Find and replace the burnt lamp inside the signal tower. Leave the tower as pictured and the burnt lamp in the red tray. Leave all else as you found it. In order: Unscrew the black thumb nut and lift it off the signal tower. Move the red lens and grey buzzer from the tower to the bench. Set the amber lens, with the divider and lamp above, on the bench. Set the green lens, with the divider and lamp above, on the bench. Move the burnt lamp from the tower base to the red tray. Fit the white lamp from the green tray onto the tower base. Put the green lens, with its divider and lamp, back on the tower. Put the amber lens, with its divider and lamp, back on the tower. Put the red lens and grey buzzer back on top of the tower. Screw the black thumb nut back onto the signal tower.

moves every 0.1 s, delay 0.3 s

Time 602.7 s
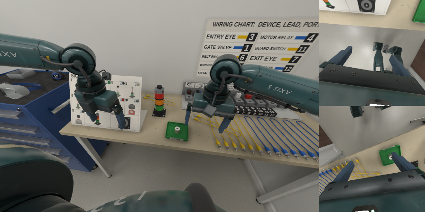C538 R542576316500600500405500531110e605533277 L456569316500600500595500469110e390499284

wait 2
L499499501
L497499502500499499500
L495498503501497499500
L493497503501497498500e494505493
L492497504501496498500e493505491
L491496505501496497500e491507490
L489496505501495496500e489510488
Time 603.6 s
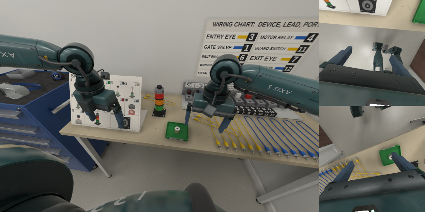C538 R542576316500600500405500531110e605533277 L455569317501600501596499471110e389500283

L488496505500495496500e488513489
L488497505500495495500e489516490
L489498506500495495500e488517490
L489499505500495494500e488520490
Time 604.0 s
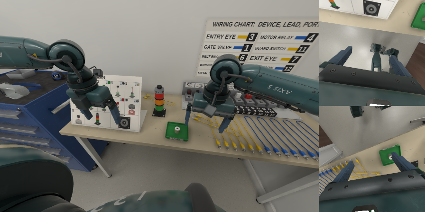C538 R542576316500600500405500531110e605533277 L451567319506600502597495477110e385503279

L491499505500496493500
L493500505500497493500
L495502505499498493500e491526497
L498503505498499492500e492529500
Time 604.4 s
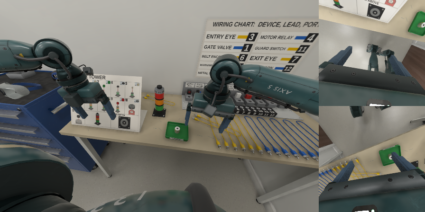C538 R542576316500600500405500531110e605533277 L447566321514599502598487484110e379511275

L501503505498500492500e494529503
L504504505498502493500e496530507
L507504505498503493500e499529511
L511504505498505494500e502527515
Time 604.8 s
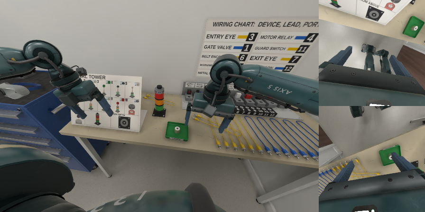C538 R542576316500600500405500531110e605533277 L445567323525597502596475487110e375522273

L514502505499507494500
Re500500499 L517502505499508495500e507522521
L519501506499509497500
L520499506500510498500e513520529
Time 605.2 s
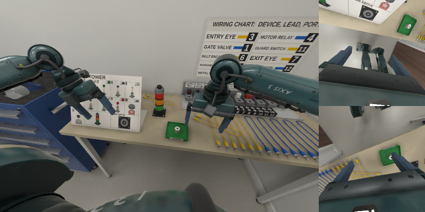C538 R542576316500600500405500531110e605533277 L448568326535594497592465483110e375534277

L521498505500510499500e512502525
L521494505501511501500e514495526
Re499499500 L521493505502512503500e516494527
L519495505502511504500e517495526
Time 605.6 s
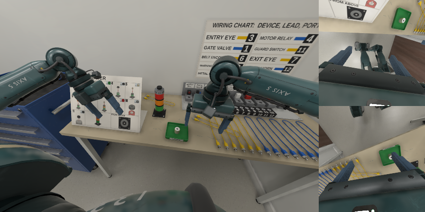C538 R542576316500600500405500531110e605534277 L456569328539592491587460472110e379544287

L517493505503510505500e516490524
L516492504504510506500e516487522
Re500500500 L514491504504509506500e517484519
L512491504504509507500e517481517
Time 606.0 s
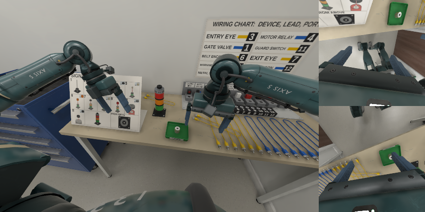C538 R542576316500600500405500531110e605533277 L464566330533593487583465457110e386541298

L509491504504508508500e515481514
L507490504504506508500e515480512
L506490504504505508500e512481509
L504491504505505507500e513482508
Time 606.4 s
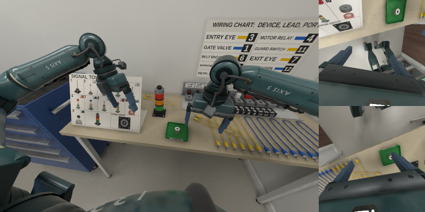C538 R542576316500600500405500531110e605533277 L470563331523597489579475444110e393535306

L503492504504504507500e511484506
L502492504504503506500e509485504
L501493503503502505500e507486502
L500494503503502504500e506488501
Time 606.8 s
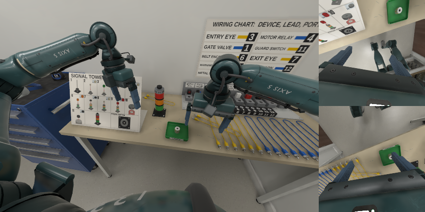C538 R542576316500600500405500531110e605533277 L472558333510599494576488436110e399527311

L500496502502501504500e505490501
L500497501
hold
hold
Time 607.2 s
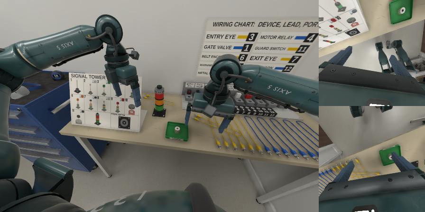C538 R542576316500600500405500531110e605533277 L473555334503600499575497433110e402521312

hold
B503501500
B512506500
B525513501
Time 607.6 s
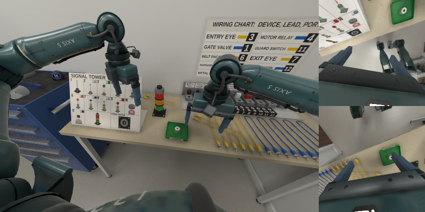C538 R542576316500600500405500531110e605533277 L473555335500600500574500433110e403520312

B534518501
B534518501
B524513501
hold
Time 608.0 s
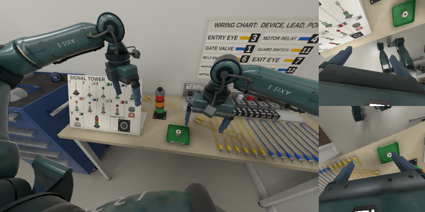C538 R542576317500600500405500531110e606533275 L473554335500600500574500433110e403520310

hold
hold
hold
L500501502
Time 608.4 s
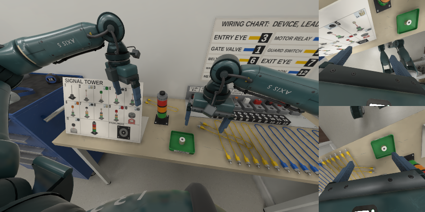C538 R542576316500600499405500531110e605533277 L473555335501600499574499433110e403520312

hold
hold
hold
L503492504500500500460
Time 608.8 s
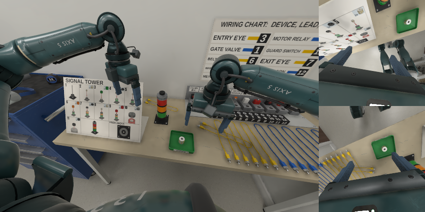C538 R542576316500600500405500531110e605533277 L473555335500600500574499433110e403520312

L507481508500500500460
L511469513500500500460
L515462518500500500460
L520461523500500500466e532477510
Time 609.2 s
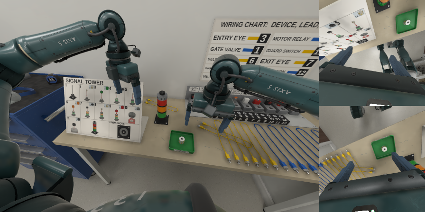C538 R542576316500600500405500531110e606533277 L474552336501600500574499433103e404519312

L524467528e536472507
L528477534e541476508
L531488537e544486510
L532503538
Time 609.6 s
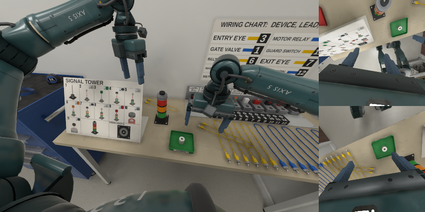C538 R542576316500600500405500531110e605533277 L481537344501600499574499433067e414512316

L531515537
L527529532
L522538527502499501500
L517544522
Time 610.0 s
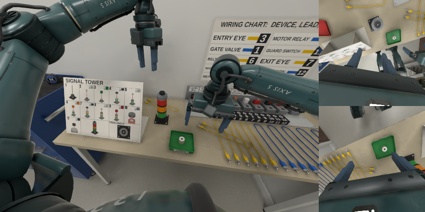C538 R542576316500600500405500531110e605533277 L494534358500600499574499433056e432506320

L514543517
L510535512
L506523509
L503511504
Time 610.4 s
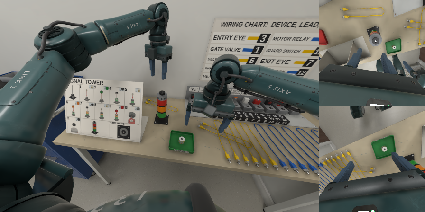C538 R542576316500600500405500531110e605533277 L503549369500600500575500434056e444512324

hold
L500500500
hold
hold
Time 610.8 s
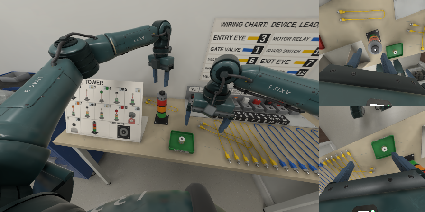C538 R542576316500600500405500531110e605533277 L506557372500600500575500434056e447517326

L503508496
L506516491
L506523492
L503525495
L501522498
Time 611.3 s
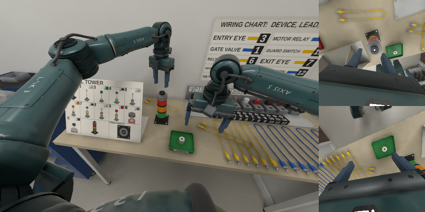C538 R542576316500600500405500531110e605533277 L506559371500600500575500434056e447517326

L500515499
L500507500
L500502500
hold
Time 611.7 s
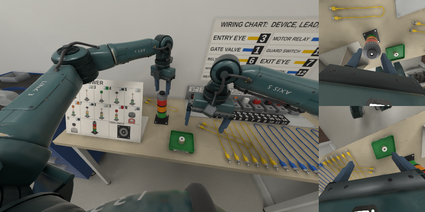C538 R542576316500600500405500531110e605533277 L508568369500600500575500434056e445521327

L500500500500500500460
L500500500500500500460
L500500500500500500460
L500500500500500500460
L500500500500500500463
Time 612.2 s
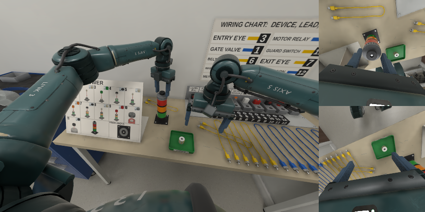C538 R542576316500600500405500531110e605533277 L508570369500600500575500434050e445522328

hold
hold
hold
R497500500499499503466 L500500500500477500500e500495499
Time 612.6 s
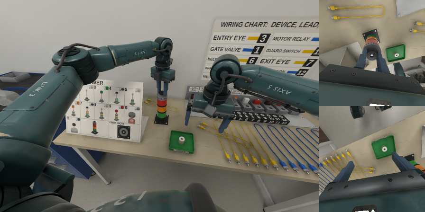C538 R542576316500600500405500531110e605533277 L508570369500600500575500434029e445522328

R493500500499498508500 L500500500500454500500
R489500499498498513500 L500500500500443500500
R486499498498497516500 L500500500500443501500
R484499499497497517500 L501499500500443501500
R484498499497497518500 L501499500500443500500e502494499
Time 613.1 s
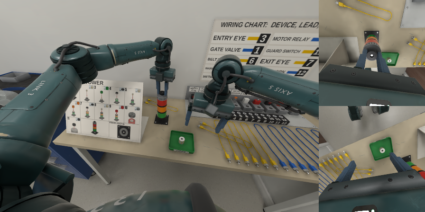C538 R540576316492600499405493529095e606534276 L507570369500600500595500470029e445521327

R484497499497497519500 L501499500499443500500
R484497498497498519500 L501499500499443501500
R484496499496499519500 L501499500499443501500
R485495499496499519500 L501499500500442501500e503492498
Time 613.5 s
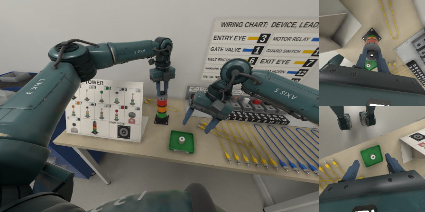C538 R534575316468594494408470526076e609541274 L507570369500600500587500550029e445519327

R486494499496500519500 L501499500500443500500
R486494500496501518500 L502499500500443500500
R486493500496501518500 L502499501499442500500
R487492500496501519500 L502499501499442500500
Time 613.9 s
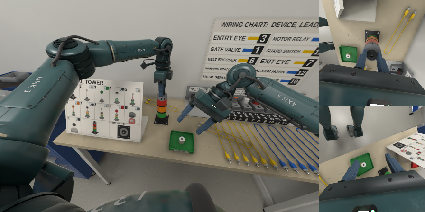C538 R527573315443582489419447526076e610549272 L507570369500600500522500598029e445517326

R488491501496503519500 L502499501500443500500e503492497
R489491502495504518500 L502499501500443500500
R489490502495504518500 L502499501500442500500
R490490503495504518500 L502499501500442500500
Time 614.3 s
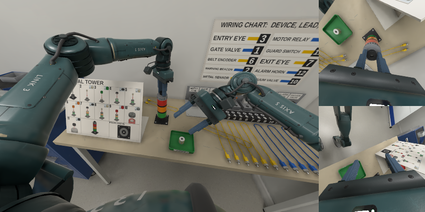C538 R521570315424563486436429531076e611557270 L507570369500600500443500582029e446515326

R491490503494505517500 L502499501500443500500
R491490504494506517500 L502498501500443500500e505491497
R492489505494507517500 L501498501500443500500
R494490505493507516500 L501498501500443500500
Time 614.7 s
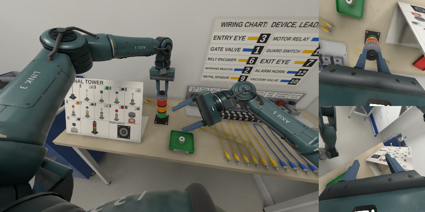C538 R517565316409540487458418540076e610565267 L507570369500600500401500513029e446512325

R495490506493508516500 L501498501500443500500
R495490507493509515500 L501498501499443500500
R495491507492509515500 L501498501499442500500e508490496
R496491508491509514500 L501498501499442500500
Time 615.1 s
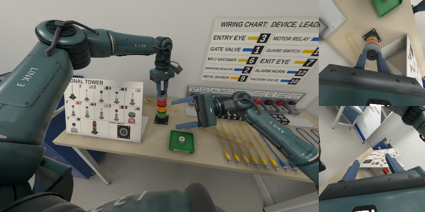C538 R514561318402516494483416551076e609574263 L507570368500600500423500436029e447509323

R497492509491510514500e497514489 L501498501499443500500
R498492510491511513500 L501498501499447500500
R499495510490511512500 L501498501499466500500
R500495511490511512500 L501498501500486500512
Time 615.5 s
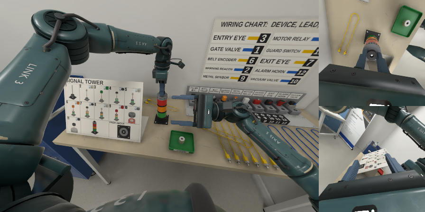C538 R512557322400495507508421561076e607581259 L507570369500600500495500400029e449505322

R500496511490512511500
R500496511489512510500
R500498511488512509500
R501500512488512508500 L500500500499504500500
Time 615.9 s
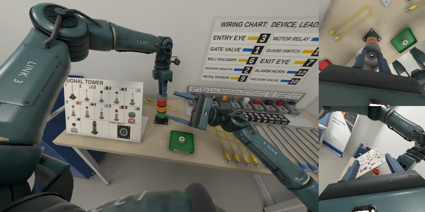C538 R512554326405480525532434568076e605587254 L507569369500600501536501407038e450503321

R502501512488513507500 L500500500499523500500
R502502512487513506500 L500500500500544500500
R502503511487512505500 L499500500501555500500
R503504511487512504500 L500501500501557500500
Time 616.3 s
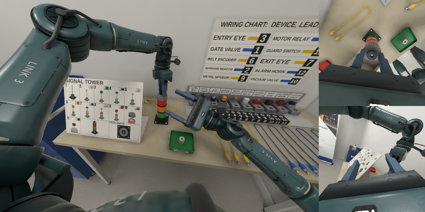C538 R512554331414474545551451571076e605589251 L508569369500600500531500405041e451503321

R503505510486512504500 L500501500500558500500
R503506510485512503500 L500500500500558500500
R504508510485512501500 L499500500500557500500
R504509509485512500500 L500500500500558500500
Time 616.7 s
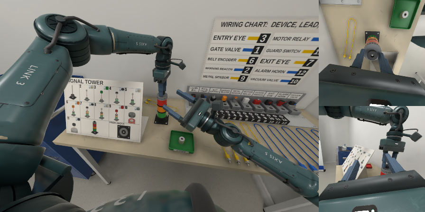C538 R513555336426479564567469568076e611580254 L508569369500600500454500411041e449507322

R503511508484512500500 L500501500500558500500e498504501
R503511507484511499500 L500500500501557499500
R502511505484510498500 L500500500501557499500
R503512504484509497500 L500500500500557500500
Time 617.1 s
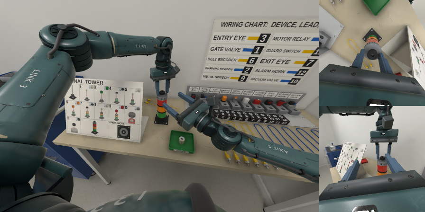C538 R514559339438493578578485560076e615564261 L508569369500600500403500474041e447511324

R502513503483509496500 L500500500500558500500
R503513502483509496500 L500500500500558500500
R502513501483508495500 L499501500500558500500
R503514500483507494500 L500500500500557500500
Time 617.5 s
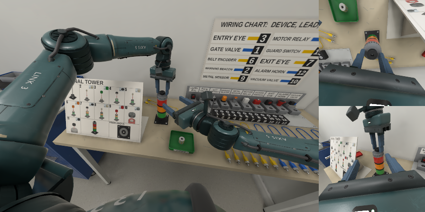C538 R515564341450514586586495551076e614554267 L508569369500600500416500554041e446513325

R502513499483506494500 L500500500500557499500
R502513498483506494500 L500500500500558499500e498502500
R502513497483505493500 L499501500500558500500
R502512496484504493500 L500500500501558500500
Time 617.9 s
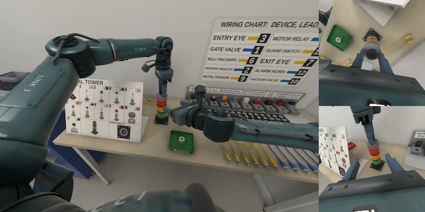C538 R517570342462538584591500541076e610544273 L508569369500600500483500599041e446516326

R502509496488503495500 L500500500500558500500
R501506497492503496500 L500500500500557499500
L501500500500558499500
L500501500500554500500
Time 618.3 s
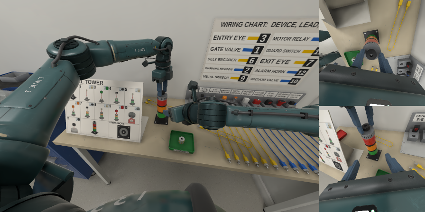C538 R517575340472560575594500535076e605535277 L507569369500600500562500578041e445518326

L500500500500535500500
hold
L500500500500502500500
R500500500499500500500
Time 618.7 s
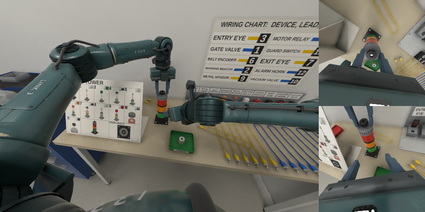C538 R517576340475564573594499533076e603532279 L508569369500600500599500512041e445520327

hold
hold
L500500499500500500460
hold
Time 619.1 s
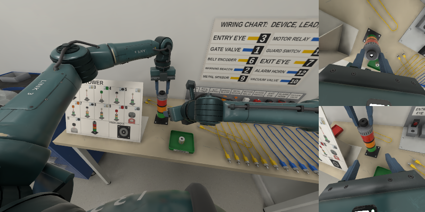C538 R518576340475565572594500533076e603532278 L508569369500600500600500507041e445520327

hold
hold
L501500501500496500500
L501499501500477500500
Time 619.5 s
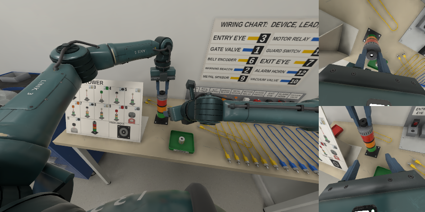C538 R518576340475565572594500533076e603532279 L507569369500600500600500507030e445520327

L501499501500456500500e501493498
L501499501500444500500
L501499501500442500500
L501499501500441501500
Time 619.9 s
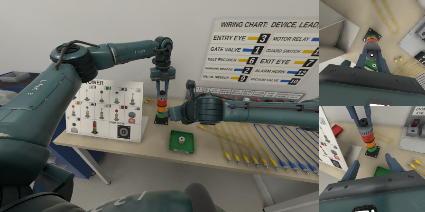C538 R518576340475565572594500533076e603532279 L508569369500600500596500528029e445520327

L501499501500441501500
L501499501500442500500
L501499501500442500500e502492498
L501499501499442500500
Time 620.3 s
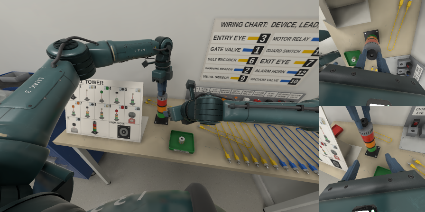C538 R518576340475565572594500533076e603532279 L507569369500600500544500590029e445518327

L501499501499441500500
L501499501500441500500
L501499501500441500500
L501499501500442500500e504491497
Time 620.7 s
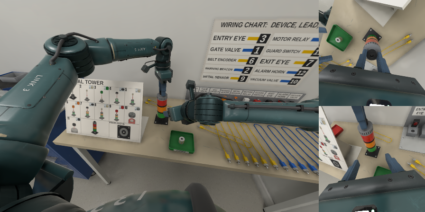C538 R518576340475565572594500533076e603532279 L507570369500600500464500593029e445516326

L501499501500442500500
L501499501500441500500
L501498501500441500500
L501498501499441500500
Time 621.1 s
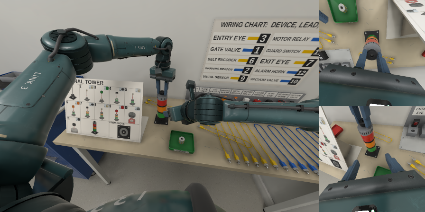C538 R518576340475565572594500533076e603532279 L507569369500600500407500536029e446513325

L501498501499442500500
L502498501500442500500e506490496
L502498501500442500500
L502498501500442501500
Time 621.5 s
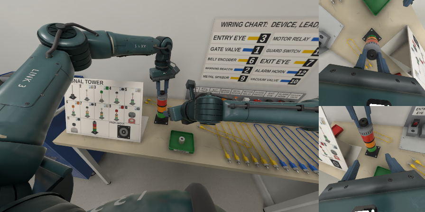C538 R518576340475565572594500533076e603532279 L507569369500600500411500454029e447510324

L502498501500442501500
L502498501500441500500
L502498501500445499500
L502498501500464499500
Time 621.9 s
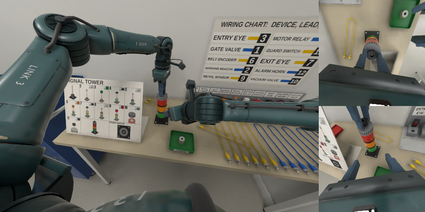C538 R518575340475565572594500533076e603532279 L507569369500600500474500404029e449507322

hold
hold
hold
L502498501500500499511
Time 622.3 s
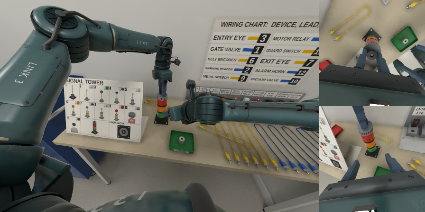C538 R518575340475565572594500533076e603532279 L507569369500600500535500406029e450504321

hold
hold
hold
L499500500500512500500
L499500500500534500500
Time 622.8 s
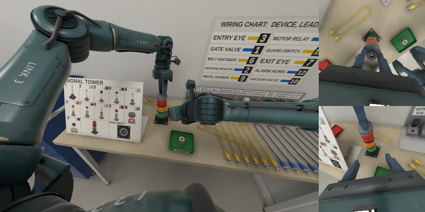C538 R518576340475565572594500533076e603532278 L508569369500600500535500406040e450504321

L499500500500551500500e497505503
L499501500500557500500
L499500499500558500500
L500500499500557500500
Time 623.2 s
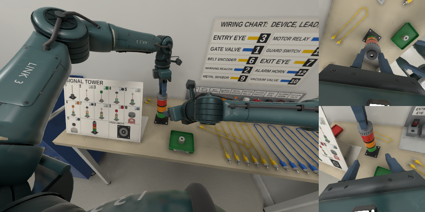C538 R518576340475565572594500533076e603532279 L507569369500600500514500401040e449505322

L500501500501557500500
L500501500501557500500
L500500500500558500500
L500500500500558500500
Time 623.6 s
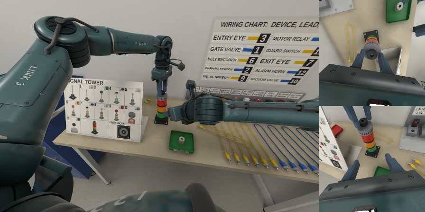C538 R518576340475565572594500533076e603532279 L507569369500600500437500423040e448508323

L499500500500557500500
L499501500500557499500e498504502
L500500500500558499500
L500500500500558500500
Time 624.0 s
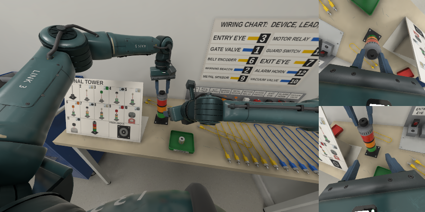C538 R518576340475565572594500533076e603532278 L507569369500600500400500495040e447512324

L500500500501558500500
L500500500500557499500
L500500500500557500500
L500501500500558500500
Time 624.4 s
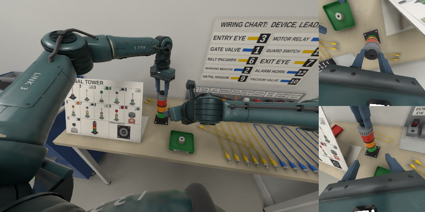C538 R518576340475565572594500533076e603532279 L507569369500600500429500570040e446514325

L500500500500558499500
L499500500500557499500e499503501
L500500500500557500500
L501500500501558500500
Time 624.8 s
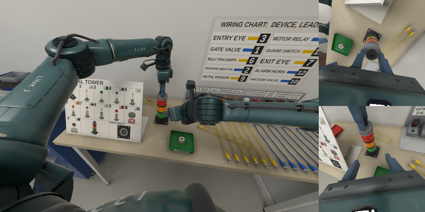C538 R518576340475565572594500533076e603532279 L507569369500600500504500600040e445517326

L501500500500558500500
L499500500500557500500
L500501500500545500500
L500501500500523500500
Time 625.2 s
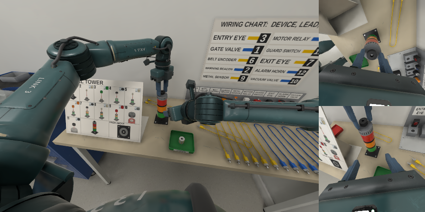C538 R517575340475565572594500533076e603532279 L507569369500600500577500564040e445518327

hold
L500499500500501500500
L500500500500500500460
hold
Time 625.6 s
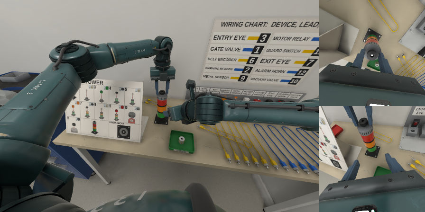C538 R518575340475565572594500533076e603532278 L507569369500600500600500508040e445520327

L500500500
hold
hold
hold
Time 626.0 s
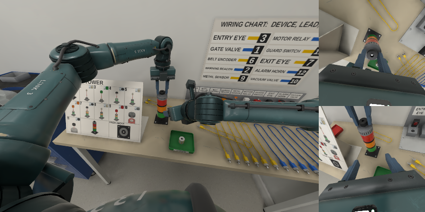C538 R518575340475565572594500533076e603532279 L507569369500600500600500507030e445520327

L500500500500488500500
L500500500500465500500e500495499
L500500500500449500500
L500499500500444500500
L500499500500442500500
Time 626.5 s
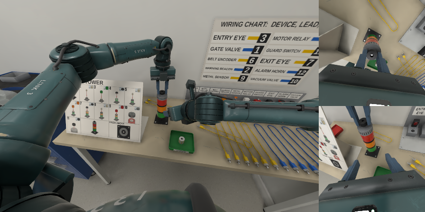C538 R518575340475565572594500533076e603532278 L507569369500600500599500513029e445520327

L500499500500442500500
L500499500500442500500e502492498
L500499500499442500500
L500499500499442500500
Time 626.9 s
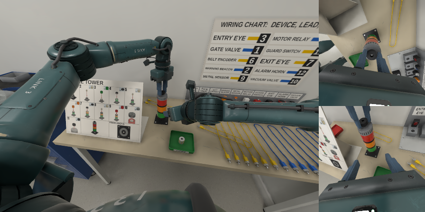C538 R518576340475565572594500533076e603532278 L507569369500600500562500579029e445518327

L500499500499443501500
L500499500499442501500
L500499500499442500500e503492498
L500499500500442500500
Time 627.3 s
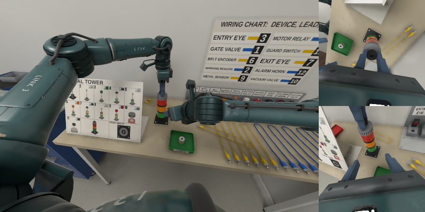C538 R517575340475565572594500533076e603532279 L507569369500600500483500599029e445516326

L500499501500443500500
L500499501500443500500
L500499501500442500500
L500499501500442500500
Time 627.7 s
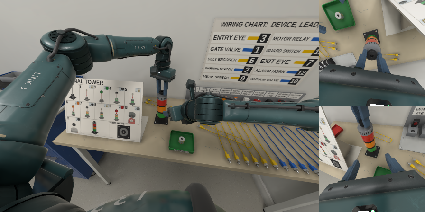C538 R518576340475565572594500533076e603532279 L507569369500600500415500553029e446513325

L500499501500442500500e504491497
L500498501499442500500
L500498501500442500500
L500498501500442500500
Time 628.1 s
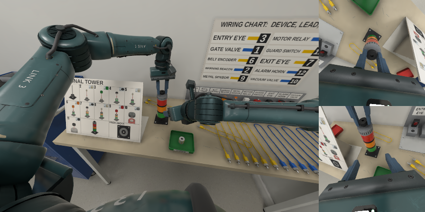C538 R518576340475565572594500533076e603532279 L507569369500600500404500474029e447511324

L500498501500442500500
L500498501500443500500e506489495
L500498501500443500500
L500498501500455500500
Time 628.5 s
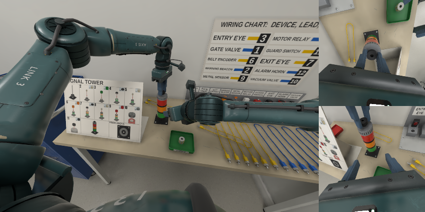C538 R518576340475565572594500533076e603532279 L507569369500600500455500411029e448508323

L500498501500476500500
hold
hold
hold
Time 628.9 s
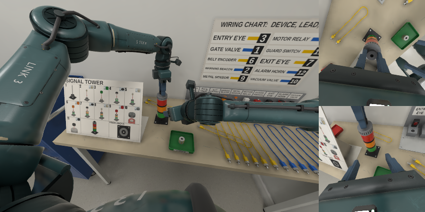C538 R518576340475565572594500533076e603532279 L507569369500600500530500405029e450504321

L500498500500500500512
hold
hold
L500500500499501500500
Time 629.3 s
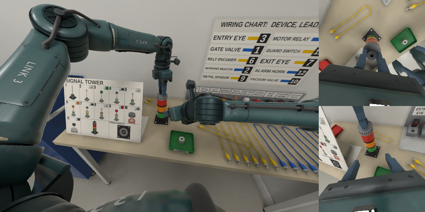C538 R518576340475565572594500533076e603532279 L507569369500600500536500407029e450504321

L500501500499513500500
L500501500500535500500
L500501500501551500500
L500501500500557500500
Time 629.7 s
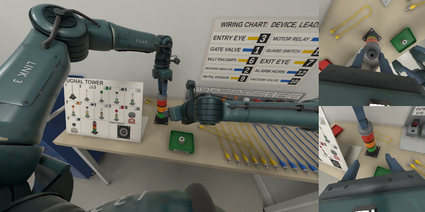C538 R518576340475565572594500533076e603532279 L507568369500600500534500406041e450503321

L500501500500558500500
L500500500500558500500
L499500500501557500500
L500500500501557500500
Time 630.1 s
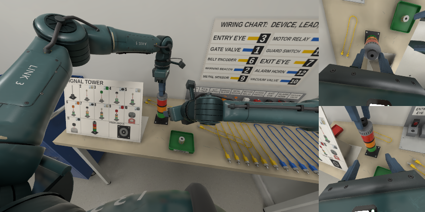C538 R518576340475565572594500533076e603532279 L507569369500600500464500407041e449507322

L500500500500557500500e498505502
L500500500500558500500
L500500500500558500500
L500501499500558500500
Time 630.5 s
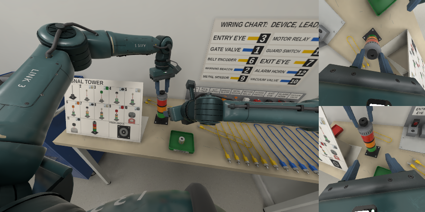C538 R518576340475565572594500533076e603532279 L507569369500600500407500464041e447510324

L500500500500558499500
L500500500500557499500
L500500500500557500500
L499501500501557500500e499503501
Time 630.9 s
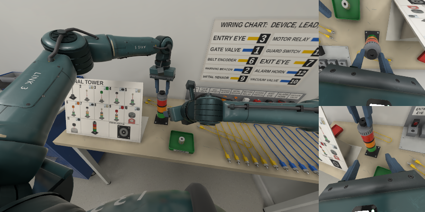C538 R518576340475565572594500533076e603532278 L507569369500600500411500545041e446513325

L500501500500558499500
L500499500500558499500
L500500500500557500500
L500500500500557500500
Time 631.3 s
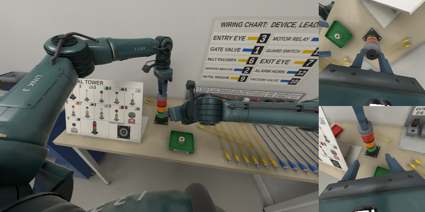C538 R517576340475565572594500533076e603532279 L507569369500600500473500596041e445515326

L500501500500558500500
L500500500500558499500
L499500500500558499500e498501500
L500500500500558500500
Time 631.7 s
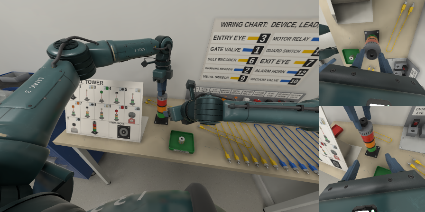C538 R518576340475565572594500533076e603532279 L507569369500600500553500585041e445518326

L500500500501545500500
L501501500500523500500
L500500500
hold
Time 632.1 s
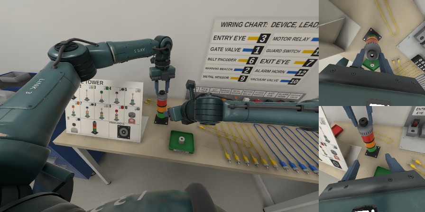C538 R518576340475565572594500533076e603532279 L507569369500600500598500519041e445519327

L500499500500500500460
hold
hold
hold
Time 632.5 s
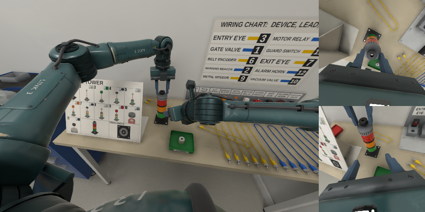C538 R518576340475565572594500533076e603532279 L507569369500600500600500507041e445520327

hold
hold
L500500500500487500500
L500500500500465500500
L500500500500449500500
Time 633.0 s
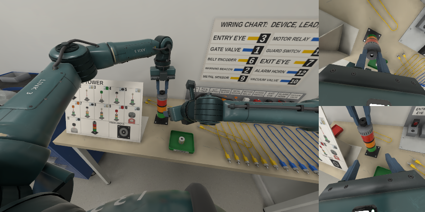C538 R518576340475565572594500533076e603532279 L507569369500600500600500507029e445520327

L500500500500443501500
L500500500500442501500
L500500500500442501500e501493498
L500500500500442501500
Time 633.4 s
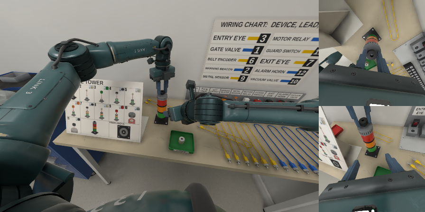C538 R518576340475565572594500533076e603532279 L507569369500600500583500556029e445519327

L500500500500442501500
L500500500499443500500
L500500500499443500500
L500500500499442500500e502492497
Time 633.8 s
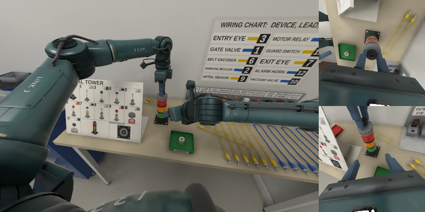C538 R518576340475565572594500533076e603532279 L507569369500600500514500599029e445517326

L500500500499442500500
L500499501499442500500
L500499501499443500500
L500499501499443500500
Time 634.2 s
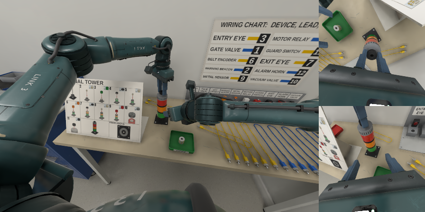C538 R518576340475565572594500533076e603532279 L507569369500600501436500577029e445515326

L500499501499442500500
L500499501500442500500e504491497
L500499501500442500500
L500499501500442500500
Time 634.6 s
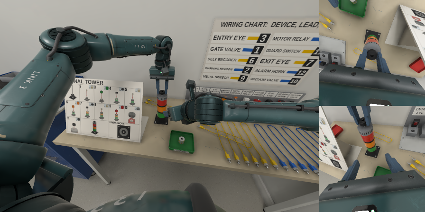C538 R517576340475565572594500533076e603532279 L507569369500600500400500505029e446512325

L500499501500442500500
L500499501500442500500
L500499501500442500500
L500499501500442500500e506489495
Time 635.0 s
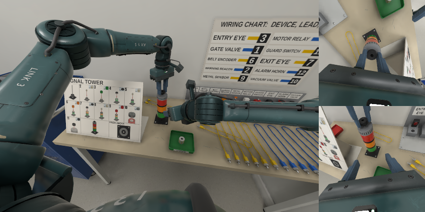C538 R518576340475565572594500533076e603532279 L507568369500600500429500429029e447509323

L500499501499442500500
L500499501499455500500
L500499501500477500500
hold
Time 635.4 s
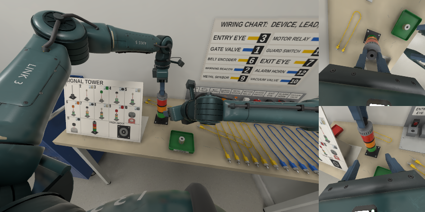C538 R518575340475565572594500533076e603532279 L507568369500600500505500400029e449506322

hold
hold
L500499500500500500512
hold
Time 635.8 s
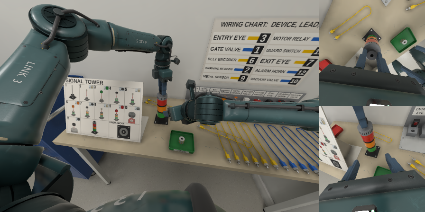C538 R518575340475565572594500533076e603532279 L507568369500600500536500407029e450504321

L500499500
hold
L500500500500513500500
L500501500500535500500
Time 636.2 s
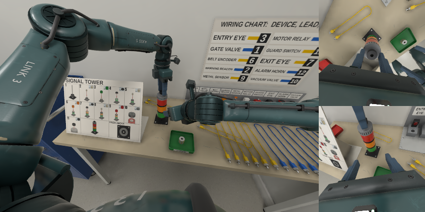C538 R518575340475565572594500533076e603532278 L507568369500600501536500407041e450503321

L500501500500551500500
L500500500500557500500
L500500500500558500500
L500500500500558500500
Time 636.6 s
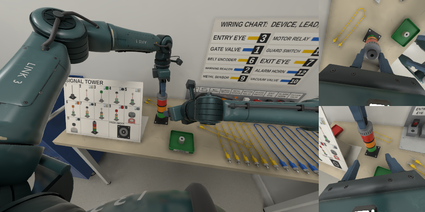C538 R518575340475565572594500533076e603532279 L507568369500600500505500400041e449505321

L500501500500558500500
L500500500501557500500
L500500500501557500500e497504502
L500500500500557500500
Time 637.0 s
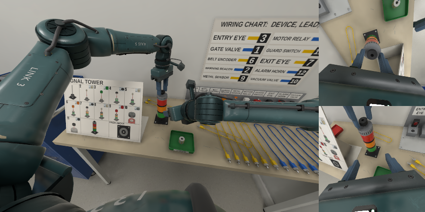C538 R518575340475565572594500533076e603532278 L507568369500600500429500430041e448509323

L500501500500557500500
L499501500500558499500
L499500500500558499500
L500500500500558500500
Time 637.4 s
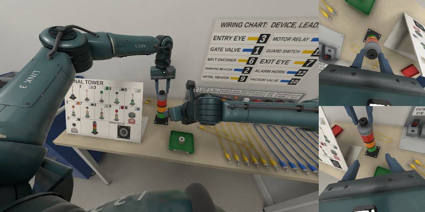C538 R518576340475565572594500533076e603532279 L507569369500600500400500505041e447512324

L501500500501557500500e500503501
L500500500500558500500
L499500500500558500500
L500501500500557499500
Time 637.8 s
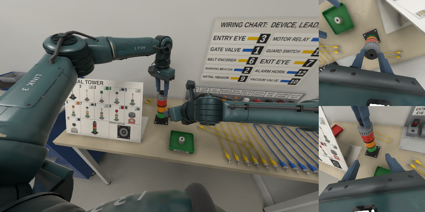C538 R518576340475565572594500533076e603532279 L507568369500600500437500577041e446515326

L500500500500557499500
L500500500500557500500
L500500500500558500500
L500500500500558500500e500502500
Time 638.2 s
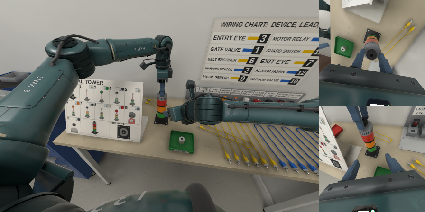C538 R518576340475565572594500533076e603532279 L507568369500600500514500599041e445517326

L500500500500558500500
L501500499500558499500
L500501499500545499500
L499501500500523500500
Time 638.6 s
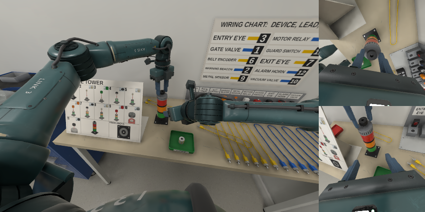C538 R518576340475565572594500533076e603532279 L507568369500600500583500556041e445519327

hold
hold
L500500500500500500460
hold
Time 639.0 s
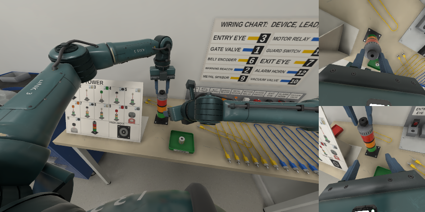C538 R518576340475565572594500533076e603532278 L507568369500600500600500507041e444520327

hold
hold
hold
hold
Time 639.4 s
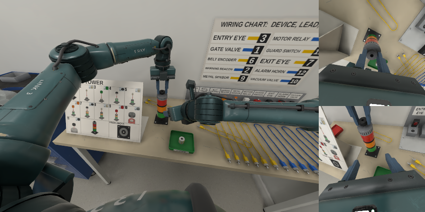C538 R518576340475565572594500533076e603532278 L507568369500600500600500507029e445520327

L500500500500487500500
L500499500500465500500
L500499500500449501500
L500499500500443501500e501493498
L500499500500442501500
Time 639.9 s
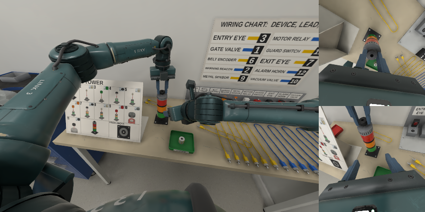C538 R518576340475565572594500533076e603532279 L507568369500600500598500520029e445520327

L500499500500442501500
L500499500499442501500
L500499500499442500500
L500499500499442500500e502492498
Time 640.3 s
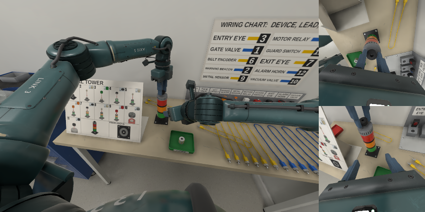C538 R518576340475565572594500533076e603532279 L507569369500600500553500585029e445518327

L500499500499443500500
L500499500499442500500
L500499500499442500500
L500499500499442500500
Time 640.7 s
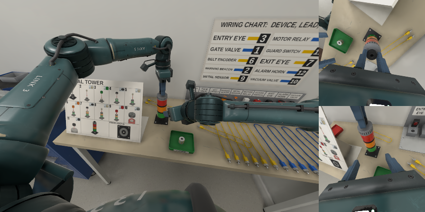C538 R518576340475565572594500533076e603532279 L507569369500600500473500596029e445516326

L500499500499442500500
L500499501499442500500e504491497
L500499501500443500500
L500498501500443500500
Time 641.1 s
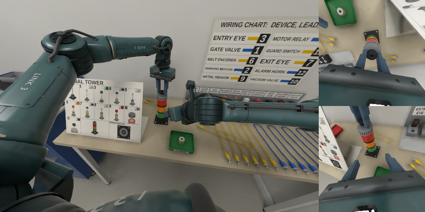C538 R518576340475565572594500533076e603532279 L507569369500600500410500544029e445514325

L500498501500443500500
L500498501500442500500
L500498501500442500500
L500498501500442501500
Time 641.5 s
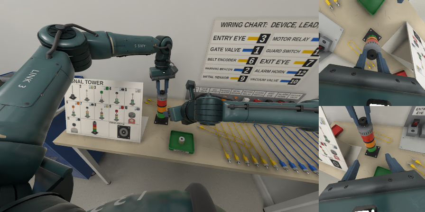C538 R518576340475565572594500533076e603532279 L507569369500600500407500464029e447511324

L500498501500442501500e507490495
L500498501499442500500
L500498500499443500500
L500499500500455500500
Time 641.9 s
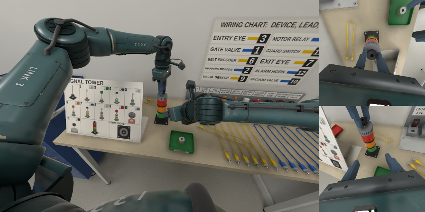C538 R518576340475565572594500533076e603532279 L507569369500600500465500406029e447508323

L501498500500477500500
L501498500
L500499500500499500500
hold
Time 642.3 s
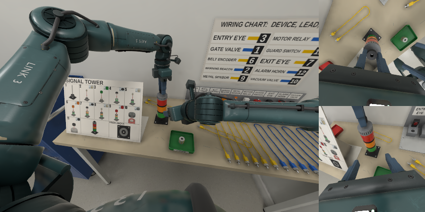C538 R518576340475565572594500533076e603532279 L507568369500600500534500406029e449504321

hold
L500493500
R499500502 L500487500
R496499510 L500479500
R491498520 L497475501
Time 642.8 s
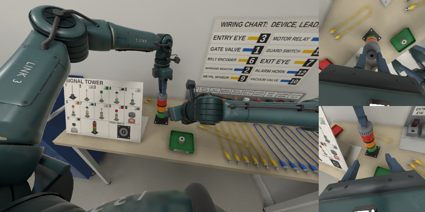C538 R518576340475565572594500533076e603532279 L507567369500600500536500407029e450504321

R485498533 L490470503
R482499542 L481467504
R482503544 L471467506500501500500
R484508540 L466470507
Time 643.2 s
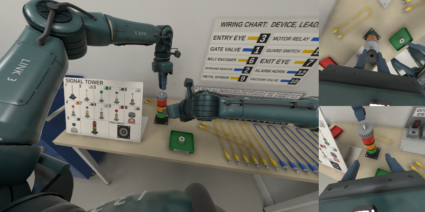C538 R516575344475565572594500533076e601532280 L507560369500600500536500407029e450501320

R487511534 L464473508
R490511528 L466475507
R493508521 L474480506
R495504514 L483487504
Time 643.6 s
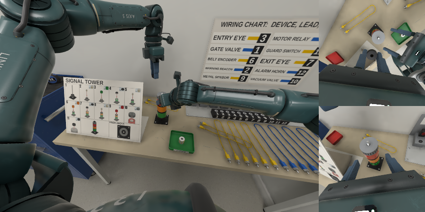C538 R509577361475565572594500533076e589533287 L496546371500600500535500406029e444497317

R497502508 L492494502
hold
hold
R500500500501500500473
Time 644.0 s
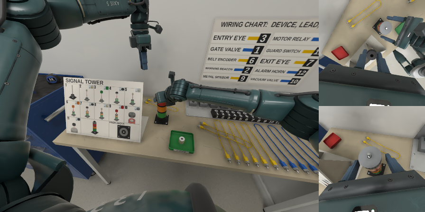C538 R505580371475565572594500533076e582536290 L485538374500600500535500406029e439496316

hold
hold
hold
hold
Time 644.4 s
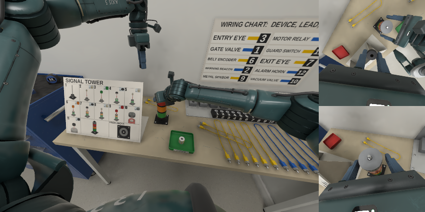C538 R505580371475564572594500533070e581536290 L485537374500600500535500406029e439496316

hold
hold
R501500500500500500490
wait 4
R500493500
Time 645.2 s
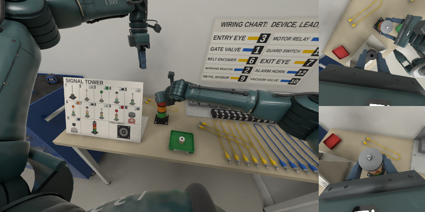C538 R505580371475564573594500533055e582536290 L485537374500600500535500406029e439496316

R500484500
R500474500
R500467500
R501463500
R504463499
R511470497
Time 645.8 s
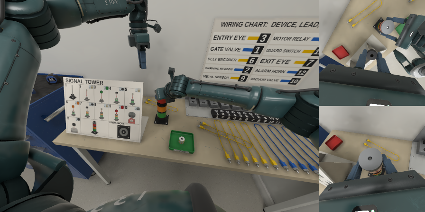C538 R505574371475564573594500533055e582533290 L485537374500600500535500406029e439496316

R519480494
R528494492
R534506492
R531521492499501500500
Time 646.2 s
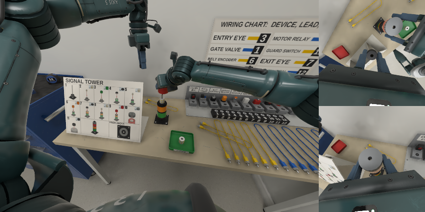C538 R507560371475564573594500533055e583526288 L485537374500600500535500406029e439496316

R526533493
R523542494500501500500
R524546494500502500500
R524548493
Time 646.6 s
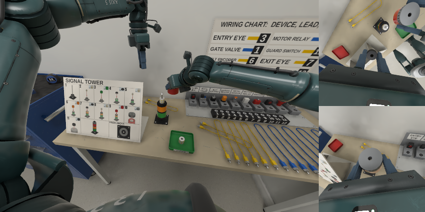C538 R520562367475564573595500533055e594527283 L485537374500600500535500406029e439496316

R523548494500501500500
R523549494500502500500
R522548494
R517545495500501500500
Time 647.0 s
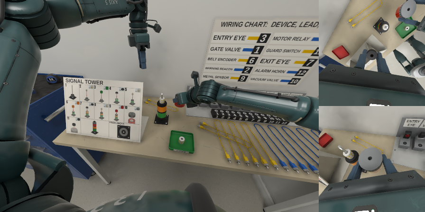C538 R530580365477564573595500531055e602537279 L485537374500600500535500406029e439496316

R512541497
R506534498
R503526499
R500518500
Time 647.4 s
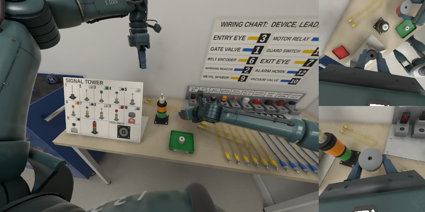C538 R538600362478564573596500529055e607549275 L485537374500600500535500406029e439496316

R500512500500500500521
R499506500
R500503500
hold
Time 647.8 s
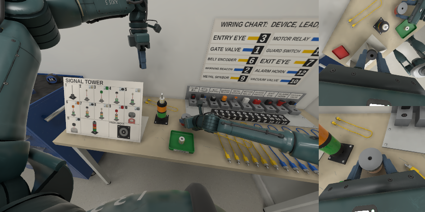C538 R540612362478564573596500528055e607556274 L485537374500600500535500406029e439496316

hold
hold
R502490496
R502480492
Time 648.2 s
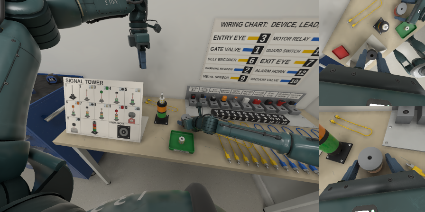C538 R540614362478564573596500529076e606557274 L485537374500600500535500406029e439496316

R499470488
R493467487
R482468491500499500500
R469473495
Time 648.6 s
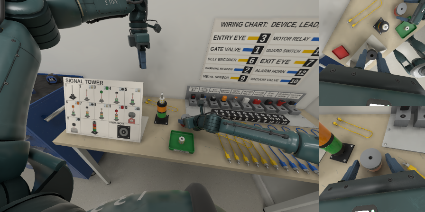C538 R540608360478564573596500529076e608555273 L485537374500600500535500406029e439496316

R457475498500498500500
R453476500500498500500
R454479502500498500500
R459483506500498500500
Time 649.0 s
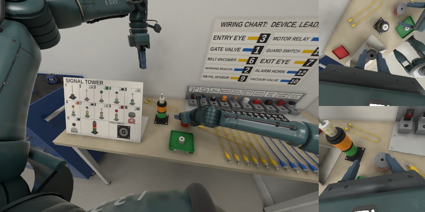C538 R531596356477564573596500530076e607548275 L485537374500600500535500406029e439496316

R467492515
R475502523
R483509526
R489510525
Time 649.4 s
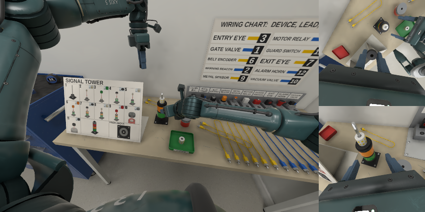C538 R513587358475564572595500532076e595544284 L485537374500600500535500406029e439496316

R493508520
R495505514
R498502508
hold
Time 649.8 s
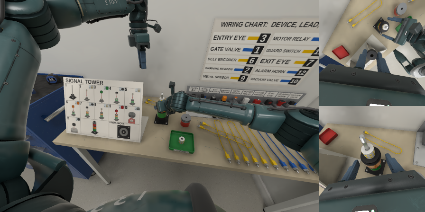C538 R506591369475564572595500533076e584545289 L485537374500600500535500406029e439496316

R500500500
R500500500500500500473
hold
hold
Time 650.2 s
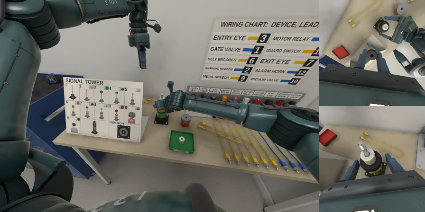C538 R505591372475564572595500533076e581546290 L485537374500600500535500406029e439496316

hold
hold
hold
hold
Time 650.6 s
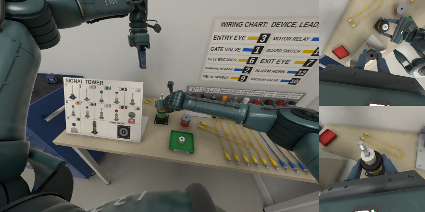C538 R505591371475564572595500533056e581546290 L485537374500600500535500406029e439496316

R500500500500500500490
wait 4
R500493500
R500484500
R500472500
R500465500
R500460500
R500459500
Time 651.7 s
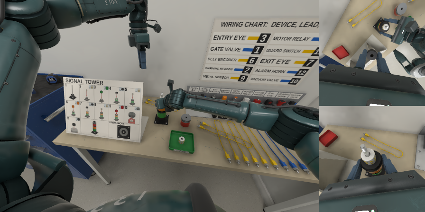C538 R505589371475564572595500533055e581545290 L485537374500600500535500406029e439496316

R500458500
R500460498e500476498
R499467491e502478497
R497476483
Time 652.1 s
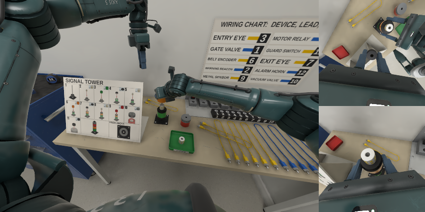C538 R505573371475564572595500533055e582536290 L485537374500600500535500406029e439496316

R494489473500499500500
R492502465500498500500
R492519464500495500500
R493532468500492500500
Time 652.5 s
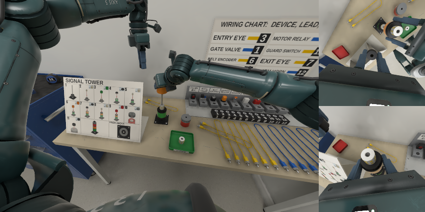C538 R505559368475564572595500533055e583527289 L485537374500600500535500406029e439496316

R494541470500489500500
R493546470499488500500
R493548470499487500500
R493548470500487500500
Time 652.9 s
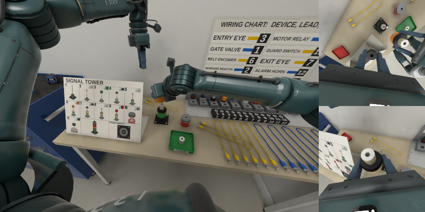C538 R501565354470564571592500539055e588530287 L485537374500600500535500406029e439496316

R494548471500487500500
R494548471500488500500
R495546476500490500500
R497543483500493500500
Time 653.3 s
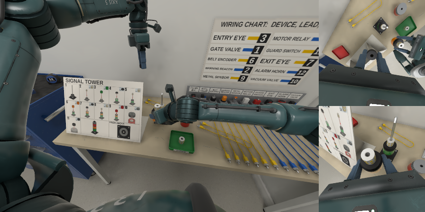C538 R498584341458564564584500555055e593541285 L485537374500600500535500406029e439496316

R498537491
R499529497
R500519499
R500512500500500500521
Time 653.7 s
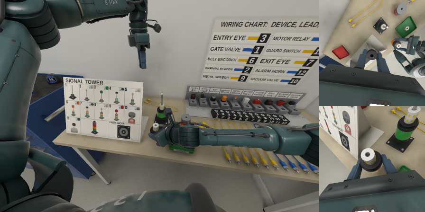C538 R496604331449564557575500566055e596553282 L485537374500600500535500406029e439496316

R500507500
hold
hold
hold
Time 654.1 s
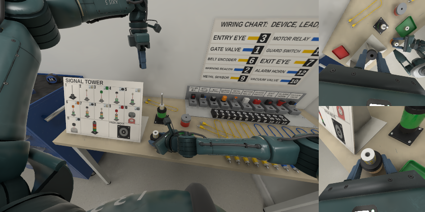C538 R496613331449564557574500567059e595560281 L485537374500600500535500406029e439496316

hold
R503491497
R506481494
R509471493
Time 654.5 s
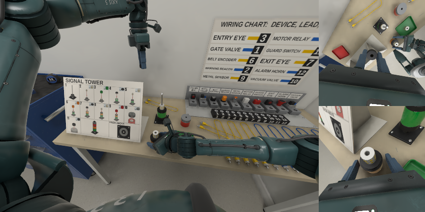C538 R496614330449564557574500567076e595560281 L485537374500600500535500406029e439496316

R509466494500501500500
R508465503500505500500
R507468513499509500500
R508475523499512500500
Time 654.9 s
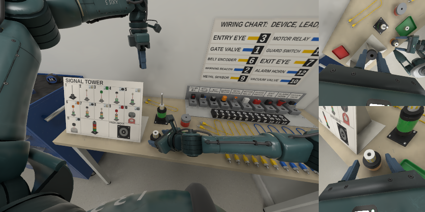C538 R499605328449564557574500567076e598555280 L485537374500600500535500406029e439496316

R510484531500513500500
R513497538500514500500
R515507543500515500500
R514512545500514500500
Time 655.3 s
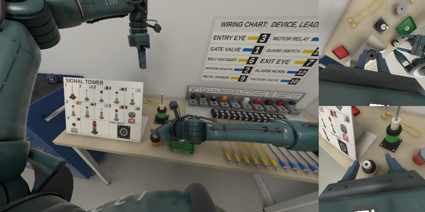C538 R502593335457564563583500556076e599547282 L485537374500600500535500406029e439496316

R511514544501512500500
R504514541501508500500
R497514536500504500500
R492513530
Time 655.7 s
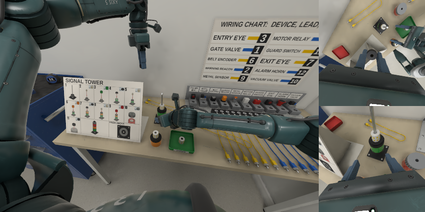C538 R508595352471565570592500538076e594548284 L485537374500600500535500406029e439496316

R492510524
R493507518501500500500
R495504513
R497502507
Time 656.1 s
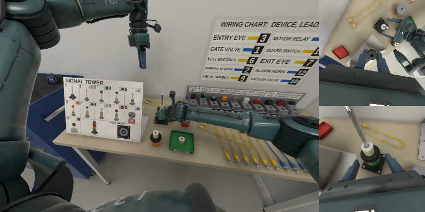C538 R507601367475565572594500533076e585551288 L485537374500600500535500406029e439496316

R499501502
hold
R500500500500500500473
hold
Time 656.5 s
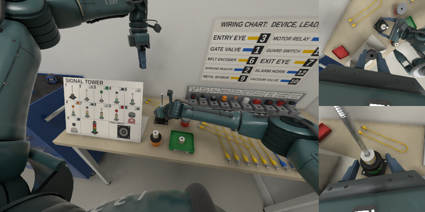C538 R505602371475564572594500533076e580552289 L485537374500600500535500406029e439496316

hold
hold
hold
hold
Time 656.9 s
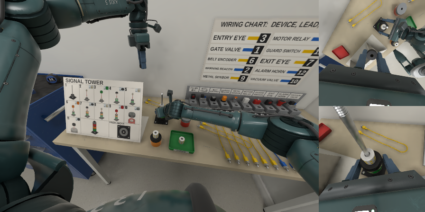C538 R505603371475564572594500533058e580552290 L485537374500600500535500406029e439496316

hold
R500500500500500500490
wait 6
R500493500
R500484500
R500473500
R500466500
R500461500
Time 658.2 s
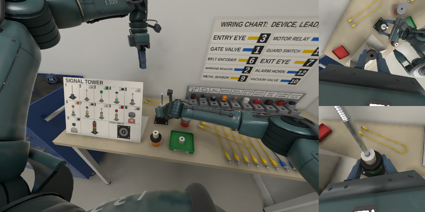C538 R505601371475564572594500533055e580551290 L485537374500600500535500406029e439496316

R500459500
R500458500
R500457500
R501457500
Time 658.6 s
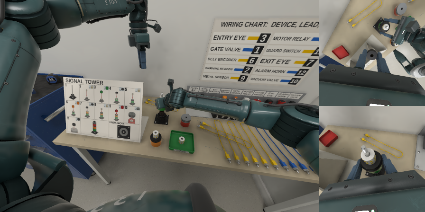C538 R505587371475564572594500533055e581544290 L485537374500600500535500406029e439496316

R501459499
R505463498
R510469495
R521481488
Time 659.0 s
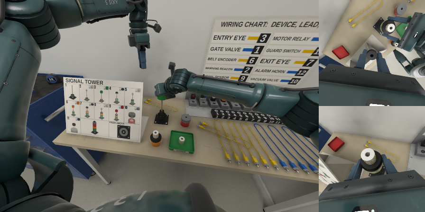C538 R505569371475564572594500533055e582534290 L485537374500600500535500406029e439496316

R531494482
R539508478
R541520477500501500500
R541530477
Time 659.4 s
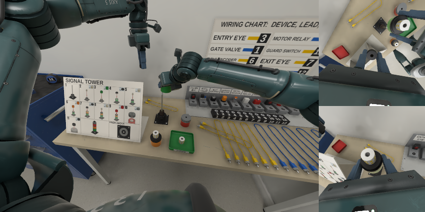C538 R512558368475564572594500533055e587527287 L485537374500600500535500406029e439496316

R540534477499501500500
R540534477499501500500
R540533478
R539533478500501500500
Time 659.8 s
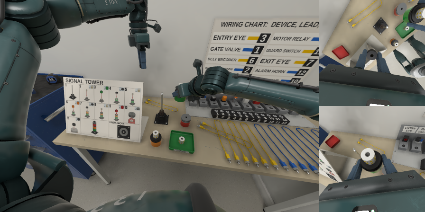C538 R528567358476564573595500532055e603532278 L485537374500600500535500406029e439496316

R539534478
R539534477500501500500
R539533478500501500500
R539533478500501500500
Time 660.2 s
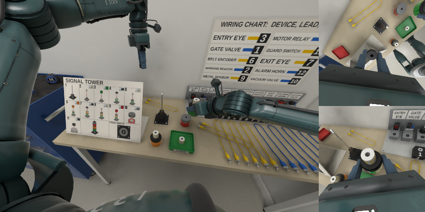C538 R545581348476564573595500531055e617539266 L485537374500600500535500406029e439496316

R538533479500501500500
R532535482
R523536487499501500500
R512533493
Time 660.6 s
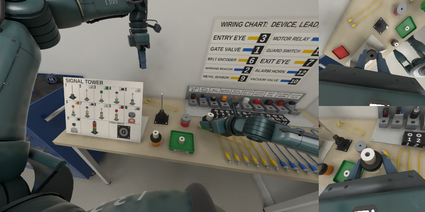C538 R561595339477564573596500529055e627546250 L485537374500600500535500406029e439496316

R505527497
R501519499
R500513500501500500521
R500507500
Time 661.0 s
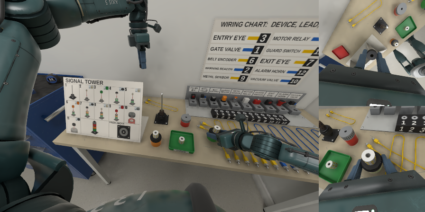C538 R569609334478565573596500528055e630551240 L485537374500600500535500406029e439496316

hold
hold
hold
hold
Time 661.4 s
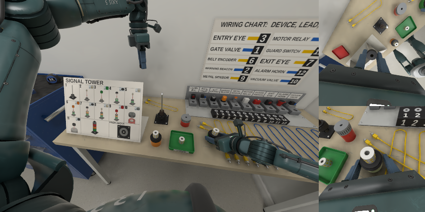C538 R570614334478564574596500528069e629555240 L485537374500600500535500406029e439496316

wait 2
R501491496
R502481492
R504472490
R502470492
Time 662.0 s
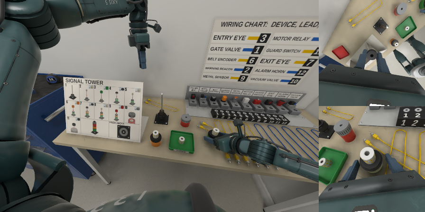C538 R570613334478564574596500528076e629555240 L485537374500600500535500406029e439496316

R499471502
R494475514499500500468
R485480523499499500500
R476484526
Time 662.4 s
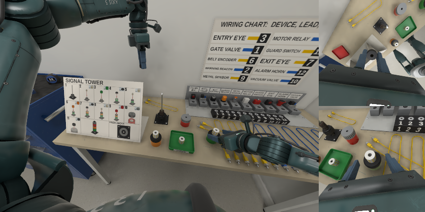C538 R571603331478564574596500528076e631549236 L485537374500600500535500406029e439496316

R465492523500499500500
R457499518
R451504515501499500500
R449505515
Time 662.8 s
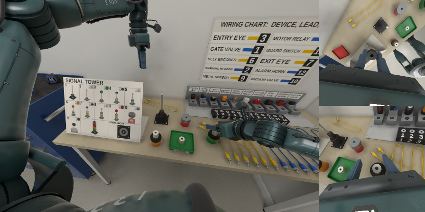C538 R565594338477565573596500529056e629546245 L485537374500600500535500406029e439496316

R449505514500499500500
R449505514500499500500
R449505514
R449506514500499500500
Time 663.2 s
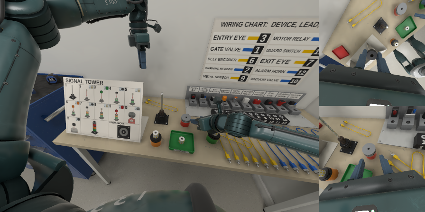C538 R545595346477564573595500530044e619550262 L485537374500600500535500406029e439496316

R452506516
R456508519500499500500
R466510524
R476512528500499500500
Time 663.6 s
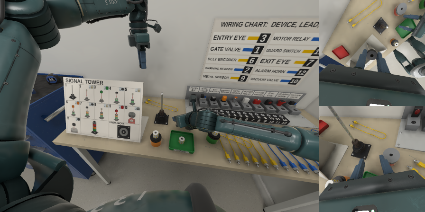C538 R524597352476564573595500532044e604554277 L485537374500600500535500406029e439496316

R484512528
R490511524
R494507519501500500500
R497504514
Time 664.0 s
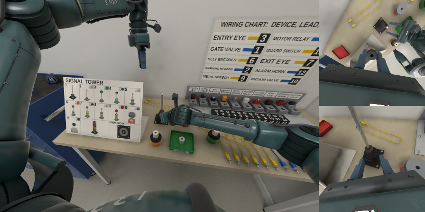C538 R509601362475565572595500533044e588556286 L485537374500600500535500406029e439496316

R498502508
hold
hold
R501499500500500500476
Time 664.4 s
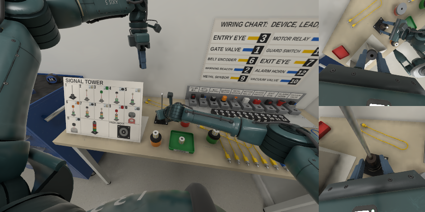C538 R505605370475564572594500533044e580557288 L485537374500600500535500406029e439496316

hold
hold
R500500500
hold
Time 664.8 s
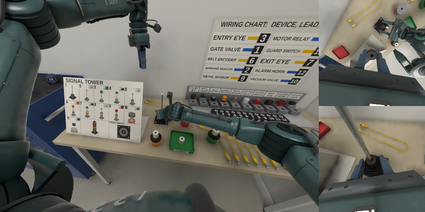C538 R505605371475564572594500533041e580557288 L485537374500600500535500406029e439496316

hold
R500500500500500500492
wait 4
R500493500500500500490
R500485500
R500475500
R501469500
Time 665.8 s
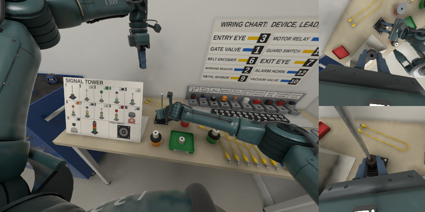C538 R505605371475564572594500533026e580557288 L485537374500600500535500406029e439496316

R500463500
R500461500
R500459500
R500460500
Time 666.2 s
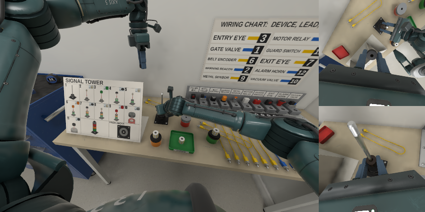C538 R505595371475564572594500533026e581552289 L485537374500600500535500406029e439496316

R500460500
R500460500
R500459500
R500459500
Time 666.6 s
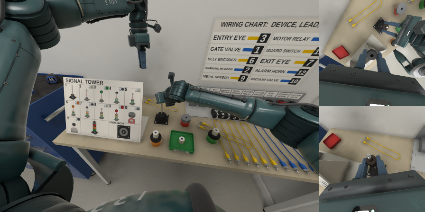C538 R505579371475564572594500533026e582543290 L485537374500600500535500406029e439496316

R500458500
R500456500
R500453500
R500454500
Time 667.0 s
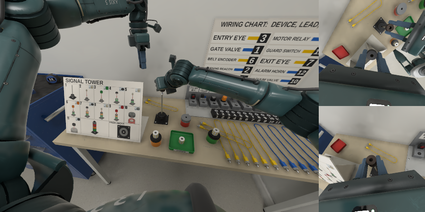C538 R505562371475564572594500533026e582534290 L485537374500600500535500406029e439496316

R500463500
R500475500
R500487500
hold
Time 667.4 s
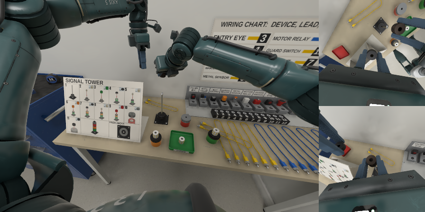C538 R505543371475564572594500533026e580524289 L485537374500600500535500406029e439496316

hold
hold
hold
hold
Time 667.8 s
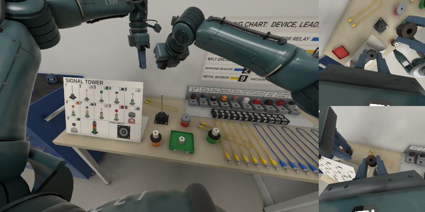C538 R505536371475564572594500533026e578521289 L485537374500600500535500406029e439496316

B501501505
B503502513
B505504523
B507507532
B509509542
B511510550
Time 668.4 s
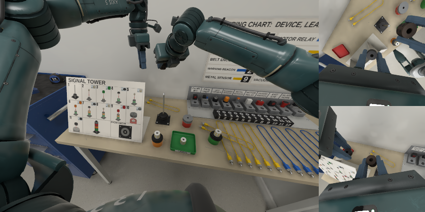C538 R505536371475564572594500533026e579521288 L485537374500600500535500406029e440496316

B513511558
B514513565
B515515570
B516516576
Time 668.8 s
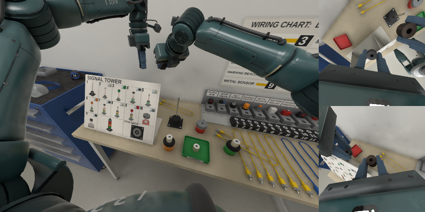C538 R505536371475564572594500533026e580521286 L485537374500600500535500406029e441496316

B517516580
B518517583
B518517584
B518518584
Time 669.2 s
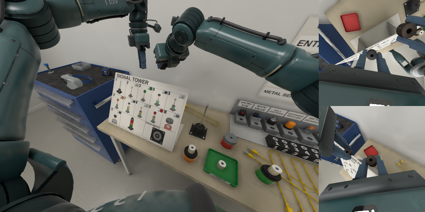C538 R505536371475564572594500533026e581521285 L485537374500600500535500406029e442496316

B518518583
B517517582
B516516579
B516515575
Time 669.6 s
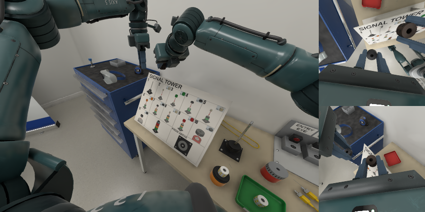C538 R505536371475564572594500533026e581521285 L485537374500600500535500406029e442496316

B515514569
B514513564
R500500500 B512512557
B511510549
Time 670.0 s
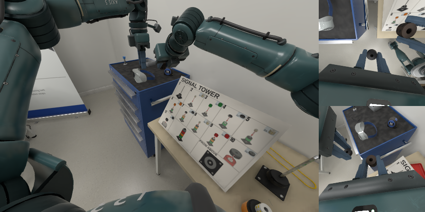C538 R505536371475564572594500533026e580521286 L485537374500600500535500406029e442496316

B509508540
B507506532
B505504522
B503502512
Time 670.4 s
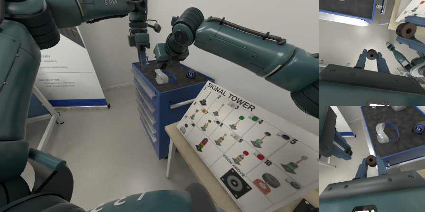C538 R505536371475564572594500533026e580521287 L485537374500600500535500406029e441496316

hold
hold
hold
hold
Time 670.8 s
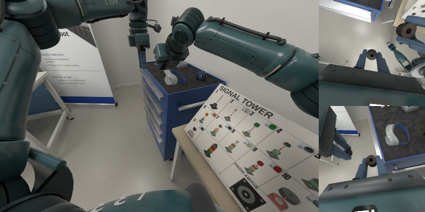C538 R505536371475564572594500533026e578521289 L485537374500600500535500406029e439496316

hold
Re500495499
Re502485495
Re501477493
Re500474491
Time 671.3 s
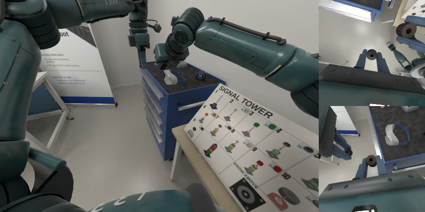C538 R505536371475564572594500533026e578521289 L485537374500600500535500406029e439496316

Re498474491
Re497474490
hold
Re498492497
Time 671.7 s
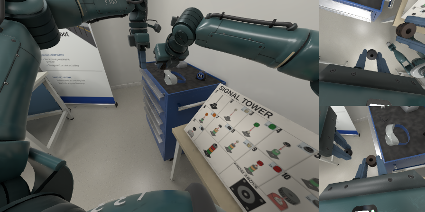C538 R505536371475564572594500533026e579513286 L485537374500600500535500406029e439496316

hold
hold
R511500498
R523500497499501500500
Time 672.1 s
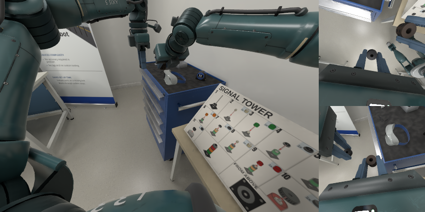C538 R505536371475564572594500533026e578506284 L485537374500600500535500406029e439496316

R539500495498503500500
R548500494498504500500e534499485
R555500493498504500500e538500481
R556501493498504499500e537502479
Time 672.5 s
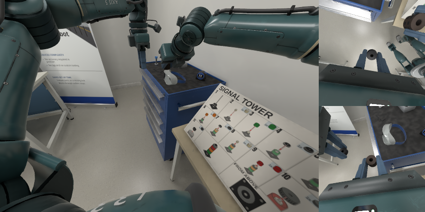C538 R512536370476565572595500532026e581506282 L485537374500600500535500406029e439496316

R557501493498504499500e535505479
R556500493498504500500e533506478
R556500493498503500500e531507478
R556501493498503499500e528507478
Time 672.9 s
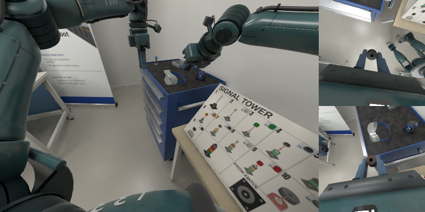C538 R534536367480567572596500526026e596506275 L485537374500600500535500406029e439496316

R556501493497504499500e525507478
R556502493497504499500e523509478
R555507493498504500500e522511478
R554515493498505500500e520513480
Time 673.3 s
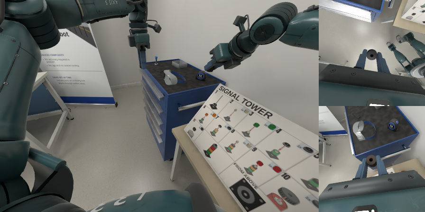C538 R558537364484569571598501522026e609509265 L485537374500600500535500406029e439496316

R550525494498505499500e518515482
R544533495498504499500e516517484
R536541495498504500500e514518486
R532546495498504500500
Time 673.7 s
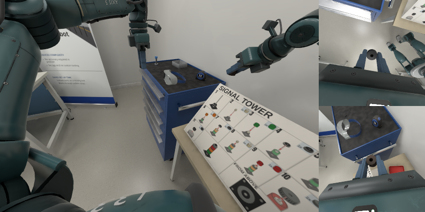C538 R581541361489571569599501515026e619513256 L485537374500600500535500406029e439496316

R529549496498504499500
R528549497498504499500
R528549497498504500500
R529549496498504500500e505516495
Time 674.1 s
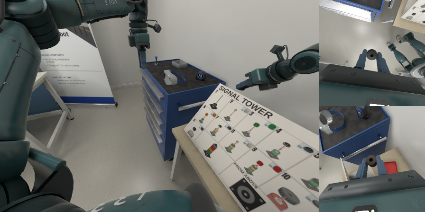C538 R596558358493573568600501510026e625521250 L485537374500600500535500406029e439496316

R529549496498504500500
R527548496498504499500
R524546496499504499500
R519542497499503500500
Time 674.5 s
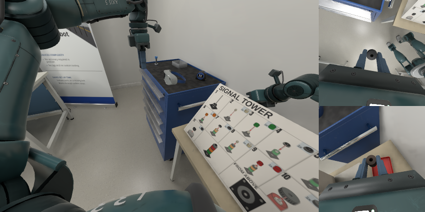C538 R608579357497575566600501504026e627529248 L485537374500600500535500406029e439496316

R512534498
R505524500
R501513500
hold
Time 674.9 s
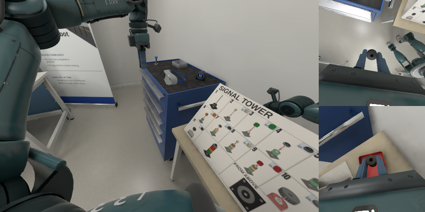C538 R617598355500577564600501499026e628537247 L485537374500600500535500406029e439496316

hold
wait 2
R498510497
R497520494e500503501
R497526494
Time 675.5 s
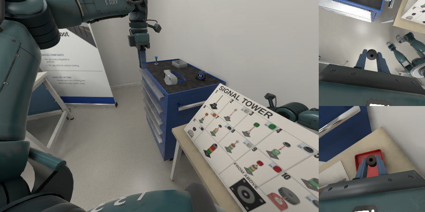C538 R618603355500577564600500499026e628539248 L485537374500600500535500406029e439496316

R498524497
R499521499
R500514500500500499519
R500507500
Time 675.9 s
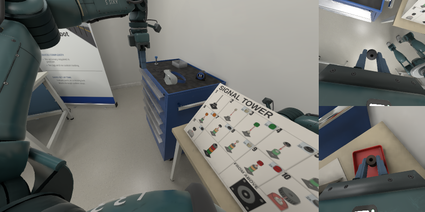C538 R617609354500576564600501499026e628541248 L485537374500600500535500406029e439496316

R500502500500500500500
hold
hold
hold
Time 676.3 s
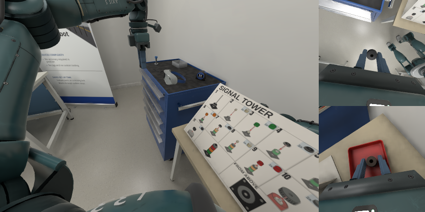C538 R617615353501577564600500499040e627543249 L485537374500600500535500406029e439496316

R500490497
R500479494
R500464492
R500456492
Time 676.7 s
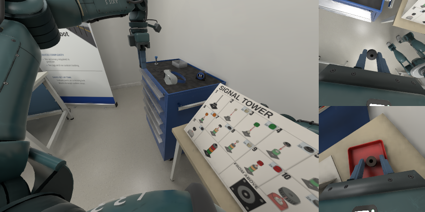C538 R617615353501577564600500499045e627543249 L485537374500600500535500406029e439496316

R500450496
R500453499
R499463500e501486495
R500475500e500488498
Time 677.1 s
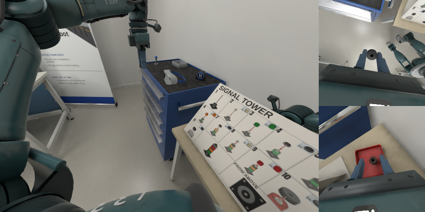C538 R617599350501576565600500499045e630538244 L485537374500600500535500406029e439496316

R500488500
hold
R500500500
hold
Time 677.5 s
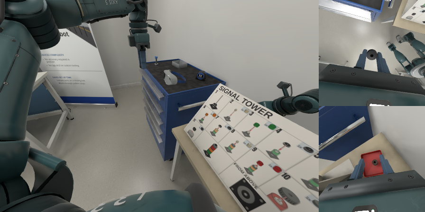C538 R617586350501576564600500499045e630533241 L485537374500600500535500406029e439496316

hold
B499499495
B497497487
B495496477
B492494468
B490493459
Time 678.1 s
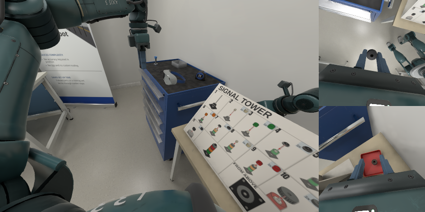C538 R617585350501577564600500499045e630532242 L485537374500600500535500406029e439496315

B488491451
B487490442
B485489435
B484488430
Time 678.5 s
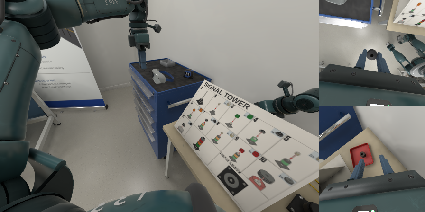C538 R617586350501577564600500499045e630532244 L485537374500600500535500406029e437496315

B482487426
B481486421
B480486418
B480486416
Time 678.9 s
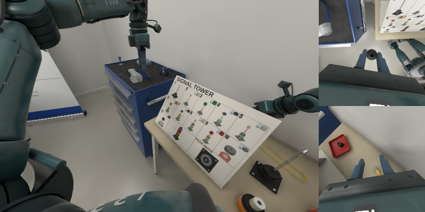C538 R617586350501577564600500499045e629532246 L485537374500600500535500406029e436496315

B480486416
B480486416
B481486417
B481486420
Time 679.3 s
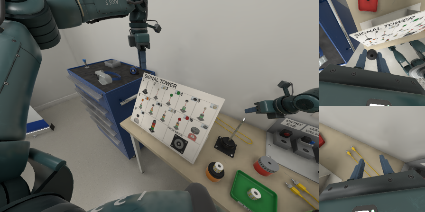C538 R617586350500577564600500499045e629532246 L485537374500600500535500406029e436496315

B482487425
B483488429
B485489435
B487490441
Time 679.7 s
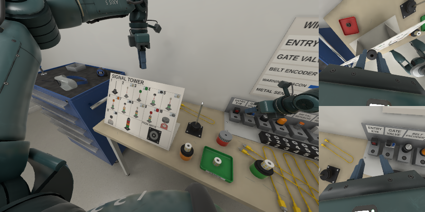C538 R617586350500577564600500499045e629532246 L485537374500600500535500406029e436496315

B488491449
B490492458
B492494466
B495496475
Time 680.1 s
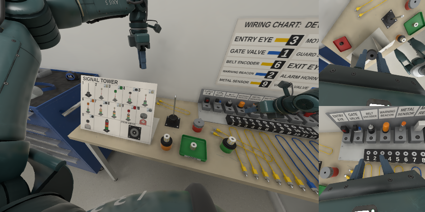C538 R617586350500576564600500499045e629532244 L485537374500600500535500406029e437496315

B497497485
hold
hold
hold
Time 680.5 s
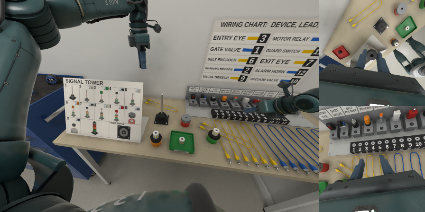C538 R617586350500576564600500499045e630532242 L485537374500600500535500406029e438496316

hold
hold
R499500499500500500507
R490501498
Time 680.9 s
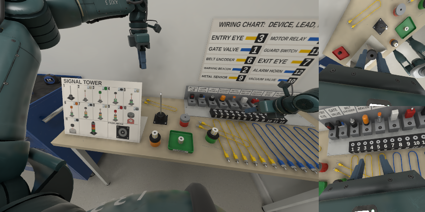C538 R617586350501577564600500499045e630532241 L485537374500600500535500406029e439496316

R480502495501501500500
R468503491502502500500
R458504488503502500500
R452504487503502500500
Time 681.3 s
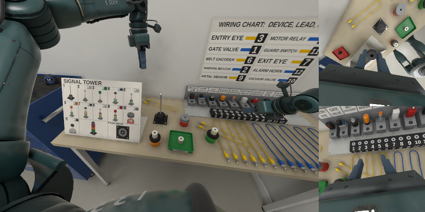C538 R614586349501577564600500499052e630532241 L485537374500600500535500406029e439496316

R450505487502502500500
R450505487502502500500
R449506486503502500500
R450506486503502500500e490502522
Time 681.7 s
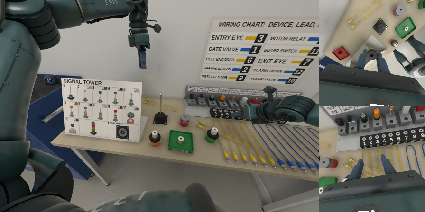C538 R597587345503574567600500496052e630533242 L485537374500600500535500406029e439496316

R450507487502502500500
R451509487502503500500
R451512486503503500500
R452515486503502500500
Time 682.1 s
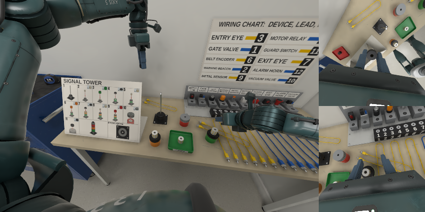C538 R575589339505571570600499493052e627534249 L485537374500600500535500406029e439495316

R453516487503502500500
R453517487502502500500
R453518487502502500500
R455518487503502500500
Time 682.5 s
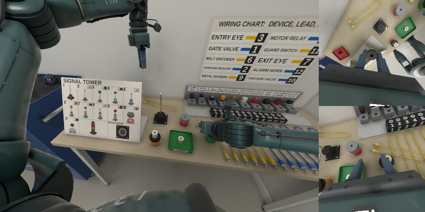C538 R555594334508568573599500489052e619538263 L485537374500600500535500406029e439496316

R459516488503502500500
R468512491
R478508494501501500500
R490504497
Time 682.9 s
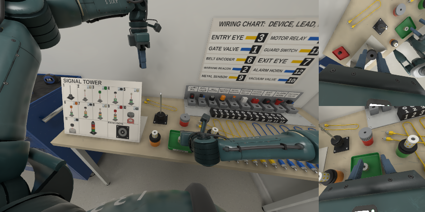C538 R536602328511565575599500486052e605547277 L485537374500600500535500406029e439496316

hold
hold
hold
R500500500
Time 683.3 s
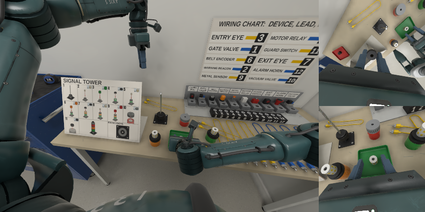C538 R528604326512564576599500485052e595552283 L485537374500600500535500406029e439496316

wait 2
R501507504
R502514508
R502518510
R502518509
R501516506
R501513502
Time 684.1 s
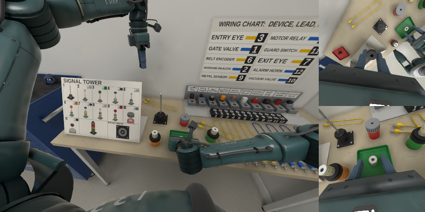C538 R528607328512564576599500485052e595553283 L485537374500600500535500406029e439496316

R500507501
hold
hold
R500500499500500500469
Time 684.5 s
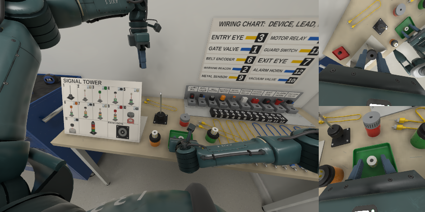C538 R529614330512564576599500485052e594556282 L485537374500600500535500406029e439496316

hold
hold
hold
hold
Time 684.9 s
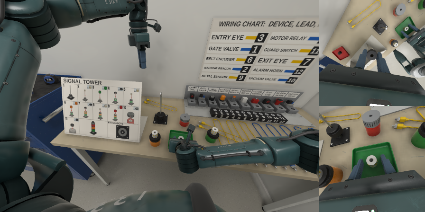C538 R529614330512564576599500485046e594557282 L485537374500600500535500406029e439496316

hold
hold
R500500500500500500491
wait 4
R500492500
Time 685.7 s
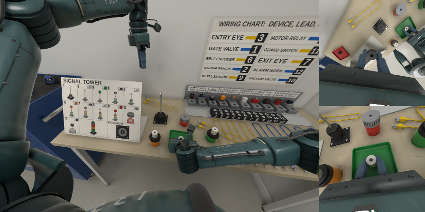C538 R529615330512564576599500485026e594557282 L485537374500600500535500406029e439496316

R500482501
R498470504500499500500
R494462509500497500500
R488458519500493500500
R483458528500490500500
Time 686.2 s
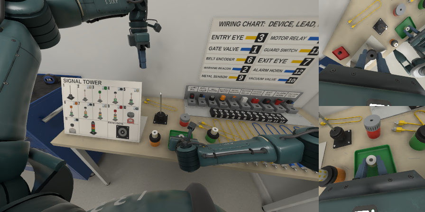C538 R529610330512564576599500485026e595555282 L485537374500600500535500406029e439496316

R480459532500488500500
R479460533500487500500
R479461533500487500500
R479460534501487500500
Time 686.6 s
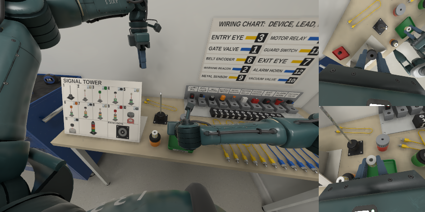C538 R523593339503564576600500496026e595545284 L485537374500600500535500406029e439496316

R478460534501487500500
R478460533500488501500
R480463530500489501500
R483468528501489500500
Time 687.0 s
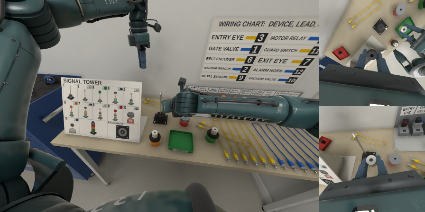C538 R515576354489564576599500514026e592535286 L485537374500600500535500406029e439496316

R485480525501491500500
R487492521500494500500
R492504513500496500500
R496510506
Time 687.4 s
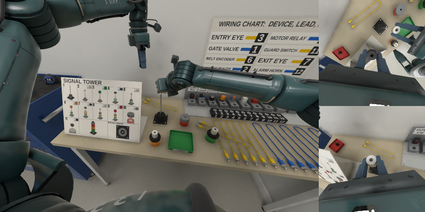C538 R507562366477564573595500530026e585528288 L485537374500600500535500406029e439496316

R500509502
hold
hold
hold
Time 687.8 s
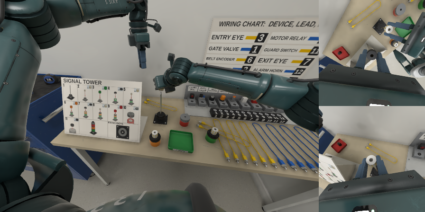C538 R504563371473564572594500535026e581529290 L485537374500600500535500406029e439496316

R500504499
R500509499
R500511500
R500509500
R500505500
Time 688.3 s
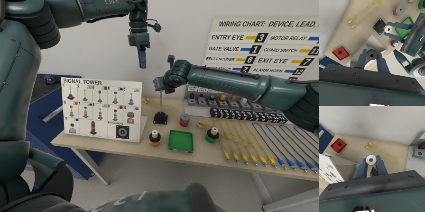C538 R504565371473564572594500535026e581530290 L485537374500600500535500406029e439496316

hold
hold
R501509500e501502500
R500520500e501506500
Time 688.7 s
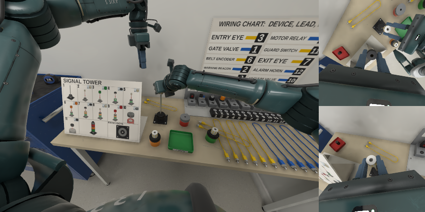C538 R504568371473564572594500535026e581532290 L485537374500600500535500406029e439496316

R500530500
R500535500
R500538500
R499539499
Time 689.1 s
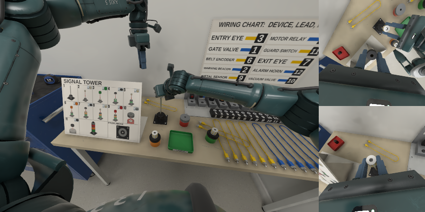C538 R504574371473564572594500535026e581533290 L485537374500600500535500406029e439496316

R499538499
R500537500
R500533499
R500528500
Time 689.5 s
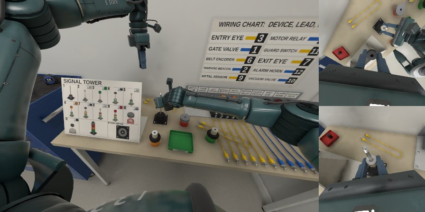C538 R503589371473564572594500535026e581542290 L485537374500600500535500406029e439496316

R500520499
R500513500
hold
R500502500
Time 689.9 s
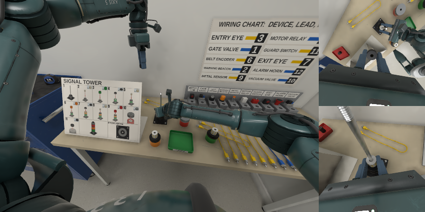C538 R503603371473564572594500535026e579550290 L485537374500600500535500406029e439496316

hold
hold
R500501500500500500518
hold
hold
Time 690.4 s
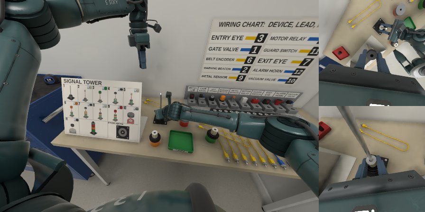C538 R503605371473564572594500535026e579552290 L485537374500600500535500406029e439496316

hold
R502497494
R506494485
R513491475
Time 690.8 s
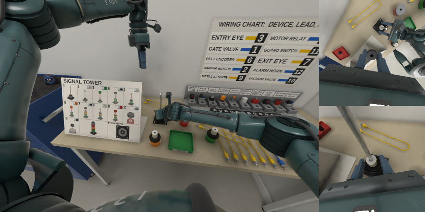C538 R503605371473564572594500535044e579552290 L485537374500600500535500406029e439496316

R521488465
R531487463500501500536
R542489468
R549492474
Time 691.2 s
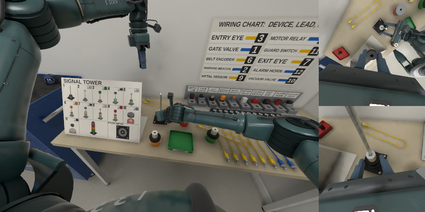C538 R506603365473564572594500535044e584551288 L485537374500600500535500406029e439496316

R552494477499501500500
R552495478499502500500
R553495478
R554495479500501499500
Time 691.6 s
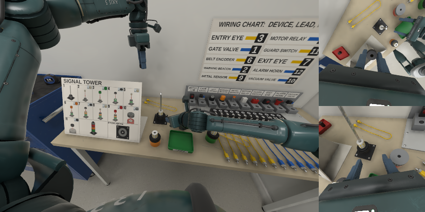C538 R522598351474564573594500534064e603548278 L485537374500600500535500406029e439496316

R553494479500502500500
R551494479
R550496479
R543497483500501500500
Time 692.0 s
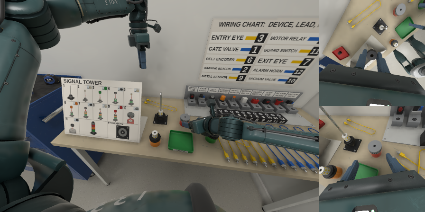C538 R544596342476564573595500532080e620544262 L485537374500600500535500406029e439496316

R532498487
R518499493
R508500497
hold
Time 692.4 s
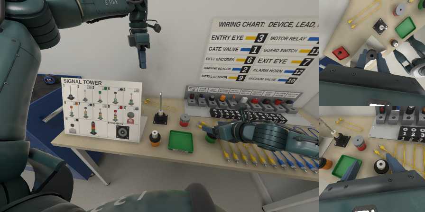C538 R564594333477564573595500530080e630541242 L485537374500600500535500406029e439496316

hold
hold
hold
R500508502
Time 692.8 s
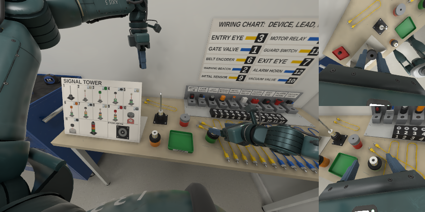C538 R569593331477564573595500530080e632540237 L485537374500600500535500406029e439496316

R499518505
R498527506
R498531507
R499531506
R499526505
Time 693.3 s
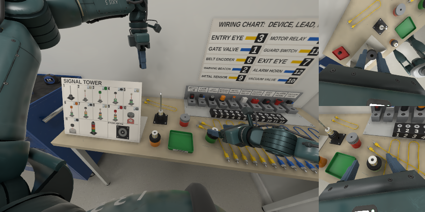C538 R569598332477564573595500530080e631542239 L485537374500600500535500406029e439496316

R499519503
R499513501
R500507500
hold
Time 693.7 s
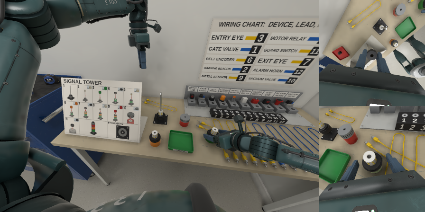C538 R568610335477564573595500530080e630548242 L485537374500600500535500406029e439496316

hold
R500500500500501499469
hold
R500500500500500500500
hold
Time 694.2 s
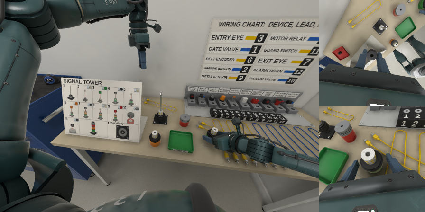C538 R568613335477564573595500530080e629551243 L485537374500600500535500406029e439496316

hold
hold
hold
hold
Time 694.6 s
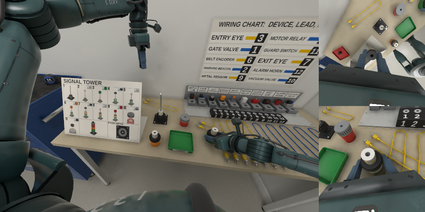C538 R568613335478564574596500529056e629551243 L485537374500600500535500406029e439496316

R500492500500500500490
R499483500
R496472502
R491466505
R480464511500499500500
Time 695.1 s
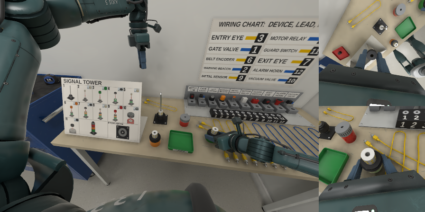C538 R568611335478564574596500529055e629550243 L485537374500600500535500406029e439496316

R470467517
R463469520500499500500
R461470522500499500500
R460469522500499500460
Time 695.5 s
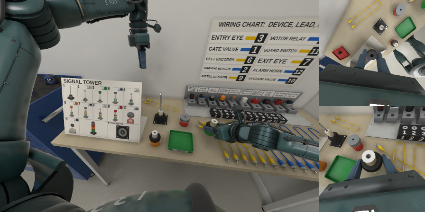C538 R563597338477564573595500530056e629543246 L485537374500600500535500406029e439496316

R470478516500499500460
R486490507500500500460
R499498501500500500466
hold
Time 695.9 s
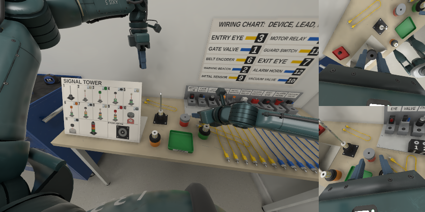C538 R546584347476564573595500531038e621538261 L485537374500600500535500406029e439496316

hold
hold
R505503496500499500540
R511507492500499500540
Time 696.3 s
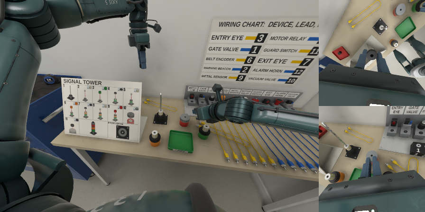C538 R545583348476564573595500531002e618536264 L485537374500600500535500406029e439496316

R519512486500498500540
R524516483500497500540
R526517481500497500540
R524516482500497500540
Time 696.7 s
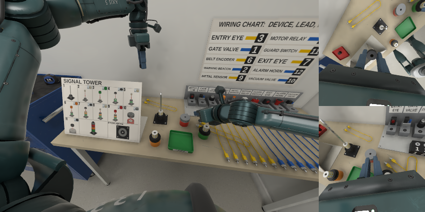C538 R548585346476564572595500532015e620537262 L485537374500600500535500406029e439496316

R518513486500497500540
R512508491500498501534
R506505496
hold
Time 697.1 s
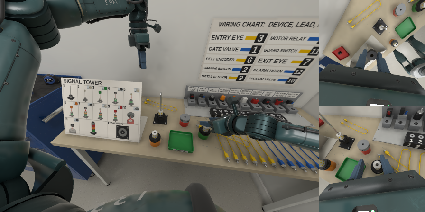C538 R558592338472564571593500536051e627539250 L485537374500600500535500406029e439496316

hold
hold
hold
R501504502
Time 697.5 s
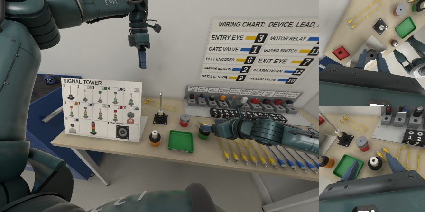C538 R560593336471564571593500538080e629540246 L485537374500600500535500406029e439496316

R501507504
R501506503
hold
hold
R499507502
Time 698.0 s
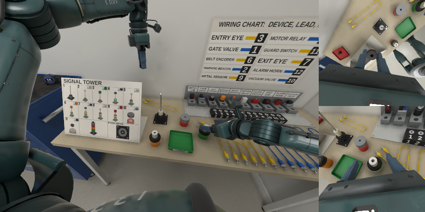C538 R561595337471564571593500538080e628541247 L485537374500600500535500406029e439496316

R499515504
R498524505
R498528505
R499528504
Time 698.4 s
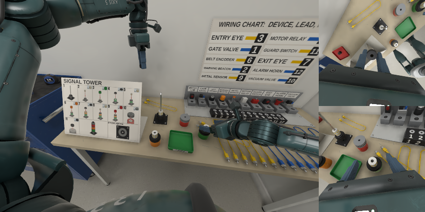C538 R561597338471564571593500538080e628542247 L485537374500600500535500406029e439496316

R499522504
R500517502
R499512500
R500507500
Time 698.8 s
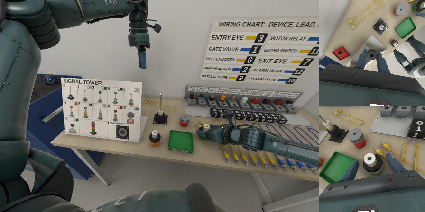C538 R560608340471564571593500538080e626548250 L485537374500600500535500406029e439496316

R500502500
hold
R500500500500500499469
hold
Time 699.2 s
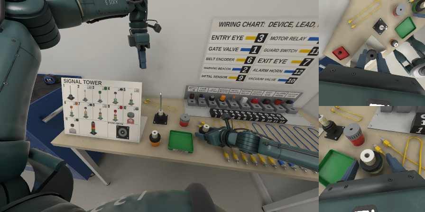C538 R560613341471564571593500538080e625552251 L485537374500600500535500406029e439496316

R500500500500500500500
hold
hold
hold
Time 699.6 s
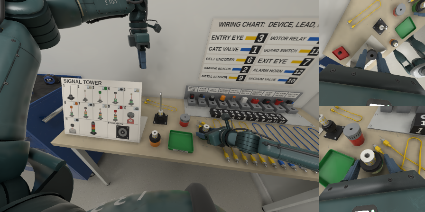C538 R560613341471564571593500538064e625551251 L485537374500600500535500406029e439496316

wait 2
R500492500500500500490
R499482500
R496469502
R490462505
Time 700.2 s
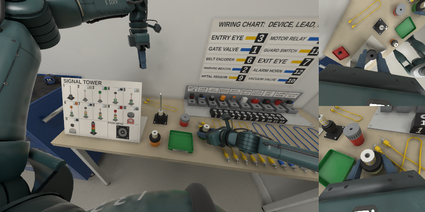C538 R560613340471564571593500538055e625552251 L485537374500600500535500406029e439496316

R481458511
R472459515
R467460518500501500500
R465460519
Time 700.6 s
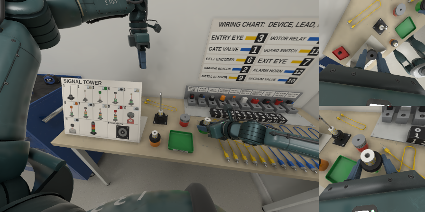C538 R557599342471564571593500537055e626545252 L485537374500600500535500406029e439496316

R465460519
R465460519
R465461519
R464461519500501500500
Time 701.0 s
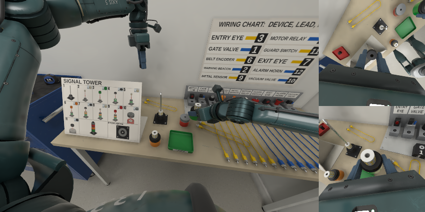C538 R543582350472564571593500537055e619536263 L485537374500600500535500406029e439496316

R463464519
R460468521
R457476523
R455482524
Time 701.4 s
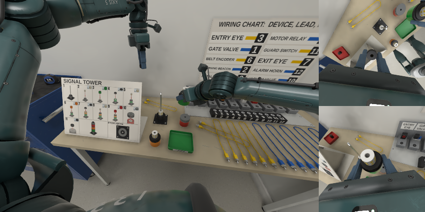C538 R528566358473565571593500536055e607527274 L485537374500600500535500406029e439496316

R460491521501501500500
R468498517
R480506511
R491511506
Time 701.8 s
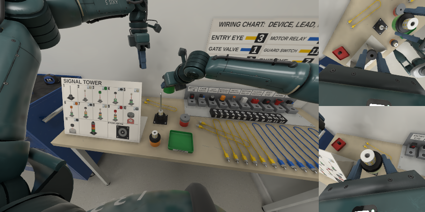C538 R511557367473565571593500536055e590522284 L485537374500600500535500406029e439496316

R498509502
hold
R500500500
R500500500
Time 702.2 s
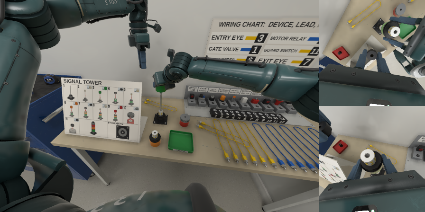C538 R503560371473564572594500535055e580523289 L485537374500600500535500406029e439496316

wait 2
R501507500
R501516501e500504501
R501523501
R500523500
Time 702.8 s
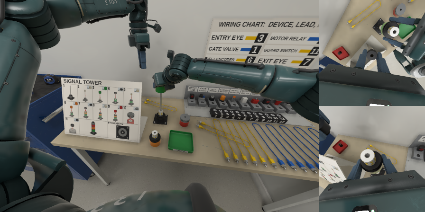C538 R503560371473564572594500535055e580524289 L485537374500600500535500406029e439496316

R500520500
R500514500
R500510500
R500508500
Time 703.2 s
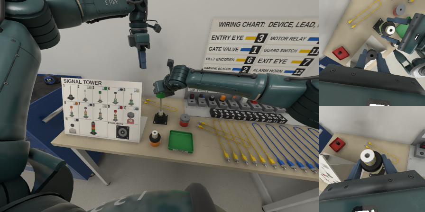C538 R503569372473564572594500535055e580527290 L485537374500600500535500406029e439496316

R500505500
hold
hold
R500506500
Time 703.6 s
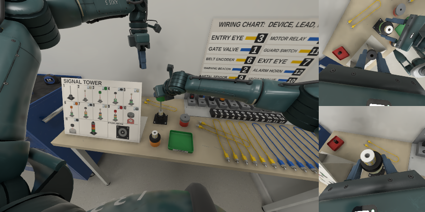C538 R503573372473564572594500535055e580530290 L485537374500600500535500406029e439496316

R500513500
R500520500
R500523500
R500529500
R500534500
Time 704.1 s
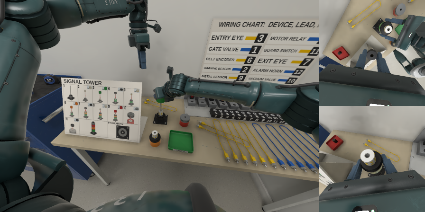C538 R503576372473564572594500535055e580531290 L485537374500600500535500406029e439496316

R500537500
R500535500
R500527500
R500521499
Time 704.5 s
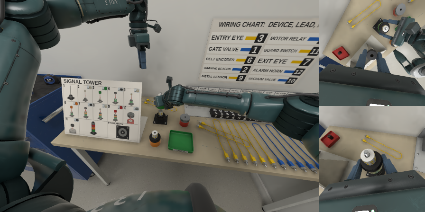C538 R503588372473564572594500535055e579538291 L485537374500600500535500406029e439496316

R500514500
R500510500
R500505500
hold
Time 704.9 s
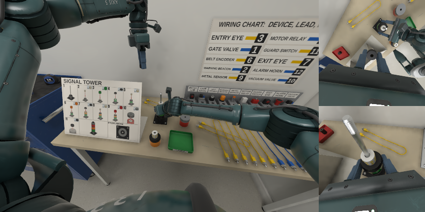C538 R503600372473564572594500535055e578546291 L485537374500600500535500406029e439496316

hold
R500501500499500500521
hold
R500500500500500500500
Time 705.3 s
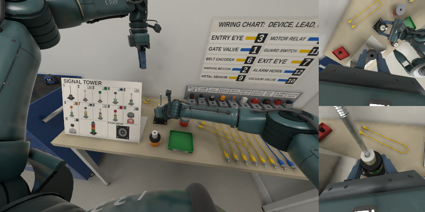C538 R503603372473564572594500535055e578547291 L485537374500600500535500406029e439496316

hold
hold
hold
R502499496
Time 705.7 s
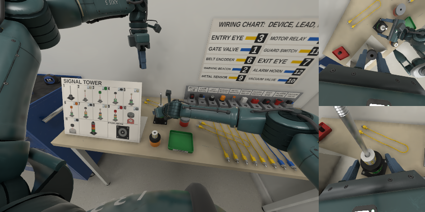C538 R503603372473564572594500535076e578547291 L485537374500600500535500406029e439496316

R505496488
R508492477
R511488466500499500500
R508486460500496500500
R500486458500492500500
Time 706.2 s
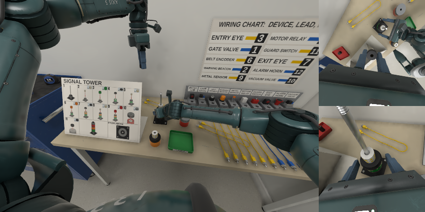C538 R504602370473564572594500535076e580547290 L485537374500600500535500406029e439496316

R491488458500487500504
R485490455500484500500
R483493454499483500500
R483496456499483500500
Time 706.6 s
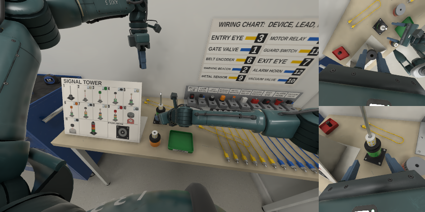C538 R507597354469564570592500540076e591543286 L485537374500600500535500406029e439496316

R487498463500486500500
R490500472500490500500
R494501483500494500500
hold
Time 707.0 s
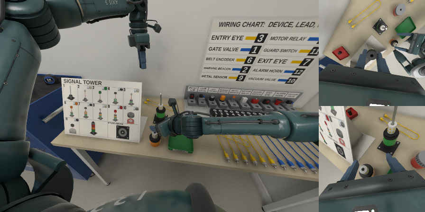C538 R500593336454564561580500560080e597540283 L485537374500600500535500406029e439496316

hold
hold
hold
hold
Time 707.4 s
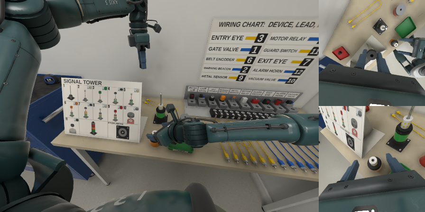C538 R497593328448564556573500568080e598540282 L485537374500600500535500406029e439496316

R498508501
R497517503
R496527505
R496531506
R496531505
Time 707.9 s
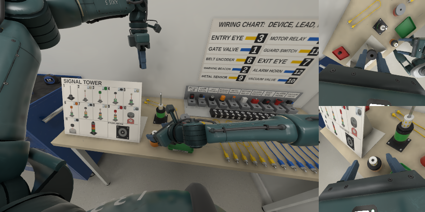C538 R497596328448564556573500568080e598540283 L485537374500600500535500406029e439496316

R497525504
R498519502
R499514500
R500508500
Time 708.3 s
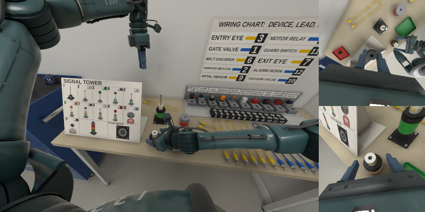C538 R495608330448564556573500568080e595549283 L485537374500600500535500406029e439496316

R500502500
hold
R500500500500500500469
R500500500
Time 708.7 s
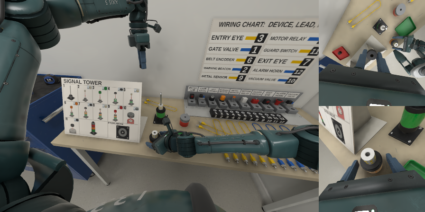C538 R495613331448564556573500568080e594554283 L485537374500600500535500406029e439496316

hold
hold
hold
hold
hold
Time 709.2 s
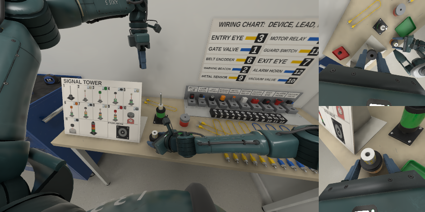C538 R495613330448564556573500568061e594554283 L485537374500600500535500406029e439496316

hold
R500492500499500500490
R500483501
R500470503500501500500
R501462507501502500500
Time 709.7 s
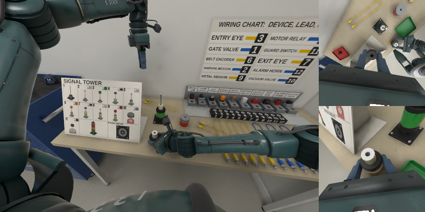C538 R495613330448564556573500568056e594554283 L485537374500600500535500406029e439496316

R503457515500504500500
R504455523500507500500
R505454527500509500500
R506454528500509500500
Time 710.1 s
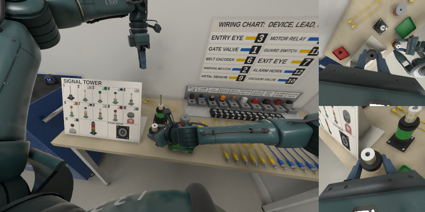C538 R495600332449564557575500566055e594545284 L485537374500600500535500406029e439496316

R506454529500509500500e493472500
R506455529500509500500
R506455530501510500500
R506456531501510500500
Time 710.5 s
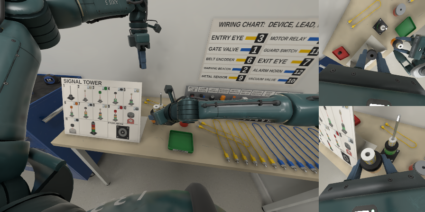C538 R498580344456564563582500557055e592530285 L485537374500600500535500406029e439496316

R506464534500509500500
R507473538500509500500
R507486536501508500500
R506495529501506500500
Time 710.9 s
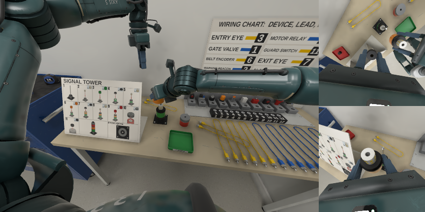C538 R500562356465564568589500545055e587520285 L485537374500600500535500406029e439496316

R504505518
R502510509500502500500
R501509503
hold
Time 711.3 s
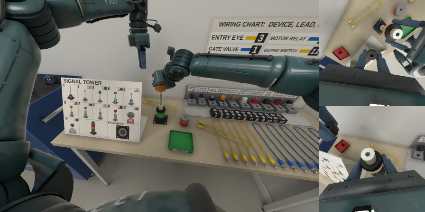C538 R503557370473564572593500536055e581518288 L485537374500600500535500406029e439496316

hold
hold
R500507500
R500516500
R500523500
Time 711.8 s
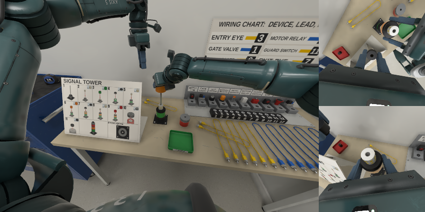C538 R503560371473564572594500535055e579520288 L485537374500600500535500406029e439496316

R500524500
R499520499
R500515499
R500510500
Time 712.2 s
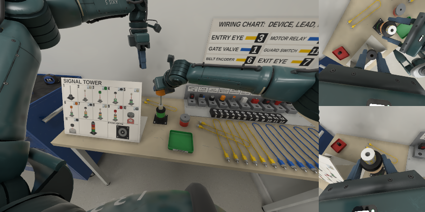C538 R503565372473564572594500535055e580523289 L485537374500600500535500406029e439496316

R500508500
R500505500
hold
hold
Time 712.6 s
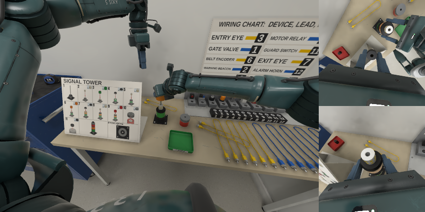C538 R503572371473564572594500535055e580527290 L485537374500600500535500406029e439496316

R500506500
R500514500
R500524500e498510502
R500530500
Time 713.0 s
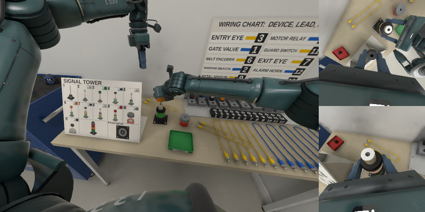C538 R503574371473564572594500535055e580528290 L485537374500600500535500406029e439496316

R500529500
R500526500
R500519500
R500513499
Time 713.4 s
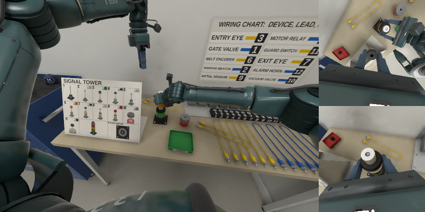C538 R503584371473564572594500535055e579532291 L485537374500600500535500406029e439496316

R500506500
hold
hold
R500501500500500500521
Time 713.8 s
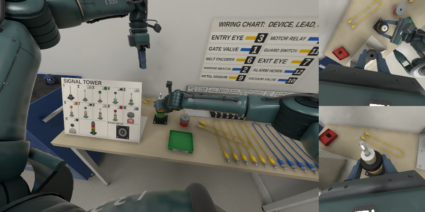C538 R503591371473564572594500535055e579537291 L485537374500600500535500406029e439496316

hold
hold
hold
hold
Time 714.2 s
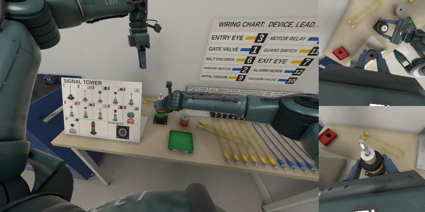C538 R503592371473564572594500535064e579537291 L485537374500600500535500406029e439496316

hold
R502498495
R505495487
R510492479
R515492472
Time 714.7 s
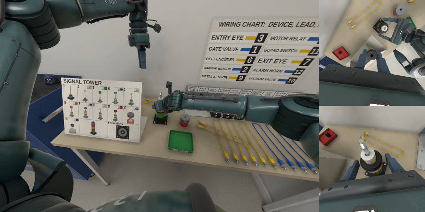C538 R503592371473564572594500535076e579538291 L485537374500600500535500406029e439496316

R522495473
R529501480499501500500
R536509491499502500504
R543515498500502500500
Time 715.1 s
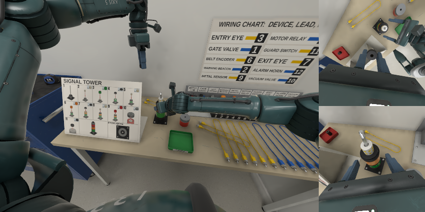C538 R507589363473564572594500535076e586535288 L485537374500600500535500406029e439496316

R547519502500502500500
R547519503500503500500
R538515502
R528511501
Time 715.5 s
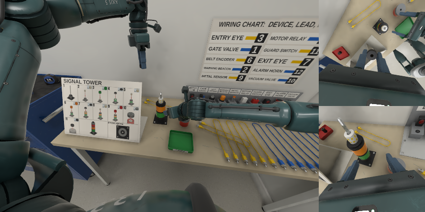C538 R521592358475564573594500533080e598536282 L485537374500600500535500406029e439496316

R517507501500501500500
R507503501
hold
hold
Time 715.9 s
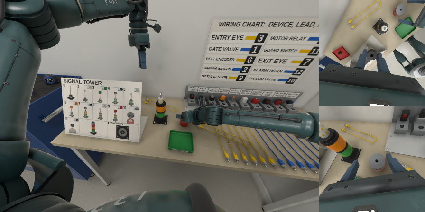C538 R538598359477564573595500530080e608539275 L485537374500600500535500406029e439496316

hold
hold
R499509503
R498519506
R497526508
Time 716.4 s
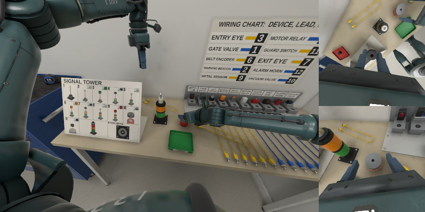C538 R539599359477564573596500530080e608539275 L485537374500600500535500406029e439496316

R498526508
R498522505
R500516502
R499508500
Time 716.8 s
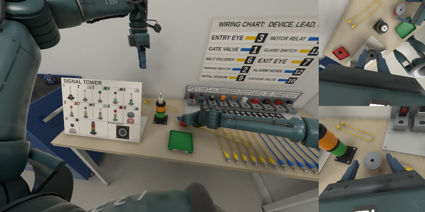C538 R539605361477564573596500529080e606544276 L485537374500600500535500406029e439496316

hold
R500500500
R500500500500500500469
hold
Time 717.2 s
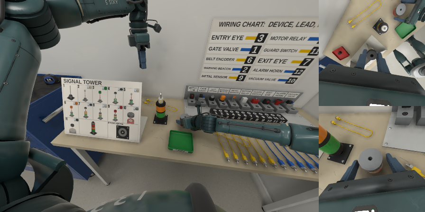C538 R538613362477564573596500530080e604549277 L485537374500600500535500406029e439496316

hold
hold
hold
hold
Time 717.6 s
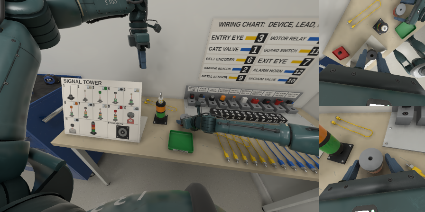C538 R538613362477564573596500530070e604549277 L485537374500600500535500406029e439496316

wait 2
R500492500500500500490
R500483500
R499472501
R497464502
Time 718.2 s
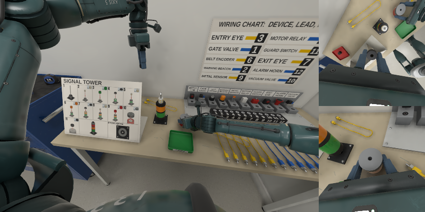C538 R538613362477564573596500529056e604549277 L485537374500600500535500406029e439496316

R492457506
R487453509500499500500
R484452511500498500500
R484452513
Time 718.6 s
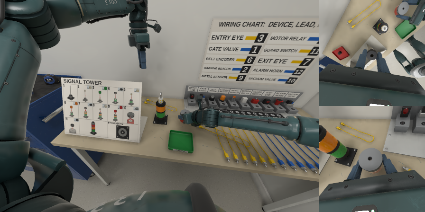C538 R538602363477564573596500529055e605541277 L485537374500600500535500406029e439496316

R482452513500499500500
R480453512500499500500
R475456509500498500500
R469461507
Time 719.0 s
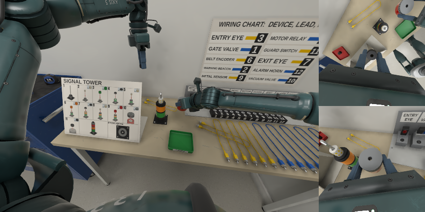C538 R532583367476564573595500531055e601528280 L485537374500600500535500406029e439496316

R461468504500498500500
R458476502
R462485499e471490508
R470493498501499500500e477493506
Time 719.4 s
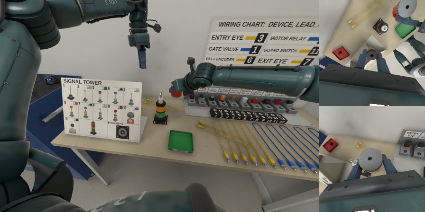C538 R521564371474564572594500533055e592518283 L485537374500600500535500406029e439496316

R482503498
R491509499
R496508500
hold
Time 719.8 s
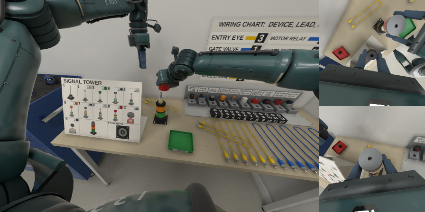C538 R506557372474564572594500535055e580514286 L485537374500600500535500406029e439496316

hold
hold
R501508500
R501516500
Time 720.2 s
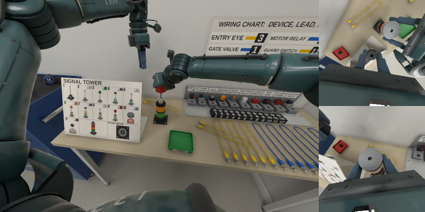C538 R503560371473564572594500535055e578516287 L485537374500600500535500406029e439496316

R501522500
R501523500
R500520500
R500515500
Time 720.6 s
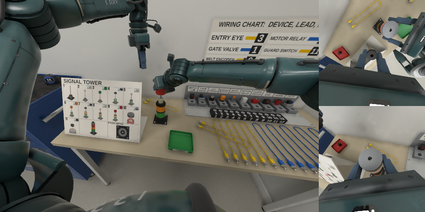C538 R503564371473564572594500535055e578517288 L485537374500600500535500406029e439496316

R500511500
R500508500
R500504500
hold
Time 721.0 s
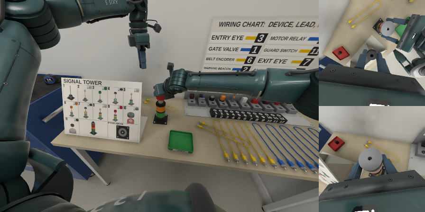C538 R504572371473564572594500535055e579522289 L485537374500600500535500406029e439496316

hold
hold
R500505500
R500511500
R500513500
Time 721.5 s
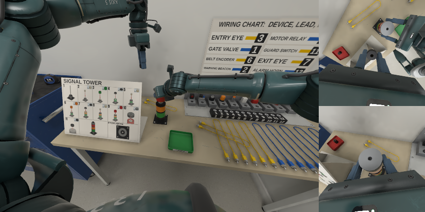C538 R504574371473564572594500535055e579523289 L485537374500600500535500406029e439496316

R500511500
R500509500
R500508500
R500505499
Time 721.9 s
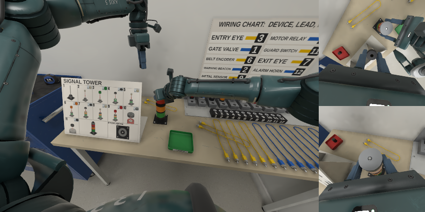C538 R504578371473564572594500535055e579525290 L485537374500600500535500406029e439496316

hold
hold
R500501500499500500521 L507505498500499500500
R500500499 L515512497500498500500
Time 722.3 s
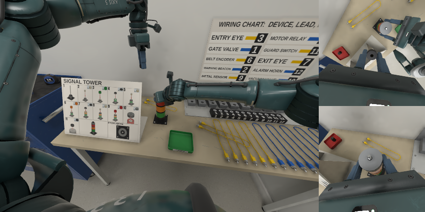C538 R504580371473564572594500535055e579527290 L485537374500600500535500406029e439496316

R503498492500500500500 L525520495500498500500
R507494483 L531525493500498500500
R512490472e521485490 L535528492500498500500
R515489463e525483487 L535529492500498500500
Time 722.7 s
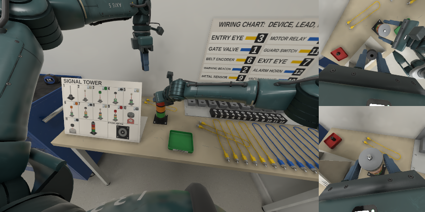C538 R504580371473565571594500535070e578527290 L489540373500600500537500407029e440496316

R517491457e528487485 L527528493500498499500
R517494454 L518526495500497499500
R516497455 L509521498
R515499459 L504517499500498500500
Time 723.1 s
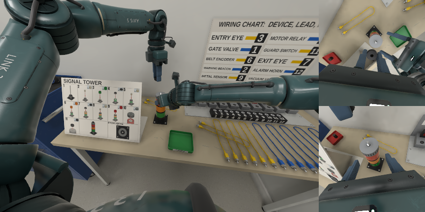C538 R509576358473564572594500535076e587522286 L503552370500600500539500408029e447499318

R512501468 L501510500
R508501479
R504501490
hold
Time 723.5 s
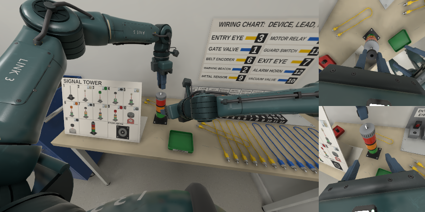C538 R515575340473564572594500535076e598519279 L506561369500600500543500409029e449502320

hold
hold
hold
L500504500
L500509499
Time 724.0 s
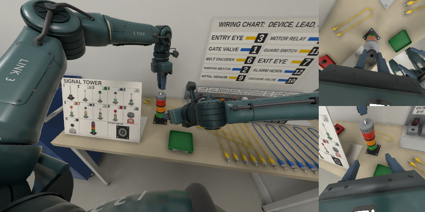C538 R517575336473564572594500535076e601519277 L506561369500600500543500410029e449502320

L499511499
L499509500500501500500
L500508500500508500500
L500507500500516500500
L500505500500520500500
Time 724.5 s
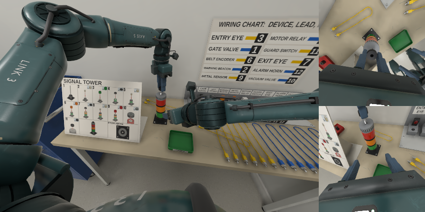C538 R517575336473564572594500535076e601519277 L506564368500600500543500410029e448503320

L500504500500520500500
L500505500500520500500
L500506500501522500500
L500506500500534500500
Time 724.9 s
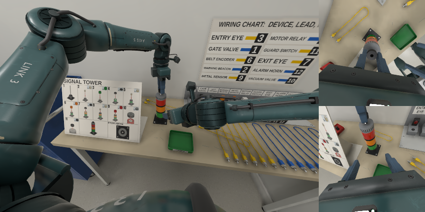C538 R517575336473564572594500535076e601519277 L506567369500600500525500403029e448505321

L501502500500546500500
L501500499500552500500
L501500499500554500500
L501500499500554500500
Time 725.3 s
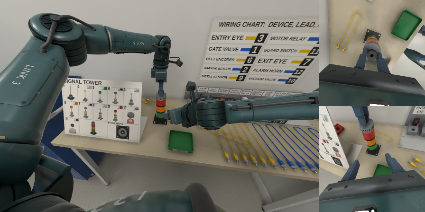C538 R517575336473564572594500535076e601519277 L506568369500600500488500401029e447507322

L501500499500554500500e498504501
L501500499501554500500
L500500499501554500500
L500500499500554500500
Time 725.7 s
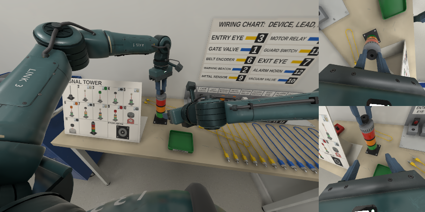C538 R517575336473564572594500535076e601519277 L506568369500600500423500436029e445510324

L500501499500554500500
L500501499500554500500
L500501499500554500500
L500501499500554500500
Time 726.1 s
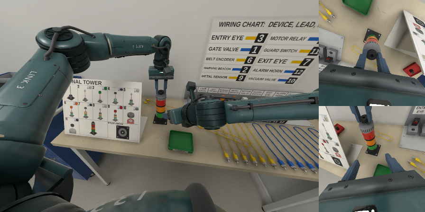C538 R517575336473564572594500535076e601519277 L506568369500600501400500509029e444512325

L500501499500554500500
L500501499500554500500e500503501
L500501499500554500500
L500501499500553500500
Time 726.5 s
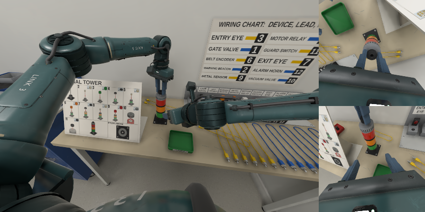C538 R517575336473564572594500535076e601519277 L506568369500600501436499577029e443515326

L500501499500554500500
L500501499500554500500
L500501499500554500500
L500501499500554500500
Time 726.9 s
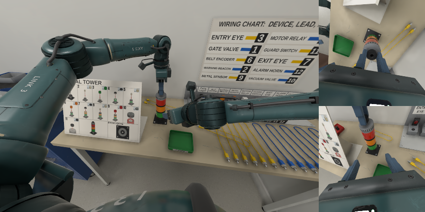C538 R517575336473564572594500535076e601519277 L506568369500600501508499600029e443517326

L500501499500554500500e499501500
L500501499500554500500
L500501499500554499500
L500501499500554499500
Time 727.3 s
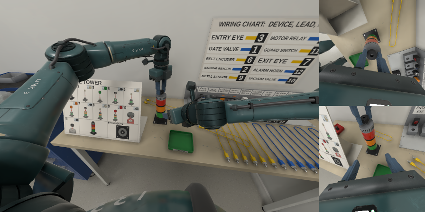C538 R517575336473564572594500535076e601519277 L506568369500600500576500565029e443519327

L500501499500554499500
L500501499500554499500
L500501499500550499500
L500501499500532500500
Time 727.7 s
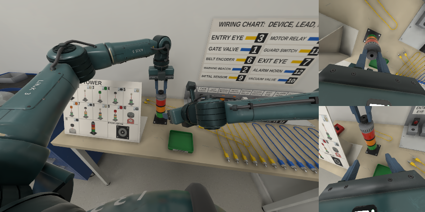C538 R517575336473564572594500535076e601519277 L506568369500600500600500493029e443521327

L500501499500513500500
hold
hold
L500501499500500500511
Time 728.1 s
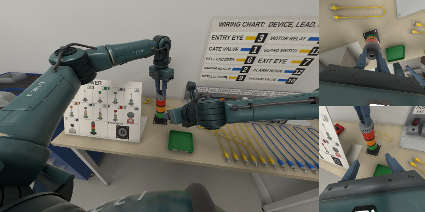C538 R517575336473564572594500535076e601519277 L506568369500600501575501434029e443522327

hold
hold
hold
L500500500500496500500
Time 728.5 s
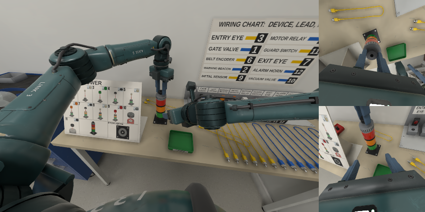C538 R517575336473564572594500535076e601519277 L506568369500600501573501432035e443522327

L500500500500476500500
L500500501500455500500e501495499
L500500501500445500500
L500500500500443499500
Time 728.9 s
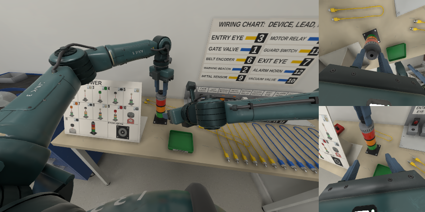C538 R517575336473564572594500535076e601519277 L506569369500600501574501433040e443522327

L500500500499442499500
L500500500499442500500
L501500500500442500500e501492498
L500500500500443500500
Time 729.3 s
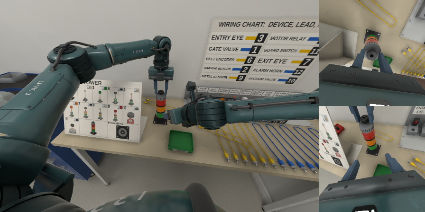C538 R517575336473564572594500535076e601519277 L506569369500600501600500499040e443521327

L500499500500442500500
L500500500499442500500
L500500500500442500500
L500499500500443500500
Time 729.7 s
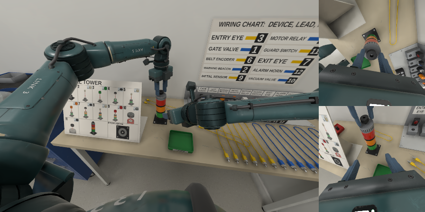C538 R517575336473564572594500535076e601519277 L506569369500600501568499573040e443518327

L500499500500443500500
L500500500500443500500e502493498
L500500500500442500500
L500500500500442500500
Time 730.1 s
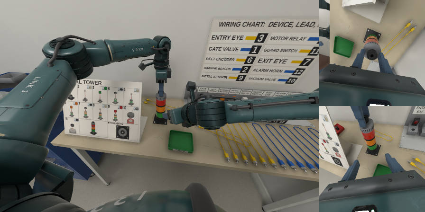C538 R517575336473564572594500535076e601519277 L506569369500600501491499600040e443517326

L500500500499442500500
L500500500499443500500
L500500500500443500500e503491498
L500500500500442500500
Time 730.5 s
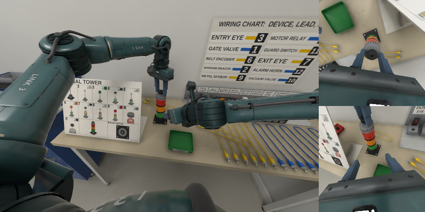C538 R517575336473564572594500535076e601519277 L506568369500600501420499560040e444514325

L500500500500442500500
L500500500500442500500
L500500500500443500500
L501499500499442500500
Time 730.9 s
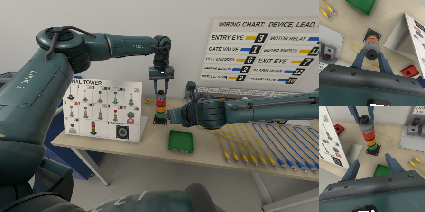C538 R517575336473564572594500535076e601519277 L506569369500600501402500482040e445512324

L501499500499442500500e505491496
L501500500500447500500
L500500500500465500500
hold
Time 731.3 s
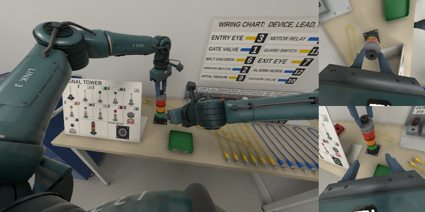C538 R517575336473564572594500535076e601519277 L506569369500600500448500415040e446509324

hold
L500500500500500500460
hold
hold
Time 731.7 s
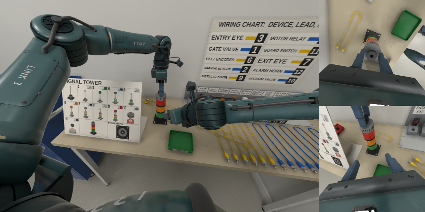C538 R517575336473564572594500535076e601519277 L506569369500600500496500400040e447507323

hold
L499500500500504500500
L499500500500523500500
L499501500500544500500
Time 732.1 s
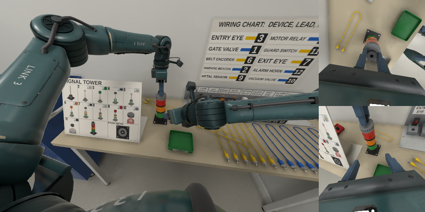C538 R517575336473564572594500535076e601519277 L506569369500600500497500400029e447507323

L499501500500555500500
L499501501501558500500
L499501501501558500500
L500501501501557500500
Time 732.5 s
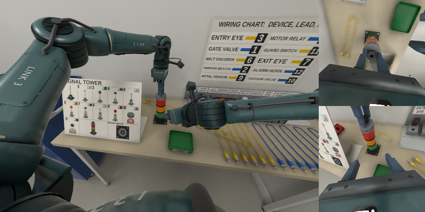C538 R517575336473564572594500535076e601519277 L506569369500600500465500406029e446508323

L500501501501557500500e498504501
L500501502501558500500
L500501502501558500500
L500501502501558499500
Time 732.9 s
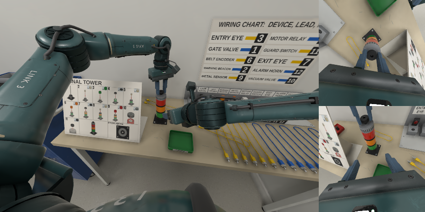C538 R517575336473564572594500535076e601519277 L506569368500600500407500462029e445512325

L501501502501558499500
L501501502501558499500
L501501501501558499500
L502501501501558499500e499503501
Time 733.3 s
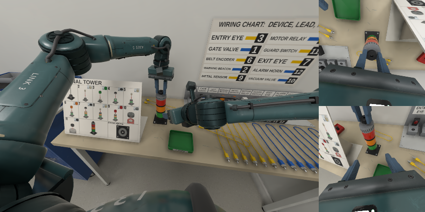C538 R517575336473564572594500535076e601519277 L506568369500600500410500543029e444514325

L502501501500558499500
L502502501500558499500
L502502500500558499500
L502502500500558499500
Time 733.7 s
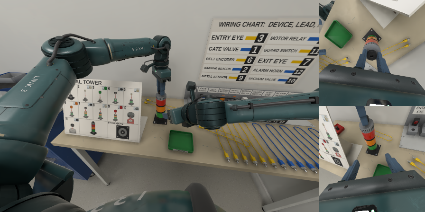C538 R517575336473564572594500535076e601519277 L505568369500600500472499596029e444516326

L502502499500558499500
L502502499500558499500
L502502499500558499500e498502500
L501502499500558499500
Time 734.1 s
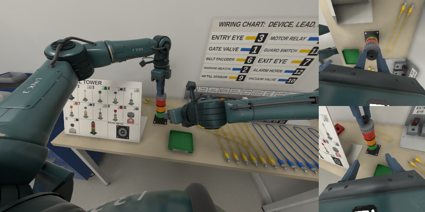C538 R517575336473564572594500535076e601519277 L506568369500600500552500585029e443519327

L501502498500558499500
L501502498500558499500
L500502498500558499500
L500502498499554500500
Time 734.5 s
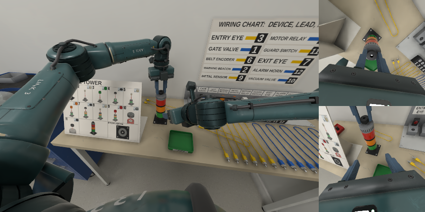C538 R517575336473564572594500535076e601519277 L506569369500600501598500519029e443520327

L500502498499535500500
hold
hold
L499502499499500500500
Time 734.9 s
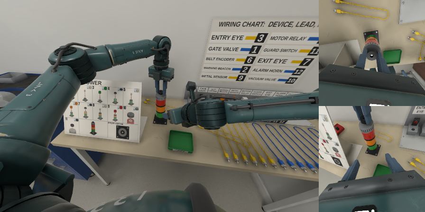C538 R517575336473564572594500535076e601519277 L506568369500600501581501442029e443522327

hold
hold
L499502499499500500512
hold
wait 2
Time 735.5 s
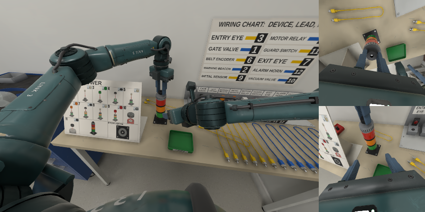C538 R517575336473564572594500535076e601519277 L506569369500600501573500432029e443523328

L501500499500496500500
L501500500500476500500
L501500500500455500500
L501499501500445500500e500494498
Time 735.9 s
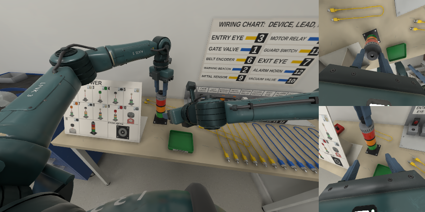C538 R517575336473564572594500535076e601519277 L506569369500600500573500432041e443523327

L501499501500443500500
L500499500500442500500
L500501500500443500500
L499500500500442500500
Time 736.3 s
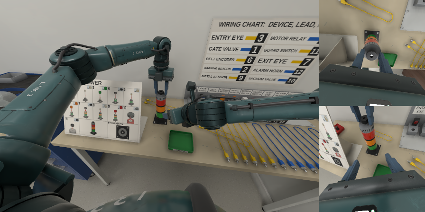C538 R517575336473564572594500535076e601519277 L506569369500600500598500478041e443522327

L500500500500442500500e501492498
L500499500500442500500
L500500500500442500500
L500500500500442499500
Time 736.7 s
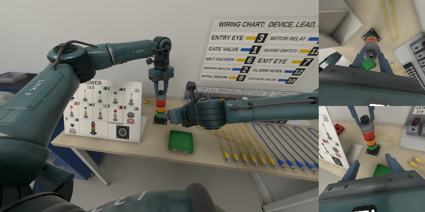C538 R517575336473564572594500535076e601519277 L506569369500600501582500557041e443520327

L500500500500443499500
L500500500499443500500
L500500500499442500500
L500500500500442500500e502492498
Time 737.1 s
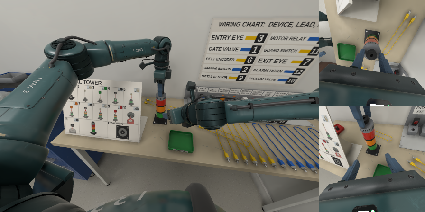C538 R517575336473564572594500535076e601519277 L506569369500600501512499599041e444518326

L500500500500442500500
L501499500500443500500
L501500500499443500500
L500500500500442500500
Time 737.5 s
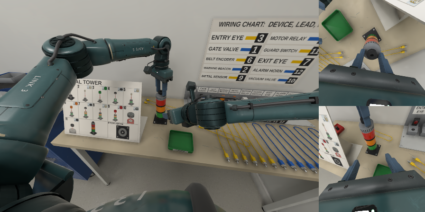C538 R517575336473564572594500535076e601519277 L506569369500600501434500575041e444516326

L500500500500442500500
L500499500500443500500e503491497
L500500500499443500500
L500499500500442500500
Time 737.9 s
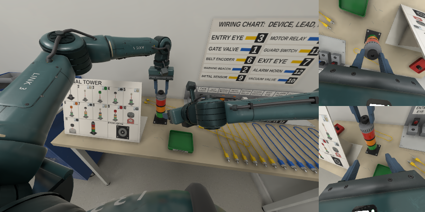C538 R517575336473564572594500535076e601519277 L506569369500600501400500502041e445513325

L500500500500442500500
L500500500500443500500
L501500500499447499500
L500500500499465500500
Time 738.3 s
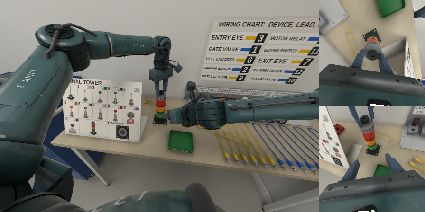C538 R517575336473564572594500535076e601519277 L506569369500600500431500428041e446510324

L500500500500486500500
hold
L500500500500501500460
Le502497499
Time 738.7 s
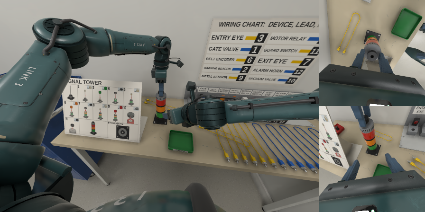C538 R517575336473564572594500535076e601519277 L506569369500600500494500400041e447508323

L500500500
hold
L500500501500503500500
L500500501501523500500
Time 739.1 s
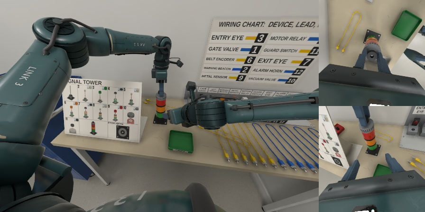C538 R517575336473564572594500535076e601519277 L506569369500600500496500400029e447508323

L500500501501544500500
R500500500 L500500501501556500500
L500500502501558500500
L500500502501558500500
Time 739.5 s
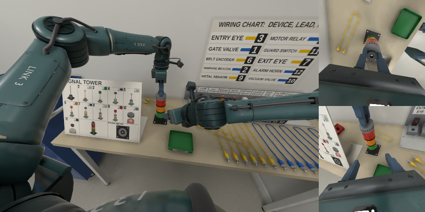C538 R517575336473564572594500535076e601519277 L506569369500600500484500401029e447508323

L500500503501558500500
L500500503501558499500
L500500503501558499500
L501500503501558499500e499504501
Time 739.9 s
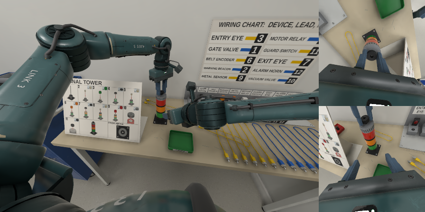C538 R517575336473564572594500535076e601519277 L506569369500600500417500444029e446511324

L501501503501558499500
L502501503501558499500
L502501503501559499500
L502501503501559499500
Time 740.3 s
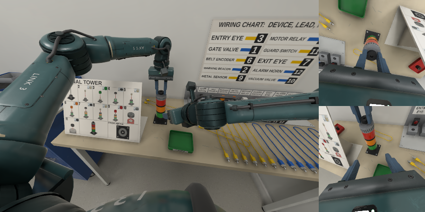C538 R517575336473564572594500535076e601519277 L506569368499600500403499524029e445514325

L503501502500558499500
L503501502500558499500
L503501502500558498500
L503501501500558499500e499503501
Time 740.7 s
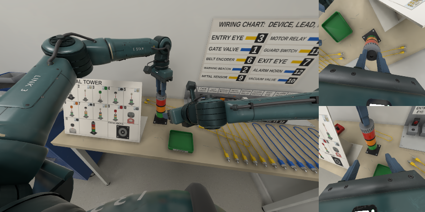C538 R517575336473564572594500535076e601519277 L506569369499600500452499588029e444516326

L503501501500558499500
L503501500500559499500
L503501500500559499500
L503501499500559499500
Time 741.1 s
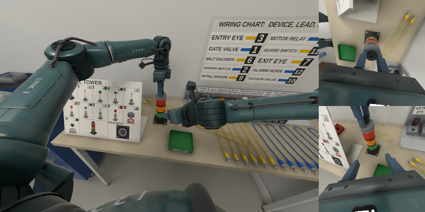C538 R517575336473564572594500535076e601519277 L505569369499600501532499595029e444519327

L502501499500558499500
L502501499499558499500
L502501499499558499500e500502500
L501501499500559499500
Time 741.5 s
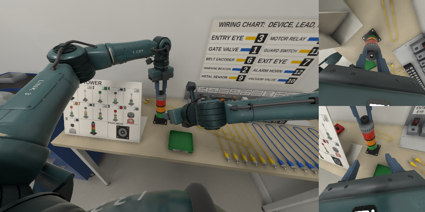C538 R517575336473564572594500535076e601519277 L506569369500600501592500539029e443521327

L501501499500555500500
L500501499500535500500
hold
L500501499499502500500
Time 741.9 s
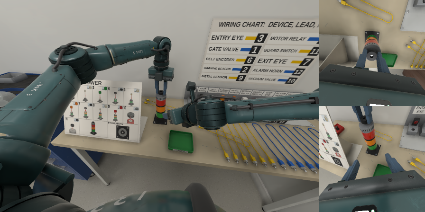C538 R517575336473564572594500535076e601519277 L506569369500600501591500458029e443522327

hold
hold
L500501499500500500512
hold
hold
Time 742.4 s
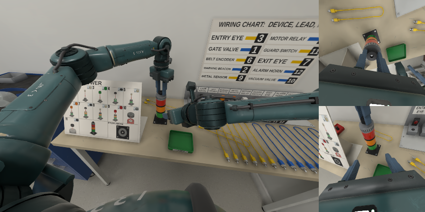C538 R517575336473564572594500535076e601519277 L506569369500600501573500432029e443523327

hold
L500500500499496500500
L500500501499477500500
L500500501500456500500
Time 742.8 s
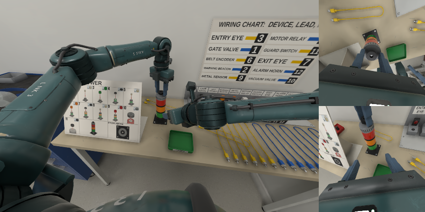C538 R517575336473564572594500535076e601519277 L506569369500600501573501432041e443523327

L500500501500444500500
L500500500500442500500
L500500500500442500500e500493498
L500500500500443500500
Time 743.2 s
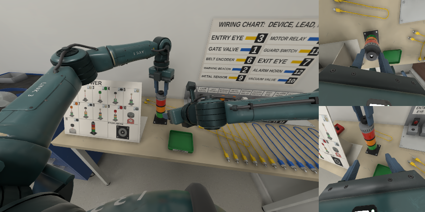C538 R517575336473564572594500535076e601519277 L506569369500600500591500458041e444522327

L500499500500443500500
L500499500500443500500
L500500500500442500500
L500500500500442500500
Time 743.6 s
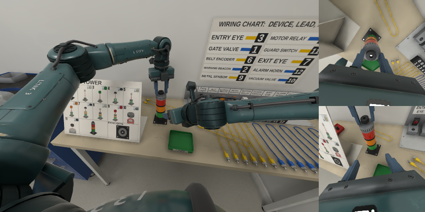C538 R517575336473564572594500535076e601519277 L506569369500600501592500540041e443520327

L500500500500442500500
L500500500500443500500e501493498
L501500500500443500500
L501499500500443500500
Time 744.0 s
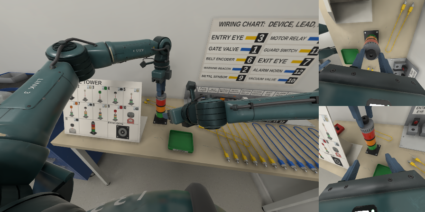C538 R517575336473564572594500535076e601519277 L506569369500600501532499595041e444519327

L500500500499442500500
L500500500500442500500
L500500500500442500500e501492498
L500500500500443500500
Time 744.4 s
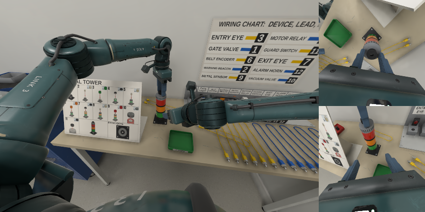C538 R517575336473564572594500535076e601519277 L506569369500600501452499588041e444516326

L500500500500443500500
L500500500500442500500
L500499500500442500500
L500499500500443500500e503492497
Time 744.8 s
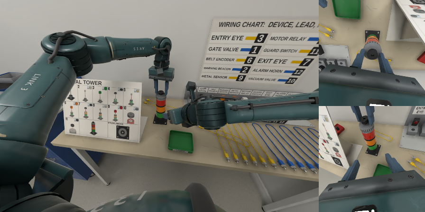C538 R517575336473564572594500535076e601519277 L506570369500600500403500523041e445514325

L500500500500443500500
L501500500500442500500
L500500500499442500500
L500499500500446499500
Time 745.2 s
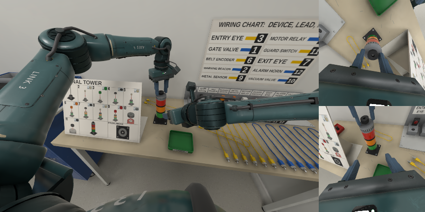C538 R517576336473564572594500535076e601519277 L506569369500600500417500444041e446512324

L500500500500466500500
L500500500500487500500
hold
L500500500500500500460
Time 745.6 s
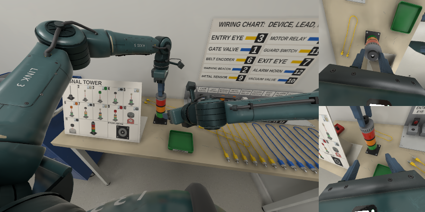C538 R517575336473564572594500535076e601519277 L506569369500600501485501401041e447509323

hold
hold
hold
L500500502500504500500
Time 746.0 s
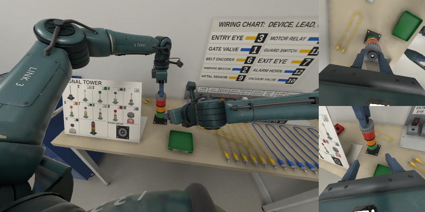C538 R517575336473564572594500535076e601519277 L506569369500600501496501400034e447509323

L500500502500523500500e500501500
L500500502501544500500
L500501502501556500500
L500501502501559500500
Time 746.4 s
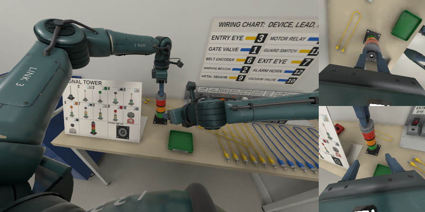C538 R517575336473564572594500535076e601519277 L506569369500600500494500400029e447509323

L500501503501558500500
L500501503501558499500
L500501504501558499500
L501501504501559499500
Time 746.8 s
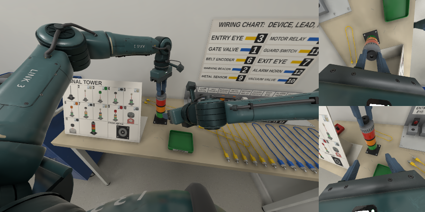C538 R517575336473564572594500535076e601519277 L506569369500600500431500428029e446511324

L501501504501559499500e500504502
L502501504501558499500
L502501504501558499500
L503501504501559499500
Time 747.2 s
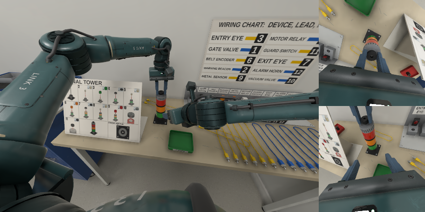C538 R517575336473564572594500535076e601519277 L506569368499600500400499503029e445514326

L503501504501559499500
L504501503500559499500
L504501503500559499500
L504501502500559498500
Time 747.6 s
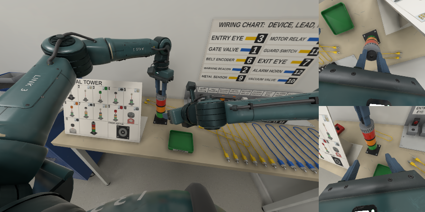C538 R517575336473564572594500535076e601519277 L506569369499600500435499576029e444516326

L504501502500559498500
L504502501500559498500e500503501
L504502501500558499500
L504502500500559499500
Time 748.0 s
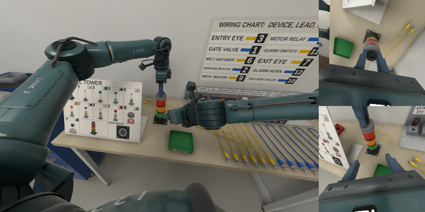C538 R517575336473564572594500535076e601519277 L505569369499600501512499599029e444519327

L504502500500559499500
L503502499500559499500
L503502499500559499500
L502502499499558499500
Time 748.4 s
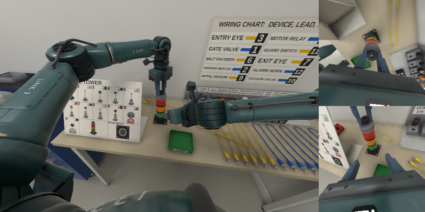C538 R517575336473564572594500535076e601519277 L506569369499600501582500558029e444520327

L502502499499559499500
L501502499500555500500
L501502499500535500500e500499500
L500502499500514500500
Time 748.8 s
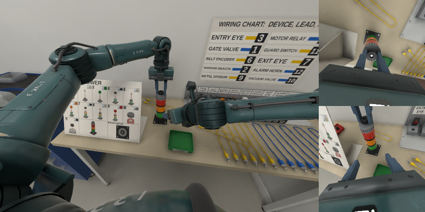C538 R517575336473564572594500535076e601519277 L506569369500600501598500478029e443522327

hold
hold
L500502499499501500512
hold
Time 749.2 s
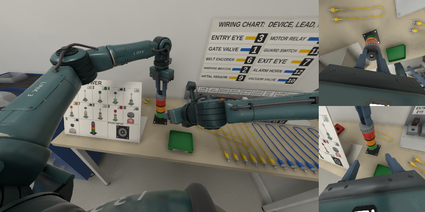C538 R517575336473564572594500535076e601519277 L506569369500600501574501433029e443522327

L500501500
hold
L500500500501496500500
L500500500500477500500
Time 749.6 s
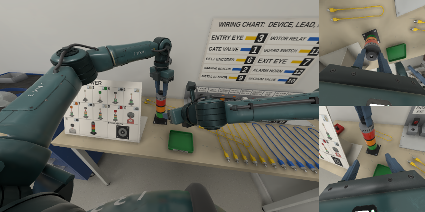C538 R517575336473564572594500535076e601519277 L506570369500600500573500432041e444523328

L500500500500456500500
L500500501500444500500
L500500500500442500500
L500499500500443500500
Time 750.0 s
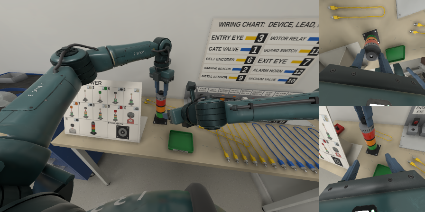C538 R517575336473564572594500535076e601519277 L506570369500600500581500442041e443522327

L500499500500443500500
L500500500500442500500e500493498
L500500500500442500500
L500500500500443500500
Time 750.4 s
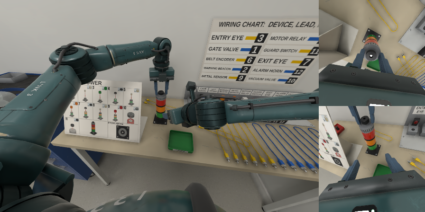C538 R517575336473564572594500535076e601519277 L506570369500600501598500520041e443522327

L500500500500442500500
L500500500500442500500
L501500500500442500500
L501500500500443499500e500493498
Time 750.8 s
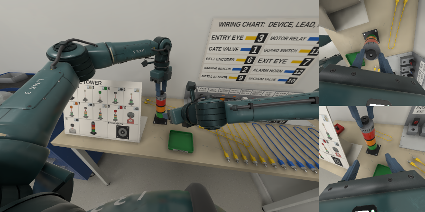C538 R517575336473564572594500535076e601519277 L506570369500600501552499586041e444519327

L500500500500443499500
L499499500500442500500
L500500500499442500500
L501500500499443500500
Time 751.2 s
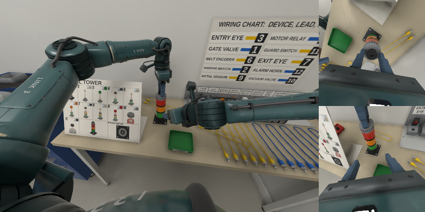C538 R517575336473564572594500535076e601519277 L506570369500600501471499596041e444517326

L500500500500442500500
L500500500500443500500e502491497
L500500500500443500500
L500499500500442500500
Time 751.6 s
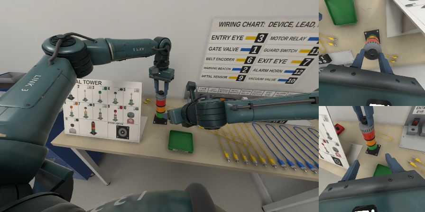C538 R517575336473564572594500535076e601519277 L506570369500600500410500543041e444515326

L500500500499442500500
L500500500499442500500
L500500500500442500500
L501499500500443500500
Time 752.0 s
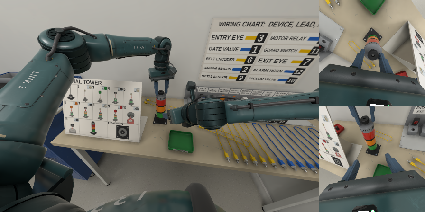C538 R517575336473564572594500535076e601519277 L506570369500600501407500462041e445512325

L500499500500446500500
L500500500499465500500
hold
L500500500500498500500
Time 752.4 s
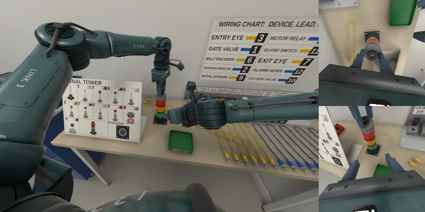C538 R517575336473564572594500535076e601519277 L506570369500600501466501406041e446510324

L500500500500500500460
hold
hold
hold
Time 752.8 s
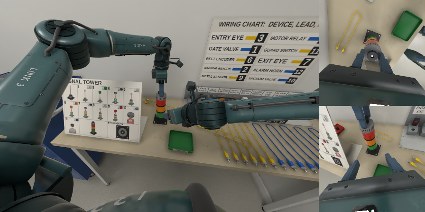C538 R517575336473564572594500535076e601519277 L506569369500600500497500400041e447509323

hold
hold
L500500502501504500500
L500500502501523500500e499500500
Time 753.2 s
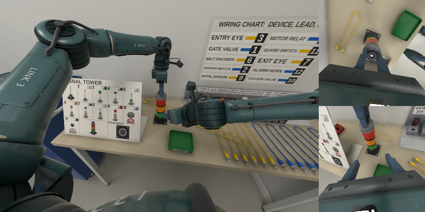C538 R517575336473564572594500535076e601519277 L506569369500600500496500400029e447509323

L500500502501544500500
L500500502501556500500
L500501502501558500500
L500501503501558499500
L500501503501559499500
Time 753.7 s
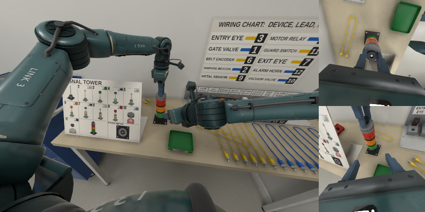C538 R517575336473564572594500535076e601519277 L506570369500600500466500406029e446510324

L500501504501559499500
L501501504501558499500
L501501504501558499500e499504501
L502501504501559499500e500503501
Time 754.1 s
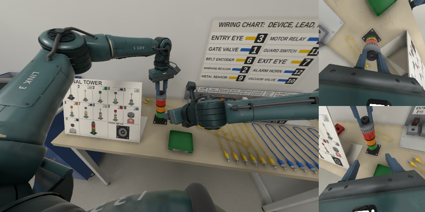C538 R517575336473564572594500535076e601519277 L506570368499600500407499462029e445513325

L502501504501559499500
L503501504501558498500
L503501504501559498500
L504501503500558498500
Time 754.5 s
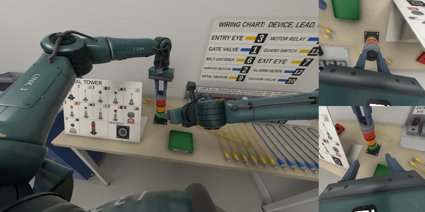C538 R517575336473564572594500535076e601519277 L506569369499600500410499543029e445515326

L504501503500559498500
L504501502500558498500
L504501502500558498500
L504501501500559498500e500503501
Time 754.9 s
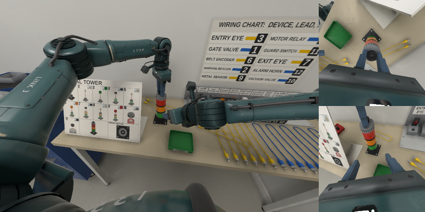C538 R517575336473564572594500535076e601519277 L505570369499600500471499596029e444518327

L504501501500559499500
L504501500500559499500
L503501500500559499500
L503502499500559499500
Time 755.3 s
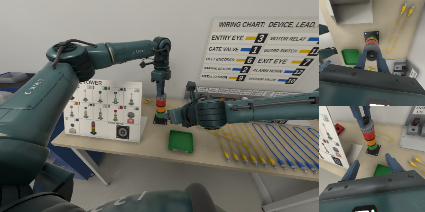C538 R517575336473564572594500535076e601519277 L506569369499600501551500586029e444520327

L503502499500558499500
L502502499500559499500
L502502500500560499500
L501502500500557500500e501502501
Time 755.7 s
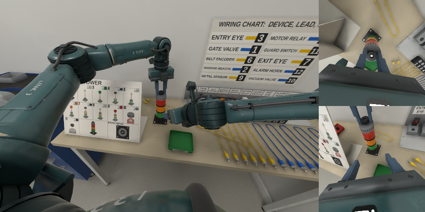C538 R517575336473564572594500535076e601519277 L506569369500600501598500519029e443521327

L501501500500537500500
L501501500500516500500
hold
hold
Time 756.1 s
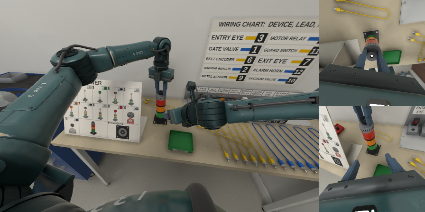C538 R517575336473564572594500535076e601519277 L506570369500600500582500443030e443523328

L501501500500501500531
hold
hold
hold
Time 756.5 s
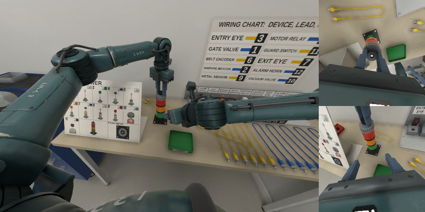C538 R517575336473564572594500535076e601519277 L506570369500600500574500433029e444523328

hold
hold
L499498500
L499490500
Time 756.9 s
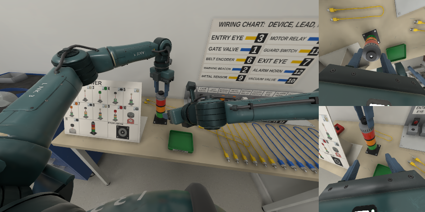C538 R517575336473564572594500535076e601519277 L506570369500600500574500433057e444523328

L500479500
L499469498
L497463494
L491465484500499499500
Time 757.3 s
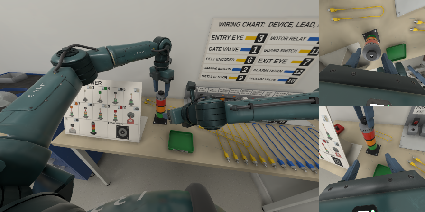C538 R517575336473564572594500535076e601519277 L506569369500600500574500432060e444523327

L485471474500498499500
L478475467499497500500
L476478464499497500500e466488489
L473486467499497500500
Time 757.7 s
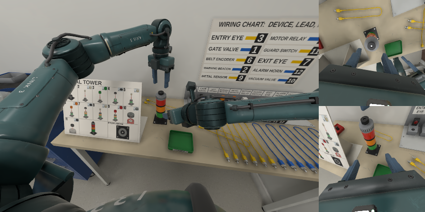C538 R517575336473564572594500535076e601519277 L504555366500600501574500433060e442516326

L471495472499497500500
L474502482
L480505491499498501500
L490504496
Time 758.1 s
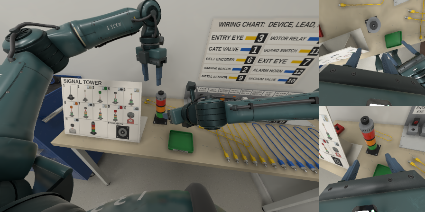C538 R517575336473564572594500535076e601519277 L494546352501600501577500436060e428512322

hold
hold
hold
hold
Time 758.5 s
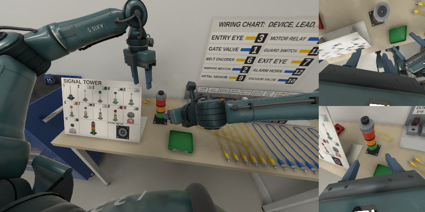C538 R517575336473564572594500535076e601519277 L486547347500600500578500438060e419514319

hold
hold
hold
hold
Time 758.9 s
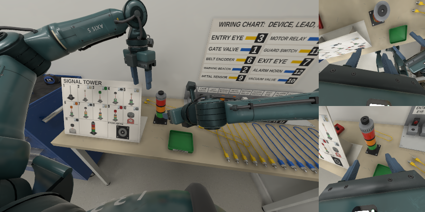C538 R517575336473564572594500535076e601519277 L486547347500600500578500438060e419514319

hold
hold
hold
hold
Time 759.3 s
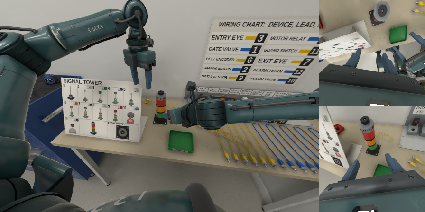C538 R517575336473564572594500535076e601519277 L486547347500600500578500438060e419514319

done
